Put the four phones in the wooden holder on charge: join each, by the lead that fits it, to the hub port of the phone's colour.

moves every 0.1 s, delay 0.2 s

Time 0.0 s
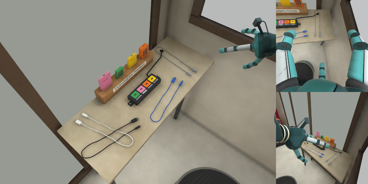C555 R601636401462572558592522532148t500416653i573542653m427542653e615626318

hold
R497500498503498497500t500506500i495497500m505497500
R493501494509495492500t500512500i490494500m510494500
R482507484514491488500t500511500i490494500m510494500
R469514472517486484500t500509500i491495500m509495500
R459519462517482483500t500506500i491495500m509495500
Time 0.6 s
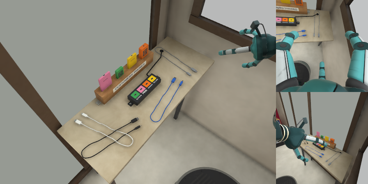C555 R599637399465570562592513538135t500424653i565538653m435538653e614627316

R455521457514480484500t500505500i491495500m509495500
R456522456512478487500t500505500i491495500m509495500
R458522455510477488500t500507500i491495500m509495500
R460522454509476488500t500508500i490494500m510495500
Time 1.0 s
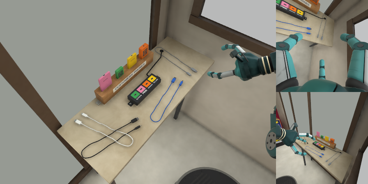C555 R583644384463563568578482559113t500433653i555532653m445532653e604632299

R460520453509474489500t500508500i490494500m510494500
R461519452509472489500t500508500i490494500m510494500
R462518451509470490500t500508500i490494500m510494500
R464518450509468491500t500508500i490494500m510494500
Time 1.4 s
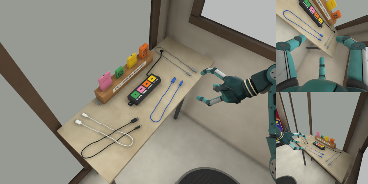C555 R565653364450561562549461578090t500442653i544525653m456525653e601633282

R466518449509466491500t500508500i489494500m511494500
R468517448509464492500t500511500i489494500m511494500
R470515447509462493500t500512500i489493500m511493500
R473513446509461494500t500512500i489494500m511494500
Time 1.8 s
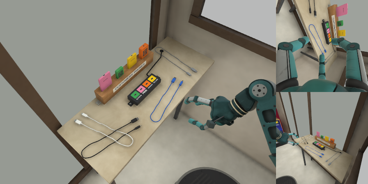C555 R550661342434562543503445584065t500452653i532518653m468519653e605631271

R477512446508461495500t500513499i495497499m506497499
R480511446508461497500t500513499i495497499m505497499
R483510446509461499500t500512500
R486509446509462501500t500506498i489493496m511494496
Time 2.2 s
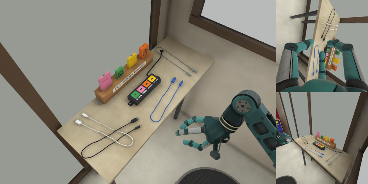C555 R539666319424564511456437564039t500467653i522512653m479512653e612630271

R489507448508464502500t500501500i499500500m501500500
R492505456507470503500t500503499i498499499m502499499
R495504467505477504500t500512496i490494494m511494494
R498503480503486503500t500501500i503502501m497502501
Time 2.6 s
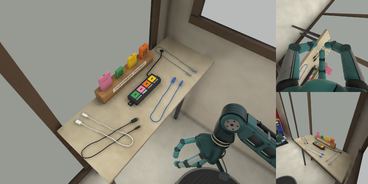C555 R534670296426564479433430525025t500475652i516509651m484509651e618630275

R500501492t500501500i499499500m501499500
Rt500495503i508505504m491505504
R500499500
R499499500500500500500
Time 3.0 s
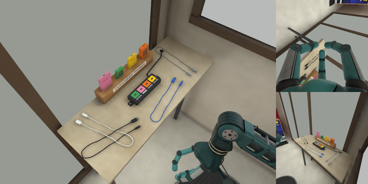C555 R533671289428562469432427510020t500479651i515509650m485509650e620630277

B500500496
B500500486
B500500471
R501500501 B500500456
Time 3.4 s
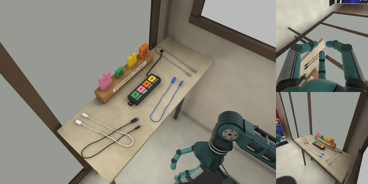C555 R533670289428562470432427511028t500478652i519511652m481511652e620630277

B500500444
B500500435
B500500428
B500500424
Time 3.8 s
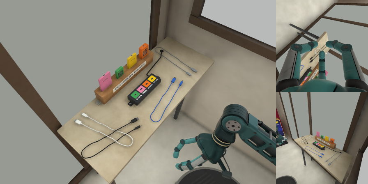C555 R536670300425562479434427520028t500478652i519511652m481511652e620630276

B500500422
B500500424
B500500429
B500500437
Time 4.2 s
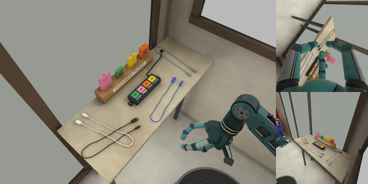C555 R544670316422562496440427534028t500478652i519511652m481511652e621630275

B500500447
B500500459
B500500473
B500500488
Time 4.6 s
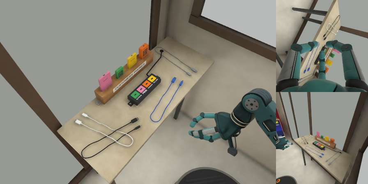C555 R553670327422562510447427543028t500478652i519511652m481511652e622630273

R499500500 B504500498
B513500501
B524500501
R500501503 B534500500
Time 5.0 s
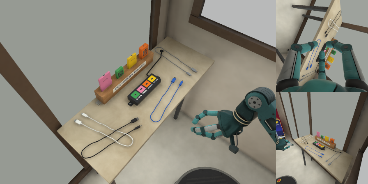C555 R555670330423562513449427545028t500478652i519511652m481511652e622630273

B542500500
B551500500
B558500500
B564500500
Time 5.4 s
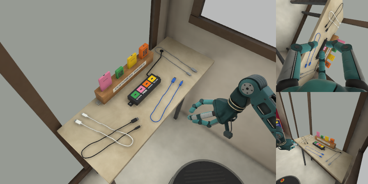C555 R554670345423562513449427545028t500478652i519511652m481511652e621630286

B567500499
B570500499
B572500499
B572500500
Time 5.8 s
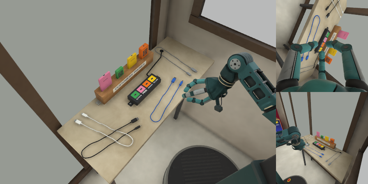C555 R551670371423562513449427545028t500478652i519511652m481511652e619630311

B570500500
B566500500
B561500499
B554500499
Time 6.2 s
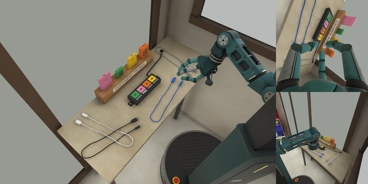C555 R549671401423562513449427545028t500478652i519511652m481511652e616630341

B547500499
B538500500
B528500500
B518500500
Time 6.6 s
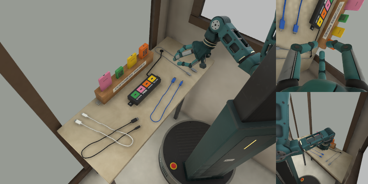C555 R547671423423562513449427546028t500478652i519511652m481511652e615630364

B509500501
B502500509
B499500525
B499500544
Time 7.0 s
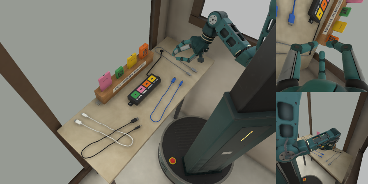C555 R547671430423562513449427545028t500478652i519511652m481511652e614630373

R499500500 B500500557
B500500563
B500500561
R500500499 B500500553
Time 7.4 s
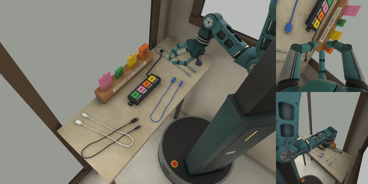C555 R540670421422562503443427538028t500478652i519511652m481511652e614630373

B500500537
B500500518
R501500501
hold
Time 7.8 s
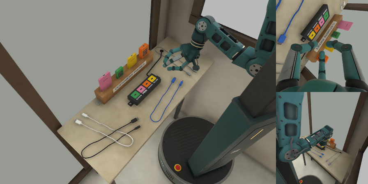C555 R533670411422562492439427530028t500478652i519511652m481511652e613630374

hold
hold
hold
R501501502503493499500
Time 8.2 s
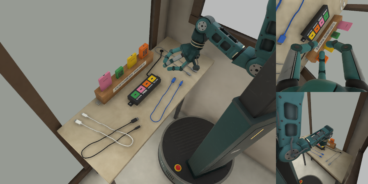C555 R534671412422562492439427530028t500478652i519511652m481511652e613630374

R502504506505485498500
R506512514508476495500
R510519523510470492500
R514524529510466489500
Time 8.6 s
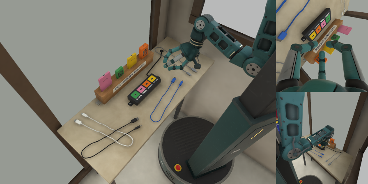C555 R534672413425564484434427518028t500478652i519511652m481511652e611631376

R518526533508465487500
R521525534505464485500
R524521533501464483500
R525516532498466481500
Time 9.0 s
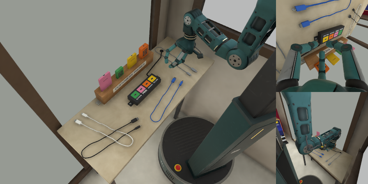C555 R542682425449577462426438475028t500478652i519511652m481511652e600633388

R526512531495467479500
R526507528493467478500
R525504524491468478500
R522502519491469479500
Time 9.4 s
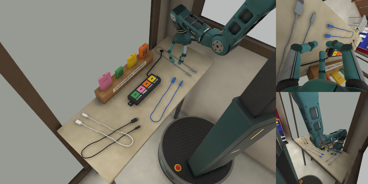C555 R554689437495582443432455442028t500478652i519511652m481511652e587630405

R518501515491471482500
R511501509493477487500
R506502504495484492500
R503501501498491496500
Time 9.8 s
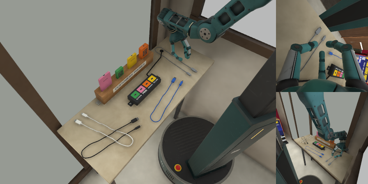C555 R564689445541568440450462422028t500478652i519511652m481511652e574624417

R501500500
hold
hold
R507506495
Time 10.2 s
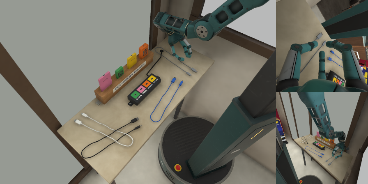C555 R565689445552564443457462418028t500478652i519511652m481511652e571623419

R514511490
R521516484
R522519482
R520519482
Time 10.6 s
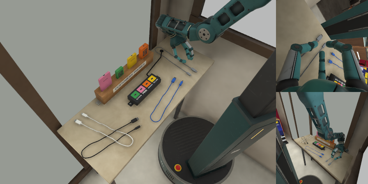C555 R568692443551564443457462418028t500478652i519511652m481511652e573624417

R514517486
R509514490
R506511493
R503507496
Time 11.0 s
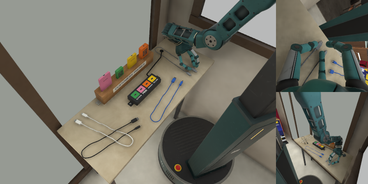C555 R576700436551564443457462418028t500478652i519511652m481511652e579628411

R501505499t500502500i498499500m502499500
R500505499t500503501i497498501m503498501
Rt500503501
R500504500t500502501i496498500m502499501
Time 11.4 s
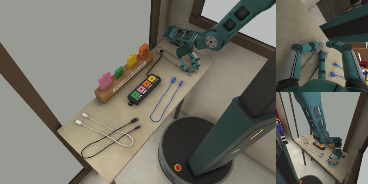C555 R577702435551564443457462418024t500481651i518511652m482510652e580628410

R500505500t500499500i498499499m499500500
Rt500501499i496498497m503498498
Ri497498498
R500504500
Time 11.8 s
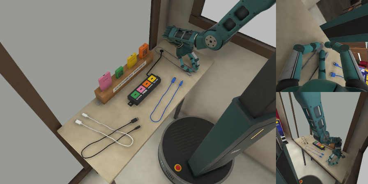C555 R577702435552564443457462418018t500484651i515509652m485509652e579628411

Rm502499500
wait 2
R500499500t500501500i499499499m503498499
R500495500
R500490500t500502500
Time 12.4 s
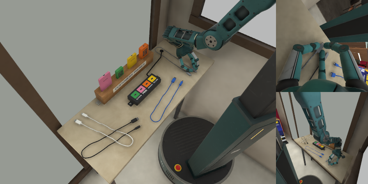C555 R577702435551564443457462418015t500484651i512507651m485509651e579628411

R499487499t500502499i500500501m502499499
R492490492
R485495485
R481501482
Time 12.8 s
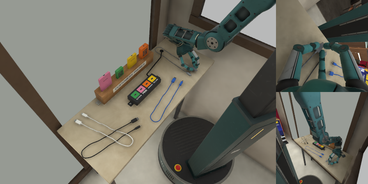C555 R577699435551565443457462418015t500483652i511507650m485509651e581629409

R483505484
R489507490
R495507497
R499507500497500499500
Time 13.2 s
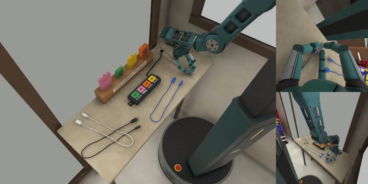C555 R570699428552564444457462418016t500483651i512507651m485509651e579629407

R500506501495500497500
R499506502495500496500
R499504502496500496500
R499502501497500497500
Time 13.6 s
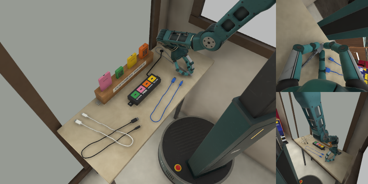C555 R569701427553561441456460419015t500484651i512507651m485509651e575627410

R500501500
hold
hold
R500493500t500505499i496498498m506496498
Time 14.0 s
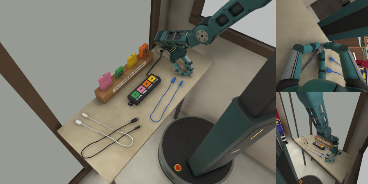C555 R569702428556556438455458421015t500484651i512507651m485509651e569624415

R499486500502500500500t500509497i491495495m511493495
R492484498508498500500t500510496i490494494m512492494
R483486496516496500500t500511494i491495494m514491492
R468486492524495504500t500513493m516490490
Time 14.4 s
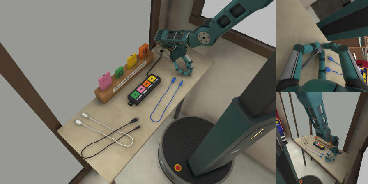C555 R568699428555557439455459421012t500484652i509505649m485508652e572625412

R457486489530494510500t500514492i493496495m518489489
R452486488531493516500t500515492i492496495m519488488
R453486488530493520500m519488488
R455485487527493524500m519488488
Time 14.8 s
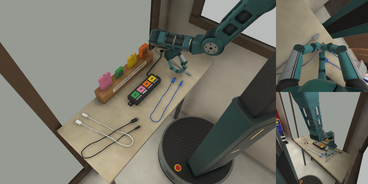C555 R556694426554576465463484409008t500485651i505503647m486508651e575629401

R457485485525493526500
R460488483521492529500i493496496m519488488
R462492482518492531500m519488488
R466499482514491531500m518487488
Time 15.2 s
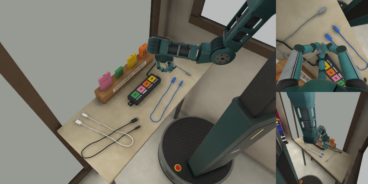C555 R537688422526596505473513405008t500485651i504502647m486508651e582631392

R472505482510491529500m518487488
R481509486506492524500i494496496m518487488
R490509492503495517500m518487488
R496506497501497509500t500512494i497498498m515488490
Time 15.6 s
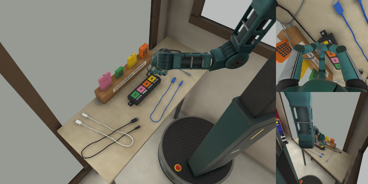C555 R521687415482595527477523405007t500485651i504502647m486508651e593633389

R499503499t500511495i499499500m513489492
Rt500510495i500499500m512490492
Rm512490492
Rm512490492
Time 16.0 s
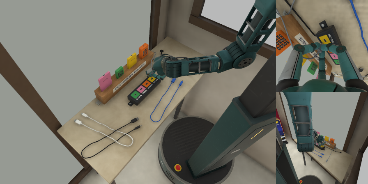C555 R518689412466590528479522405008t500485651i504502647m486508651e598633390

Rm512489492
Rm512489492
Rm512489492
Rm512489492
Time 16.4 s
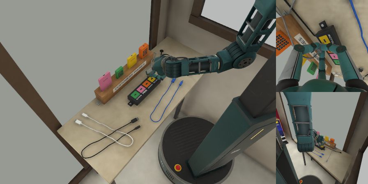C555 R518689412466590528479522405008t500485651i505503647m486508651e598633390

Rm512489492
Rm512489492
Rm512489492
Rm511488492
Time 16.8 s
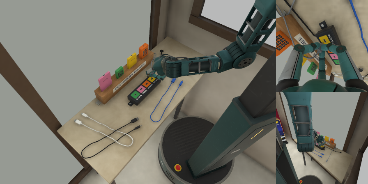C555 R518690412466590528479522405008t500485651i505503647m486508651e598633390

R500501500i500499500m511488492
R500504500501500501500m511488492
R500507500501500502500m511488492
R500507500i501500500m511488492
R501505500t499511494m511488492
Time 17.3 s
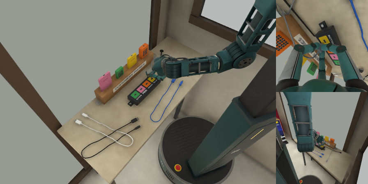C555 R518690412465589529478522405008t500485651i505503647m486508651e598633390

R501503499m511488492
R501503500m511488492
R501502501m512488492
R500502501t499512494i499499500m512487491
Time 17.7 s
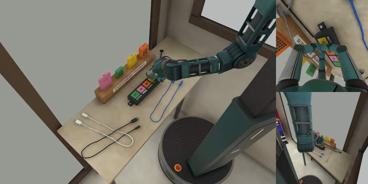C555 R518692412465589529478522405009t500485651i505503647m486508651e599633390

R499502501t499513493i497498499m514486490
R498503500t499515492i495496497m516485488
R499503499t499516491i494496496m517484487
R499503498t499516491i494496496m517484487
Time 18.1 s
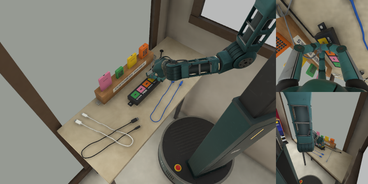C555 R518693413465589529478522405009t500485651i505503647m486508651e598633390

R500504499m517484488
R500505500t499515492m517484488
R499505500t499515492i495496497m517484488
R499505500t499515492m517484488
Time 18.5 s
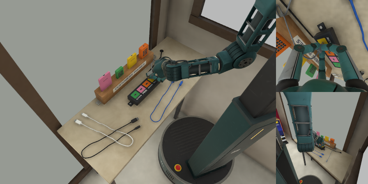C555 R518693412465589529478523405008t500485651i505503647m486508651e598633390

Rt499515492m517484488
R499505500500500499500t499515492m517484488
Rt499515492m517484488
Rt499515492i495497498m517484488
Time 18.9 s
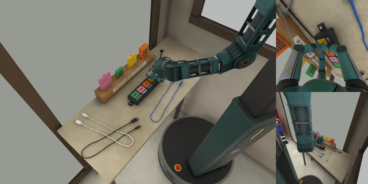C555 R518694412464589529478523405008t500485651i505503647m486508651e598633390

R500505500501500501500t499515492m517484488
R501507499503500504500t499515492i496497498m517484488
R501507500501499504500t499515492i496497498m517484488
R499507502496498501500t499515492i496497498m517484488
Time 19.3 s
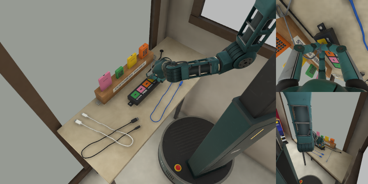C555 R518694412464588531477524406008t500485651i505503647m486508651e598633390

R497507503493499496500t499515492i496497498m517484488
R496507502494500491500t499516491i496497498m517484487
R496506501499501492500t499515492i496497498m517484488
R497506499505502497500t499515492i496497498m517484488
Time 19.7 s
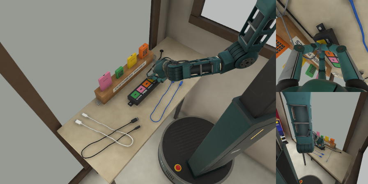C555 R518695413463589527478520404008t500485651i505503647m486508651e600633390

R499507498507501502500t499515492i496497498m517483488
R501508499504499506500t499515492i496497498m517483488
R500509501500499505500t499516492i496497498m516483488
R499508502497499500500t499516491i496497498m516483487
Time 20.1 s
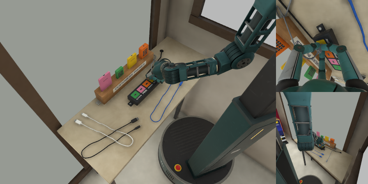C555 R518695412466588533477526406008t500485651i505503647m486508651e596633389

R498508502496499497500t500514493i491495494m519489489
hold
hold
hold
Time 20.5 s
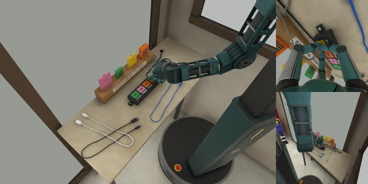C555 R518696412464588530478523405007t500485651i504502646m486508651e598633390

R498504500t500511495i494496496m514492492
R499501499t500504499i498499499m505497498
R499500499t500499500i501500500m499500500
R499498499499500498500i502501500
R499496500497500496500t500499499i503501500m499501499
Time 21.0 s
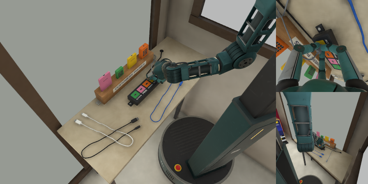C555 R518696412464588530478523405008t500484651i504502646m486508651e598633390

R498493501495500494500t500498499i503502500m498501499
R497487502494500494500t500498499i503502501m498501500
R497481502494500493500
R499474501t500492500i511507503m493504501
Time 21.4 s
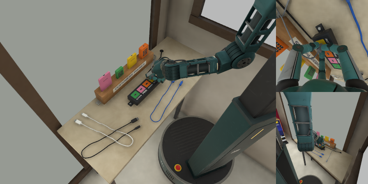C555 R518694412469591526479520404013t500482651i506503646m484509650e597633389

R502469498t500486502i519511505m487507502
R510462491i519511505
R518458485500500499500t500502501i503502504m502499501
R527465480499499497500t500509500i499500502
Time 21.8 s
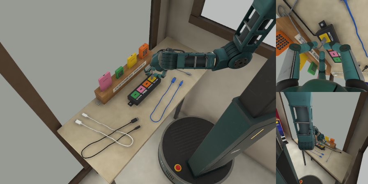C555 R518684412475594521480516403030t500474651i515509649m478513651e595633389

R532479481498498492500t500511500i493496501m510494500
R533502499495497480500t500504499i495497498m506497498
R531519520491497468500t500501500i498499500m502499500
R534528534487499462500t500503499i496498498m504498498
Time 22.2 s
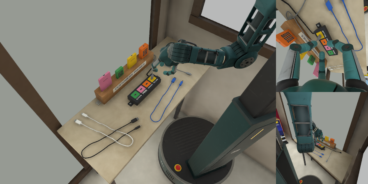C555 R528670405479596520482516403031t500477652i521512653m479512653e600633390

R536528539484501462500t500509497i490494496m510494496
R533525541481504465500t500501500i498499500m501499500
R527522542478506469500t500505498i493496497m507496497
R518519539477507476500t500496502i505503503m495503503
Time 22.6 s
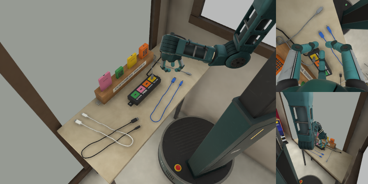C555 R543680416526596503490505401020t500482651i516509651m485509651e592632390

R510516537478507483500
R505513531480506488500
R503509522482504493500
R502505512487503497500
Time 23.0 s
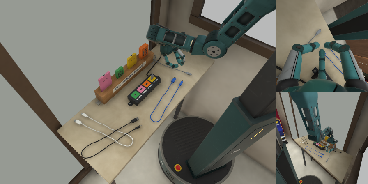C555 R553687431557576469478478405019t500482652i515509652m485509651e574628402

R501502504494502500500
R501501500
hold
hold
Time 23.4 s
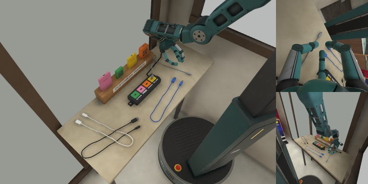C555 R554689437560564452471462412023t500480652i517510653m483510653e565622413

R507505495500496500500
R515510490500493500500
R523515485500490500500
R526518484500489500500
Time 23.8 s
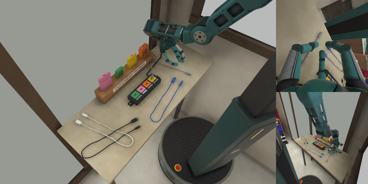C555 R555690436560565453473462412023t500480652i517510653m483510653e566623412

R524519485500491500500
R518518489500495500500
R512515493
R508512496
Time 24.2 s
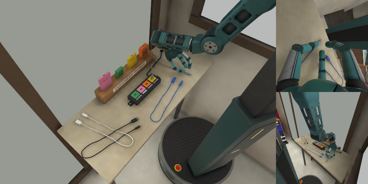C555 R565697430566565462485462409023t500480652i517510653m483510653e576628404

R504508498
R502504499t500502500i497498500m503499500
R501504499t500503501i495497500m504498500
Rm504498500
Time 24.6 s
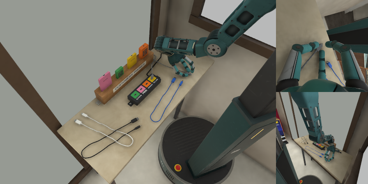C555 R568702428567564463487462409022t500482652i517510653m483510652e578629402

R500503500t500502501i496498499m503498500
R499503500t500499500m502499499
Rt500500499i497498498m503498498
hold
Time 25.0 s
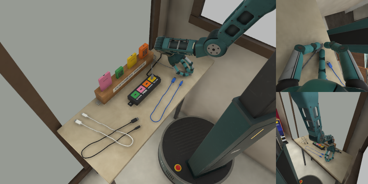C555 R568702428567564463487462409013t500486652i513507653m487508652e578629402

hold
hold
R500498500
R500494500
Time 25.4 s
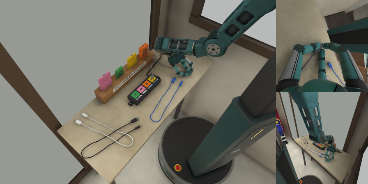C555 R568702428567564463487462409011t500486651i510506651m488507651e578629402

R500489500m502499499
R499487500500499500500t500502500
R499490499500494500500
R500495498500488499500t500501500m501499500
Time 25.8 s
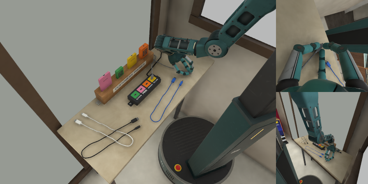C555 R568699428567565463487462409011t500485651i510506651m488507651e579630402

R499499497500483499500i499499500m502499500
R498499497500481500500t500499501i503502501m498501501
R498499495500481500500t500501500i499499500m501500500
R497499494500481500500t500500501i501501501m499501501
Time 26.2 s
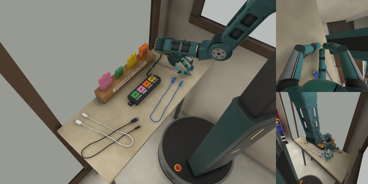C555 R568697428573564476504462408008t500486651i510506651m490506651e582631398

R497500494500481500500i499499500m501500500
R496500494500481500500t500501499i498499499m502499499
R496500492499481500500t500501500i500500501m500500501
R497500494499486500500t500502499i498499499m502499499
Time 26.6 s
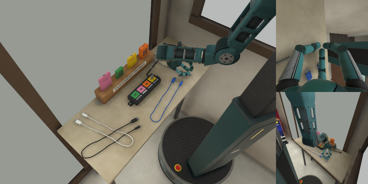C555 R567697426577564498529462412009t500486652i510506651m489506651e587632394

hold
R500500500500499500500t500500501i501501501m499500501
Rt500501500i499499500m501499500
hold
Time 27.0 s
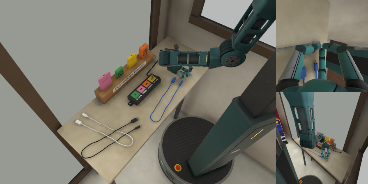C555 R566697424576564510543462418005t500488651i509505651m491505651e591632391

R500501502500503500500t500500499i498499499
R500502505500509500500t500497500i503501500m498501500
R500503508500515500500t500493501i507504501m493504501
R500503510500520500500t500492501i509505501m491505501
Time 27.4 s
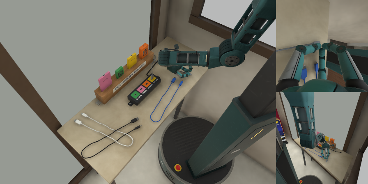C555 R566697425576564507540462417004t500489651i508505651m491505651e590632392

R500502510500522500500t500494501i507504501m493504501
R499501508500523500500
R500501506500522500500
R503503503500519500500
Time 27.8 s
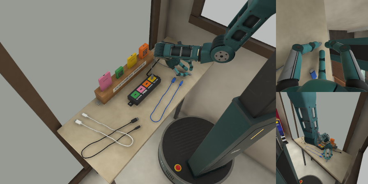C555 R566698428575564485515461409022t500480652i516509652m483510652e583631396

R505506500500513500500
R506508498501506500500
R505509497
R504507498500500500500
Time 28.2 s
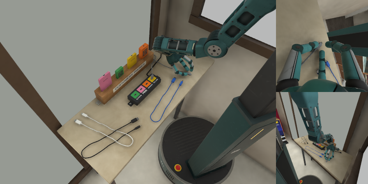C555 R567700428570564467493461408024t500480653i517510652m483510652e578629401

R501504499t500505500i496498500m504498500
R500504500
R500504500
R499503500i496498500
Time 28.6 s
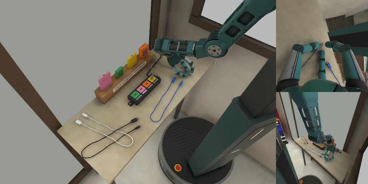C555 R568702428570564467492462408019t500484652i516509652m485509652e578629401

Rt500501499i497498498m502499498
Rt500502499i496498498m504498498
R500504500t500503499i496498498m505497498
R500507500
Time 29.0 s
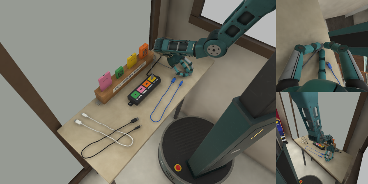C555 R568702428570564467492462408012t500486651i512507651m487508651e578629402

R500508500
hold
R500508500
hold
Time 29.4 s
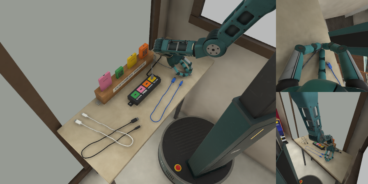C555 R568702428570564467492462408008t500487651i509505650m488507651e577629402

hold
R500503500
R500498499
R500495500i501500500m503498499
R500491500t500502499
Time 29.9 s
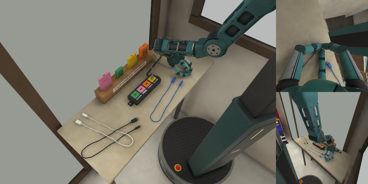C555 R568702428570564467492462408009t500487651i508505650m487507651e577629402

R500489500m503498499
R501489499500499500500
R500493499500493500500
R499497498500487500500
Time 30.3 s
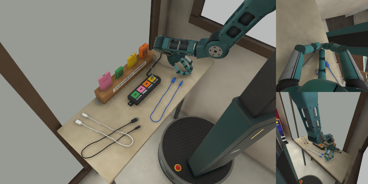C555 R568699428569564468493462408010t500486652i509505650m487507652e579630401

R498499497500482500500
R498499496500480500500
R498499495500480500500
R498499493500480500500
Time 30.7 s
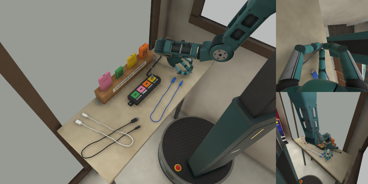C555 R567697427574564482511462408010t500486652i509505650m487507652e583631397

R497500493500480500500
R496500492500480500500
R496500492500480500500
R495500491500480500500
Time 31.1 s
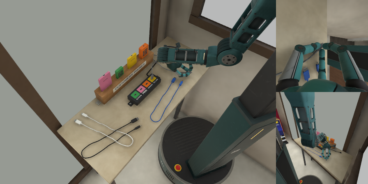C555 R566697425576564504537462415010t500486652i509505650m487507652e588632393

R495500490499480500500
R496500490499480500500
R496500490500480500500
R495501490500480500500
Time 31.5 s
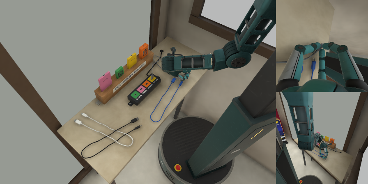C555 R564697422572564526560462430010t500486652i509505650m487507652e595633390

R495500490500480500500
R495500490499480500500
R496501490499481500500
R496501490500481500500
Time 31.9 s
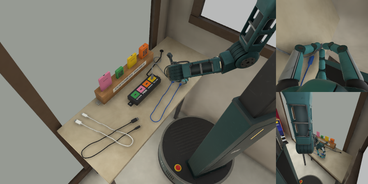C555 R561697419561564546578462450010t500486652i509505650m487507652e601633390

R496501490500480500500
R496501490500481500500
R493502487499487500500
R491504485499493500500
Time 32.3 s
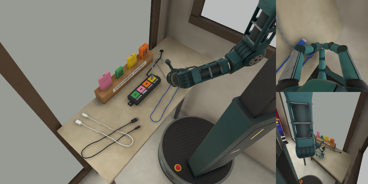C555 R559697415545564562589462474010t500486652i509505650m487507652e608632392

R493506489
R497507496501499499500
R499506499504500497500
R499506499508500495500
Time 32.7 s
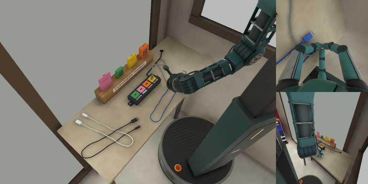C555 R556699410539564566591461483010t500486652i509505650m487507652e607632393

R499506498511500494500
R499506498511500494500
R499503499507500496500
hold
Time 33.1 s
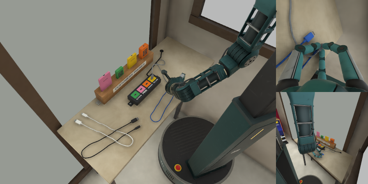C555 R556701410543552573588458479010t500486652i509505650m487508652e600633391

hold
hold
R501492500t500503499i499499500m505496497
R500483500499501502500t500506497i495497497m509494494
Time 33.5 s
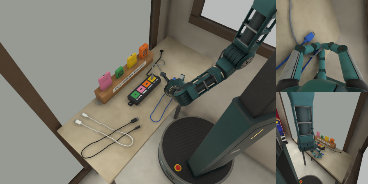C555 R556701410545548575587456477010t500486652i509505650m487508652e596633389

R498478501496504510500t500507497i494497497m510493494
R496477503493508518500t500509496i494496496m511493493
R492475505491515525500t500510495i494497496m513492492
R487473506491520529500t500512494i493496496m515491491
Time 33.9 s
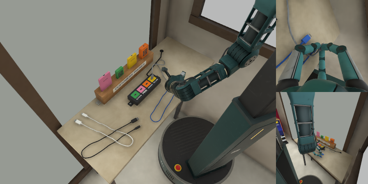C555 R555695410542556571590464475006t500486652i505503648m488507651e601633391

R481472507491523531500t500514493i492495495m517489489
R476472508492525531500t500516492i491494494m519488487
R472472510493525531500t500517491i489493492m521486485
R468472511494525531500m521486485
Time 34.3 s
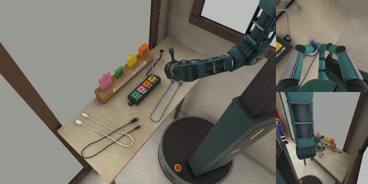C555 R549684412531580551587497452004t500487651i504502647m488507651e609632393

R464472512494525531500m521486485
R461472513495525531500i490494493m521486485
R456473514495524532500t500517490m521486485
R452474514495524533500m521486485
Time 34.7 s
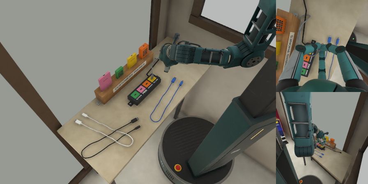C555 R534673416507594534559524423004t500487651i503502647m488507651e607632391

R447476515495524533500m521486485
R444479517496524532500i491494493m521486485
R443486517496524530500m521485484
R445494516497523527500i488493491m522487486
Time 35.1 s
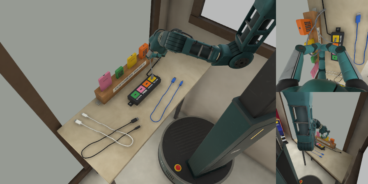C555 R513662422474592530514534407003t500488651i503502647m488507651e596633390

R460506511498517518500
R476513506499510508500
R491511502
hold
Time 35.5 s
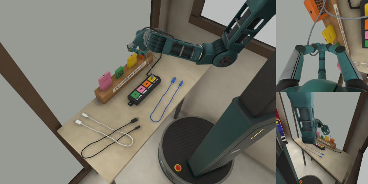C555 R493662428456582537477529407003t500488651i503502647m488507651e581631390

Rt500512494i494496496m516491490
hold
hold
R499501500498501497500
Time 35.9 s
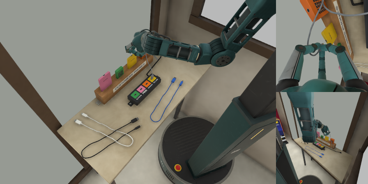C555 R492663428456582537475529408004t500487651i503502647m488507652e578630390

R499500500497501494500
R498500501496501492500
R499500501495500492500
R499500501495500492500
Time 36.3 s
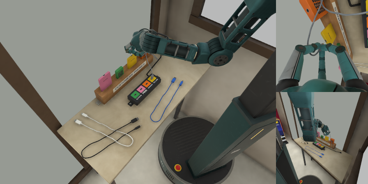C555 R492663428460585535476528407004t500487652i503502647m488507652e576630390

R500500500496501493500
R500502500497501495500
R500503500499500498500
R500505500
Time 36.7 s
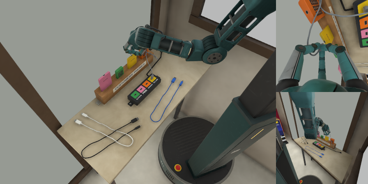C555 R491664428470591530478524405004t500487652i503502647m488507652e570628391

R501505500
R501504500
R501503500
hold
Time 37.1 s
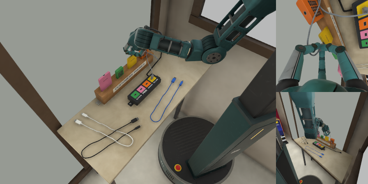C555 R492666428471591530478524405004t500487652i503502647m488507652e570628391

R500503501t500514493i493496495m517490490
R499503501t500516492i490494494m519489488
R499504501t500517491i488493492m521488486
R499504500t500518490i487493491m523487485
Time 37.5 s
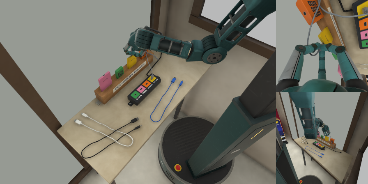C555 R492666428470591530478524405004t500487652i503502647m488507651e570628391

R499504499
R499505499
R499506500
hold
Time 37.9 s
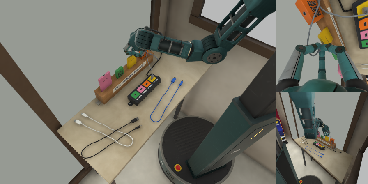C555 R492666428470591530478524405003t500487652i503501647m488507651e570628391

R499506501
R499506501
hold
hold
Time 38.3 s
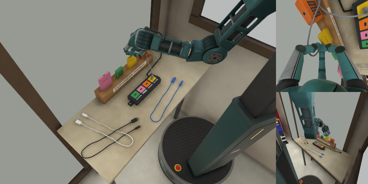C555 R492666428470591530478524405003t500487652i502501646m488507651e570628391

R499502501
R500499501
R500499501
hold
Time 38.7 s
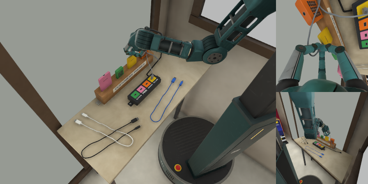C555 R492666428470591530478524405002t500487652i502501646m488507651e570628391

Rt500517491i490494493m521488487
R500501501t500515492i492495494m519489488
Rt500513493i494497496m516491490
R499502501t500514493i493496495m518490489
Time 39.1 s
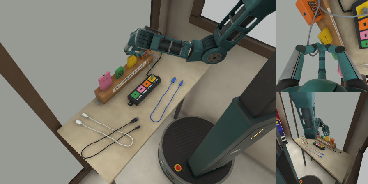C555 R492666428471591530478524405003t500487652i502501647m488507652e570628391

R499503500t500516492i491495494m520489488
R499504500t500518490i489494492m522487485
R500505500t500519489i488493491m523487484
hold
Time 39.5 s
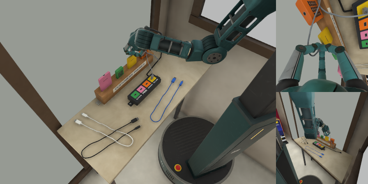C555 R492666428471591530478524405003t500487652i502501647m488507652e570628391

R499505501
hold
hold
hold
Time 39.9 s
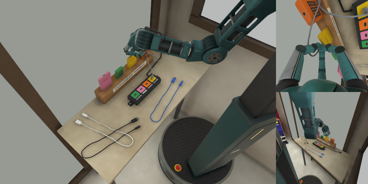C555 R492666428470591530478524405002t500488652i501501646m488507651e570628391

R500507500502500503500
R501508500503500505500
R501508501499499502500
R499508503494499498500
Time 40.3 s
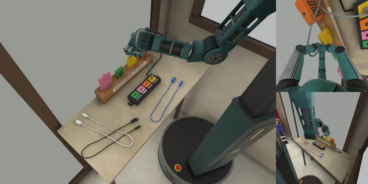C555 R492667428468589532477525406002t500488652i501501646m488507651e571628391

R496507503493500493500
R495508502496501490500
R496509500502501494500
R499509498507501499500
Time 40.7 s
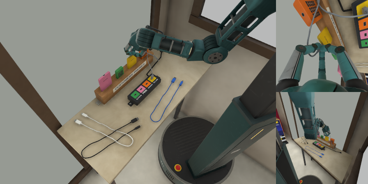C555 R492667429471592527478521405002t500488652i501500646m488507651e571628392

R502510498506500504500
R502510499502499506500
R501510501498499502500
R499510502496499497500
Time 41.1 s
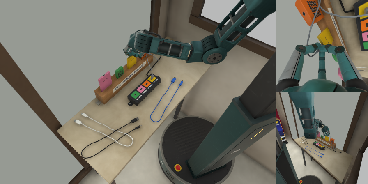C555 R492668428470589533477527407001t500488652i500500645m488507651e570628391

R498509502
R498507501498500498500
hold
hold
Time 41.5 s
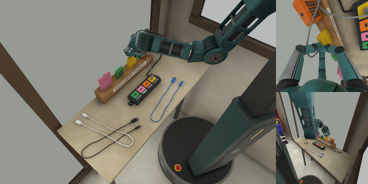C555 R492668428470590530478524406001t500488652i500500645m488507651e571628391

R499504500498499500500t500510496i495497497m512493494
R500501500497499501500t500499500i499500500m501500500
R500500500497499501500i501500500m499500500
R500499500498500500500t500499500i502501500m499501500
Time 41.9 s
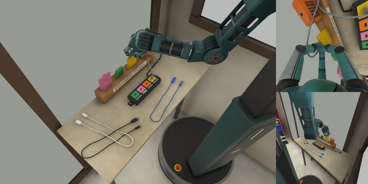C555 R492668428469591529478523405002t500487652i500500645m488507652e571628391

R499496500497500497500t500499499i503502500m499501499
R498493501495500494500t500498499i503502500m498501499
R497489502494500493500t500494500i510506504m495503500
R497487502494500493500t500493500i512507505
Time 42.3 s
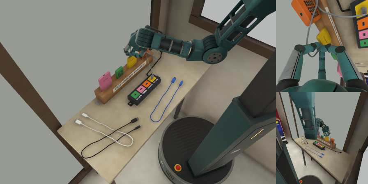C555 R492667428471592525479519404006t500484652i502501645m486508652e571628392

R498490502i512507506m497502501
R500496500498500498500t500496500i509505504
R501499500t500499501
Ri503502501
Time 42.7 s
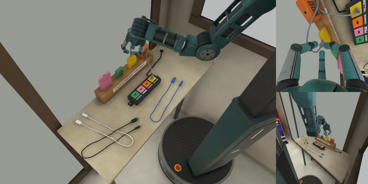C555 R491663428478596519480514403023t500478652i514508650m482510652e565626393

R500500501500500499500t500501500i499499501m502499500
R497498502496500495500t500503500i500500501m501499500
R496496504493500492500t500505498i495497498m506497498
R496496503494500494500t500502500i498499500m501499500
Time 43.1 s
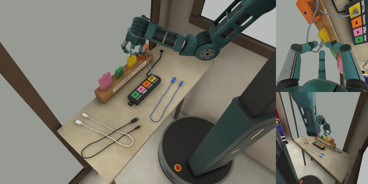C555 R491663428480596518481514403025t500478652i517510652m482510652e564625394

Rt500502499i497498499m502499499
Rt500507497i491495495m509495495
Rt500503501i498499501m503499501
Ri499499502
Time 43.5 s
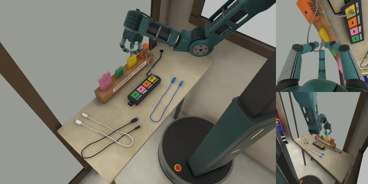C555 R490662429487598511481508402018t500482652i514508652m485509651e558623396

Rt500500502i501501503m499501503
Rt500504501i499499501m502499501
Rt500505498i494497497m506497497
Rt500511495i486492492m514492492
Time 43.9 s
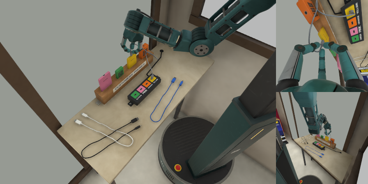C555 R490662429486598511481509402012t500485652i511506653m488507652e558623396

R500500500t500502499i498499499m502499499
R500502500t500504499i497498498m504498498
R500503500
R500505500
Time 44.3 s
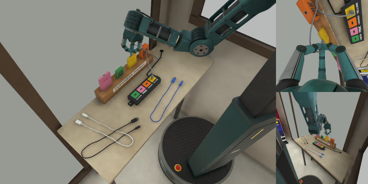C555 R490662429486598511481509402002t500490651i506504650m492505651e558623396

R500506500
R500508500
R501510500t500504498i496498498m505497497
R501511500t500505498i495497498m506497497
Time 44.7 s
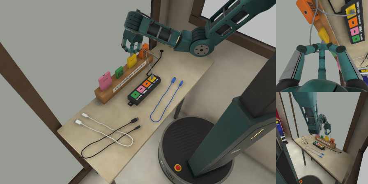C555 R490663429486598512481509402001t500490651i506504650m492504650e559623396

R501512500i494497497m507496496
R502513498t500506497i493496497m508495496
R503514497t500507496i493496496m509495495
R504513498t500508496i492495496m510494495
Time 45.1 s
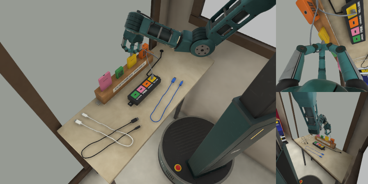C555 R490663429485598512481509402000t500490651i505503649m493504650e559623396

R503513500t500509495i491495495m511494494
R500513503t500510496i490494495m512493494
R497513505t500511495i489494494m513493493
R497513503i488493493m514492492
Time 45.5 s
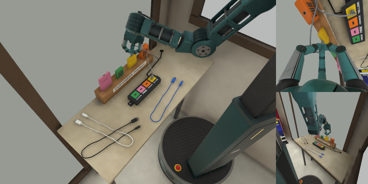C555 R491663429484598512481509402000t500490651i505503648m493504650e560623395

R497513500t500512493i487493492m515492491
R499513497
R501513496t500514493i485492491m516491490
R501513498m517490489
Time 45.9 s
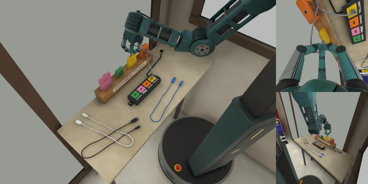C555 R490663429485598512481509402000t500490651i505503648m493504650e558622396

R501513500
hold
hold
R501509500
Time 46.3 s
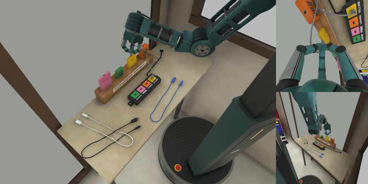C555 R490663429485598512481509402000t500490651i505503648m493504650e559623396

R501506500m516491490
R500502500t500507496i492496495m510495494
R500499500t500496500i505503501m497502500
R501499499t500488501i514508503m488507502
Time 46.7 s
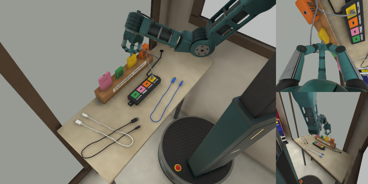C555 R490663429485598512481509402000t500490651i505503649m493504650e559623396

R501498499t500486502i516509504m486508503
R502496499t500487502
R502495499t500491501i506503501m495503501
hold
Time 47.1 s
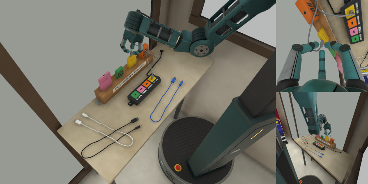C555 R491662429486598511481509402024t500479652i517510652m483510652e559623396

hold
Rt500499500
hold
R500498500t500496500i504502500m496502500
R501489500t500489500i509505500m491505500
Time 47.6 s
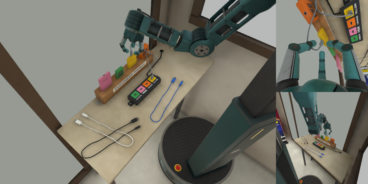C555 R491661428486598511481509402033t500473653i521512652m480512652e559623395

R501478500t500488499m491505500
R503467498t500490499
R505462495
R508468492t500503500
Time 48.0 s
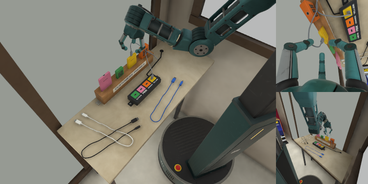C555 R492655428486598511481509402051t500463652i528516652m472516652e558622396

R510478492500500499500t500505501
R507489494t500505501
hold
hold
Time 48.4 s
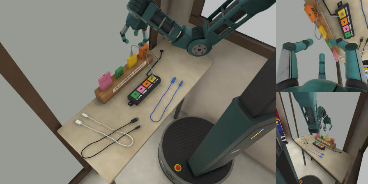C555 R495643425486598511481509402053t500464652i529517652m470517652e556621395

hold
hold
hold
R501497499500503507500t500506500i495497500m505497500
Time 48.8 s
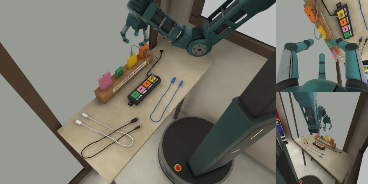C555 R495643425487598511481509402052t500465653i529517652m470517652e556621395

R502495497500506516500t500511500i491495500m509495500
R504492494500511525500t500503499i497498499m503498499
R505489492498514531500t500508497i489494496m511494496
R506485489496516535500t500504500i497498500m503498500
R505483485493517536500t500503501i498499501m502499501
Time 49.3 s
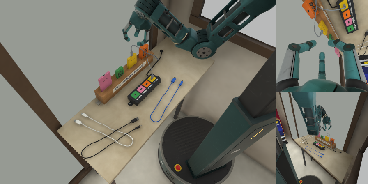C555 R495641424468594513472504404038t500473652i523514652m476514652e563625394

R504481483491517535500t500501501i500500502m500500502
R504481482488517535500t500504498i495497498m505497498
R504480482485517534500t500511496i486492494m514492494
R504479481483516533500t500501500i498499500m502499500
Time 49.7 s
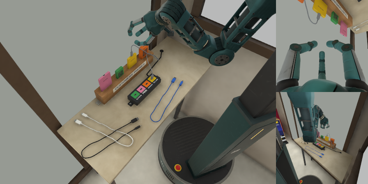C555 R496633418430569518454477414031t500476652i520512652m479512652e580631390

R504479481480516532500t500504499i495497498m505497498
R504480481478516531500t500494503i508504504m492504504
R503482483477515529500
R502485486477513525500
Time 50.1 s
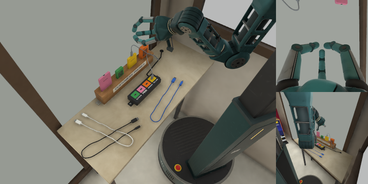C555 R497624411410535526457437436017t500481651i513508650m486508650e594633389

R501489490481511519500
R501493494486508513500
R500497497493504507500
hold
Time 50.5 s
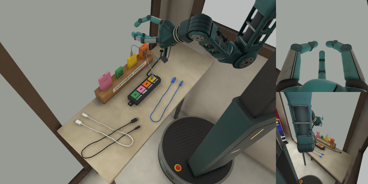C555 R498617405408512537475409467028t500478653i519511653m481511653e599633390

hold
hold
B500500494
B500500483
B500500469
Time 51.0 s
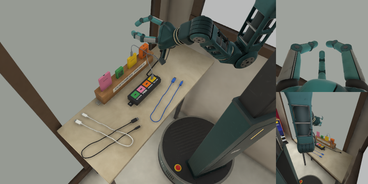C555 R498616404408509539480406473028t500478653i519511653m481511653e600633390

R500500501 B500500456
B500500446
R501500501 B500500437
B500500429
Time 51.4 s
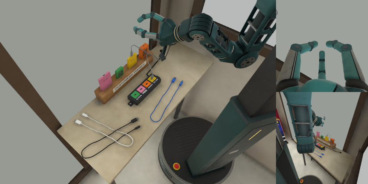C555 R501616412412509546478406475028t500478653i519511653m481511653e601633390

B500500423
B500500420
R500499501 B500500420
B499500421
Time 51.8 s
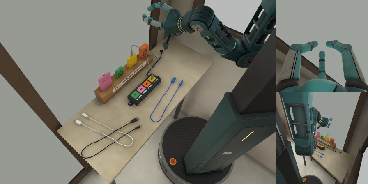C555 R511616432423509563473406480028t500478653i519511653m481511653e605633391

R500500500 B499500423
B500500428
B500500436
B500500446
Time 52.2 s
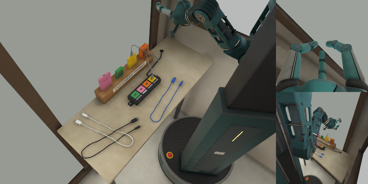C555 R528616452439509579469406487028t500478653i519511653m481511653e609633390

B500500456
B500500468
R499500499 B500500481
B498500493
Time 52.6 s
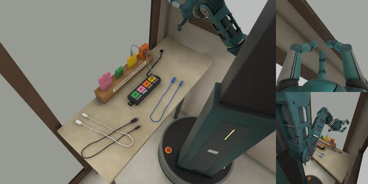C555 R542616463452509587468406492028t500478653i519511653m481511653e613633389

B491500499
B479500501
B465500501
B452500500
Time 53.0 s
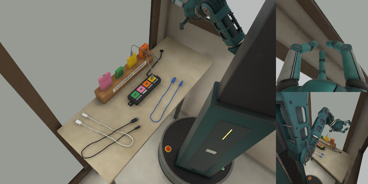C555 R545616465455509589467406493028t500478653i519511653m481511653e613633388

B443500500
R498498495500500500500 B438500500
B435500500
B435500500
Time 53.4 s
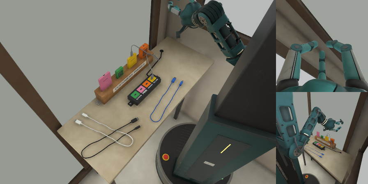C555 R539616448455509589467406493028t500478653i519511653m481511653e606633371

B439500500
B447500500
B457500500
B469500500
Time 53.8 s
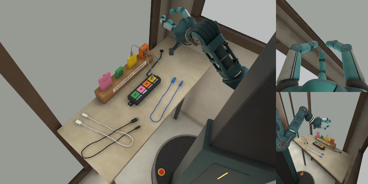C555 R529616422455509589467406493028t500478653i519511653m481511653e597633346

B483500500
hold
hold
hold
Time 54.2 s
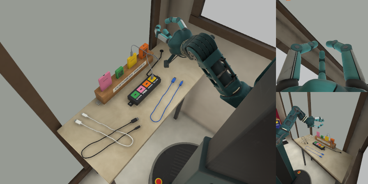C555 R524615408455509589467406493028t500478653i519511653m481511653e592633333

hold
hold
hold
hold
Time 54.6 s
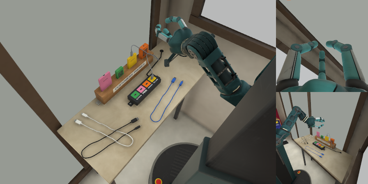C555 R524616410455509589467406493028t500478653i519511653m481511653e592633333

hold
hold
hold
hold
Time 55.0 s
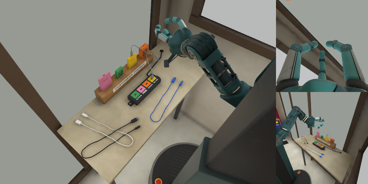C555 R524616409455509589467406493028t500478653i519511653m481511653e592633333

R500503499e500503500
R500509500e500509500
R500517501e500517500
R500522501e501521500
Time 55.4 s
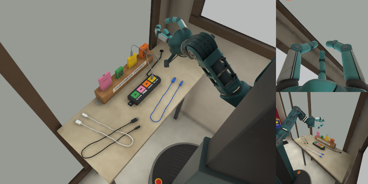C555 R524616409455509589467406493028t500478653i519511653m481511653e592633333

R500527500e503522498
R500526499e503521498
R500523499e502521499
R500521500e500521500
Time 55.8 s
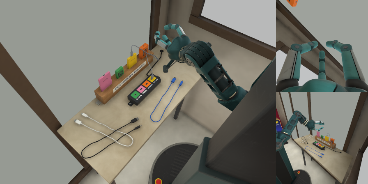C555 R524625410455509589467406493028t500478653i519511653m481511653e593641333

R500520500e499521500
R500520500e499521500
R500520500e500521500
R500521500e500521500
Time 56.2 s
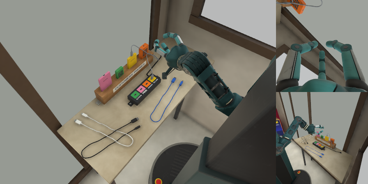C555 R524634409455509589467406493028t500477653i519511653m481511653e593650333

R500521500e500521500
R500520500e499521500
R500520500e499521500
R500521500e500521500
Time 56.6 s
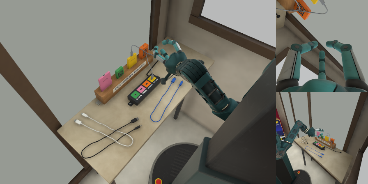C555 R524643409455509589467406493028t500477653i519511653m481511653e593658333

R500519500e499521501
R501514500e496521502
hold
hold
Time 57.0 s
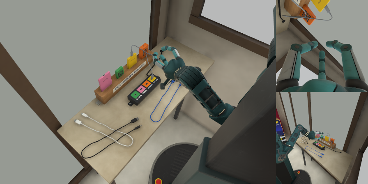C555 R524652409455509589467406493028t500477653i519511653m481511653e593667333

hold
hold
R500501500
hold
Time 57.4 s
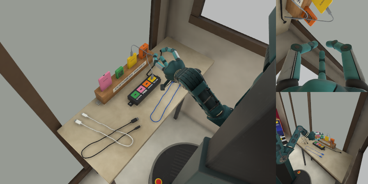C555 R524653409455509589467406493028t500477653i519511653m481511653e592670333

R500500499499503506500
R502499497497507513500
R504504495494512521500
R507511492491517527500
R510519490488520531500
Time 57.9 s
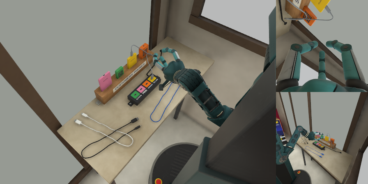C555 R525653409459507591475403496028t500477653i519511653m481511653e593670333

R512524489485522532500
R513528490484523531500
R512529490484524530500
R512530491484525529500
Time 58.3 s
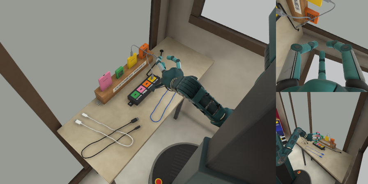C555 R529660405482510598518403513028t500477653i519511653m481511653e596670332

R512530492484527529500
R512529494484528528500
R511528496484529527500
R510526498485529525500
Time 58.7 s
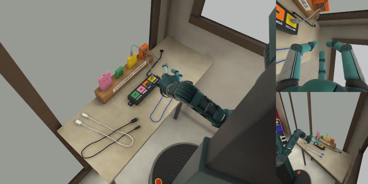C555 R535672402509530595562423518028t500477653i519511653m481511653e597670332

R509524500487528523500
R508521502490523517500
R506517503492516510500
R504510502496509504500
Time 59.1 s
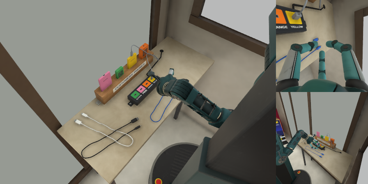C555 R540684400529556578589454500028t500477653i519511653m481511653e594670332

hold
R500501500
hold
Rt500501500
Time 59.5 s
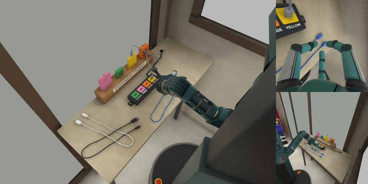C555 R541689401536564568592462488028t500477653i519511653m481511653e593670333

R502504507499499500500
R504509515
R507515522
R509518526500499500500
R510518524500498500500
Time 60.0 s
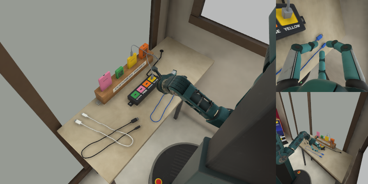C555 R542691404535564568592461489028t500478653i519511653m481511653e593670333

R509517519
R506514513
R504512509
R502508505
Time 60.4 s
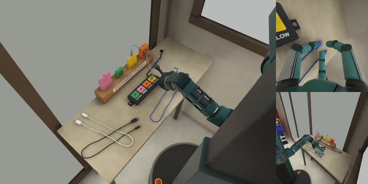C555 R546698413534565568592461491028t500478653i519511653m481511653e593670333

R501505502t500502500i498499500m502499500
R501504500t500504500i495497500m505497500
R501504499
Rt500504501i495497500m504498500
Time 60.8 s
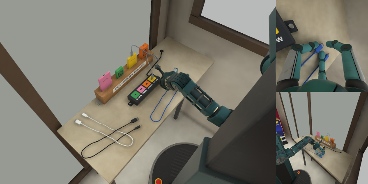C555 R547701416534564569592461491026t500480652i519511653m481511652e593670333

R500503499t500500499i498499499m502499499
R500504499t500502498i496497497m505497497
Rt500502498
R500503499t500504499i496498498m506497498
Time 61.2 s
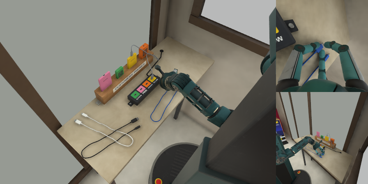C555 R547702416534564569592462491017t500484652i514508653m484509653e593670332

hold
hold
hold
R500499499
R500494499
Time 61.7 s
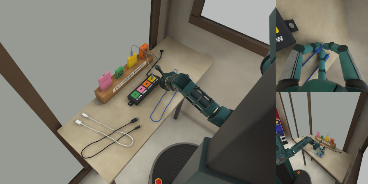C555 R547702416534564569592462491013t500484652i509505650m485508652e593670332

R500489500
R502486499500501501500t500503499i501501501m504498498
R509489495500506501500
R518494490500510500500
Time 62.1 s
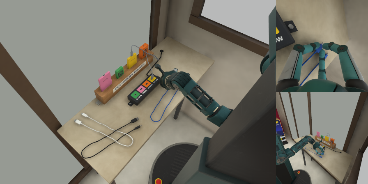C555 R547699416534565568592461491013t500484652i509505650m485508652e593670333

R522499488500509499500
R522504488500507499500
R514506493
R505507497501502499500
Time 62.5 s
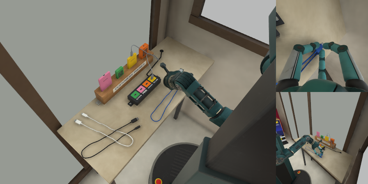C555 R554697412541565564590462481014t500483652i510506650m485508652e595670331

R500506499505501497500
R499506499508500494500
R499506498510500493500
R499506498510500493500
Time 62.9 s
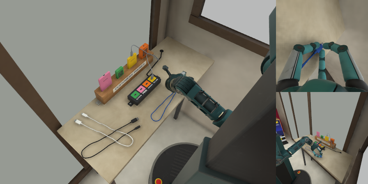C555 R557699410545560566589460476014t500484652i510506650m485508652e598670329

R499503499507499496500
hold
hold
hold
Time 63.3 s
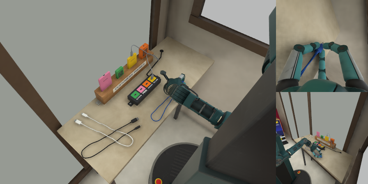C555 R556701410549549572586456472014t500484652i510506651m486508652e599670329

hold
hold
hold
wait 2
Rt500503499m502497499
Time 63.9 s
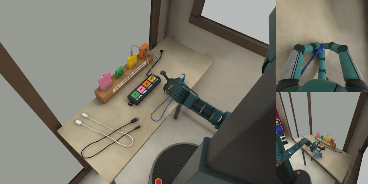C555 R556701410548549573586457472013t500484652i510506651m486508652e600670329

R500497500t500505498i497498499m505496498
R500490500500500499500t500508497i495497497m508494496
R499485500500497496500i495497497m509493495
R497485499501490491500i496498498m510493495
R496487498501483484500m510493495
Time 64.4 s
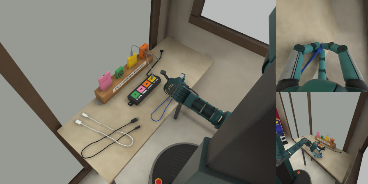C555 R556699410549549573585456472012t500484652i508505650m485508652e599670329

R494488497502476478500m510493495
R491488496503473474500t500508496m509493495
R489488496503471472500m509493495
R487489496504471471500m510493495
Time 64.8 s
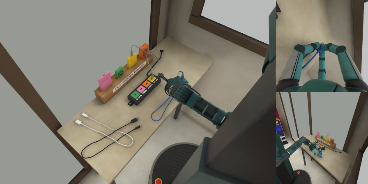C555 R554693410540538583579439490008t500485652i504503648m486508652e602669328

R486490496504471471500t500510495i497498498m513491493
R486492495505472471500t500508496i499500500m509493495
R485492495505472471500t500509496i498499499m511492494
R484493495506472471500t500511494i497498498m514491492
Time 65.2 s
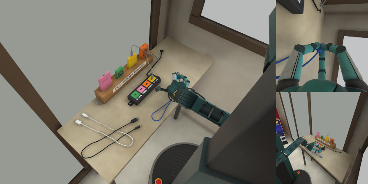C555 R548688408514522597547413513008t500485652i504502648m486508652e607668326

R484494495506472471500t500513493i495497496m516489490
R484495494507473471500t500512494i496498497m515490491
R484495494507473471500m516491491
R483496493508473470500i496498498
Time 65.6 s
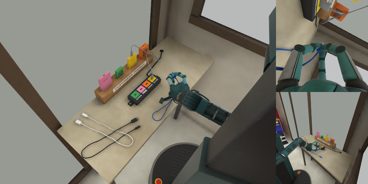C555 R541685406482514597501401515007t500485652i503502647m486508652e611667324

R483497493508473470500
R482498492509473470500
R482498492510473471500t500513493i494497496m518490489
R482499493510473471500t500513494m518490490
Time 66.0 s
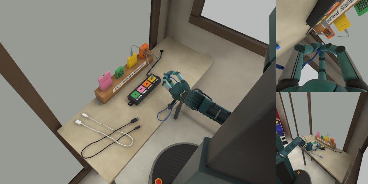C555 R534683403453518586458409496007t500485652i503502647m486508652e612667324

R482500494511474470500t500512495i496498498m516491491
R483501495512475470500t500513493i494497496m518490489
R483503495512475470500t500516492i492496495m520488488
R483503497512475470500t500517491i490494493m522487486
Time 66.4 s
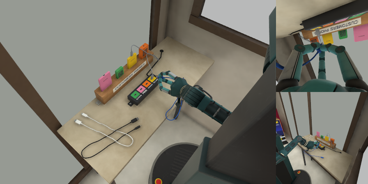C555 R526683399433532567432437463006t500485652i502501647m486508652e609668324

R483503500512475470500
R484504503513476470500
R485505506514477469500t500517491
R486505508513478469500
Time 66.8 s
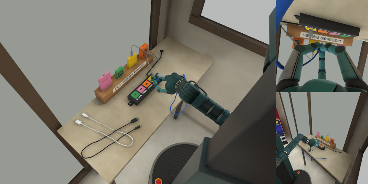C555 R518685398430552550433476430006t500485652i502501647m486508652e603669328

R487505511511479469500
R490505512509482472500
R494505510507486478500
R498504506504491486500t500516492i492496495m521488488
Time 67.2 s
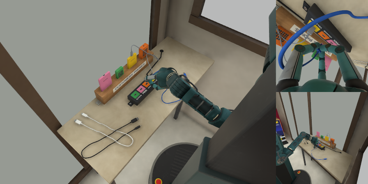C555 R513687401443572540457516411006t500485652i502501647m486508652e593670333

Rt500512494i497498498m516491491
R500500500500499498500
hold
hold
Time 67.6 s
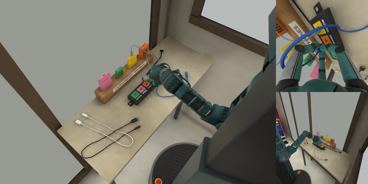C555 R511689404455581538475529408006t500485652i502501647m486508652e588670336

hold
hold
hold
hold
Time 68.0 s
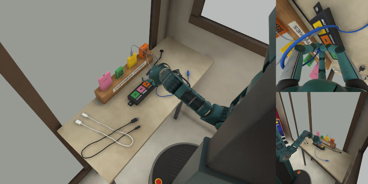C555 R511689403456581538475529408006t500485652i502501647m486508652e587670336

hold
hold
hold
hold
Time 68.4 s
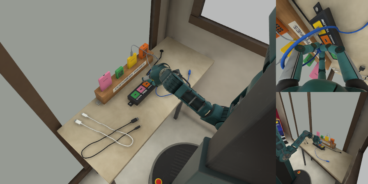C555 R511689403456581538475529408006t500485652i502501647m486508652e587670336

hold
hold
hold
hold
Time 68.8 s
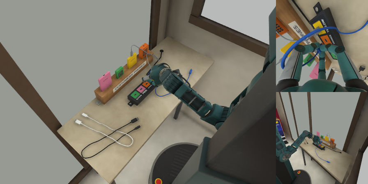C555 R511689403456581538475529408006t500485652i502501647m486508652e587670336

hold
hold
hold
hold
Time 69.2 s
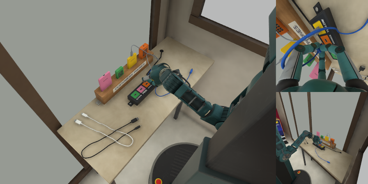C555 R511689403456581538475529408006t500485652i502501647m486508652e587670336

hold
hold
R500500500498500497500
R500501501495500494500
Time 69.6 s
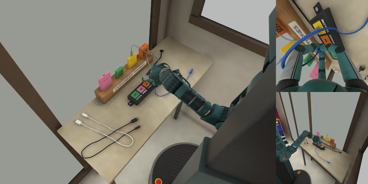C555 R511689403456581538475529408006t500485652i502501647m486508652e587670336

R499501501493500492500
R499501501493500492500
R499500501493500492500
R500500501494500493500
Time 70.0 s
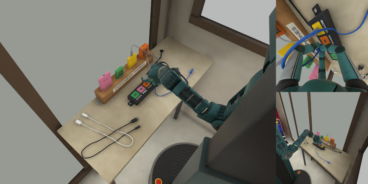C555 R511690403461586533477526406006t500485652i502501647m486508652e583670338

R500502501
R500504500499500498500
R500505500
R500504499
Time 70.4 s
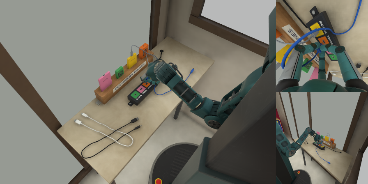C555 R511690404469592526479520404006t500485652i502501647m486508652e577669342

R501504499
R501503499
R501502501
R500502501
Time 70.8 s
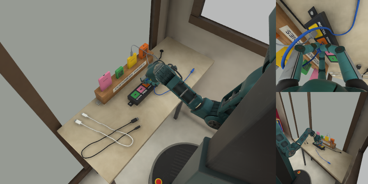C555 R512692403470592526479520404006t500485652i502501647m486508652e578669341

R499502501
Rt500514494i495497497m518490490
R499502499t500515492i493496495m520489488
R499503499t500517491i492495494m522488486
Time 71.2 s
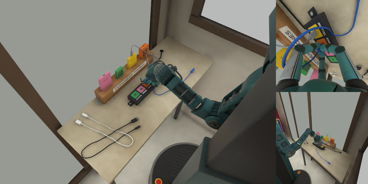C555 R512693404470592526479520404006t500485652i502501647m486508652e578669341

R500504499t500518490i491495493m523487485
R501504500t500518491m523487486
R500504500
R500505501
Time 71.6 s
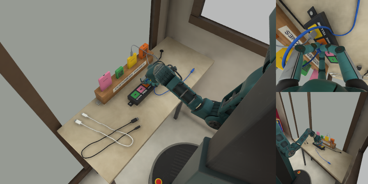C555 R511693404470592526479521404005t500485652i502501646m486508652e578669341

hold
hold
R500504500
hold
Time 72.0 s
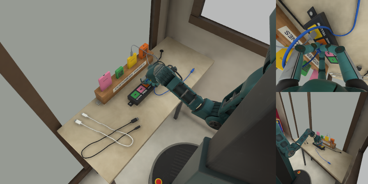C555 R512693404470592526479521404005t500485652i502501646m486508652e578669341

hold
hold
R501506500502500503500
R501508499503500505500
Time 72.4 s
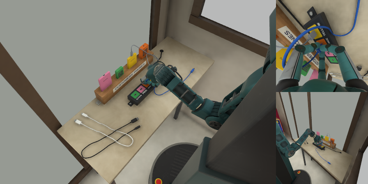C555 R512693404470592526479521404005t500485652i502501646m486508652e578669341

R501507500499499502500
R499507502493499498500
R497507503493500493500
R497507502496501490500
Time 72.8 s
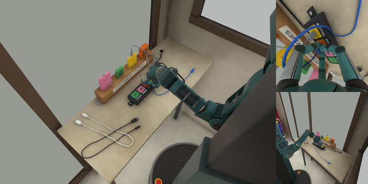C555 R512694403465589528479522405005t500485652i501501646m486508652e581669340

R498508499502501493500
R499510498506501499500
R502511498505500505500
R503511499501499506500
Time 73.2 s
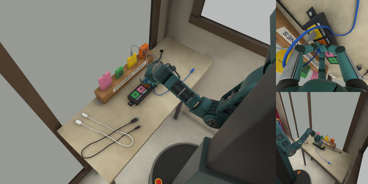C555 R511694404473593525479520404005t500485652i501501645m486508652e576668342

R501510501498499502500
R498507503496500498500
hold
R498507502498500498500
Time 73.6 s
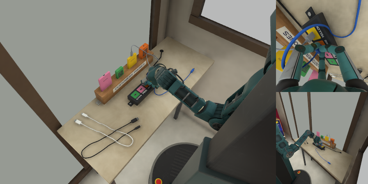C555 R512695403467590529479523405004t500485652i500500644m486508652e581669340

hold
hold
R499504501t500515492i495497498m520488488
R499501500t500506496i505503503m510494494
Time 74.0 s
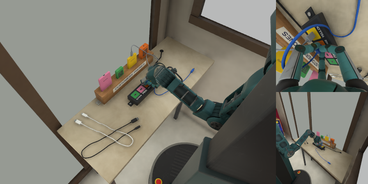C555 R512695403469591527479521404004t500485652i500500644m486508652e579669341

R498500500t500496499i516509507m498501499
R498499500499500499500t500492500i519511507m494503500
R499496501497500497500t500492501i516509506m493504501
R498492502495500494500t500493501i510506503m494504501
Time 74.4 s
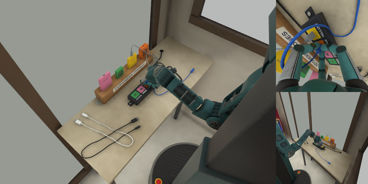C555 R511695403470592526479520404013t500483652i508505649m485508652e579669341

R497487502494500493500i508504502m498501500
R497481502494500493500t500495500i505503501m498501500
R498477500496500495500t500490500i507504500m494503500
R498474496t500485499i508505500m491505500
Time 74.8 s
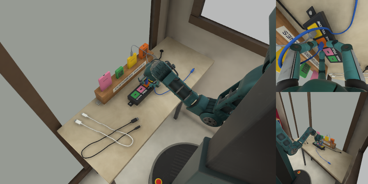C555 R511691404477595520481515403032t500475653i521512653m479512652e573667344

R500468489t500486499
R504463483m495503500
R511464478
R517472475t500500501
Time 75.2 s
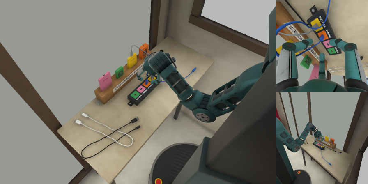C555 R510680401480596517481514403054t500460652i528516653m472516652e566665348

R519482477t500505501
R516490483t500507501
R510496491
hold
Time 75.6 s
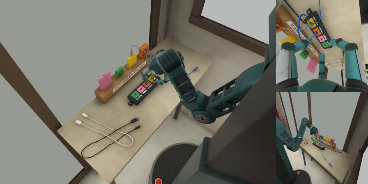C555 R517669391479596518481514403055t500461652i529517653m470517652e565665346

hold
hold
hold
hold
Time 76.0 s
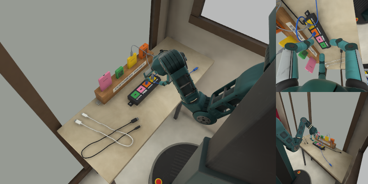C555 R518668390480596517481514403052t500465653i529517653m470517652e566665345

hold
hold
R500500500
hold
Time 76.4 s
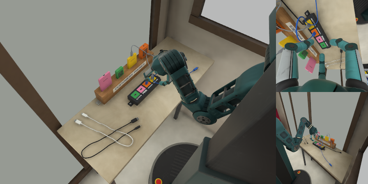C555 R519668390480596517481513403052t500465653i529517653m470517652e566665345

hold
hold
R499498501500504507500t500506500i495497500m505497500
R497495503501509514500t500512500i490494500m510494500
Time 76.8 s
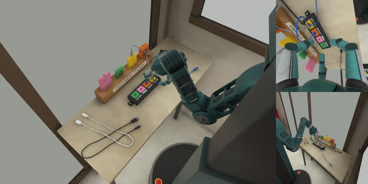C555 R519668390480596517481514403052t500465653i529517653m470517652e566665345

R495495506500516521500t500513500i489494500m510494500
R494495508499521526500t500503499i498499499m502499499
R495495511499524529500t500506498i492495497m508496497
R497495513498525530500t500503500i497498500m502499500
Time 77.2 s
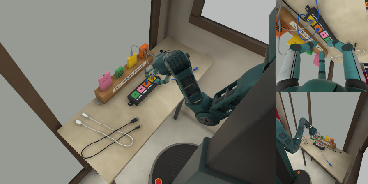C555 R516667392462590522463507407031t500477653i521512653m479512653e569666344

R500495516497526531500
R502495517497527531500t500499501i501501501
R506495518497527530500t500506497i492495496m508495496
R508495519496527530500t500501500i499500500m502499500
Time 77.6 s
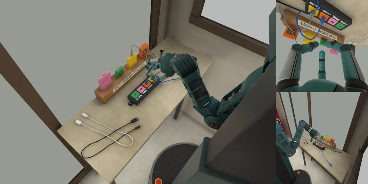C555 R515664398438569538434482427025t500480652i517510652m481511652e577669341

R511496520496527530500t500504499i495497498m504498498
R514497520496528529500t500506498i492496497m507496497
R517498520496528529500t500498501i503502501m498501501
R519498519496528529500i505503502
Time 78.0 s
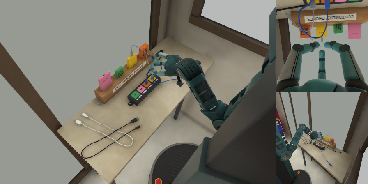C555 R518661407433543560427448456017t500483651i514508651m485509651e586670337

R522499519495528529500
R524501518495528529500
R525504517496528529500
R526505515496528529500
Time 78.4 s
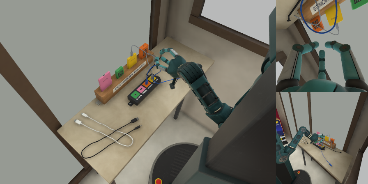C555 R527660415449523583444418488022t500481652i516509652m484509652e591670334

R528506514496529529500
R528508512496529528500
R528511511496529528500
R527512509496529528500
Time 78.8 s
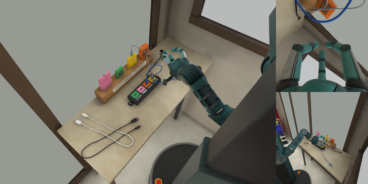C555 R539662422479512597481402508023t500481653i517510652m483510652e593670332

R527513507496529528500
R526514506497529528500
R525516504497529528500
R523517502497529528500
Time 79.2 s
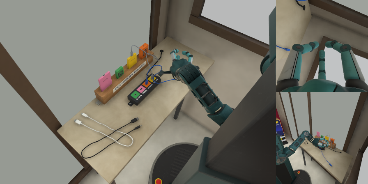C555 R551668426514517598526404512023t500481653i517510652m483510652e593670333

R521519501497529528500
R519519500497529528500
R516520498497529528500
R514519497498529528500
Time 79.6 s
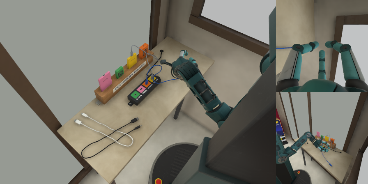C555 R561675426543532584564423497023t500481653i517510652m483510652e591670334

R512519496498528526500
R509518496498525524500
R507517498498520518500
R506514500497514511500
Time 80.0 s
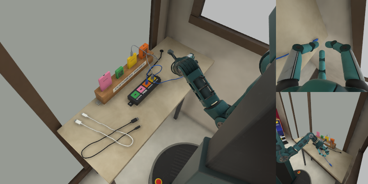C555 R567684424557555562581451469023t500481653i517510652m483510652e589670337

R504508501498508505500
R502503500
hold
hold
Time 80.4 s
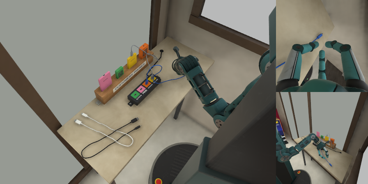C555 R569689424558565550581462455023t500481653i517510652m483510652e587670339

R504505507500501500500
R508511515500503500500
R514516521500504500500
R517519522500504500500
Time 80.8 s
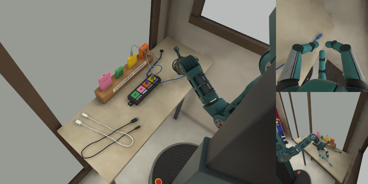C555 R570691426559564549580462454023t500481653i517510652m483510652e587670339

R518519518500503500500
R515517512500502500500
R511513508
R507510505
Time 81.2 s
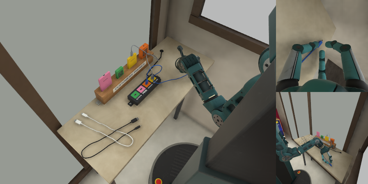C555 R577698434561564545578462450023t500481653i517510652m483510652e587669342

R503507503
R501505501t500503500i498499501m501499501
R501504500t500504500i496498500m503498500
R501504499
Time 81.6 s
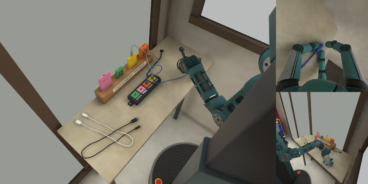C555 R580702436561564546577462450022t500482652i517510652m483510652e587669342

R500504499500500500500t500504501i495497500m503498501
Rt500500501m500500501
Rt500501499i497498498m502499499
Rt500502498i496498497m504498497
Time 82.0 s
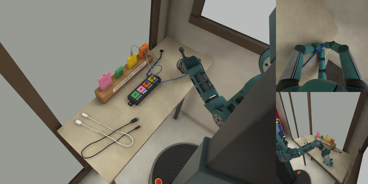C555 R579702436561564546577462449013t500487652i513507653m487508652e587669342

Rt500504498i495497497m506497497
R500503499m505497498
hold
hold
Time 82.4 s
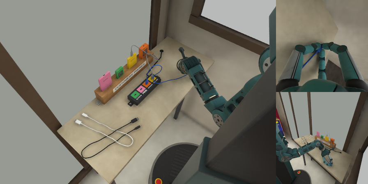C555 R579702436561564546577462449008t500487651i508505650m487507651e587670342

R501494499t500506498i498499499m507496497
R501486498500499499500t500512495i490494494m515491492
R503479496502494495500t500517491i484491489m521488486
R503478491503486489500t500511494i493496495m515491491
R501479490503478482500t500510495i499499499m513493493
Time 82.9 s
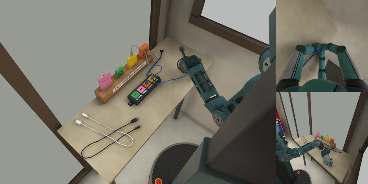C555 R580700435561564546578462450005t500488652i504502648m488507652e587670342

R497480492503472476500t500512494i497498498m515491491
R493481494503470473500t500514492i494497496m518489489
R490481495503470472500m518489489
R488482497502470472500
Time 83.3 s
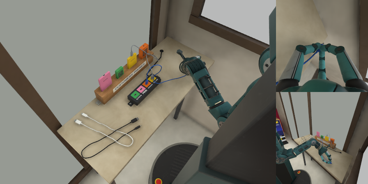C555 R580690433558547566578445471002t500488652i501501646m488507652e591670334

R486482498502470471500
R484482498503470471500
R482482499504471470500
R480483501505471470500
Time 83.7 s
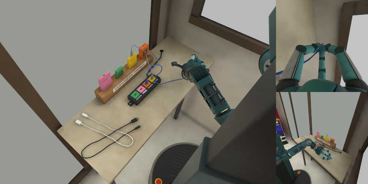C555 R574682432539525589557418498001t500488652i501501646m488507652e596670326

R478483502505472470500
R476484502505472469500i495497497m517489488
R475484503506473469500m517489488
R474484504507473469500m517488488
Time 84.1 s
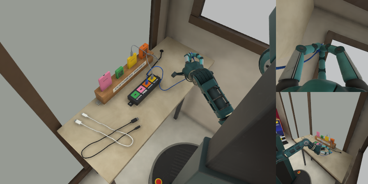C555 R565674432506509599516402508001t500488652i501501646m488507652e599669322

R473484504508474469500m517488489
R472485505508474468500i496497497m517488489
R472485506509475468500m517488489
R472487507509475467500m517488488
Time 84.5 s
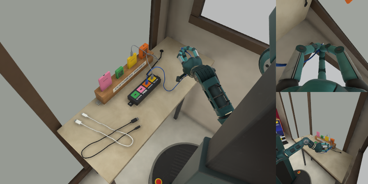C555 R554668433470505595470405496001t500488652i501500647m488507652e597669323

R471488507510475467500m517488488
R470489507510476467500i493496495m518490489
R470489507510477467500
R471490507510477467500
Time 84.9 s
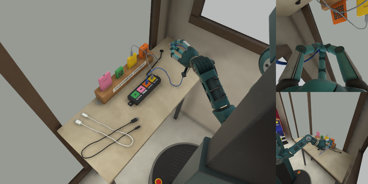C555 R541662435442514580437430467001t500488652i501501647m488507652e593670331

R471492508511478467500
R471494508511478466500
R471495508510478465500t500515492i492495494m519489488
R473497509509479465500t500514493i493496495m518490489
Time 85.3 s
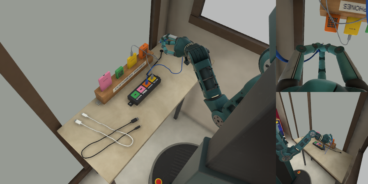C555 R528659438430534563429470437001t500488652i501500646m488507652e585669343

R473499510509479466500
R475502510508480466500
R478504509506482468500t500516492i492495494m519489488
R481507509503487476500t500515492i493496495m518489489
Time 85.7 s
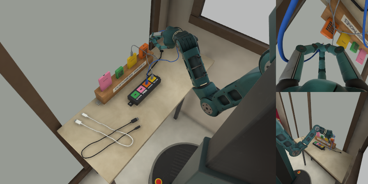C555 R517658441437561548447512416001t500488652i501500646m488507652e575665356

R484509509500492485500
R490507506499496493500
R497503502
hold
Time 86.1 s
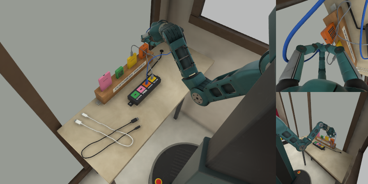C555 R509661445453578541473531409001t500488652i501500646m488507652e566660364

hold
hold
hold
hold
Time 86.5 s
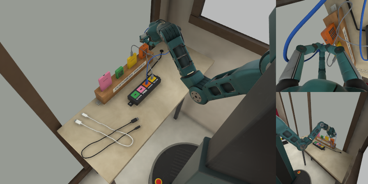C555 R508662446454579540474531408001t500488652i501500646m488507652e565660365

hold
hold
R500503500497500497500
R500506501496500495500
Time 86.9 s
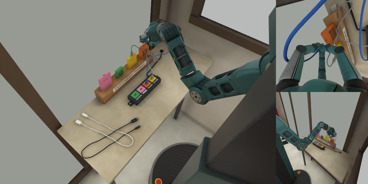C555 R508662446454579540474531408001t500488652i501500646m488507652e565660365

R500507501497500496500
R500507500
R501505499
R501503499
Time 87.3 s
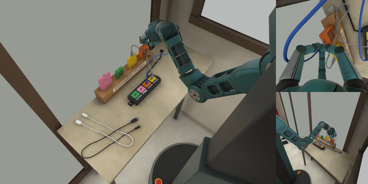C555 R508664446458583536476528407001t500488652i501500646m488507652e564659366

R501502500
R500502502
R499502501
R498502501t500516491i491495494m520489487
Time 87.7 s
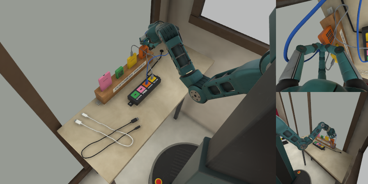C555 R509666446458583536476528407001t500488652i501500646m488507652e564659366

R499503499t500518490i489494492m522487485
Rt500520488i487493490m524486483
R500503499t500521488i486492489m526485482
R500504500
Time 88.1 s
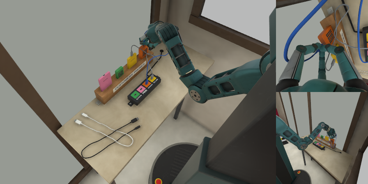C555 R508666446458583537475528407000t500488652i500500646m488507652e564659366

R499505500
R499505501
hold
hold
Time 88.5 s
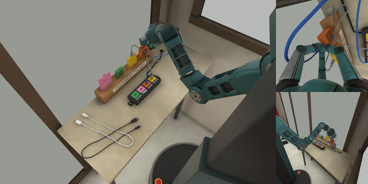C555 R509666446458583537475528407000t500488652i500500646m489507652e565659366

hold
R499507501
R499509501
R499511501
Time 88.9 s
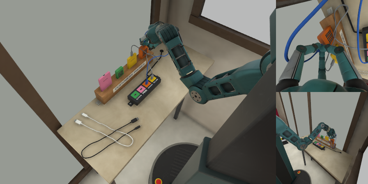C555 R509666446457583537475529407000t500488652i500500646m489507652e565659366

R498512501
R497513502
R497513503
R496512504
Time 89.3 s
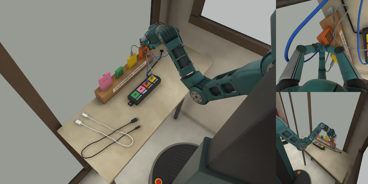C555 R509667446457582537475529408000t500488652i500500646m489507652e565660365

R496510503
R497511504
hold
R500511502
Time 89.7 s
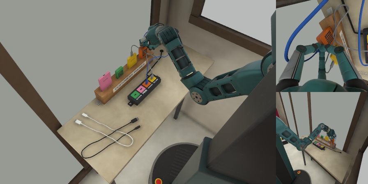C555 R508668446457582537475529408000t500488652i500500646m489507652e565660365

R502511500
R502511499
R500511498
R498511500
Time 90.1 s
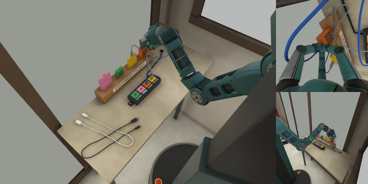C555 R508668446457582538475529408000t500488652i500500646m489507652e565660365

R497511502
hold
hold
R499511502
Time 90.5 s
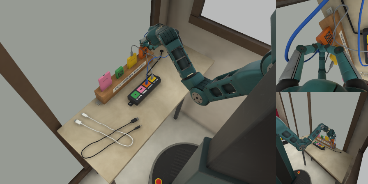C555 R508669445457582538475529408001t500488652i499500646m489507652e565660364

hold
hold
R498511502
R497510503
R496511504
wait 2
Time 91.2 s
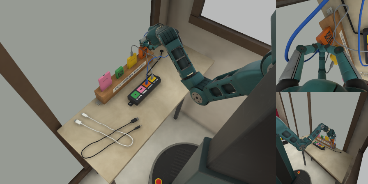C555 R508669446457582538475529408001t500488652i499500646m489507652e565660365

R497512505
R500512503
R502512500
R501512499
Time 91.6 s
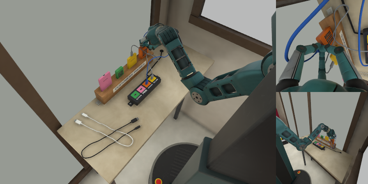C555 R508669446457582537475529408000t500488652i499500645m489507652e565660365

R500512498
R499512500
R497512502
hold
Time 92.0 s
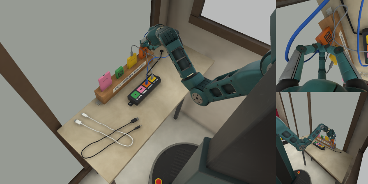C555 R509669445457582538475529408001t500488652i499499645m489506652e566660364

R498512502
hold
hold
R497506502t500519489i491495492m523487484
R497502502t500508495i502501500m511493493
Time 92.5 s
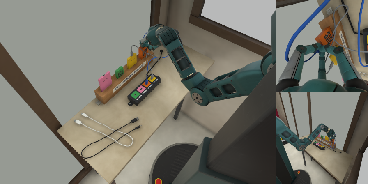C555 R508669445457582538475529408001t500488652i498499645m489506652e566660364

R496500502t500495499i515509505m498501499
R497498502t500491500i519511507m493504501
R497496502497500497500t500490501m492505501
R498493502495500494500t500492501m492505501
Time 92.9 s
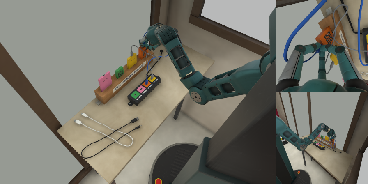C555 R508669446458583536476528407006t500486651i505503648m488507651e565660365

R498487502494500493500t500498501i505503502m497502501
R498483502494500493500
R499487501t500502500m501499500
R500495500498500498500
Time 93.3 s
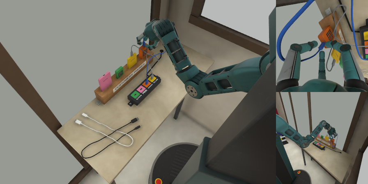C555 R507665446464588531477524406028t500477653i518510653m480511652e561656369

hold
hold
R500500500
R500498500t500497500i502501500m498501500
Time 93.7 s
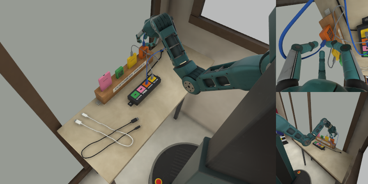C555 R507663446467590528478522405026t500479653i518511653m481511652e558653373

R499490498t500491500i507504500m493504500
R498480495t500484499i511506499m489506500
R499469489t500484499
R504462483t500488499
R511463478t500493500i503502500
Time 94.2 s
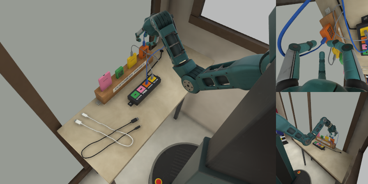C555 R507659445467590528478522405040t500471652i524514653m476514652e556652373

R517471475t500497500
R519481477t500503500
R516490483t500506500
R510496491
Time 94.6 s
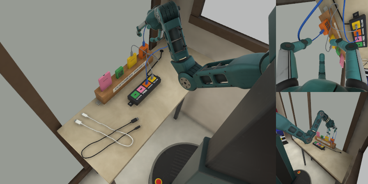C555 R510645437467590529478522405057t500459652i530517652m471517652e553649374

Rt500504501
hold
hold
hold
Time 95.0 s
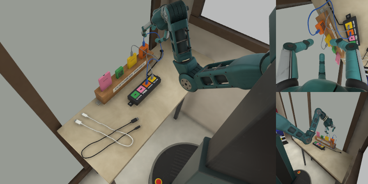C555 R515642432467590528478522405053t500465652i530517652m470517652e554650374

hold
hold
hold
hold
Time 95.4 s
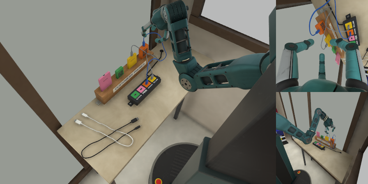C555 R515642433467590528478522405052t500466653i530517652m470517652e554650374

hold
hold
hold
hold
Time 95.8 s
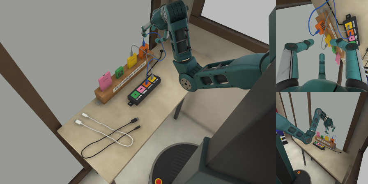C555 R515642433467590528478522405052t500466653i530517652m470517652e554650374

hold
hold
hold
hold
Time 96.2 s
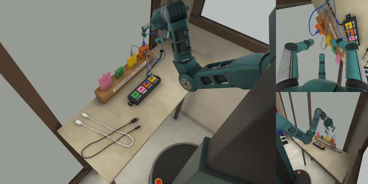C555 R515642433467590528478522405052t500466653i530517652m470517652e554650374

hold
hold
hold
R499496497501502507500t500505500i497498500m504498500
R496493493502504516500t500511500i492495500m508495500
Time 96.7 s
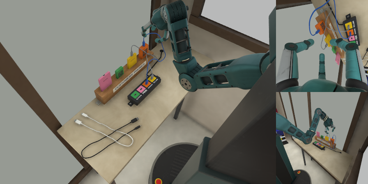C555 R515642433467590528478522405052t500466653i530517652m470517652e554650374

R492494486500507526500t500511500i490494500m510494500
R487498479496509533500t500503499i496498499m504498499
R482504472491510537500t500510496i488493495m513493495
R477509467486509537500t500502500i498499500m502499500
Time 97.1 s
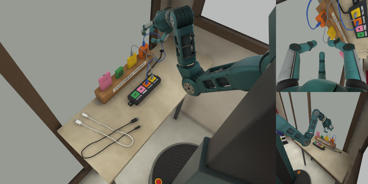C555 R512640429447578532466514407034t500476653i522513652m478513652e557653371

R472513463480508536500t500507498i493496498m507496498
R469515460476507534500t500497502i504502503m497502503
R468517458473507531500i502501502
R467519458470507528500
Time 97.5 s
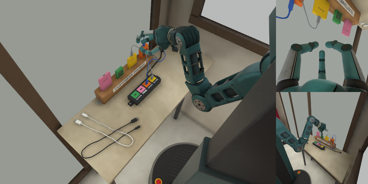C555 R501643414417549527457473414022t500481651i517510650m484509651e567663358

R467521457467507525500
R466523456465507523500
R465524456464507520500
R464525456463508516500
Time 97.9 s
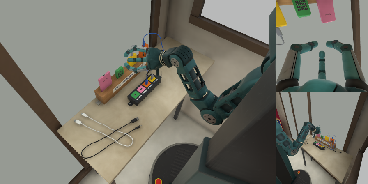C555 R487650396405523520469426441028t500478652i519511653m481511653e575667346

R464525456461509513500
R464525456460510510500
R465526457460511507500
R465526459461512504500
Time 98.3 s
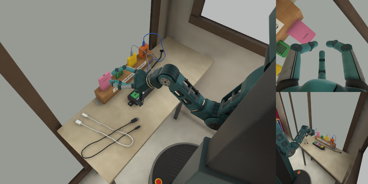C555 R472660378404513524485402492028t500478652i519511653m481511653e577669340

R466526461461513501500
R467525463461515498500
R469525466462517495500
R471524470464518493500
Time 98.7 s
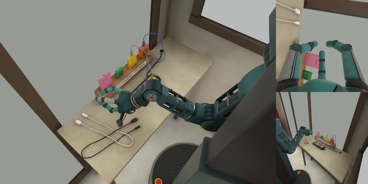C555 R458672361408524532494412548028t500478652i519511653m481511653e571667339

R474522476466518492500
R478521481469517491500
R483520487478513490500
R488518493487508491500
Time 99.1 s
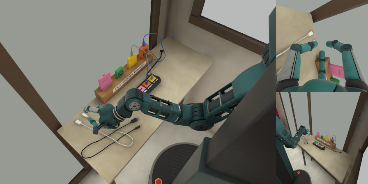C555 R447682350421550536505447585028t500478652i519511653m481511653e558663337

R494510498494504494500
hold
R501500500
hold
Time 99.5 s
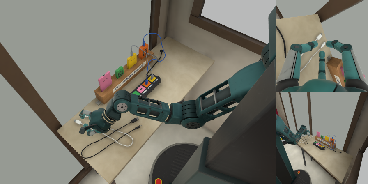C555 R443689347432564534510461592028t500478652i519511653m481511653e549659337

R499501500
R492505502
R484510505
R477516509
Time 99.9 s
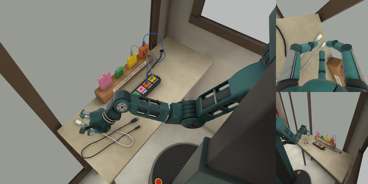C555 R443689347431564534510461592028t500478652i519511653m481511653e549659337

R474519510
R478518510
R483516508
R488514506
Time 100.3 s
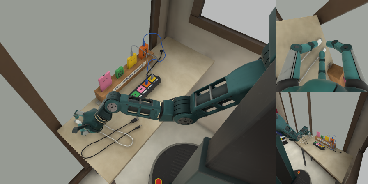C555 R433696350432564534510461592028t500478652i519511653m481511653e542654339

R492510504
R496507502
R499504501t500503500i497498500m503498500
R501504500499500500500t500504501i495497500m505497500
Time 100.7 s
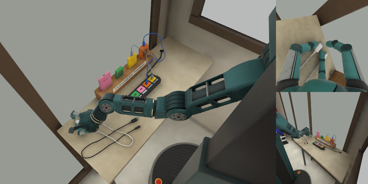C555 R429701353431564534510461592028t500478652i519511653m481511653e535649341

R502504500
R502504500t500504501i495497500m505497500
Rt500501499i498499499m503498498
Rt500503498i495497497m506496496
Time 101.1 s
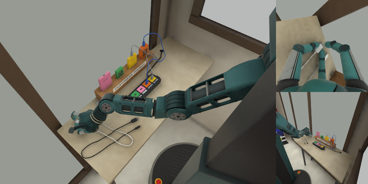C555 R429702352431564534510462592019t500483653i515509653m485509653e535648341

hold
Rt500505499i496497498m507496497
hold
hold
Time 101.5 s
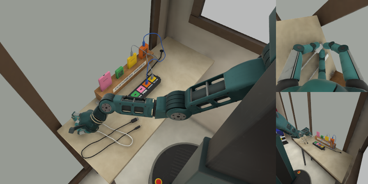C555 R429702352431564534510462592014t500483652i511506650m486508652e535649341

hold
R501499500
R501494501
R501489500t500504498i501500500
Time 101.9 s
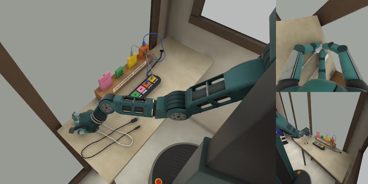C555 R429702352431564534510462592012t500484652i509505650m486508653e535649341

R501486502t500504498i501501501m505497498
R506490509500499500500
R511495518
R514502522500499500500
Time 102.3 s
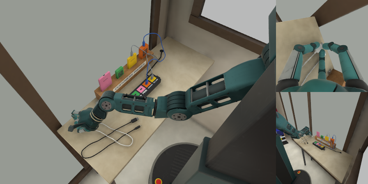C555 R429697353431564534510462592013t500483653i509505650m486508653e536649341

R512505521
R507507513
R503507504501500501500
R501506500503500505500
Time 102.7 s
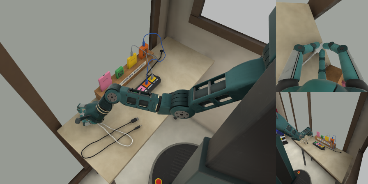C555 R434698362431564533508462592013t500484653i510506651m486508653e540652344

R502505499505500509500
R502506499506500511500
R502507499505500511500
R502506499503500507500
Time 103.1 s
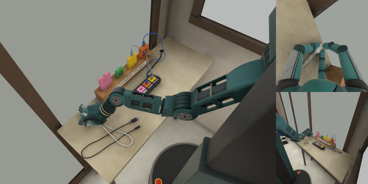C555 R435700362425556536512459590013t500484652i510506651m486508653e543655344

hold
hold
hold
R500493500t500505498i498499499m507496497
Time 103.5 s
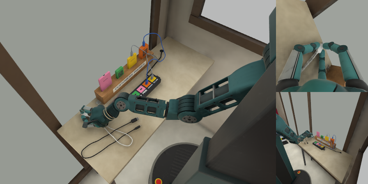C555 R435701362421548538516456589013t500484652i510506651m486508653e548657343

R501486499501499501500t500509496i493496496m512493494
R506482499507496503500t500513493i488493493m517490490
R513484498514492504500t500508496i496498498m511494495
R516483497523487504500
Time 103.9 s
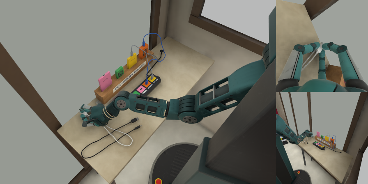C555 R435697362420547537515455588010t500484652i506504649m486508653e548658342

R517483495530483503500t500508496m512493494
R517484493533481501500t500508497i502501501m511494495
R518485493534481500500m511494494
R519487493534481498500t500509496i500500499m512493494
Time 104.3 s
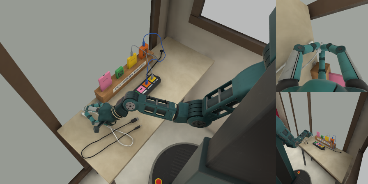C555 R442690360411530534501428569008t500484652i504502647m486508653e557663340

R521489492534481497500t500511495i497498498m514492492
R523489492534481495500t500512494i495497497m516491491
R525491492534481494500t500514493i494497496m518489489
R526493493534481493500t500515492i494496496m520488488
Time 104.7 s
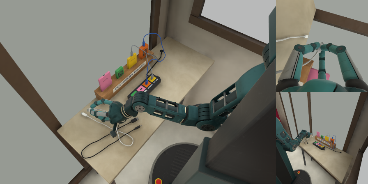C555 R450685356404520519485404525007t500484652i503502646m486508653e566666338

R527494493533482491500t500517491i493496495m522487486
R529495495533482489500
R531496497533483488500
R533497499533483486500i493496495m523487485
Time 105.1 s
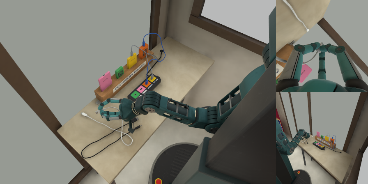C555 R461682353403526504474407473005t500485652i501501645m487508653e574668336

R535497500532484485500
R537497503531485483500
R539497505531486480500
R541496507530487478500
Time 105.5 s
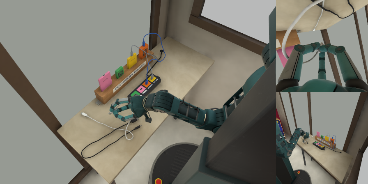C555 R476681353411545498470437428005t500485652i501500645m487508653e581669335

R544496510528488476500
R546496513527490473500
R548495516525492471500
R549493519522495469500
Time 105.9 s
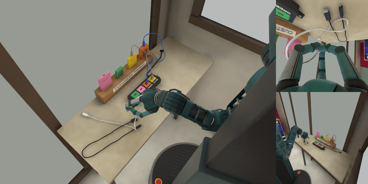C555 R494680357430571507472482405005t500485652i501500645m487508653e586670334

R546493524518499470500
R530495533511501480500
R511499542504502492500
R493504546t500515493i496497498m520489488
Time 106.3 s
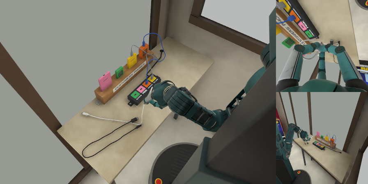C555 R515678366462589528479521404005t500485652i501500645m487508653e586670334

R481509544t500517492i494496496m522487486
R474515541t500517491i493496495m523487485
R474520536
R480521527
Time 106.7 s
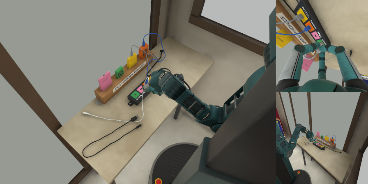C555 R512680384466590529478522405005t500485652i501500645m487508653e581669336

R488519517
R494512508
R497505503t500515492i496497497m520489488
Rt500512494i498499499m517490490
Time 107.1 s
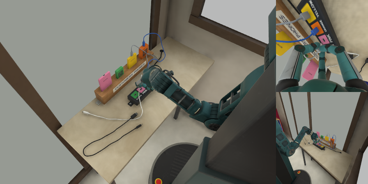C555 R505688394466590529478523405005t500485652i501500645m487508653e576669339

hold
hold
hold
hold
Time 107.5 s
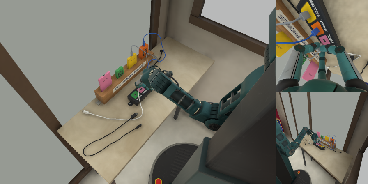C555 R504689395466589529478523405005t500484652i501500646m487508653e576669339

hold
hold
hold
hold
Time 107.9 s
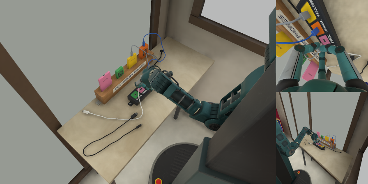C555 R504689395466589529478523405005t500484652i501500646m487508653e576669339

hold
hold
hold
hold
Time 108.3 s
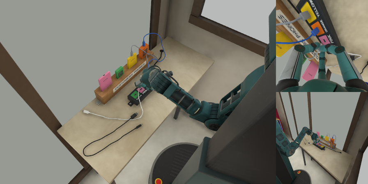C555 R504689395466589529478523405005t500484652i501500646m487508653e576669339

hold
hold
hold
hold
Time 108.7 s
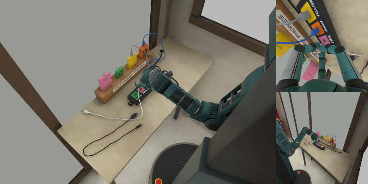C555 R504689395466589529478523405005t500484652i501500646m487508653e576669339

hold
hold
hold
hold
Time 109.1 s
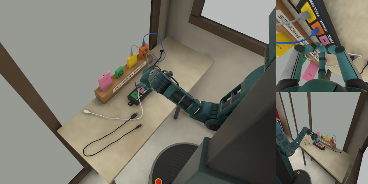C555 R504689395466589529478523405005t500484652i501500646m487508653e576669339

hold
hold
hold
hold
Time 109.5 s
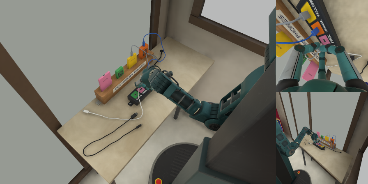C555 R504689395466589529478523405005t500484652i501500646m487508653e576669339

hold
hold
hold
hold
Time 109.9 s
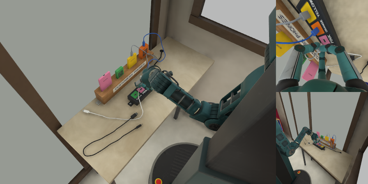C555 R504689395466589529478523405005t500484652i501500646m487508653e576669339

hold
hold
hold
hold
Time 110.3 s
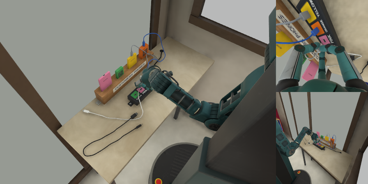C555 R504689395466589529478523405005t500484652i501500646m487508653e576669339

hold
hold
hold
hold
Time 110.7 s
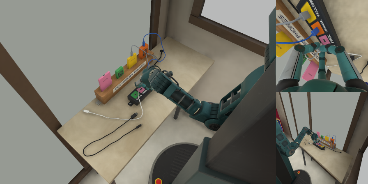C555 R504689395466589529478523405005t500484652i501500646m487508653e576669339

Rt500513494m516490491
hold
hold
hold
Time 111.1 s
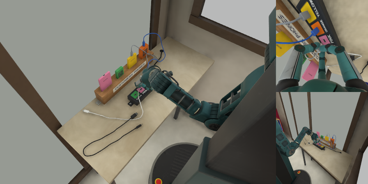C555 R504689395466589529478523405005t500484652i501500646m487508653e576669339

hold
hold
hold
R501503500499500498500
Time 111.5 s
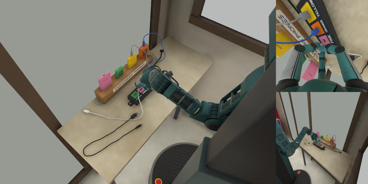C555 R504689395466589529478523405005t500484653i501500646m487508653e576669339

R501507500497500497500
R500508500
R500506500499500499500
R501504499
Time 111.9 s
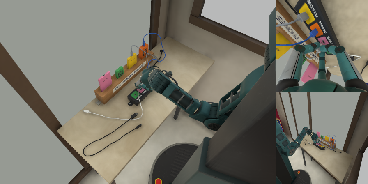C555 R504691395468591527479521405005t500484653i501500646m487508653e576668340

R501503499
R501502500
R500502502
R499502502
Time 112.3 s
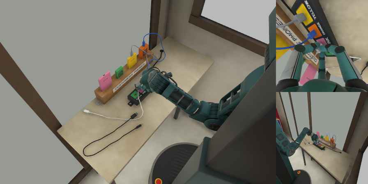C555 R505692394468591527479521405005t500484653i501500646m487508653e576668340

R498501500
R499502499t500514493i495498497m519489489
R500502498t500516491i494497495m521488487
R501503499t500518490i492496494m523487485
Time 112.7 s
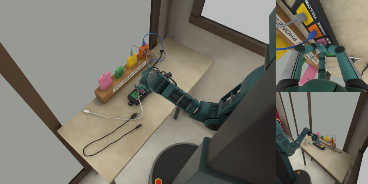C555 R504693395468591527479521405005t500484653i501500646m486508653e576668340

R501504500
Rt500517491
R500504500
hold
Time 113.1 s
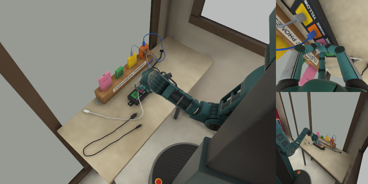C555 R504693395468591527479521405004t500485652i500500645m487508653e576668340

R500504500
hold
hold
R501506500502500502500
R502508499503500505500
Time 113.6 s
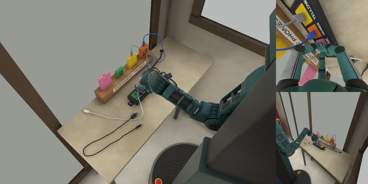C555 R504693395468591527479521405004t500485652i500500645m487508653e576669340

R501507500499499502500
R500506502494499498500
R497506503493500493500
R496507502496501490500
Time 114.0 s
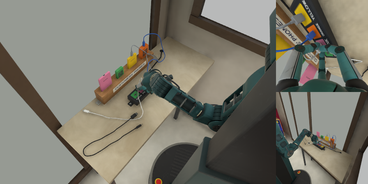C555 R505694394464589529478522405004t500485652i500500645m487508653e579669338

R498508500502501493500
R500509498506501499500
R502510498505500504500
R503511499501499506500i494497497
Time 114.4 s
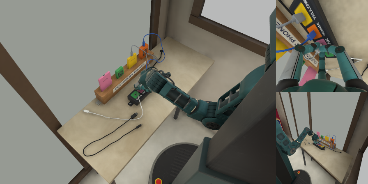C555 R504694395472592526479521404004t500485652i500500644m487508653e574668341

R501510501498499503500
R499507502496500498500
R499506502496500496500
R499507501
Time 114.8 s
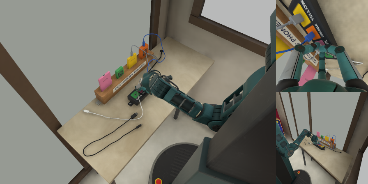C555 R505695394465589530478523405004t500485652i500500644m487508653e579669338

R499507501
hold
R499506501t500513494i495497498m518490490
R499504501t500505498i498499499m506496497
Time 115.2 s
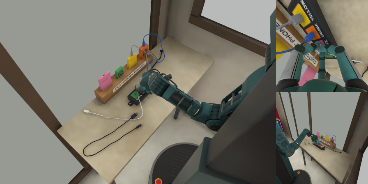C555 R504695394467590527478521405004t500485652i500500644m487508653e577669339

R498501501t500499500i501500500m499500500
R498500501t500499500i501501500
R498498501t500498500i502501500m499501500
R498496502498500497500t500498499i503502500m498501499
R498492502495500494500t500495499i509505502m495503499
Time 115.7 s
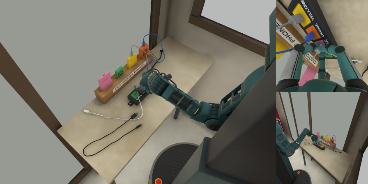C555 R504695395468591527479521405007t500483653i500500644m485509653e577669339

R498487502494500492500t500493499i515509505m494503499
R498482502494500493500t500497500i513508506m498501500
R498478501496500496500t500494501i514508506m495503501
R501474499t500490501i514508504m492505501
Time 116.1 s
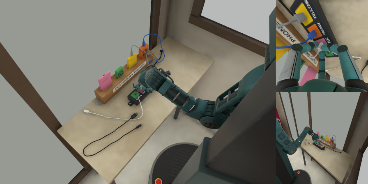C555 R504692395475594522480517404019t500478652i508505646m481511652e571667342

R506468495t500490500i513507502m490506500
R511462491t500493500
R518465485i505503500
R522472481
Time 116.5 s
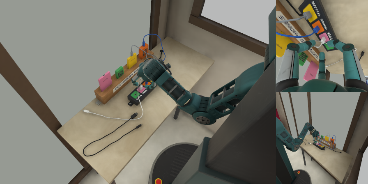C555 R504681394478596519480514403044t500468653i525514652m474515653e565665345

R522482481500500499500
R517490485
R510497492
hold
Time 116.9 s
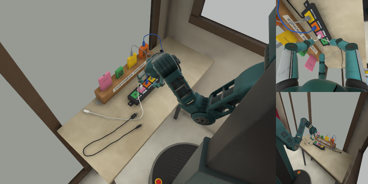C555 R512669388478596519480515403052t500466653i529517652m470517652e564665344

hold
hold
hold
B504500500
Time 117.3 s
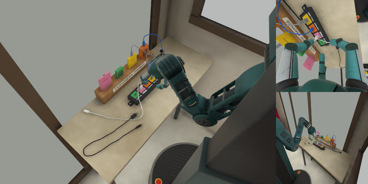C555 R515668386478596519481515403052t500466653i529517652m470517652e565665343

B508500500
R500500501 B508500500
B506500505
B509500518
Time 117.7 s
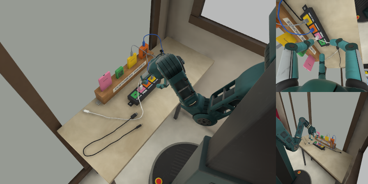C555 R515668387478596519481515403052t500466653i529517652m470517652e565665344

B516501536
R499500499 B523501553
B528502563
B531502569
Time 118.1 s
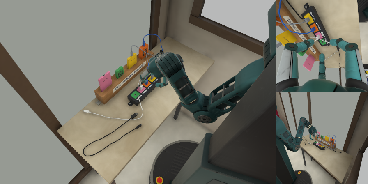C555 R513668387478596518485515402052t500466653i529517652m470517652e565665347

R500500501 B532502568
B529502562
B523501551
B516501535
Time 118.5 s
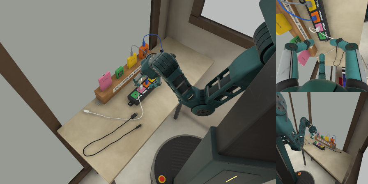C555 R505668385475596513504514401052t500466653i529517652m470517652e563665355

B508500517
R501500499
hold
hold
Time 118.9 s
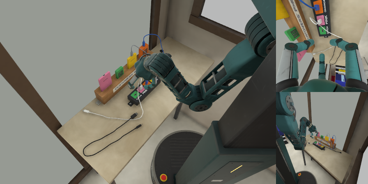C555 R500668382473596510515514402052t500466653i529517652m470517652e561665359

R500500501
hold
R500500501
hold
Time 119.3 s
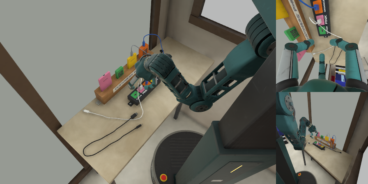C555 R500668382473596510515515402052t500466653i529517652m470517652e561665359

hold
R497502497502496495500t500505500i496498500m504498500
R493505494505491488500t500510500i491495500m509495500
R487510486506486480500t500509500i493496500m508496500
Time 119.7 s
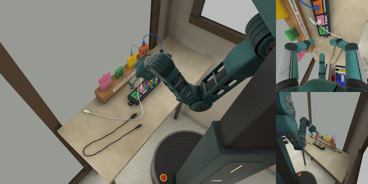C555 R500668382473596510515515402052t500466653i529517652m470517652e561665359

R481516478506483474500t500505498i494496498m507496498
R478520471505480471500t500502500i499499500m501499500
R478521468505479470500t500502500i498499500m502499500
R480521466504478470500t500508498i491495497m509495497
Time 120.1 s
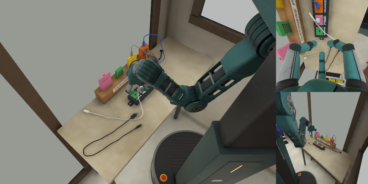C555 R496673377497599515536515408035t500475652i522513652m478513652e553662356

R481520464504477470500t500501500i499500500m501500500
R483519464503476471500t500503499i497498499m503498499
R485518464503476472500t500507498i492495497m508495497
R489517467503476474500t500501500i499500500m501500500
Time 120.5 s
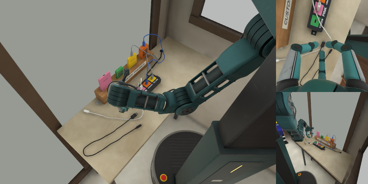C555 R488681363533591527566498425023t500480651i517510650m483510650e540653348

R492515472502477476500t500504499i494497498m506497498
R496511482501482482500t500494502i506504503m494504503
R498506490500488487500t500495502
R499503496500494494500
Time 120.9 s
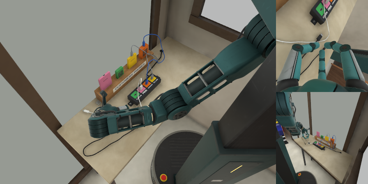C555 R484687350553571546582471450017t500483651i514508650m486508650e530641338

R500501499
hold
hold
R507503510t500499500i501501500m499501500
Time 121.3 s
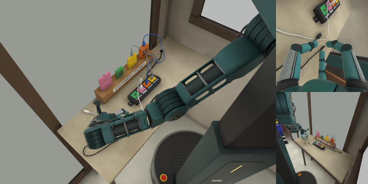C555 R483689348556564553583462459028t500478652i519511652m481511652e526637334

R514507521500501500500
R522511529t500499500
R525514530500501499500
R524518526500501499500
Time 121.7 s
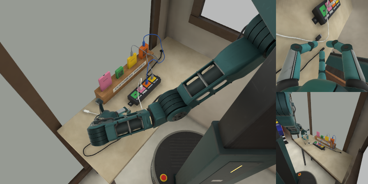C555 R486690352556565552583462459030t500477652i520511652m480511652e530642337

R519520519
R511519510
R504516503500500500500
R495510496
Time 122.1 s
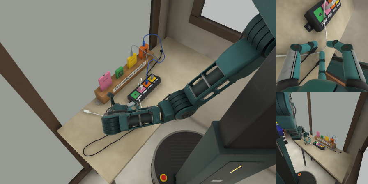C555 R495697362557564551582462458030t500477653i520512652m480512652e540653344

R490504491
R491502491
R496503496t500501500i498499500m502499500
R498503499t500503500i496498500m503498500
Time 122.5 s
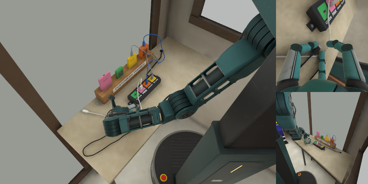C555 R494701362557564551582461457029t500478652i520512652m480511652e539651344

R499503499t500503501
R499503499t500503501i496498500m503498501
R499503499t500503501i496498500m503498501
Rt500498500i496498500m499501500
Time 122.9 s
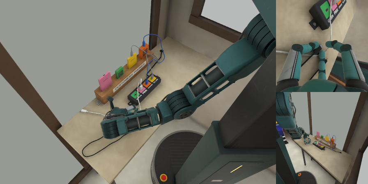C555 R493702361557564551582462458022t500482651i518510652m483510652e537650343

R500503500t500501500i498499499m503499499
Rt500505498i495497497m506496497
R500503500
hold
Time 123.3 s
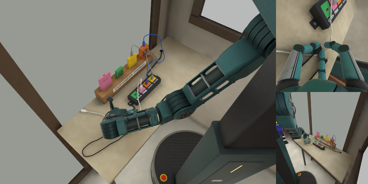C555 R493702360557564552582462458017t500483652i514508652m484509652e537650343

hold
R501501501
R502500503
R505500508
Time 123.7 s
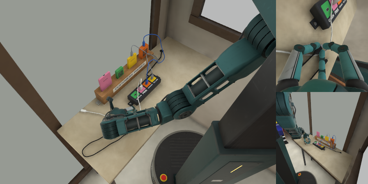C555 R493702360557564552582462458013t500485652i510506650m485509652e537650343

R506500511
R505500508
Rt500504499
R500499501t500501499i502501501m503498498
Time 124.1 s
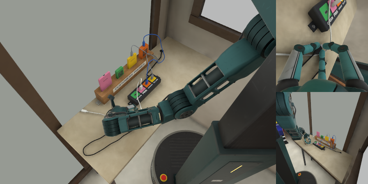C555 R494702363557565551582462458013t500484652i510506650m485509652e539652344

Rt500497500i506504502m499501500
R500499500t500494500i509505503m496502500
R499499499t500494500i508505502m495503500
R498499498t500495500
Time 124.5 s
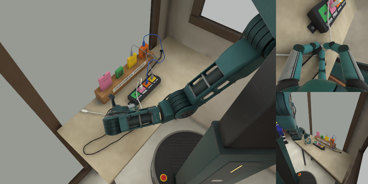C555 R494702364557564551582461458017t500482652i513507651m485509652e540652345

R496499497t500496501m496502501
R497502497t500497501
R498504499t500501501i498499500m500500501
R499504499t500504500i496498500m503498500
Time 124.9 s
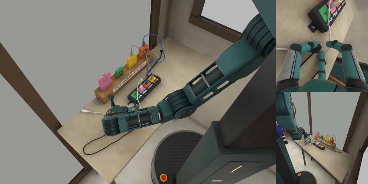C555 R494701363557564551582462458029t500477652i519511652m480511652e539652344

R500504499m504498500
R500504499t500504500i496498500m504498500
Rt500503501i496498500m504498500
R500503500t500498501m501500500
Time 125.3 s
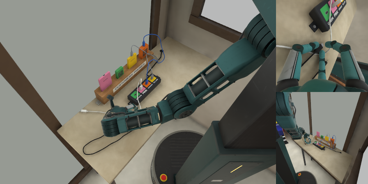C555 R493702362557564552582462458021t500482652i516509652m483510652e538651344

Rt500502499i496498498m504498498
Rt500504498i494497497m507496497
hold
hold
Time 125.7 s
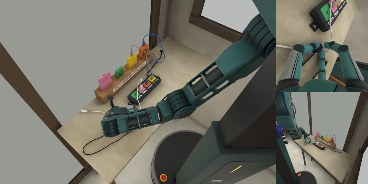C555 R493702362557564552582462458016t500484652i512507652m485509652e538651344

hold
R500498500
R500494500
R500489501t500503499i501500500m504497498
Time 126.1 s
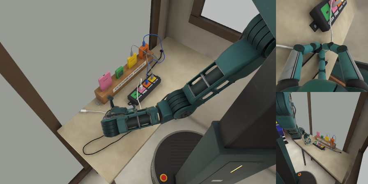C555 R493702362557564552582462458012t500484652i508505650m485509652e538651344

R501487499500501500500i501501501
R504489492500505500500
R507494483500508500500t500503499
R509498477500509500500
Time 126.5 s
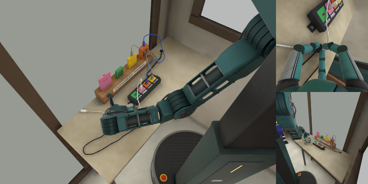C555 R493698362557565551582462457013t500484652i509505650m485508652e538651344

R510501474500509499500
R510503475500506499500
R509505479500503500500
R506506488500502500500
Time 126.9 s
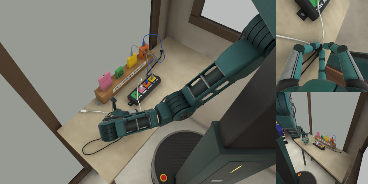C555 R497697352563564543575461447013t500483652i509505651m485508652e536649341

R503507495
R499506499501500498500
R499505500503500495500
R498504500504500494500
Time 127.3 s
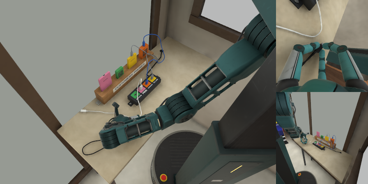C555 R499700348564564542574461445013t500483652i509505651m485508652e536648338

R499505500504500495500
R500503500502500497500
R500501500
hold
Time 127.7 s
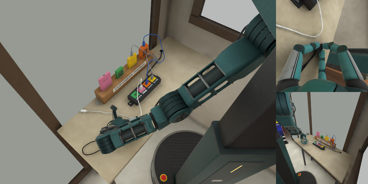C555 R499701348569556545571459443013t500484652i509505651m486508652e530641335

hold
hold
hold
Rm503498499
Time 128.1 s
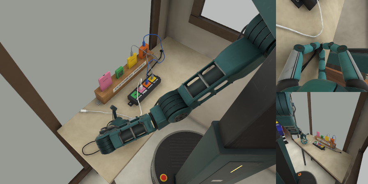C555 R499701348569556545571458443013t500484652i509505651m486508652e530640335

hold
hold
hold
R500492500
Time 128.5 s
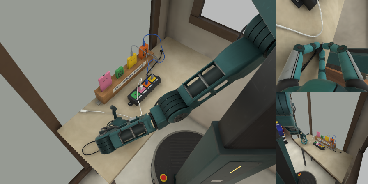C555 R499701348569556545571458443013t500484652i509505651m486508652e530641335

R500485500501501501500t500506498i497498498m507496497
R499485504503505507500t500508497i495497497m509494496
R497488509505510514500i495497497m509494495
R495489517506515521500t500509496i495497497m511493494
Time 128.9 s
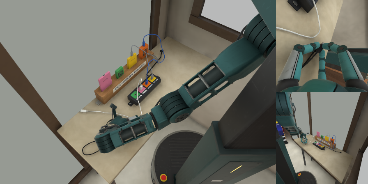C555 R499697348569557545571460442012t500484652i508505650m486508652e531642336

R492488523506518527500t500510495i495497497m513492493
R492487528506519530500t500512494i494497497m515491492
R493486530506519532500t500514493i493496496m517490490
R495485530506519532500t500515492i492496495m519489488
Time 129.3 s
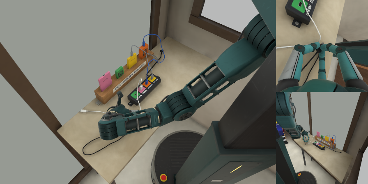C555 R496693355556575536565488425007t500485652i503502647m486508652e537649341

R497485530505519532500t500517491i491495494m521488487
R500486530504520532500
R502488531502520532500
R506493531501520531500
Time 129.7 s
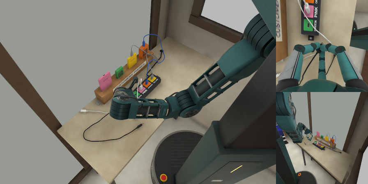C555 R493687367525592530539519410006t500485652i502501647m486508652e545657348

R509499531500520531500
R511505528500518531500
R510509524499515529500
R508509517498511523500
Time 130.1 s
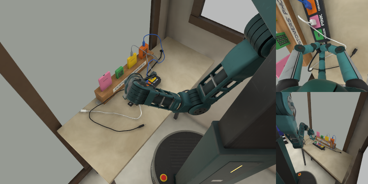C555 R494685380489595528500528404006t500485652i502501647m486508652e557664354

R505507510498508516500t500512494i498499498m514491491
R502504504499504508500m514490492
Rm514490492
Rm514490492
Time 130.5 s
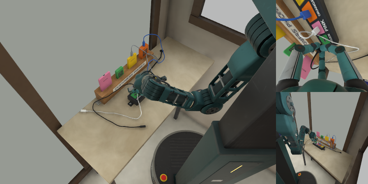C555 R497688386465589529478522405006t500485652i502501647m486508652e572668358

Ri497499499m515490491
Rm515490491
Rm515490491
Rm515490491
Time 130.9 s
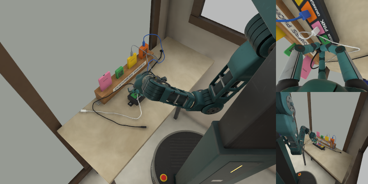C555 R497689386465589529478522405006t500485652i503501647m486508652e573668358

Rm515490491
Ri498499499m515490491
Rm514489491
Rm514489491
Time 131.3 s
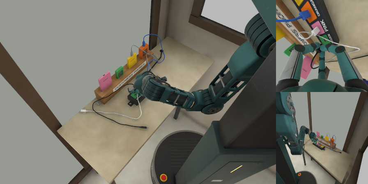C555 R497689386465589529478522405006t500485652i502501647m486508652e573668358

Rm514489491
Rm514489491
Rm514489491
Rm514489491
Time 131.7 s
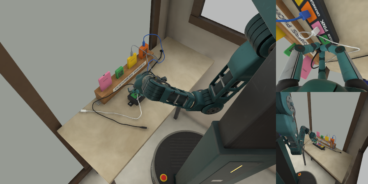C555 R497689386465589529478522405006t500485652i502501647m486508652e573668358

Rm514489491
Rm514489491
Rm514489491
Rm514489491
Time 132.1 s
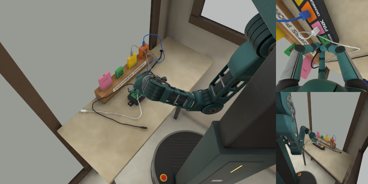C555 R497689386465589529478522405006t500485652i502501647m486508652e573668358

Rt499512494i498500499m514489491
Rt499512494m514489491
Rt499512494m514488491
Rt499512494i498500499m514488491
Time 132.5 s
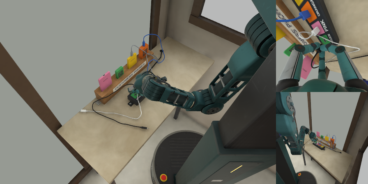C555 R497689386465589529478522405006t500485652i502501647m486508652e573668358

Rt499512494i498500499m514488491
Rt499512494m514488491
R501503500t499512494m514488491
R502507500499501499500t499512494i498500500m514488491
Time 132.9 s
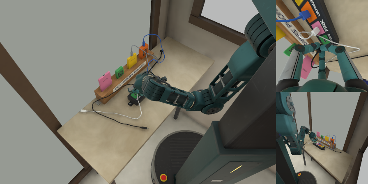C555 R497689386465589529478522405006t500485652i503501647m486508652e573668358

R502509500t499512494i498500500m514488491
R500507500t499512494i498500500m514488491
R500505500t499512494i498500499m514488491
R501503500t499512494i498500499m514488491
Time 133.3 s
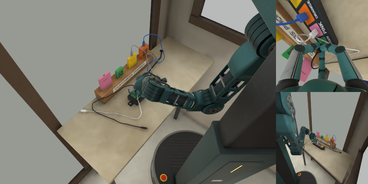C555 R497691386466590529478522405006t500485652i503501647m486508652e574669358

R501502500t499512494i498500499m514488491
R500502501i498500499m514488490
Ri499500499m514488490
R499501501t499512494m514488491
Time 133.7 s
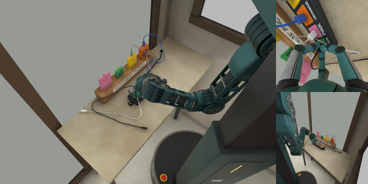C555 R497693386466590528478522405006t500485652i503501647m486508652e574669358

R498502500t499514492i496499498m516487489
R499502499t499513494i499500500m514488491
R500502498t499514493i497499499m516487490
R501503499t499516492i495498497m518485488
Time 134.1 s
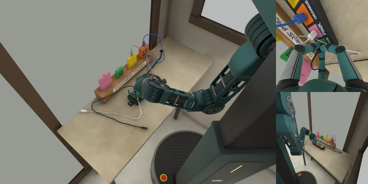C555 R497693386466590529478522405006t500485652i502501647m486508652e574669358

R501504500t499517490i493497495m520484486
R501504500t499517491i493497496m520484486
R500504500t499517491i493497496m519484486
Rt499517491i494497496m519484486
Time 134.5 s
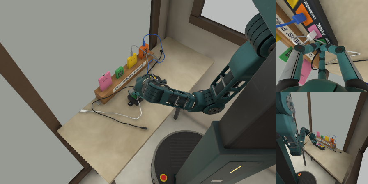C555 R497693386466589529478522405006t500485652i502501647m486508652e574669358

Rt499517491i494497496m519484486
Rt499517491i494498497m519484487
Rt499517491i494498497m519484487
R501505500501500501500t499517491i494498497m519484487
R501507499503500504500t499517491i494498497m519484487
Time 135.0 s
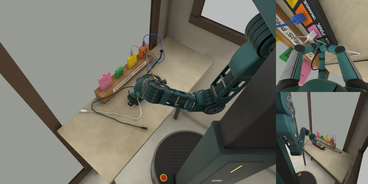C555 R497694386466589529478522405006t500485652i502501647m486508652e575669358

R501507500502499503500t499517491i494498497m519484487
R500506502496498500500t499517491i494498497m519484486
R499505503493499495500t499517491i494498497m519484486
R497506503494500491500t499517491i495498497m519484486
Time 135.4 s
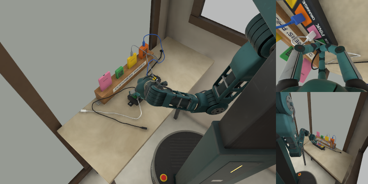C555 R497694386462587531477523405006t500485652i502501647m486508652e577669358

R497507501499501492500t499517491i495498497m519484487
R499508499505502496500i491495493
R501510498507501501500
R502510499504500506500
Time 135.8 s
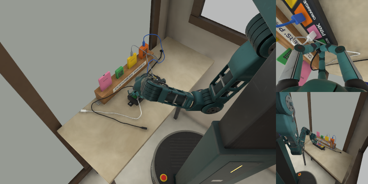C555 R497694386469591527478521405006t500485652i502501646m487508651e573668358

R502507501500499505500
R500507502496499500500
R499506502496499496500
hold
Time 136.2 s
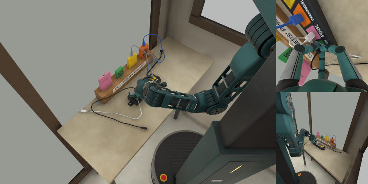C555 R497696386463588531477524406005t500485652i501501646m486508652e577669358

hold
R499504501t500516492i492495495
R499501500t500511495i498499499m515492492
R499500500t500500499i509505504m503498498
R499499500499500499500t500493500i517510506m495503500
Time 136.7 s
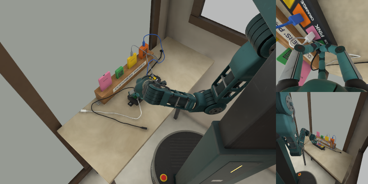C555 R497696386465589529478522405005t500485652i501501646m486508652e575669358

R499497501497501497500t500492501i519511507m493504501
R499493502495500494500t500493501m493504501
R498487502494500492500t500495501i513507504m496502501
R498481502494500493500t500495500i511507503m498501500
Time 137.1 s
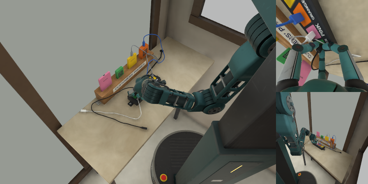C555 R497695386467590527478521405019t500480652i511506649m483510652e574669358

R500477500496500496500t500492500i510506501m494503500
R505476496t500490500i509505500m491505500
R514476488t500493500i505503499
R517482486
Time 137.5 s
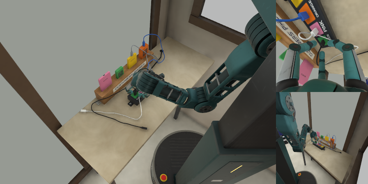C555 R496688387476595520480515403038t500473653i525514653m478512652e566667359

R511492491
hold
hold
hold
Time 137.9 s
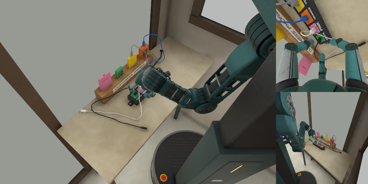C555 R502681382475595520480515403052t500466653i530517653m471517653e566667358

R504491507500497500500t500503500i498499500m503498500
R508482514500494500500t500509500i493496500m507496500
R514475527501494500500t500512500i490494500m511494500
R518472537502495499500t500512500i490494500m511494500
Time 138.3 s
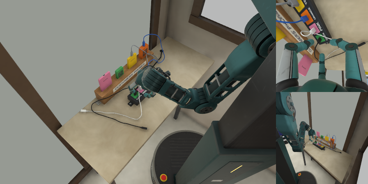C555 R502680383475595520481515403051t500466653i530517652m471517653e566667358

R521474546504495497500t500503499i497498499m503498499
R523478550505495495500t500508497i490494496m510494496
R523483549506494494500t500503500i496498500m503498500
R522486545506494493500t500504499i495497498m506497498
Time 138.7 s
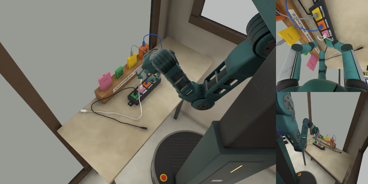C555 R509669397475595520490518402027t500479653i520511652m481511653e565666363

R518490535505496494500t500508497i490494495m511494495
R513494525504497496500t500499500i501500500m499500500
R507497513t500504499i495497499m504497499
Rt500495503i506503504m493504504
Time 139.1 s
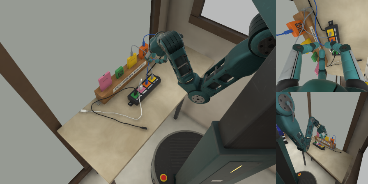C555 R518663416482595525499525403014t500484651i513508650m488507650e564666370

Rt500500501i500500501m501500500
Rt500496502i505503503m495503503
B500500499
B500500491
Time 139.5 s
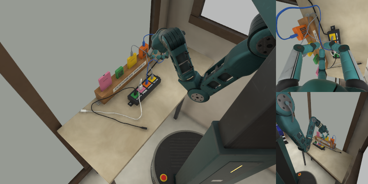C555 R520662419483595526501527404014t500484652i513508651m488507651e565666371

Rm498501500 B500500477
B500500460
R501500501 B500500446
B500500435
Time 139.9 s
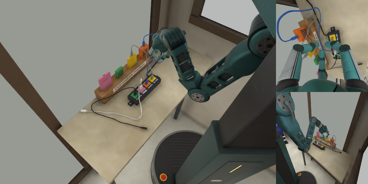C555 R522662421484595527499527404020t500482652i516509653m485509653e565666371

B500500428
B500500427
B500500430
B500500437
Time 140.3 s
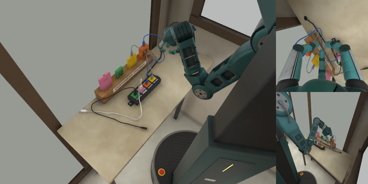C555 R537662432489595529482527405021t500482653i516509653m484509652e572666375

B500500448
B500500463
B499500480
R499500499 B497500494
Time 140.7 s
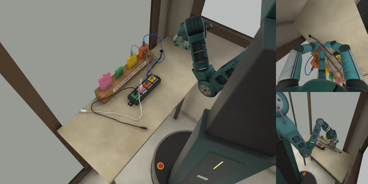C555 R555662440494595531465527410021t500482653i516509653m484509652e578666378

B490500500
B480500501
B468500500
B458500499
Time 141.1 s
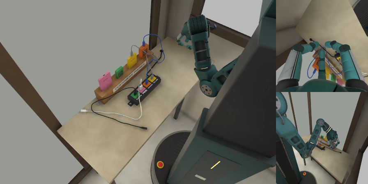C555 R558662440495595531462527412021t500482653i516509653m484509652e579666377

B449500498
B442500498
B436500498
B433500499
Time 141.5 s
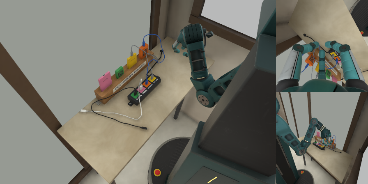C555 R551662425495595531462527412021t500482653i516509653m484509652e572666362

B430500499
B429500499
B430500499
B434500500
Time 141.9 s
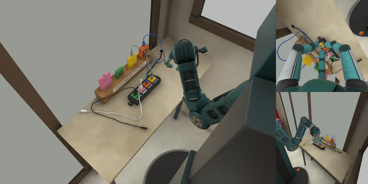C555 R540662400495595531462527412021t500482653i516509653m484509652e561666337

R500500501 B439500500
B446500500
B454500499
B463500500
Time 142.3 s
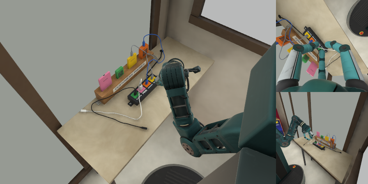C555 R528662374496595531461527412021t500482653i516509653m484509652e549666312

B473500500
B485500500
B495500503
B500500514
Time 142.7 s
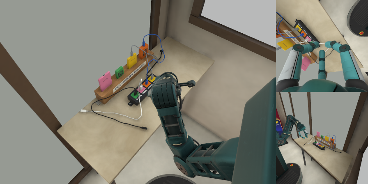C555 R521662360496595531461527412021t500482653i516509653m484509652e543666298

B501500532
R499500500 B500500549
B500500562
B500500569
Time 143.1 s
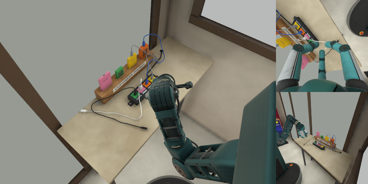C555 R518662358494595531464527410021t500482653i516509653m484509652e541666296

B500500570
B500500566
R500500500 B500500556
B500500542
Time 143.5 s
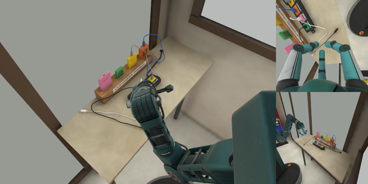C555 R499662349489595529482527405021t500482653i516509653m484509652e534665293

B500500524
R501500500
R502500502
hold
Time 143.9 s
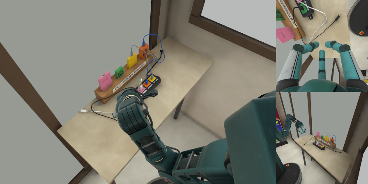C555 R487662342485595528494527404021t500482653i516509653m484509652e529665291

hold
hold
hold
R499501502499497495500
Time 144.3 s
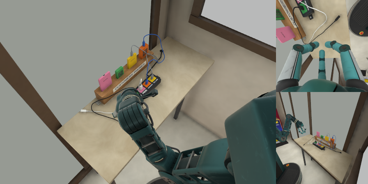C555 R488662342485595527494527404021t500482653i516509653m484509652e529666291

R497505505497495490500
R495517507493493481500
R494529508489492474500
R494535509486492470500
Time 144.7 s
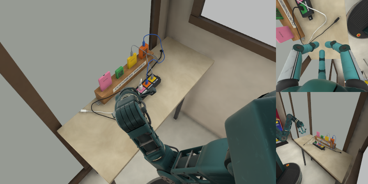C555 R488663343491596525499525403021t500482653i516509653m484509652e527665292

R496537508484493469500
R499536506483494469500
R501533504482494470500
R502527503483495472500
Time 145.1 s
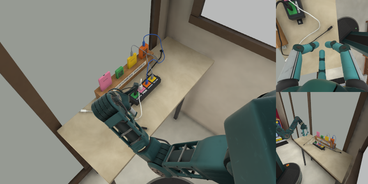C555 R487676346529595508516503401021t500482653i516509653m484509652e519660297

R503522502484497474500
R503514500488499480500
R502508500491500486500
R501503499496500493500
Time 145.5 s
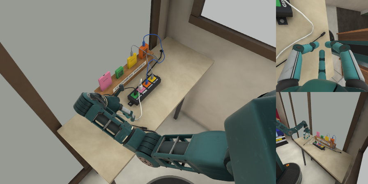C555 R488687347566575489517471406021t500482653i516509653m484509652e509653303

R501501500
hold
hold
R508505500
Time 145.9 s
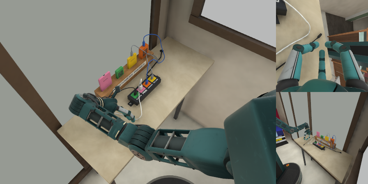C555 R489689346575564484512462408021t500482653i516509653m484509652e505649306

R517511501
R526517500499500500500
R529519498
R526519496
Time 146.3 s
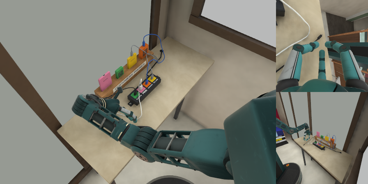C555 R492691347575564484513462408021t500482653i516509653m484509652e508651305

R520517497500501500500
R514514497
R509511498
R505508499
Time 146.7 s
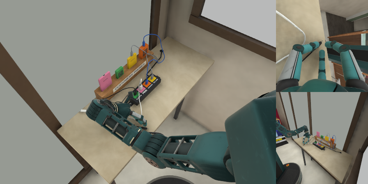C555 R503699346575564483512461409021t500482653i516509653m484509652e516658302

R502505500t500503500i497498500m502499500
Rt500504500i495497499m504498500
R500503499i495497500
R499503500t500503501i495497500m503498501
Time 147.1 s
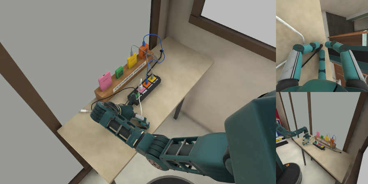C555 R505702345575564483512462408019t500484652i516509653m485509652e518659302

R499503500t500501500i498499499m502499499
Rt500502499i496498497m504498498
Rm504498497
R500505500t500504498i495497498m506496497
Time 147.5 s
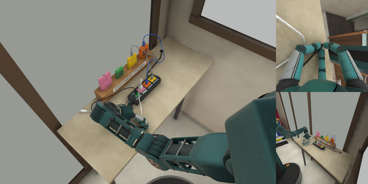C555 R505702345575564483512462408010t500487652i510506653m487507653e518659302

Rt500504499
R499505499
hold
hold
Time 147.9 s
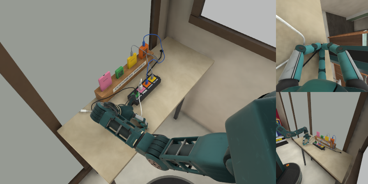C555 R505702345575564483512462408005t500488651i506503650m488507651e518659302

R500502499
R500498499i501500500m504497499
R500494499
R499491501
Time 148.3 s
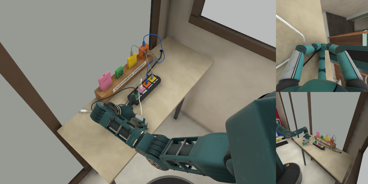C555 R505702345575564483512462408005t500488652i505503650m488507652e518659302

R494491509500502500500t500502499
R487493517500505500500
R482497522500506500500
R480501523500504500500
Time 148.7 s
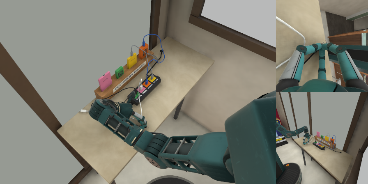C555 R503699347574564481510462408002t500490651i506504650m491505651e517658303

R480503521500502501500
R481503516
R488504509
R495505503
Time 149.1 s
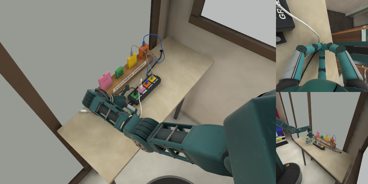C555 R495700356573564477505461408002t500490651i506504650m491505651e507647312

R499506501500500499500
R500507500
R500507500500500498500
R500507500500500498500
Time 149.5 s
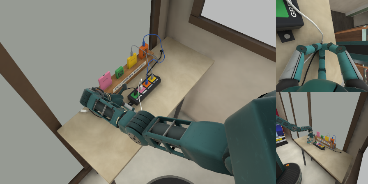C555 R493701358574563477505461408002t500490651i506504650m491505651e503642316

hold
hold
hold
hold
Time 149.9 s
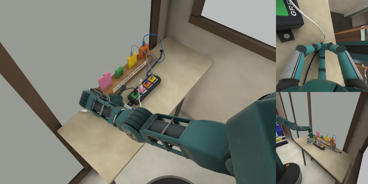C555 R493702357575562477504461408002t500490651i507504650m492505650e500638317

hold
hold
R500501501
R499495501
R496488501500498501500t500501500
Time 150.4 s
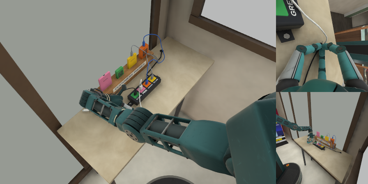C555 R493702357575562477504461408002t500489651i507504650m492505651e500638317

R490482501500496501500t500499500i501500500m500500499
R482480500500494502500i501501500m499500499
R475480501500494502500t500497500i502501500m498501499
R474486503t500497500i503502500m498501500
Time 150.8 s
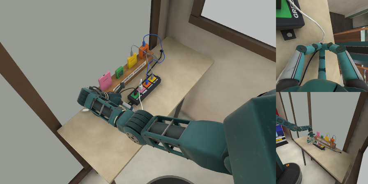C555 R491698358575563479507461408003t500489651i507504650m491505651e501641316

R478492504500499501500t500496500i504502500m497502500
R488497502
Rt500497500i504502501m497502501
Rt500498501i504502502m497502502
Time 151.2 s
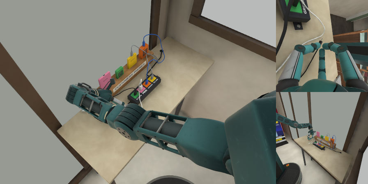C555 R481692359575564483513461409009t500486651i509505650m489506651e494631317

Rt500498501i504502502
Rm498501501
Ri502501501
Rm499501500
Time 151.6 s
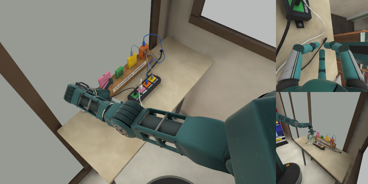C555 R480691359574565483513461409017t500483652i514508652m486508652e493630318

hold
hold
hold
R500499500
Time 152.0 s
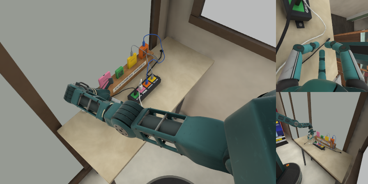C555 R480691359574565483513461409019t500482652i515509652m485509652e493630318

R500494500e499494500
R500487500e499486500
R500479500e500481499
R500474500e502482498
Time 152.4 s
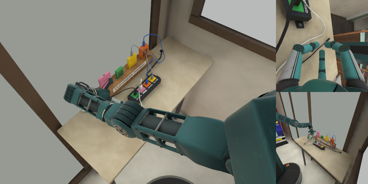C555 R480691359574565483513461409019t500482652i515509652m484509652e493629318

R500474500e502482498
R501477500e501481499
R501479500e500478500
R500479500e499477500
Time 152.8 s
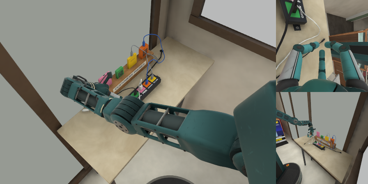C555 R480681359574565483513461409019t500482652i515509652m484509652e493622317

R500482500e498476500
R500489500e497479501
hold
hold
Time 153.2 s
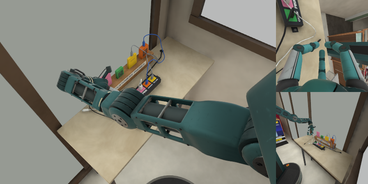C555 R480672359574565483513461409019t500482652i515509652m484509652e493612317

hold
hold
R501501499t500499500
R503509494501500500500i502501500m499501500
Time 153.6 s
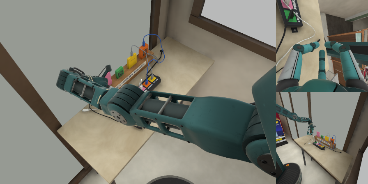C555 R480671359574565483513461409019t500482652i515509652m484509652e493610318

R507518488501501501500t500499500
R512525484501502502500t500499500
R516530483501503503500
R520532484501503503500
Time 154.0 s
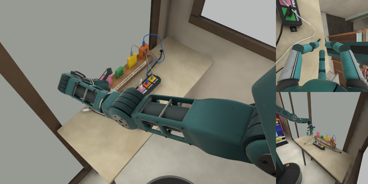C555 R481675357574565483513462408021t500481652i516509652m484509652e495614316

R522531485501503503500
R524530487501503503500
R524529489501503503500
R521525492
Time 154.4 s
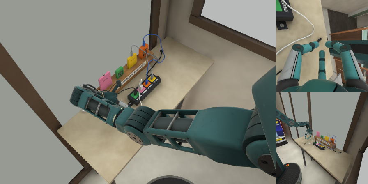C555 R489688350570568481511464407023t500481652i517510652m483510652e504627309

R517520494
R512516496
R509513497
R505508498
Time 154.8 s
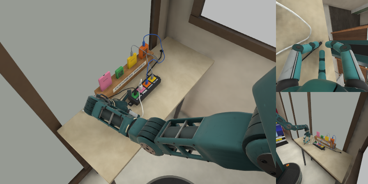C555 R498698346568570480509465407023t500481652i517510652m483510652e512634305

R502505500t500503500i498499500m502499500
Rt500504501i496498500m504498500
R499503499
R499503499t500503501i496497500m503498501
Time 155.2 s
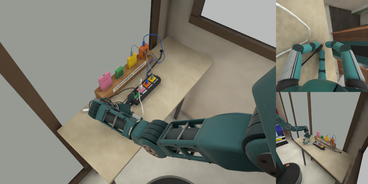C555 R500702346568570480509465407021t500483652i517510652m484509652e514635305

R499503499t500499500i496497500m499500500
Rt500501500i498499499m502499499
Rt500503498i496497497m505497497
hold
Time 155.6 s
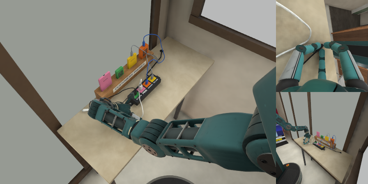C555 R500702346568570480509465407012t500487652i512507653m487507653e513635305

Rt500504499i497498498
hold
hold
R500501499
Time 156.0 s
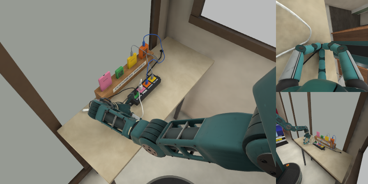C555 R500702346568570480509465407008t500488651i508505650m488507652e513635305

R501500498
R507500494500502500500
R515500489500504500500
R519500487500505500500
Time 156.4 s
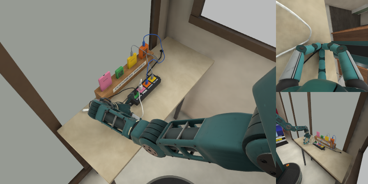C555 R500702346568571481509465407007t500488652i508504650m488507652e514635305

R520500486499505500500
R520500486499505500500
R520500486500505500500
R519500486500505499500
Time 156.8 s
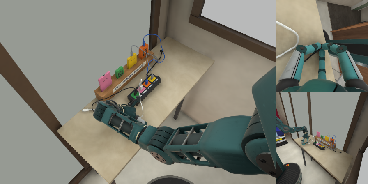C555 R506702341567571476504465406007t500488652i508504650m488507652e521640301

R519500486500505499500
R519500487500504500500t500502499i501500501m504498499
R517501488500504500500i501501501m503498499
R511500493
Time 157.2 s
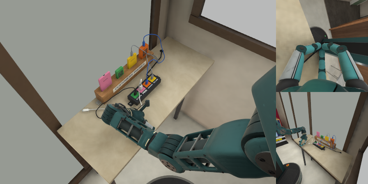C555 R514702335565571472497465406007t500488652i508504650m488507652e528644296

Rm502499499
Rt500499500i502501500m499500500
R499500500t500494501i505503501m495503501
Rt500492501i507504502m493504502
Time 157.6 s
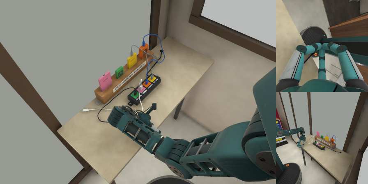C555 R519702332563571469494465406004t500490651i509505650m491505651e533646293

Rt500493501i506504502
Rm496502501
hold
R498495500502500505500
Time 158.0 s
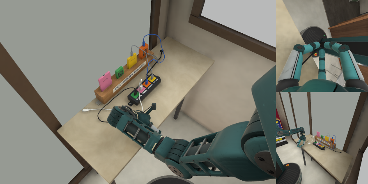C555 R519702332564571469494465406018t500483652i514508652m485508652e533646293

R496489501504500510500
R494485501506500513500
R491485501507500513500
R490486501506500511500
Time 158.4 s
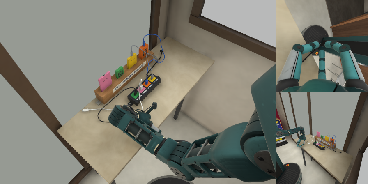C555 R518700332559576472496468405021t500481652i516509652m484509652e535647291

R491488502503500507500
R494493502501500503500
hold
R500500500
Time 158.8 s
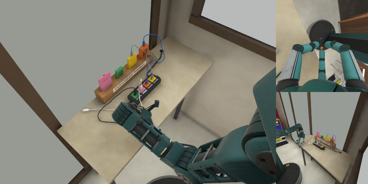C555 R514695333546586478501475403021t500481652i516509652m484509652e539648288

hold
R501501499
R505507499500502501500
R510514499501503502500
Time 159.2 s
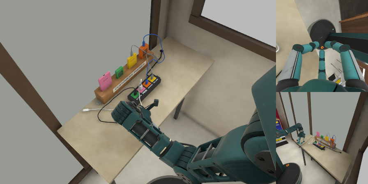C555 R513694333545586478501475403021t500481652i516509652m484509652e539648289

R512519500501504503500
R511520500501504502500
R507518500
R503514500t500503500i498499500m502499500
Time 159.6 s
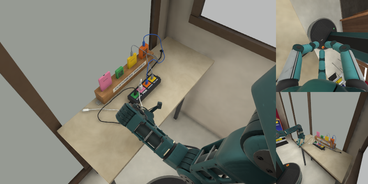C555 R516699333543588477498476403021t500481652i516509652m484509652e542649287

R500508501t500505500i496498500m504497500
R499503501t500505500i496497500
Rt500505500i495497500m505497500
R499500501t500501499i498499499m502499499
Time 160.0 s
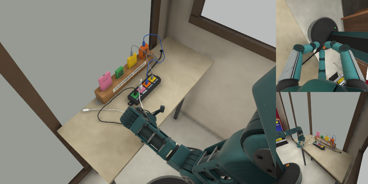C555 R518705333542588477496476403018t500484653i515509653m485509653e543649286

Rt500504498i495497497m505497497
R499500500
Rt500505498i496498498m505497498
hold
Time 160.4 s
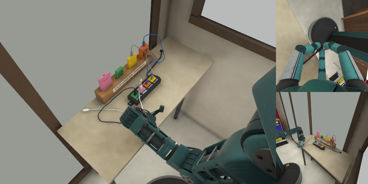C555 R517705333542588477496477403010t500486652i510506652m488507652e543649286

Ri499499500
hold
R500499500t500505498i498499499m506496497
R500492500t500509496i493496496m510493494
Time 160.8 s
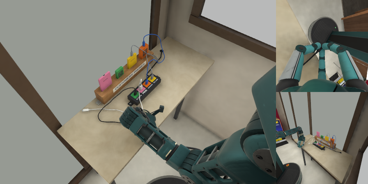C555 R517705333542588477496477403007t500487652i508505650m489506652e543649286

R500484501501500502500t500512494i490494494m513492492
R499477503506500508500m513492492
R498473507512501514500t500510495i493495495m511493493
R492467518517503520500t500508496i495496497m509493495
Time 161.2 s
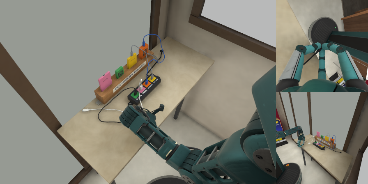C555 R517702333541589478496477403005t500488652i507504650m490506652e543649286

R486462530520504524500t500510496i493495496m511492494
R481462540519504523500t500509496i495496497m509493495
R478466544517505520500t500510495i493495495m511492493
R475469548515504518500t500509495i494496496m509493494
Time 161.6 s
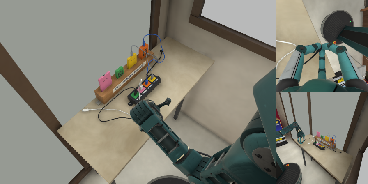C555 R513689341515599498496498400005t500488652i507504650m490506652e550650281

R474472549514503515500t500510495i493495495m510492493
R474474550512503514500t500511494i492494494m512491492
R474477551510503513500i491494494m512491492
R474479552509502512500i491494494m512491492
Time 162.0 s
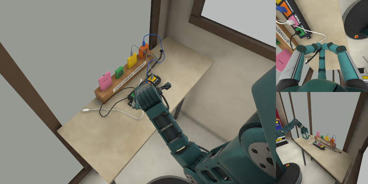C555 R503675361489598519489518402005t500488652i507504651m490506652e546649286

R473482553508501511500i491494494m512490492
R472484554507501510500i491494494m512490492
R472488554505501510500i491494494m512490492
R473494552503501509500i491494494m512490492
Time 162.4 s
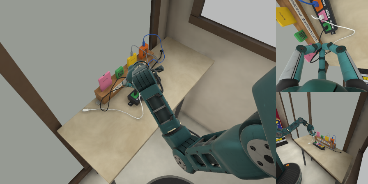C555 R491666383473591532482528406005t500489652i507504650m490506651e538646299

R476500547501500508500i491494494m512490493
R482508534499500505500i491494494m512490493
R490514520497500502500i491493494m511490493
R495512508i491493494m511490492
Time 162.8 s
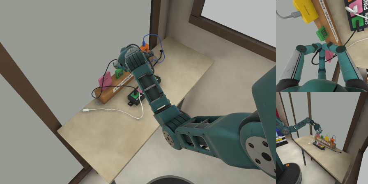C555 R480663404463586536477529407005t500489652i507504650m490506651e531639314

Ri491493494m511490492
Rt500510495i494495495m509491494
Rt500508496i496496497m507492496
Ri496496497m507492496
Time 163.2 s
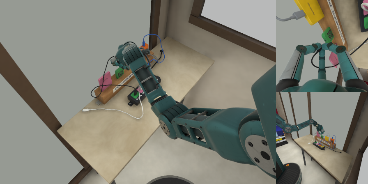C555 R477667410461586533477526406005t500489652i507504651m490506652e529635319

Ri496496497m507492495
Ri496496497m507492495
Ri496496497m507491495
R501500500501500502500i496496497m507492495
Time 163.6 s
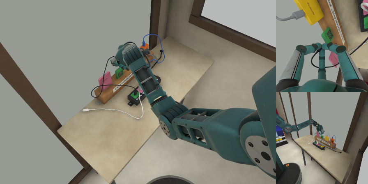C555 R477667410461586533477526406005t500488652i507504651m489506652e529635318

R501501499503500505500i496496497m507491495
R501503499505500507500i496496497m507491495
R501505499506500508500i496496497m507491495
R502506500506500507500t499509495i496496497m507491495
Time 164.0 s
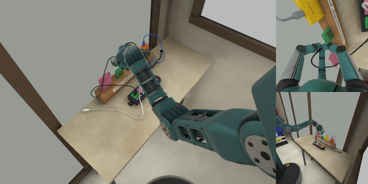C555 R477667410458584535476527407005t500488652i507504651m489506652e530636317

R502508500505500506500i496496497m507491495
R501507500504500505500i497496497m507491495
R500504500i497496498m507491495
Ri497496498m507491495
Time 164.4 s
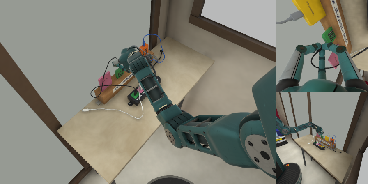C555 R477669410450576541473532409005t500488652i507504651m489506652e533640313

Ri497496498m507491495
Ri497496498m507491495
R499501500i497496498m507491495
R499502500499500499500i497496498m507491495
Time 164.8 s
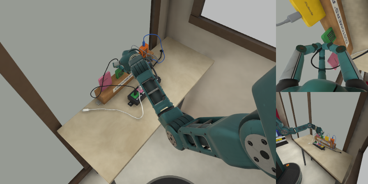C555 R477670410449574543473533410005t500488652i507504651m489506652e534640312

R499502500i497496498m507491495
Ri497496498m507491495
R500501500i497496498m507491495
R500502500i497496498m507491495
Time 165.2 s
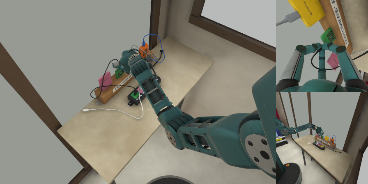C555 R477671410449575542473532409005t500488652i507504651m489506652e534640312

Ri497496498m507491495
R501502499i497496498m507491495
R501502500i497496498m507491495
Ri498496498m507491495
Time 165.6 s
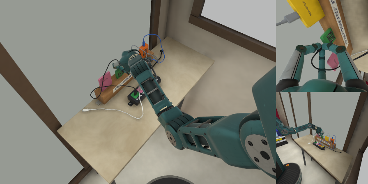C555 R477671410449575542473532409005t500488652i507504651m489506652e534640312

R500501501t499510495i496495496m508490494
R499502501t499512494i494494495m510488493
Rt499513494i493494495m511488492
R499502499t499512494i495495496m509488493
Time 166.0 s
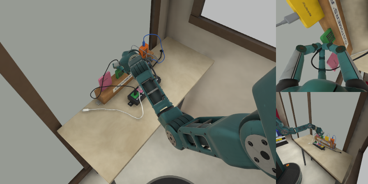C555 R477672410449575542473532409005t500488652i507504651m490506652e534640312

Rt499512494i493494495m511487492
Rt499511494i493494495m511487492
R500502500t499511494i493494495m511487492
Rt499511494i494494495m511487492
Rt499512494i494494495m511487492
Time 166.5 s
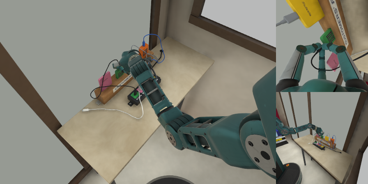C555 R477672410449575542473533409004t500489652i507504650m490506652e534640312

Rt499512494i494494495m511487492
Rt499511494i494494495m511487492
R500502500500500500500t499511494i494494495m511487492
R500503499501500502500t499511494i494494495m511487492
R501504499t499512494i494494496m511487492
R501504500498499500500t499512494i494494496m511487492
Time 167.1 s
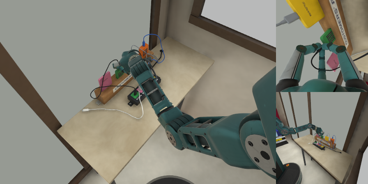C555 R477672410449575543473533410005t500489652i507504650m490506652e534640312

R499503501496499498500t499511494i494494496m511487492
R498503501497500496500t499511494i494494496m511487492
R499504500499501496500t499511494i495494496m511487492
R499505499502502498500t499512494i495494496m510487492
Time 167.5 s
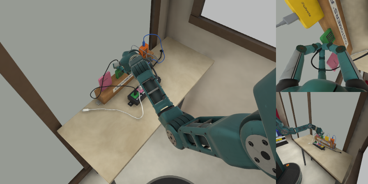C555 R477672410448575541473531409004t500489652i507504650m490506652e534640313

R500505499502501500500t499512494i495494496m510486492
R501505499500500501500t499512494i495494496m511487492
R501504500499499501500t499511494i495494496m510487492
Rt499511494i495494496m510487492
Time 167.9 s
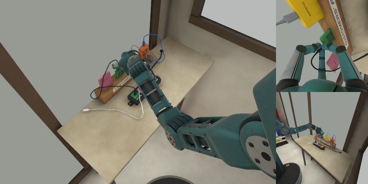C555 R477672410450575543472534410004t500489652i506504650m490506652e533640312

R500504500499500500500t499511494i495494496m510487492
Rt499511494i495494496m510487492
R500504500t499511494i496494496m510487492
R500505500498500498500t499512494i496494496m510487492
R499505501497500496500t499512494i496494496m510487492
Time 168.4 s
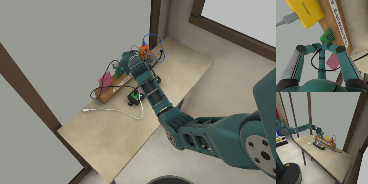C555 R477672410449575543472533410004t500489652i506504650m490506651e534640312

R498506501495500494500t499511494i496494496m510487492
R498506501495500494500t499511494i496494496m510487492
R499506501496500497500t499511494i496494497m510487492
R501507500498499502500t499511494i496495497m510487492
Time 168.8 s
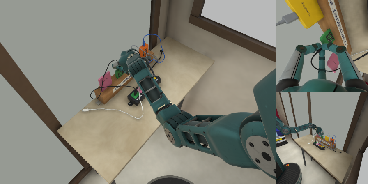C555 R476673410453579540474531408004t500489652i506504650m490506651e532639314

R502508499501499505500t499511494i496495497m510487492
R502509498504501504500t499511494i497495497m510487492
R500509498504502500500t499511495i497495498m510487493
R499508499501502495500t499511494i497495498m510487493
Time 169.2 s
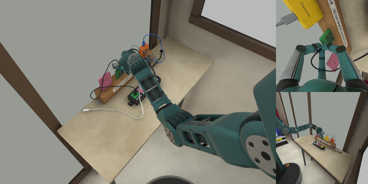C555 R476673410450577540474530408004t500489651i506503649m490506651e533639314

R498505501498501495500t499511494i496498498m511487492
R499504501497500498500t499511494m511487492
R500505501497499500500t499511494m510487492
R500505501498499501500t499511495m510487493
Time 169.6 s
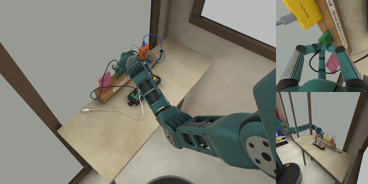C555 R476674410454578542473533409002t500489651i503502648m489506651e532639313

Rt499511495m510487493
Rt499511495m510487493
Rt499511494m511487492
Rt499511494i497498498m511487492
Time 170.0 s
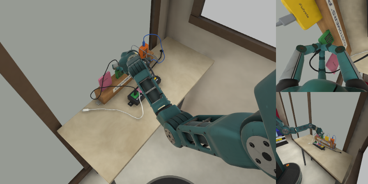C555 R476674410452578540474531409002t500489651i503502648m489506652e532639314

R500504500t499505497i498499499m506493496
R501502499t500500501i500500501m501500500
R501500499t500499500i501501500m499500500
R500499500t500499500i502501500m499501500
R500497501499500498500t500498499i503501500m498501500
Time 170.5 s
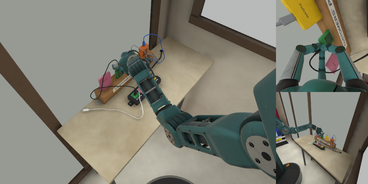C555 R477674410452578540474531409003t500488652i503502648m489506652e532639314

R499494501496500495500t500498499i503502500
R498489501494500493500t500493500i509505502m494504500
R497483502494500493500i510506503
R498484502495500494500t500495501i510506503m496502500
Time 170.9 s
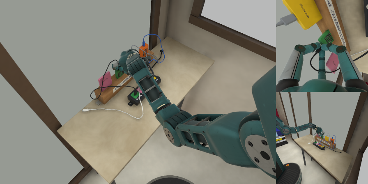C555 R477673410455581538475529408008t500486652i506503648m487508652e531638315

R499491501i506504503
Ri504502502
R500500499t500499500
hold
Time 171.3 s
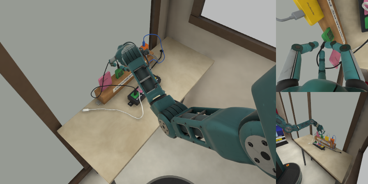C555 R476668410462586533477525406024t500480652i516509651m482510652e528635319

R499498501498500497500t500501500i499500500m501500500
R497494503493500492500t500505498i494497497m505497498
R496492504490500488500t500502500i498499500m501499500
R496494503489500487500t500504501i497498501m503498501
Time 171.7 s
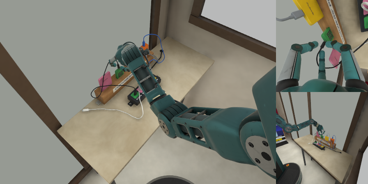C555 R476668410463587532477524406025t500479652i518510652m482510652e527634320

R498497502491500489500t500502501
Rt500504501i497498501m503498501
Rt500506497i492495496m507496496
Rt500502500i499499500m502499500
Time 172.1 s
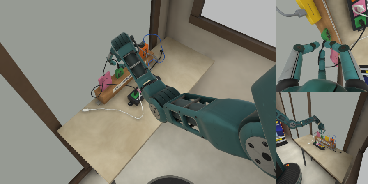C555 R475666411478596519480515403017t500483653i514508653m485508653e520625329

Rt500504498i494496497m506497497
Rt500499502i501500502m499501502
Rt500501500i499499500m501500500
Rt500506497i492496496m507496496
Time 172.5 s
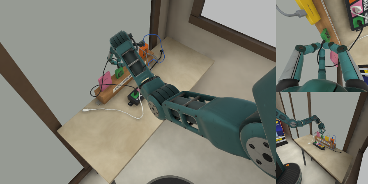C555 R475665411479596518480514403008t500487652i510506652m490506651e519624329

Rt500514493i483490489m517490490
Rt500516491i481489486m519489487
R499500500498500498500t500511494i488493492m514492491
R499501501494500493500t500506497i493496496m507496496
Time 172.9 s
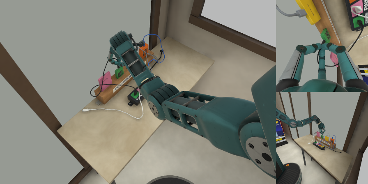C555 R475666411479596518480514403000t500490651i505503650m492504650e519624329

R499502501493500492500t500502499i499499499m502499499
R499503500
R500505500
R501506499
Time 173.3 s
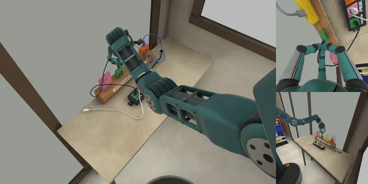C555 R475666411486598512481509402000t500490651i505503650m493504650e516619333

R501508499
R501509499
R501510499
R501511500
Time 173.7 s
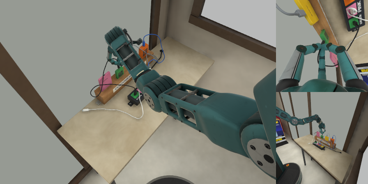C555 R475666411487598512481509402000t500490651i505503649m493504650e516618333

R501512500
R501512500t500504498i497498499m505497498
R500512499t500506498i497498499m506496497
R500511498t500507497i498499500m508495496
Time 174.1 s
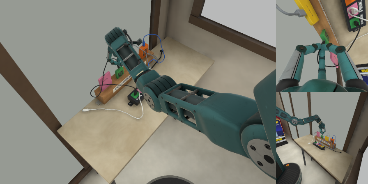C555 R475667412486598512481510402000t500489651i504502648m492505650e516618333

R501512498i497498500m509495495
R503513498t500508496i496498499m510494494
R503513499t500509496m511494494
R502514500t500510495i495497497m512493492
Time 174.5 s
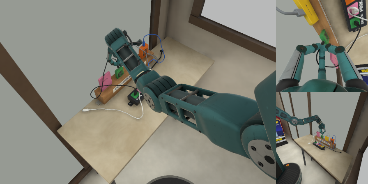C555 R475667411486598512481510402000t500489651i502501647m491505651e516618333

R501514501t500511495i494497497m513492492
R500514501t500511494i493496496m514492491
R500513500t500512494m515491491
R501513498t500513493i492495495m516491490
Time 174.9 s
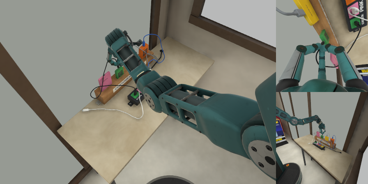C555 R475667411486598513481510402000t500490651i501500646m491505651e516618333

R502513498i491495494m517490489
Rt500514492i490494493m518490488
Rt500515492i489494493m519489487
hold
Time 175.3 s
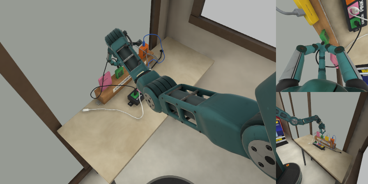C555 R475667411486598513481510402000t500490651i501500646m492505651e516618333

hold
R502512499
R503511498
hold
R503510498
R503510498
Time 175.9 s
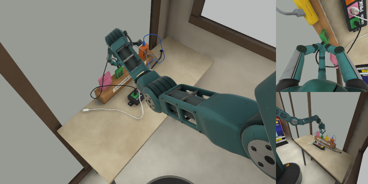C555 R475667411486598513481510402000t500490651i501500647m492505651e516618333

R503511498
R503512497t500514492i490494493m518490488
R504512497
R504513497
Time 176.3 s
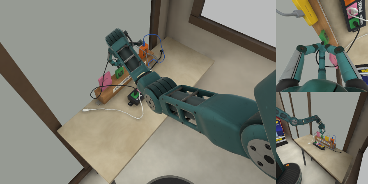C555 R475667411486598513481510402000t500490651i500500647m492505651e516619332

Rt500513493i491495494m517490489
hold
hold
R503514498
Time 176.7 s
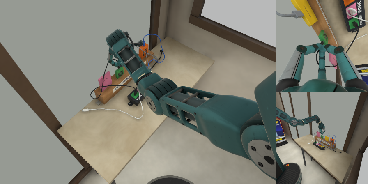C555 R476667410486598513481510402000t500490651i500500647m492505651e517620332

hold
hold
R502513499
hold
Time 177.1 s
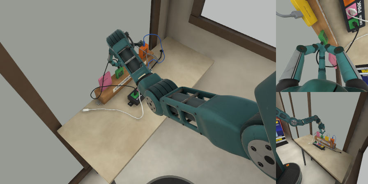C555 R476667410486598513481510402000t500490651i500500647m492505651e517620332

hold
R503512498
R504512497
hold
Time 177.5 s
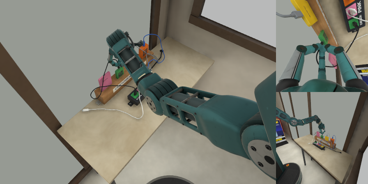C555 R476667410486598513481510402000t500490651i500500647m492505651e517620332

R504513498
hold
R503512498
R502510498
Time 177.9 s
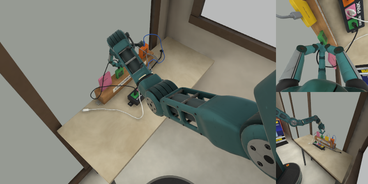C555 R477668410486598512481510402000t500490651i500500647m492505651e517621331

hold
R502511498
hold
R501511499
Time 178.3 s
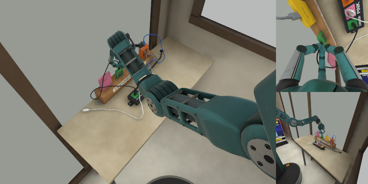C555 R477669409486598513481510402000t500490651i500500647m492505651e518621331

Ri492495494
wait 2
R501512499
R501513500
R501514500
R501515500
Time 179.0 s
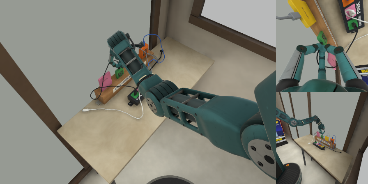C555 R477669410486598513481510402000t500490651i500500647m492505651e518621331

hold
R501516499
hold
R502516498i491495494
hold
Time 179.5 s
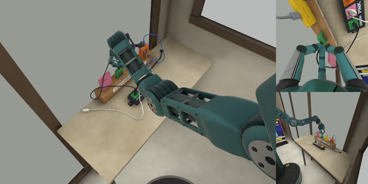C555 R476669410486598513481510402000t500490651i500500647m492505651e517621331

hold
hold
R501511499
R500506500
R499503501t500507496i498499498m511494493
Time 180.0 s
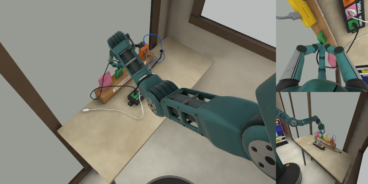C555 R477669410486598513481510402000t500490651i500500647m492505651e518621331

R499500501t500496500i510506503m499501499
Rt500488501i518510505m490506501
Rt500487502i518510505m488507502
R501498499504500504500m488507502
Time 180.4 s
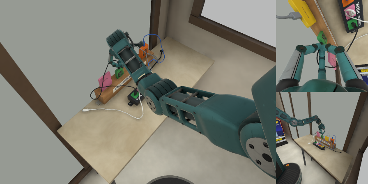C555 R476668410487599511481509402001t500489651i504502648m491505650e517620331

R502496498508500509500m495503501
R504496497510500512500t500499500m498501501
R504495497510500512500t500501500
R503497497506500508500
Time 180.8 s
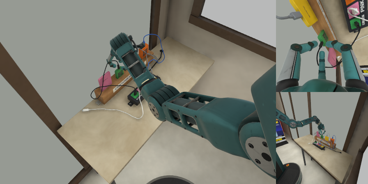C555 R477667410479596518480514403029t500477653i519511652m480512652e520625328

Rm501500500
hold
hold
hold
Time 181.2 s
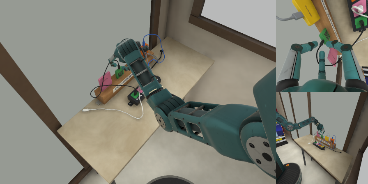C555 R477666409470592525479519404029t500478653i519511652m480512653e525631323

hold
R509494492t500502500i498499500m502499500
R518487485t500504499i496498499m505497498
R525476480t500501500i498499500m502499500
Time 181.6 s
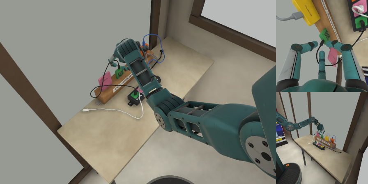C555 R477666409470592525479519404028t500478653i519511652m480511653e525631323

R525470478500501502500
R517478481497508511500
R507493485493516522500
R498503485490521529500
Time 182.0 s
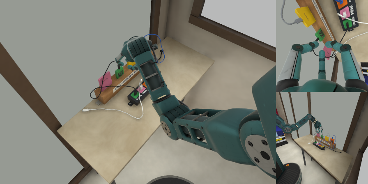C555 R487656401468591526477519405024t500480652i517510652m483510653e530636318

R494507482488523531500
R491509480487523531500
R490511479486522531500
R490513478484522530500
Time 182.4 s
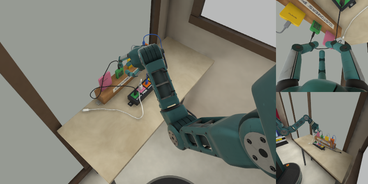C555 R485657394442576528447490416024t500480653i517510652m482510653e536641312

R490514479483522530500
R488515479482522529500
R488516480481522528500
R487517480479523527500
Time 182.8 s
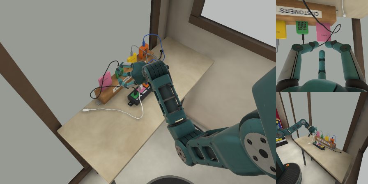C555 R480661385423553535438448442024t500480653i517510652m482510653e541646302

R487518480478523526500
R487518480477523525500
R487518481477523524500
R487519482476523523500
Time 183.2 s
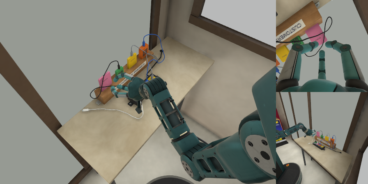C555 R475668377420535548452414482024t500480653i517510652m482510653e545648292

R487520483475523522500
R488520485474524521500
R490520487473524520500
R493520491474525519500
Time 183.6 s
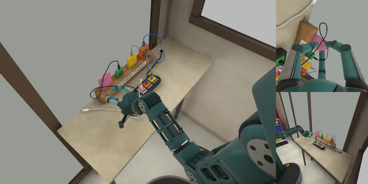C555 R470676370428529563484405526024t500480653i517510652m482510653e547649286

R495520495474526518500
R498520500475526517500
R501519506475527516500
R504519512476528515500
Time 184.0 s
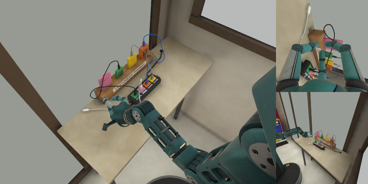C555 R467684367445538574524422558024t500480653i517510652m482510653e547650285

R506520517477528514500
R506521517480524510500
R505521513485518506500
R503521503492508503500
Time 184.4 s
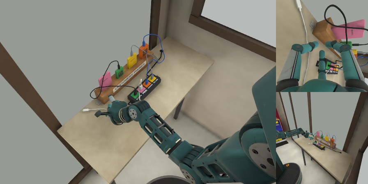C555 R469693372466555577562452562024t500480653i517510652m482510653e544649289

R502520492497499501500
R503513480500492500500
R503504473500489500500
R505502468500487500500
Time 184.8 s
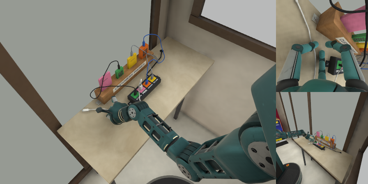C555 R470701373470561573569461561023t500481652i517510652m483510653e541648292

R505502468500487500500
R505502469500488500500
R505502468499489499500t500497501m498501500
R505502468499490499500
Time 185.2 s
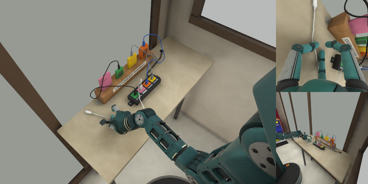C555 R472702360458561568558461571022t500481652i517510652m483510652e547650285

R505502468500491499500t500496501
R505502468500494500500
R505501469500496500500
R504496474500494500500t500496502m498501501
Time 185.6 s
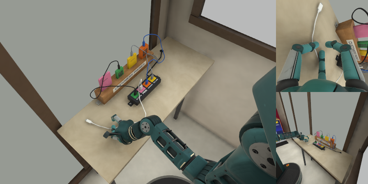C555 R474702348450561562548460578023t500481652i517510652m483510652e553650278

R502489482501490501500
R495480494503483503500m500500501
R490475502503479504500t500501499m501500500
R488474506503482503500t500502499
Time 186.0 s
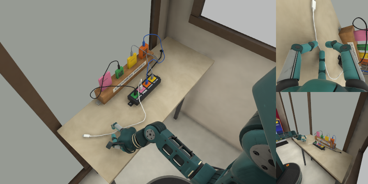C555 R475699338443560556540460583027t500477654i517510652m481511653e559650272

R490477506502489501500t500502499
R494486503
R498495500500499500500
hold
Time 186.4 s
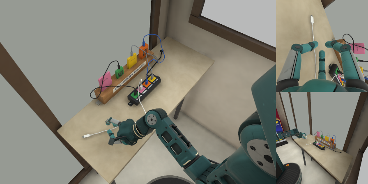C555 R470689340430556545523458588025t500479653i517510652m482510653e554650276

R500500500
R500500501500499500500
R499500502500493501500
R498501502500485501500
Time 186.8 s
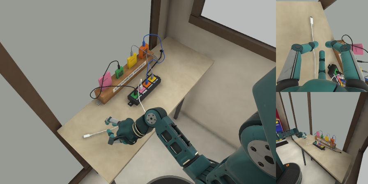C555 R470688340430556544523458588025t500479653i517510652m482510653e554650277

R495502503500477501500
R492503504500472501500
R488504506500469501500
R484505506500468501500
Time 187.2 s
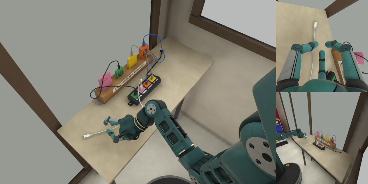C555 R468689340420555526501458591025t500479653i517510652m482510653e550650283

R482505507500468501500
R482505505500470501500
R482505503500479500500
R483506501500489499500
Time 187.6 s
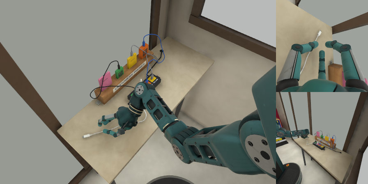C555 R461691341416553488462458582025t500479653i517510652m482510653e538645303

R489504499
hold
hold
hold
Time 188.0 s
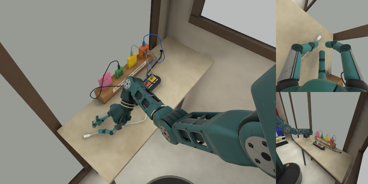C555 R456693341419553476450458576025t500479653i517510652m482510653e529637315

R488504495501500496500
R476508489502500492500
R469513487503500491500
R471517488503500491500
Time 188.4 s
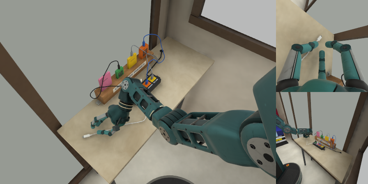C555 R453694340420556476449459575025t500479653i517510652m482510653e528637315

R478516492
R487513496
R495509499
R499505500t500503500i498499500m503498500
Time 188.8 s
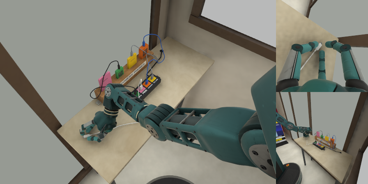C555 R442700336426564478445462574025t500479653i517510652m482510653e518632316

R501504500t500504500i496498500m505497500
hold
Rt500504501i496498500m504498500
R501503501t500501500i498499499m502499499
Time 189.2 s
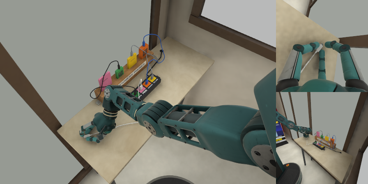C555 R442702335426564478445461574018t500484652i515509652m485508653e515629318

Rt500502499i495497497m505497497
hold
R501505500500500499500t500503499i495497498m506496497
R501507500
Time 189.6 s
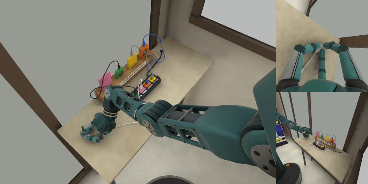C555 R442702336426564478445461574012t500486651i511506651m487507652e515629318

hold
R501507500
hold
hold
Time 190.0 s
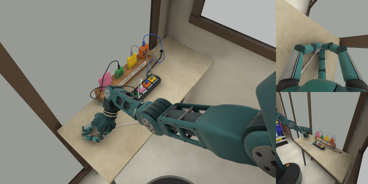C555 R442702336426563478445461574008t500486651i507504649m488507652e514628319

R501504500
R501501501500502499500
R504501504500507499500
R509501508500514499500
R515501510500520500500
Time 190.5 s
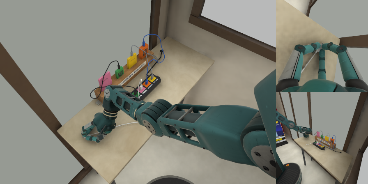C555 R442702336426564478445462574008t500486652i507504649m488507652e515629318

R518501510500524500500
R519501509500525500500
R520501508500525500500
R522501507500525500500
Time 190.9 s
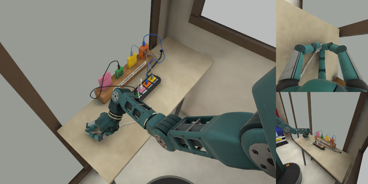C555 R446702340423564498465462586008t500486652i507504649m487507652e526639309

R523501506500525500500
R524501506500525500500
R524501505500525500500
R525501505500525500500
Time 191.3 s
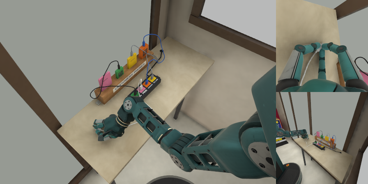C555 R455702344427564524497462592008t500486652i507504649m488507652e537646296

R524501505500525500500
R524501505500525500500
R523501505501525500500
R523501505501526500500
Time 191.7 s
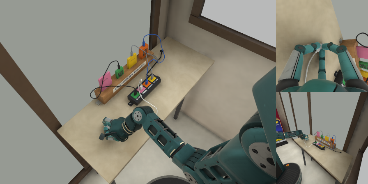C555 R464702347440565547529462588008t500486652i507504649m488507652e547649285

R522501505500525500500
R519501506500522500500
R514502505500517500500
R508504503500510500500
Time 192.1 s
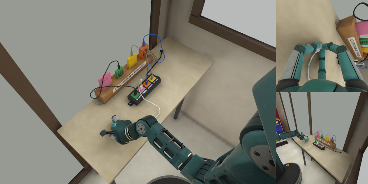C555 R474702350460564566558462572008t500486652i507504649m488507652e553650278

R504507501
hold
hold
R502500500t500503498i501500500m505498498
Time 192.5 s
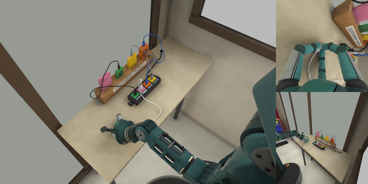C555 R477702352471563572569462562008t500486651i507504649m488507652e554650277

R503493501499501499500
R506486505500505500500
R511482510501509500500t500503499i502501501m503498499
R522482520502512500500
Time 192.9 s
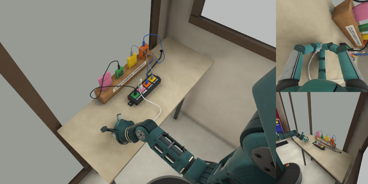C555 R478701352471564571569462562008t500486651i507504649m488507652e554650276

R531483531502513500500
R534487540502513500500
R531491543502513500500
R523498538502510500500
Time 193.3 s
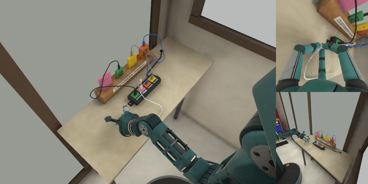C555 R487694360482563576577461550010t500486652i509505650m487507653e555650276

R513503530502506500500
R505506517i499500500m505497498
R501507506502501500500m504498498
R499507501508500501500m504498498
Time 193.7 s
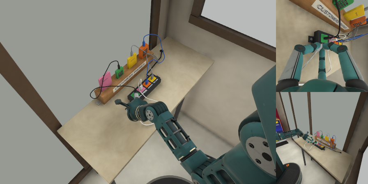C555 R497693376493561579584460538010t500486652i509505650m487507653e551650281

R499505499514500501500
R500504495511500501500i501500500
R501504493
R501505493
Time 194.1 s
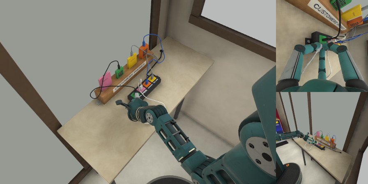C555 R497695378493552585584457533009t500486652i508505650m487507652e552650279

R501506495
R501506496i499500500m504498499
Rt500504498m505498498
hold
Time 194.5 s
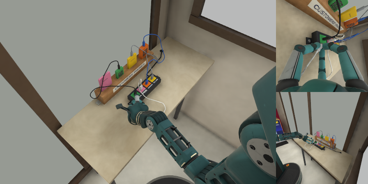C555 R497695376493547588585456531010t500486652i509505650m488507652e554650277

hold
hold
R501506496
R502507495m503498499
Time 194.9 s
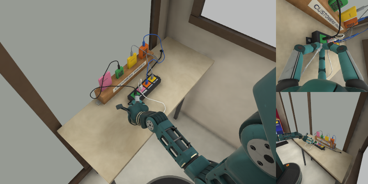C555 R497695376492547588585456531009t500485652i508505650m488507652e554650277

R502508495m502499499
R502509496
hold
Rm501499500
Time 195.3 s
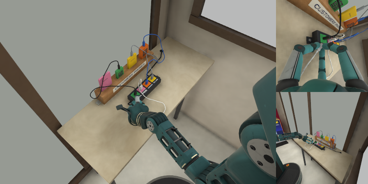C555 R497695375492547588585456531009t500485652i508505650m489506652e554650277

hold
hold
R501506497t500510496i495497497m505496497
R500504498t500516492i488493492m513491492
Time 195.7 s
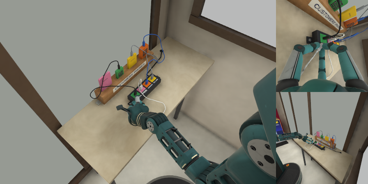C555 R497695375492547588585456530009t500484652i508505650m489506651e554650277

R500503499t500521489i482490487m519488487
R500501500i486492490m520487487
R500493498i491495494m520487487
R501484496500499499500m521487486
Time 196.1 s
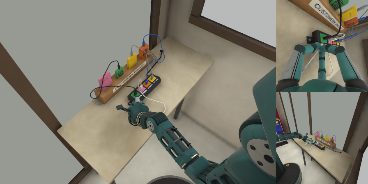C555 R497695375492548588584456531002t500486652i500500645m489506652e554650277

R504480491505495495500t500516491i495497497m518488488
R508484486510490490500t500513493i499499499m514490491
R508486485515484483500t500514492i498499498m516489490
R504485488518480478500t500513493i499499499m514490491
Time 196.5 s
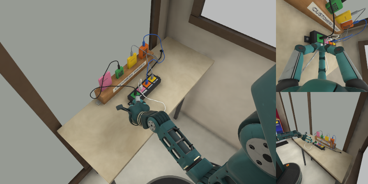C555 R498689372491545589581451533003t500487652i498499645m488507652e556650274

R499485491520478475500m514490491
R496486494520477474500m514490491
R493486496520477474500m514490491
R492485498520477474500t500514492i497498498m516489490
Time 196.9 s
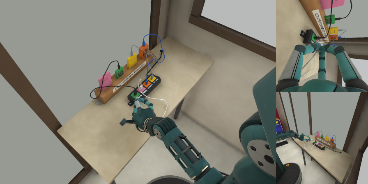C555 R499683368475526593550421535003t500486652i499499645m488507652e561649267

R490485500520477474500t500513493i498499499m514490491
R488485501519477473500t500514492i497498498m516489490
R486485503519478473500m516489490
R485486504520478473500m516489490
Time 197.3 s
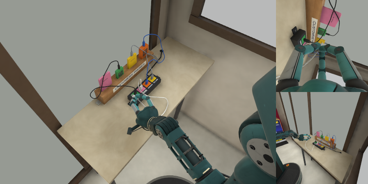C555 R495676367452514587507402519003t500486652i499499645m488507652e561649266

R484486505519478473500t500516491i495497496m518488488
R483486506519478473500t500518490i493496495m520487487
R482486507519478472500t500519489i492496494m521486485
R481487508519478472500m521486485
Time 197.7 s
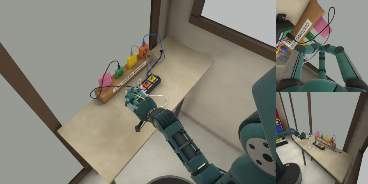C555 R488670368431515571467407487003t500487651i499499645m488507652e559650269

R480487509518479471500m521486485
R480487509518479471500m521486485
R479487510518479471500m521486485
R479489510517480470500m521486485
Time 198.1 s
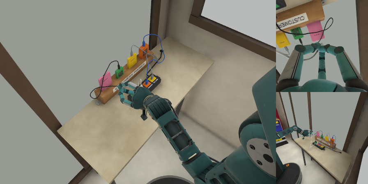C555 R479665371421529554443434451003t500487651i499499645m488507652e553650277

R479490511516480469500t500518490m524486483
R478490512515480468500
R478491513514481468500t500513494i498499499m518490489
R478492514513482467500t500514493i496498497m520489488
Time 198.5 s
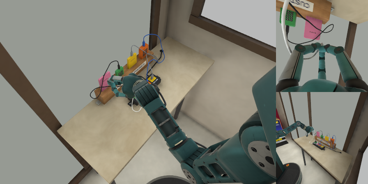C555 R471661375424552540442475422003t500487651i499499645m488507652e545649288

R479495514511482466500i497498498m519489488
R480496515509483466500t500516491i495497496m521488486
R483500518504487472500t500515493i496498498m519489488
R487502520501492479500t500513493i498499498m518490489
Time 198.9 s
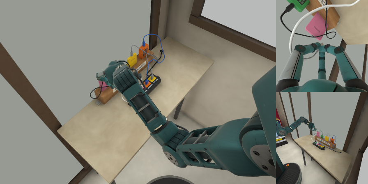C555 R462659381446577533463514408003t500486652i499499645m488507652e531644300

R500504521500496489500t500514493i497498498m519489488
R512503521500499496500t500516491i494497495m521488486
R518502520t500518490i492496494m523486484
R516500518t500514493i497498498m518490489
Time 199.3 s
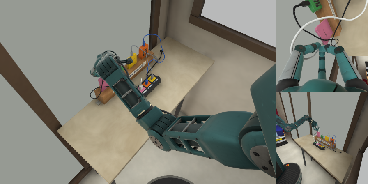C555 R460661389464588530478523405003t500486652i499499645m488507652e520636310

R514500515
R509499511
R501496503
R493493494
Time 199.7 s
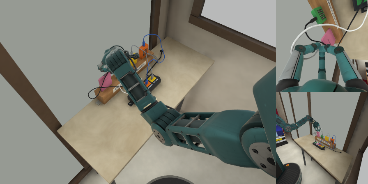C555 R466661396464588530477523405003t500486652i499499645m488507652e523636314

R488493487
R486496484
R490499489
hold
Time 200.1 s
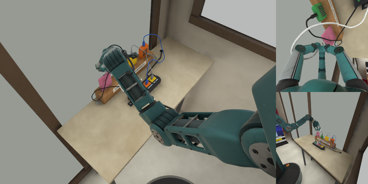C555 R463659393464588531477523406003t500486652i499499645m488507652e521635314

hold
R501500501500499500500
hold
hold
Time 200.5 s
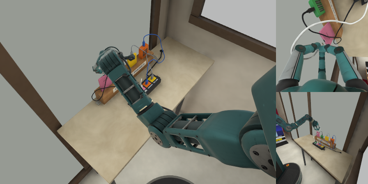C555 R461659391464588530477523406003t500486652i499499645m488507652e520635312

R501503499503500504500
R502507499506500507500
R503509499m519489488
R502506500502500502500m518490489
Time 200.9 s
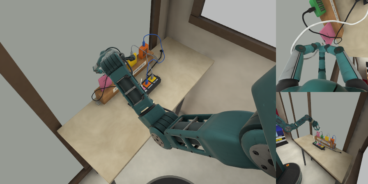C555 R462659391461586533477525406003t500486652i499499645m488507652e521636312

R501504500
R500504499
R500503500
R500503501
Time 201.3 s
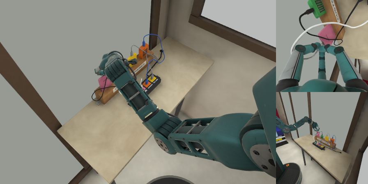C555 R462662391458584535476527407003t500486652i499499645m488507652e524639309

Rm519489488
R499503501t500516491i494497496m521488486
R498503500t500518490i492496494m523486484
R499503499t500519489i491495493m524486483
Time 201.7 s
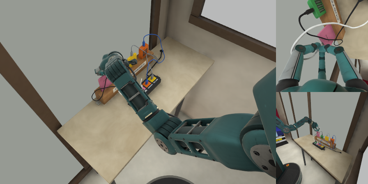C555 R462662391458584535476527407003t500486652i499499645m488507652e525639309

R500504499
hold
R500505500
hold
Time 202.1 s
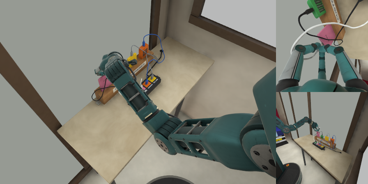C555 R462662391458584536476528407003t500487652i498499645m489507652e525639308

hold
R500507500502500503500
R501509500503500505500
R501509500498499502500
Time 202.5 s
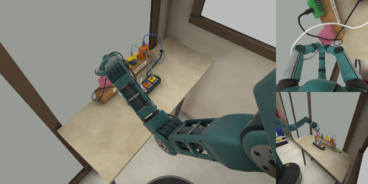C555 R462662391458583536476528407003t500487652i498499645m489507652e525639308

R499508502493499497500
R497507503493500493500
R496508502496501491500
R497510499501502494500
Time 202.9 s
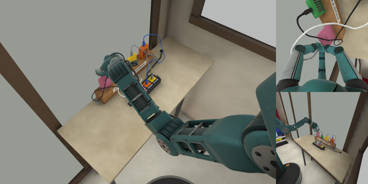C555 R462663391456583534476526406003t500487652i498499644m489507652e526640308

R500511498505502499500
R502512498504500503500
R503512499501499505500
R501511501498499502500t500518490i494497496
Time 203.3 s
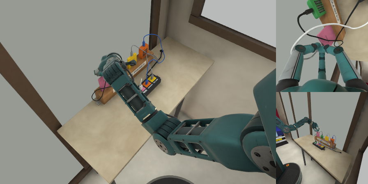C555 R462663391460583538475530408004t500487652i497498643m489507652e524639308

R498503503497499499500t500515492i497498498m520488487
R498503503497500497500t500499501i512507509m500500501
R498503502t500502501i509505509m503498501
Ri509505509
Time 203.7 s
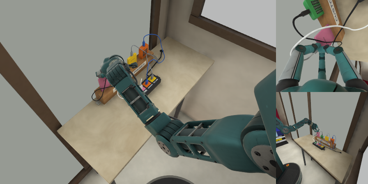C555 R462666391458583536476528407002t500488651i496498643m490506651e526640307

Rt500505500i507504508
Rt500506500i502501504m505497500
Rt500506499i497499501m505497499
Rt500507499i495497500m506497499
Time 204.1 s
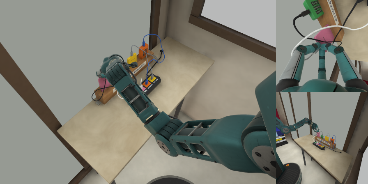C555 R463665391458584536476528407003t500489653i505503652m490506653e525640308

Rt500508499m507496499
hold
Rt500508498m507496498
Rt500510495i488493493m511494494
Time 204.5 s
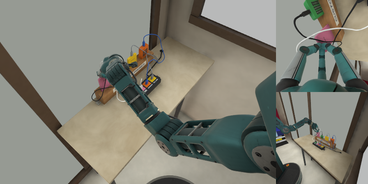C555 R463665391458584536476528407000t500492655i505503655m492504654e525640308

Rt500504498i498499497m504498498
Rt500522486i473485479m525485481
Rt500518490i478488485m520488486
R498506502t500513494i484491491m514492492
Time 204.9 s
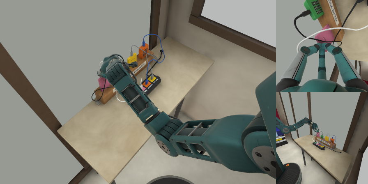C555 R463665391458584536475528407000t500492655i506503655m493504654e525640308

R499505501t500510495i488493493m510494494
R500504501
R501504500t500510495
R501503500
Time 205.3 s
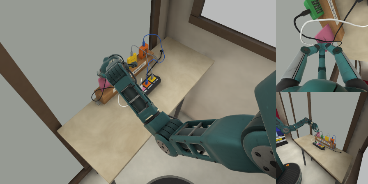C555 R462665391458584536476528407000t500493654i506503655m494504654e525640308

R501502499
R502502499
R502501499
hold
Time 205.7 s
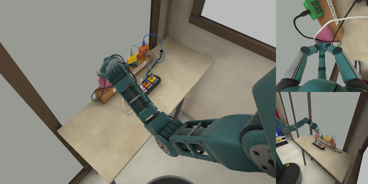C555 R463665391458584536476527407000t500493654i506503655m493504654e526640307

hold
hold
hold
hold
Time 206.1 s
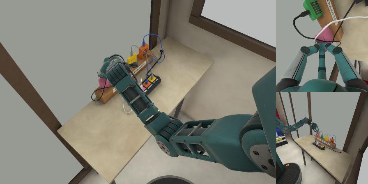C555 R463665390459584535476527407000t500493654i506503655m493504654e526640307

hold
hold
hold
R499490499
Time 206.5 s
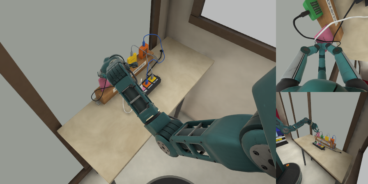C555 R463665390459584535476527407000t500493654i506503655m493504654e526640307

R497479498t500506496i492495494m507496495
R494473499t500495498i503502497m497502498
R494477498t500485500i512507498m489506499
R496486498t500486499i513508499m488507499
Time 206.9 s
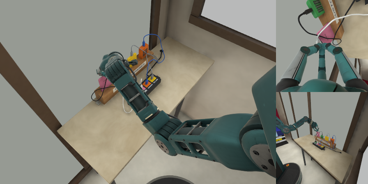C555 R462660390459584535476527407000t500492654i506503654m493504654e525639308

R499494499
hold
hold
R502497500498503507500t500501500i499499500m501500500
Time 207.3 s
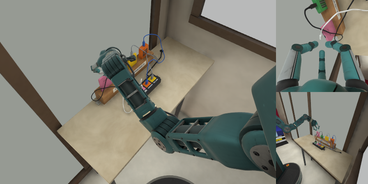C555 R461655389459584535476527407026t500478653i518510653m482510652e523638309

R503495499496506515500t500505498i494496497m505497498
R504494499492510523500t500502500i499499500m501499500
R504493500489512529500
R504493500486514533500
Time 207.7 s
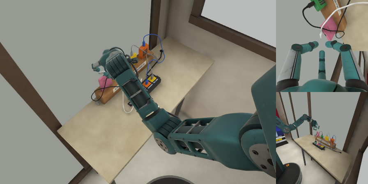C555 R462653389450579535467520408022t500481652i516509652m483510652e525639309

R504492501485515534500
R503492501483516533500
R503492501482516533500
R502492501481516533500
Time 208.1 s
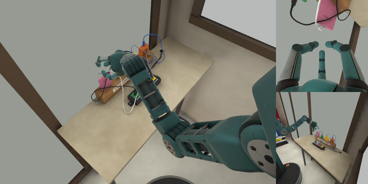C555 R463649389424556534448481416024t500480653i517510653m482510652e531642307

R502492501480515532500
R502491501479515531500
R501492501478515530500
R501491502477514530500
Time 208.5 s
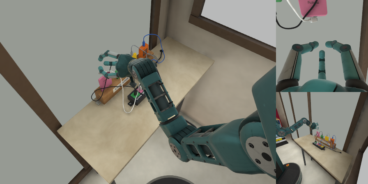C555 R463645390413528541451436440024t500480653i518510653m482510652e536644304

R500491502476514530500
R500491502475514529500
R500490501475513528500
R500489502474513528500
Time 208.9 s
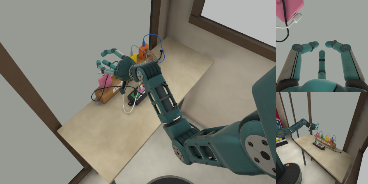C555 R463641391416506554477406475024t500480653i518510653m482510652e539645303

R500490502473513528500
R500489502473512527500
R500489502472511526500
R500488503471510526500
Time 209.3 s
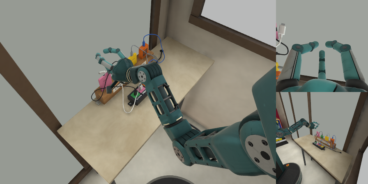C555 R463636392427498569516402514024t500480653i518510653m482510652e539645302

R500488504470509525500
R500489504469509524500
R499489503468508524500
R499488503467507523500
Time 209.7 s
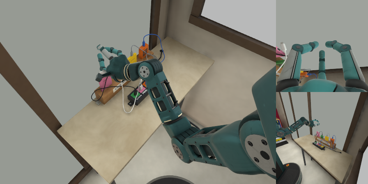C555 R464632393438505578552428546024t500480653i518510653m482510652e538645304

R500488504467506522500
R500488505466505521500
R500489505465504520500
R500489505464503518500
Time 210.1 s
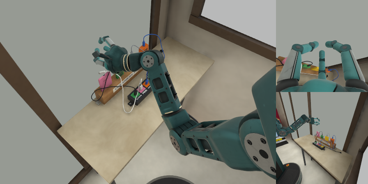C555 R464628395442523578574476563024t500480653i518510653m482510652e537642309

R500489505463502516500
R500489506462500515500
R500490506462499513500
R500492506461499511500
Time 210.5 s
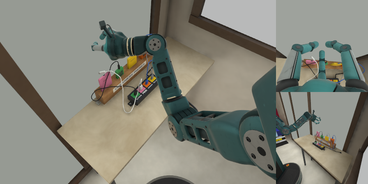C555 R463623396436545562576528558024t500480653i518510653m482510652e536638318

R500493505461498510500
R500493505461497509500
R500494506461497507500
R499496505462497505500
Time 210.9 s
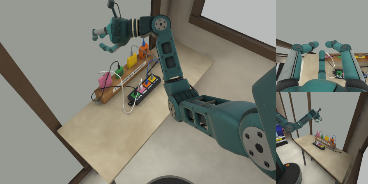C555 R463621398426561530568566533024t500480653i518510653m482510652e535630330

R499497505465497503500
R498497504472498502500
R498497504480499501500
R499499502489500501500
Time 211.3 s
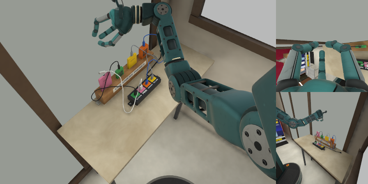C555 R462619399422562493562578497024t500480653i518510653m482510652e535619341

hold
R500501500500500500500
hold
hold
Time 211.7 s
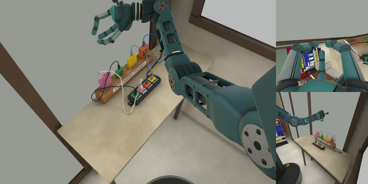C555 R462618399421559484561578486024t500480653i518510653m482510652e535615344

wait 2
R500501500
R500506500e500507500
R500514500e500515500
R500521500e500522500
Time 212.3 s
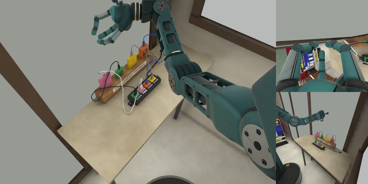C555 R462619399421559484561578487024t500480653i518510653m482510652e535614345

R500526500e500524499
R500529500e500524499
R500526500e500523499
R500522500e500522500
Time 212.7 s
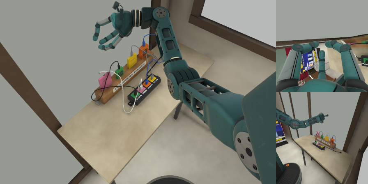C555 R462627399421559484561578487024t500480653i518510653m482510652e535622344

R500521500e500522500
R500521500e500522500
R500522500e500522500
R500521500e500522500
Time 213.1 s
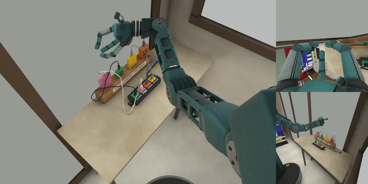C555 R462637399421559484561578487024t500480653i518510653m482510652e535632344

R501522500e500522500
R501520500e500522500
R500517500e500521501
R500510500e499515501
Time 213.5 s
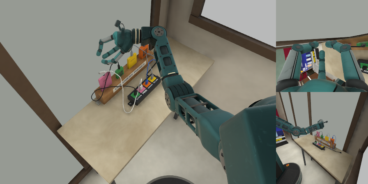C555 R462646399421559484561578487024t500480653i518510653m482510652e535641344

hold
hold
hold
hold
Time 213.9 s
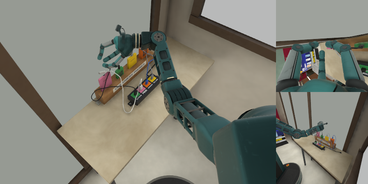C555 R462651399421559484561578487024t500480653i518510653m482510652e535647345

hold
R494507498500499495500
R488514496500497490500
R487520495501496488500
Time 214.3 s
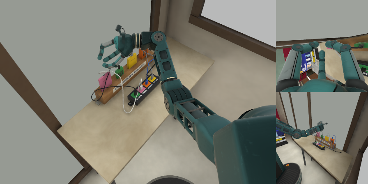C555 R462651399421560484562578487024t500480653i518510653m482510652e535647345

R492523496501497489500
R498522497500499493500
R502517498
R503510498
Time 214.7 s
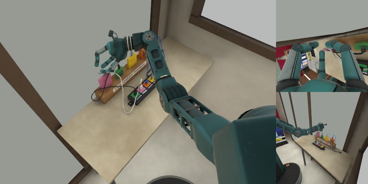C555 R458660397433571481574567490024t500480653i518510653m482510652e531644345

R502504499
hold
hold
R500502500500499500500
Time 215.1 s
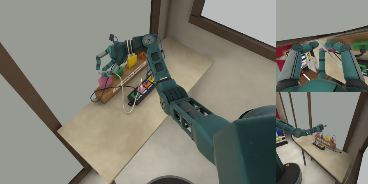C555 R459663397433572481574566490024t500480653i518510653m482510652e531646344

R500503501t500503500i497498500m502499500
R501503501500499500500t500505500i495497500m507496500
Rt500505500m508495500
R502502500t500505500i495497500m499500500
R502503500t500505500i495497500
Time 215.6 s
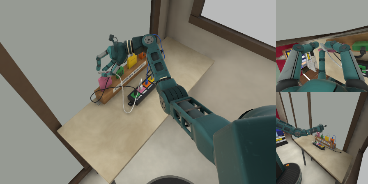C555 R459664397433572480574566491020t500482653i516509653m484509652e531645345

Rt500503499i496498498m505497498
Rt500505498i493496496m510494497
Rt500504498
R500502501500500500500t500503498i495497497
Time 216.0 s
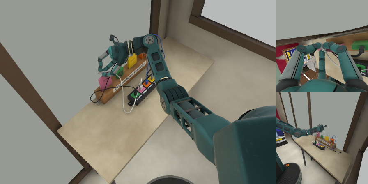C555 R459664397433572480574566491011t500488652i510506653m486508652e531645345

Rt500502499m509495496
Rt500502499i494497497
Rt500504499i492495496m511494495
Rt500506497i490494494m514492493
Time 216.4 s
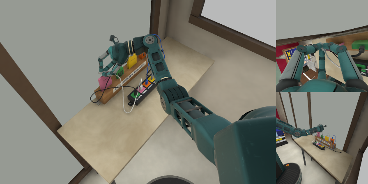C555 R460664396433572480574566491006t500491651i509505651m488507653e531645345

R499500501i489493493m515491492
R500493501t500507496i487493492m516491491
R501484500t500507496i486492492m517490490
R502476498t500508496i485492491
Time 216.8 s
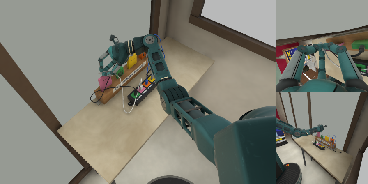C555 R460664397433572480574566491004t500493650i509505651m489506653e531645345

R503476497502499500500i484491490m518490489
R502484498509495500500t500508496
R500493500518490501500
R498497502526485501500
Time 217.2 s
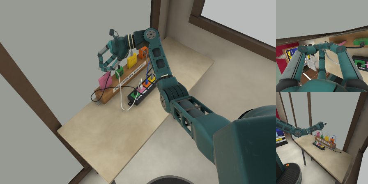C555 R460655396434572481574566493003t500494650i509505652m489506652e531644345

R498496503531481501500
R497495504533480502500
R497495504533480503500t500508495i483490489m519489488
R496496506533480504500t500510494i481489487m521488486
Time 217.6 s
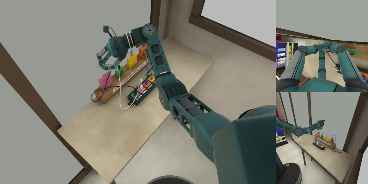C555 R460654397435576495570562535003t500494650i509505652m489506652e530642347

R496496507534480505500t500512493i479488485m523487484
R495497506534480506500t500512493i478487484m524486483
R495497506533481507500
R495497506533481508500
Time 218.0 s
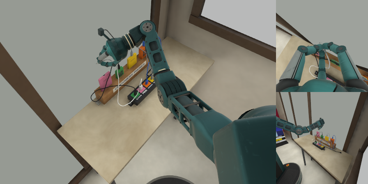C555 R458652400429570512550538578002t500495649i508505651m490506652e529639348

R496497506533481509500
R497498505533481510500
R497498505533481510500
R498497504534480509500
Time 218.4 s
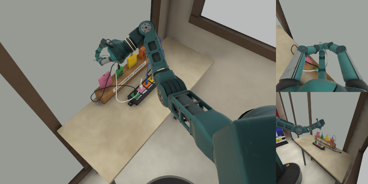C555 R456650403417552520524500597002t500495649i508505651m490506652e529638348

R498496503534480507500
R499497501534480505500
R499496500533479504500
R499497498532477501500
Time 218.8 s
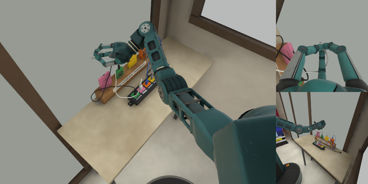C555 R455649404407533515499455589002t500495649i508505651m490506652e529636350

R500497497532476499500
R501498494530475496500
R502499492529474493500
R502501490527473490500
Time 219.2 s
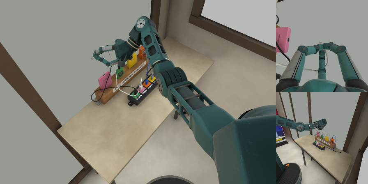C555 R455648403404528497475421556002t500495649i508505651m490506652e527629352

R503503488526472488500
R504504487524471487500
R506506486522471485500
R506508487520470483500
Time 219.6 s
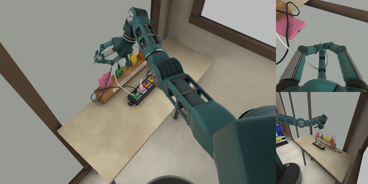C555 R456649398415546475450413508002t500495649i508505651m490506652e522620354

R506510487519470483500
R505511488518471483500
R503512490516473484500
R501509494513479487500
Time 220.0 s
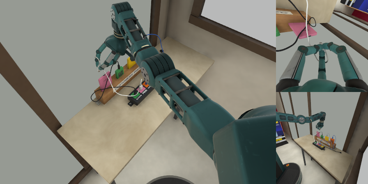C555 R460653392443572461439431461002t500495649i508505651m490506652e514613352

R500506497509485491500
R500504499505492496500t500510494i481489486m522488485
Rt500507496i484491490m518490489
hold
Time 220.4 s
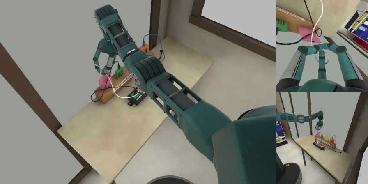C555 R461657390467586461444449434002t500495649i508505651m490506652e507613347

hold
hold
B507500500
B515500500
B517500500
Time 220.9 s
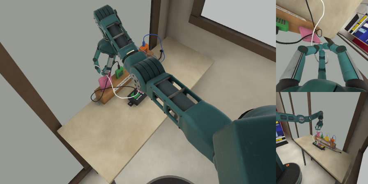C555 R461658390467586462445450434002t500494650i509505652m490506652e506613347

B510500500
hold
R500497495
hold
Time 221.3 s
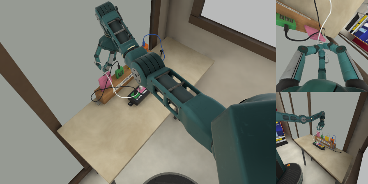C555 R462658396467586461444449434002t500494650i509505652m490506652e507613352

hold
hold
hold
hold
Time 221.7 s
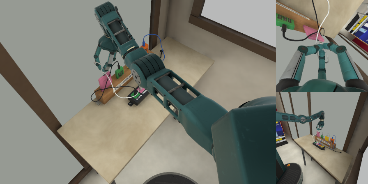C555 R461657394467586462445450434002t500494650i509505652m490506652e507614352

hold
R501501497503504503500
R502504497505507505500
R502507497t500508495i483490488m519489487
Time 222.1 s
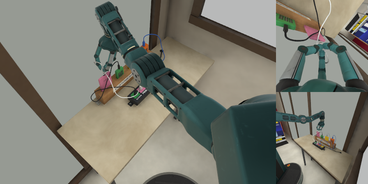C555 R461657395467586462445450434002t500494650i509505652m490506652e507614352

R501505499501502501500t500507496i484490490m518490489
R502503501
R505502504
R507501507
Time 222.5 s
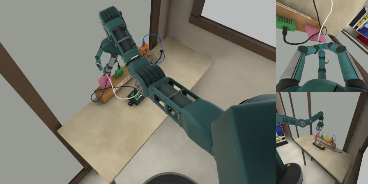C555 R462659394461586468442450435002t500494649i509505652m490506652e508624350

R506500508
R504499505
hold
R497500497
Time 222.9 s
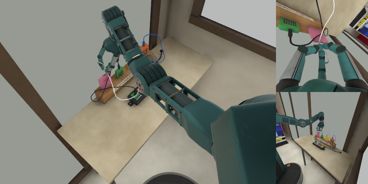C555 R464660397461586468442450435002t500494649i509505652m490506652e510623351

R494500493
R493500492
R495500494
R497499497
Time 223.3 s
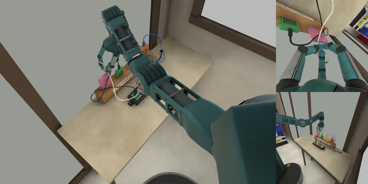C555 R463660396461586468442450435002t500494649i509505652m490506652e509624351

hold
hold
R501500500
hold
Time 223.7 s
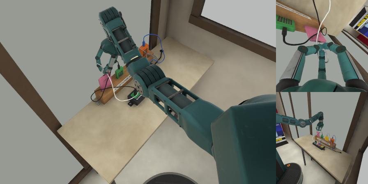C555 R462660394461586468442450435002t500494649i509505652m490506652e508624350

hold
R500502501
R500504502
hold
R501502501
R501502499
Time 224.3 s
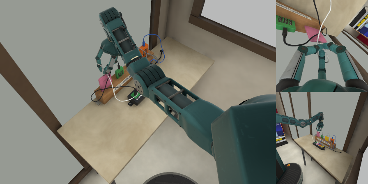C555 R462660394461586468442450435002t500494649i509505652m490506652e509624350

hold
R500502499t500509495i481489487m521488487
R499502499t500511493i479488485m523487484
R499503500t500512492i477487483m525486482
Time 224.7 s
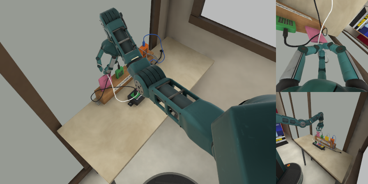C555 R462661394461586468442450435002t500495649i509505652m490506652e509625350

R500503500500499500500
hold
R500503500500500500500
hold
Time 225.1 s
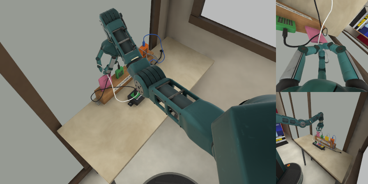C555 R462661394461586468443450435001t500496649i508505652m490506652e509625350

hold
R500503500
R500504501
R500505501499499499500
R500506500498499498500
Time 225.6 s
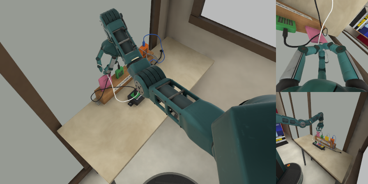C555 R462661395461586468443450435000t500496648i508505652m490506652e509625350

R500506500500500500500
R500506499502502502500
R500507499
R500507500499500499500
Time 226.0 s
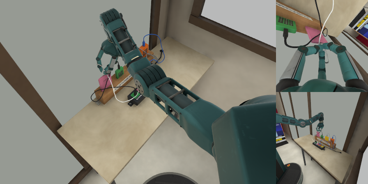C555 R462662395461586468443450435000t500496648i508505652m490506652e509624350

R499506500
R499506500499499498500
hold
hold
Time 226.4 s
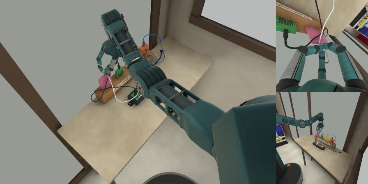C555 R462662395460586468443450435000t500496648i508505652m490506652e509626350

R499506500500500498500t500513492i474485480m528484479
R498506500500500497500t500517489i470483475m532482474
R498507500499499497500i469482474m532481473
R498508500499499497500t500517489
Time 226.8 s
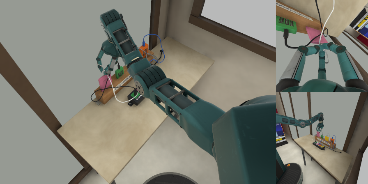C555 R462662395462587468443451434000t500497648i508505652m490506652e509625350

R499508500500500499500
R499509499501501501500
hold
R498509499499500499500
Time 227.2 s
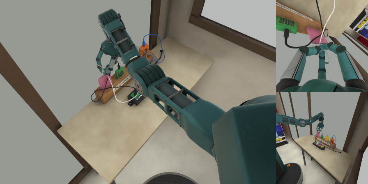C555 R462663395463587468442452434000t500500647i508505651m490506652e508623350

hold
hold
R499508499
hold
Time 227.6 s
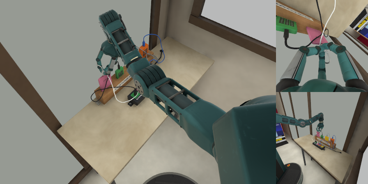C555 R462663395463587468442451434000t500500647i508505651m490506652e508624350

Rt500513490
R499505499t500506495i477487483m524486482
R499502500499499498500t500492502i494497495m508496494
R498501501497497495500t500482506i507504501m495503500
R497500500496495492500t500481506i509505501m493504500
R498499499498496493500i509505501m492504501
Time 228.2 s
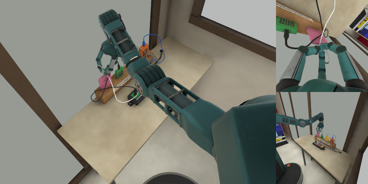C555 R462663395464587467442452434000t500497647i509505651m490506652e508624350

R499498498501498496500t500495501i506503501m493504501
R499498499502500499500t500497501i502501501
R499496499503500500500m500500501
R500493499505500499500t500499500i499499500m502499500
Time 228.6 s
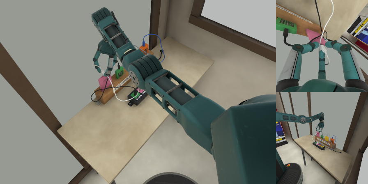C555 R461662394473589464442455433024t500481652i518510652m482510652e505614351

R500491499506500498500t500501500
R499490499506500496500
R499492498506500496500
R499494499
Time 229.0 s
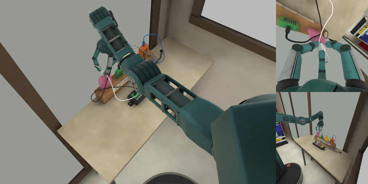C555 R461660395474592470441461430023t500480653i517510653m483510652e504618349

R500499500501500499500
hold
hold
hold
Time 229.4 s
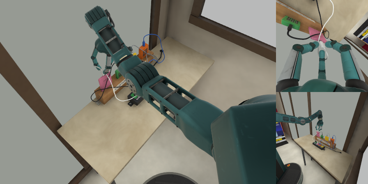C555 R461658394478594474439466428023t500481653i517510653m483510652e502619348

R499499499501500499500t500503500i497498500m502499500
R497498498503500498500t500503499i497498499m503498499
R497499498t500508496i490494495m510495495
R498500498501500499500t500504500i497498500m503498500
R500501499i498499501m502499501
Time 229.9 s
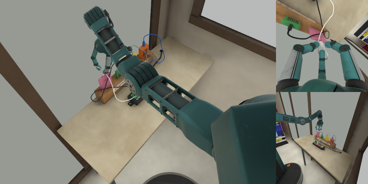C555 R461658394479595476439468428019t500483652i515509652m484509652e502619347

Rt500500502i500500502
R500502500t500503501i498499501m502499501
R500504500t500503499i497498499m503498499
R500505500t500510495i488493493m512493493
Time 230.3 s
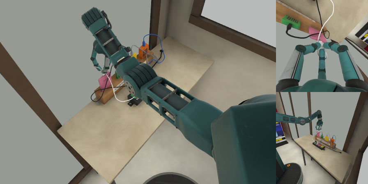C555 R460658394480595477439469427010t500487652i511507652m488507652e501619346

R501505500t500501499i499499499m501499499
R501504501t500503499i494497497m505497497
R502505502m505497498
R501506503
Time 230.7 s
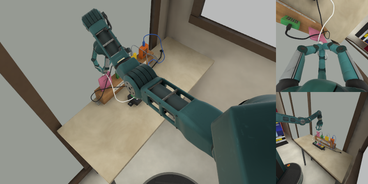C555 R460659394480595477439469427002t500493650i508505651m491505651e501620346

R501507502
R501508502
R501510502
R500510501
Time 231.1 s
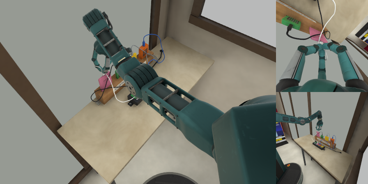C555 R461659394479595477439469427002t500493650i508505651m491505651e501620346

R499511500
R499512500
R500512499
Rt500502499i493496497m507496497
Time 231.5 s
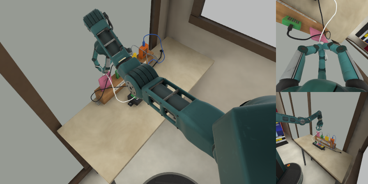C555 R461660395479595477439469427002t500493650i509505651m491505651e502620347

R501510499t500503498i492495496m508495496
Rt500504498i491495495m509495495
Rt500504498i490494495m510494495
R499509500t500505498i489494494m511494494
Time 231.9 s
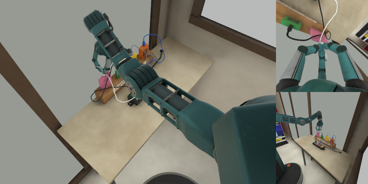C555 R461660394479595477439469427002t500494650i509505651m490506651e502621346

Ri488493494m512493494
Rt500506497i487492493m513492493
Rt500506496i486492492m514492492
Rt500507496i485491491m515491492
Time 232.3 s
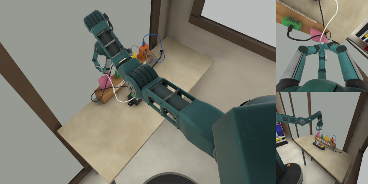C555 R461661395479595477439469427000t500495650i508505651m491505651e502620347

R500510499
R501511499
Ri486492492m514492492
R501512499
R500513499t500506497
R500513498
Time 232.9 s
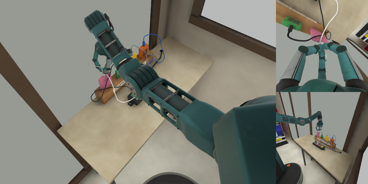C555 R461661395479595478439469427000t500496649i508505651m491505651e502621346

R499513498
hold
Rt500505497i487492492m513492493
hold
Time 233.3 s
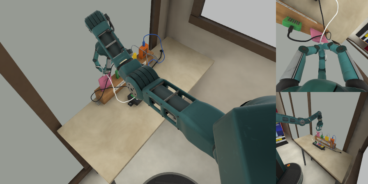C555 R461661395478595478439469427000t500496650i508505651m491505650e502622346

hold
R499509499
R499506499
R500504499t500501498i492495495m508495495
R500502500t500491502i502501500m499501500
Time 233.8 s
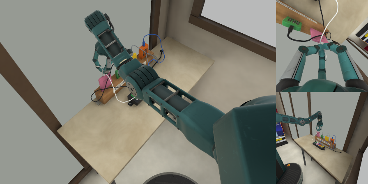C555 R461661395479595477439469427000t500495650i508505651m491505650e502621346

R500502500t500485503i509505502m492505502
R500501500t500484503i510506502m490506502
Rt500490501i510506502m490506502
R500499500t500496500i505503500m493504501
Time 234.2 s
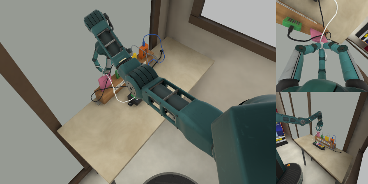C555 R461661395479595477439469427013t500485652i513507651m487507651e502621347

R501498500i501501500m495503501
R501496500
R502495502
R502493503499500500500
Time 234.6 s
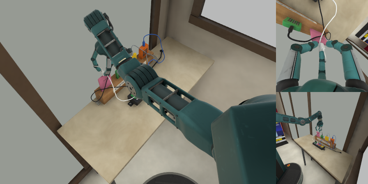C555 R461660395480595477439469427029t500478652i519511652m480512653e502621347

R504492503498500501500m500500501
R504490504
R505489505499500502500m502499500
R506489504498500502500m503498499
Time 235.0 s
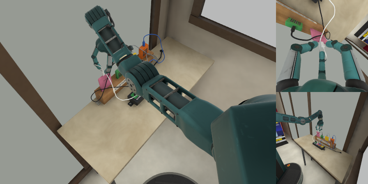C555 R463657396479595475439468428029t500478652i519511652m478512653e502619348

R506492504
R505494503499500501500
R502497502
hold
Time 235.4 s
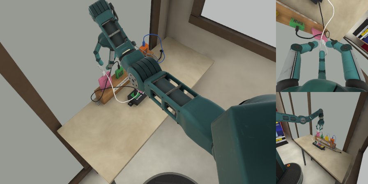C555 R465653398477594474440465428027t500478652i519511652m481511653e504616350

hold
hold
R506496504500496506500t500494500i505503500m495503500
R515491510502494514500t500492500i508504500m492504500
R528490518506496520500
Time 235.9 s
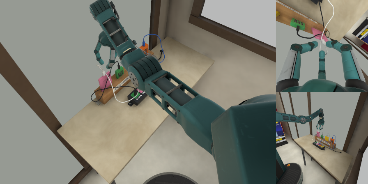C555 R465653398477593473440464428027t500478652i519511652m481511653e505615350

R537491521510499523500t500496500
R544498517512505522500
R548505509512510519500
R549510500510514516500
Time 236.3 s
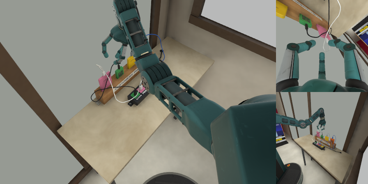C555 R474649404455587479454457422043t500470652i526515652m474515653e517628354

R549512495508515514500
R549514492506517513500
R549513490505518511500
R548512488503518510500
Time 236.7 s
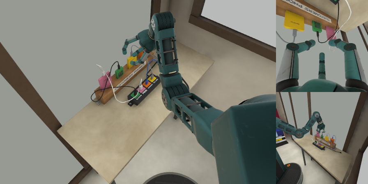C555 R494652406434575502450458424044t500470652i526515652m474515653e535649348

R547512487502519510500
R547513486502521510500
R545513487502522510500
R538512490502520509500
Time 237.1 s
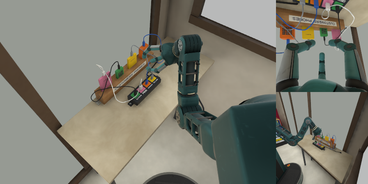C555 R514657402427563525438453437044t500470652i526515652m474515653e549664336

R527509495502516507500
R515506499501509504500
hold
hold
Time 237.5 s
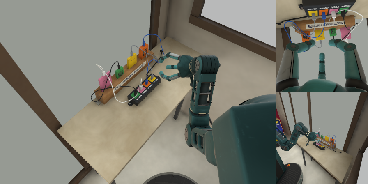C555 R530661399429552548429446454045t500470652i526515652m474515653e556673322

hold
hold
hold
hold
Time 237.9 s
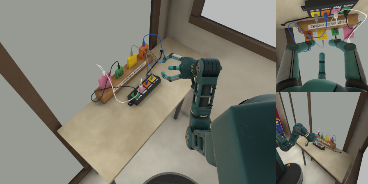C555 R531662399430551550429445456045t500470652i526515652m474515653e556674321

hold
hold
hold
hold
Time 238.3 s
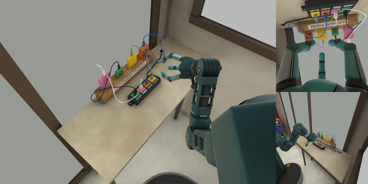C555 R531662399430551550429445456045t500470652i526515652m474515653e556674321

hold
hold
hold
hold
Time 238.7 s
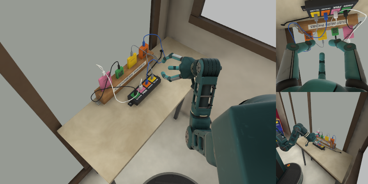C555 R531662399430551550429445456045t500470652i526515652m474515653e556674321

done
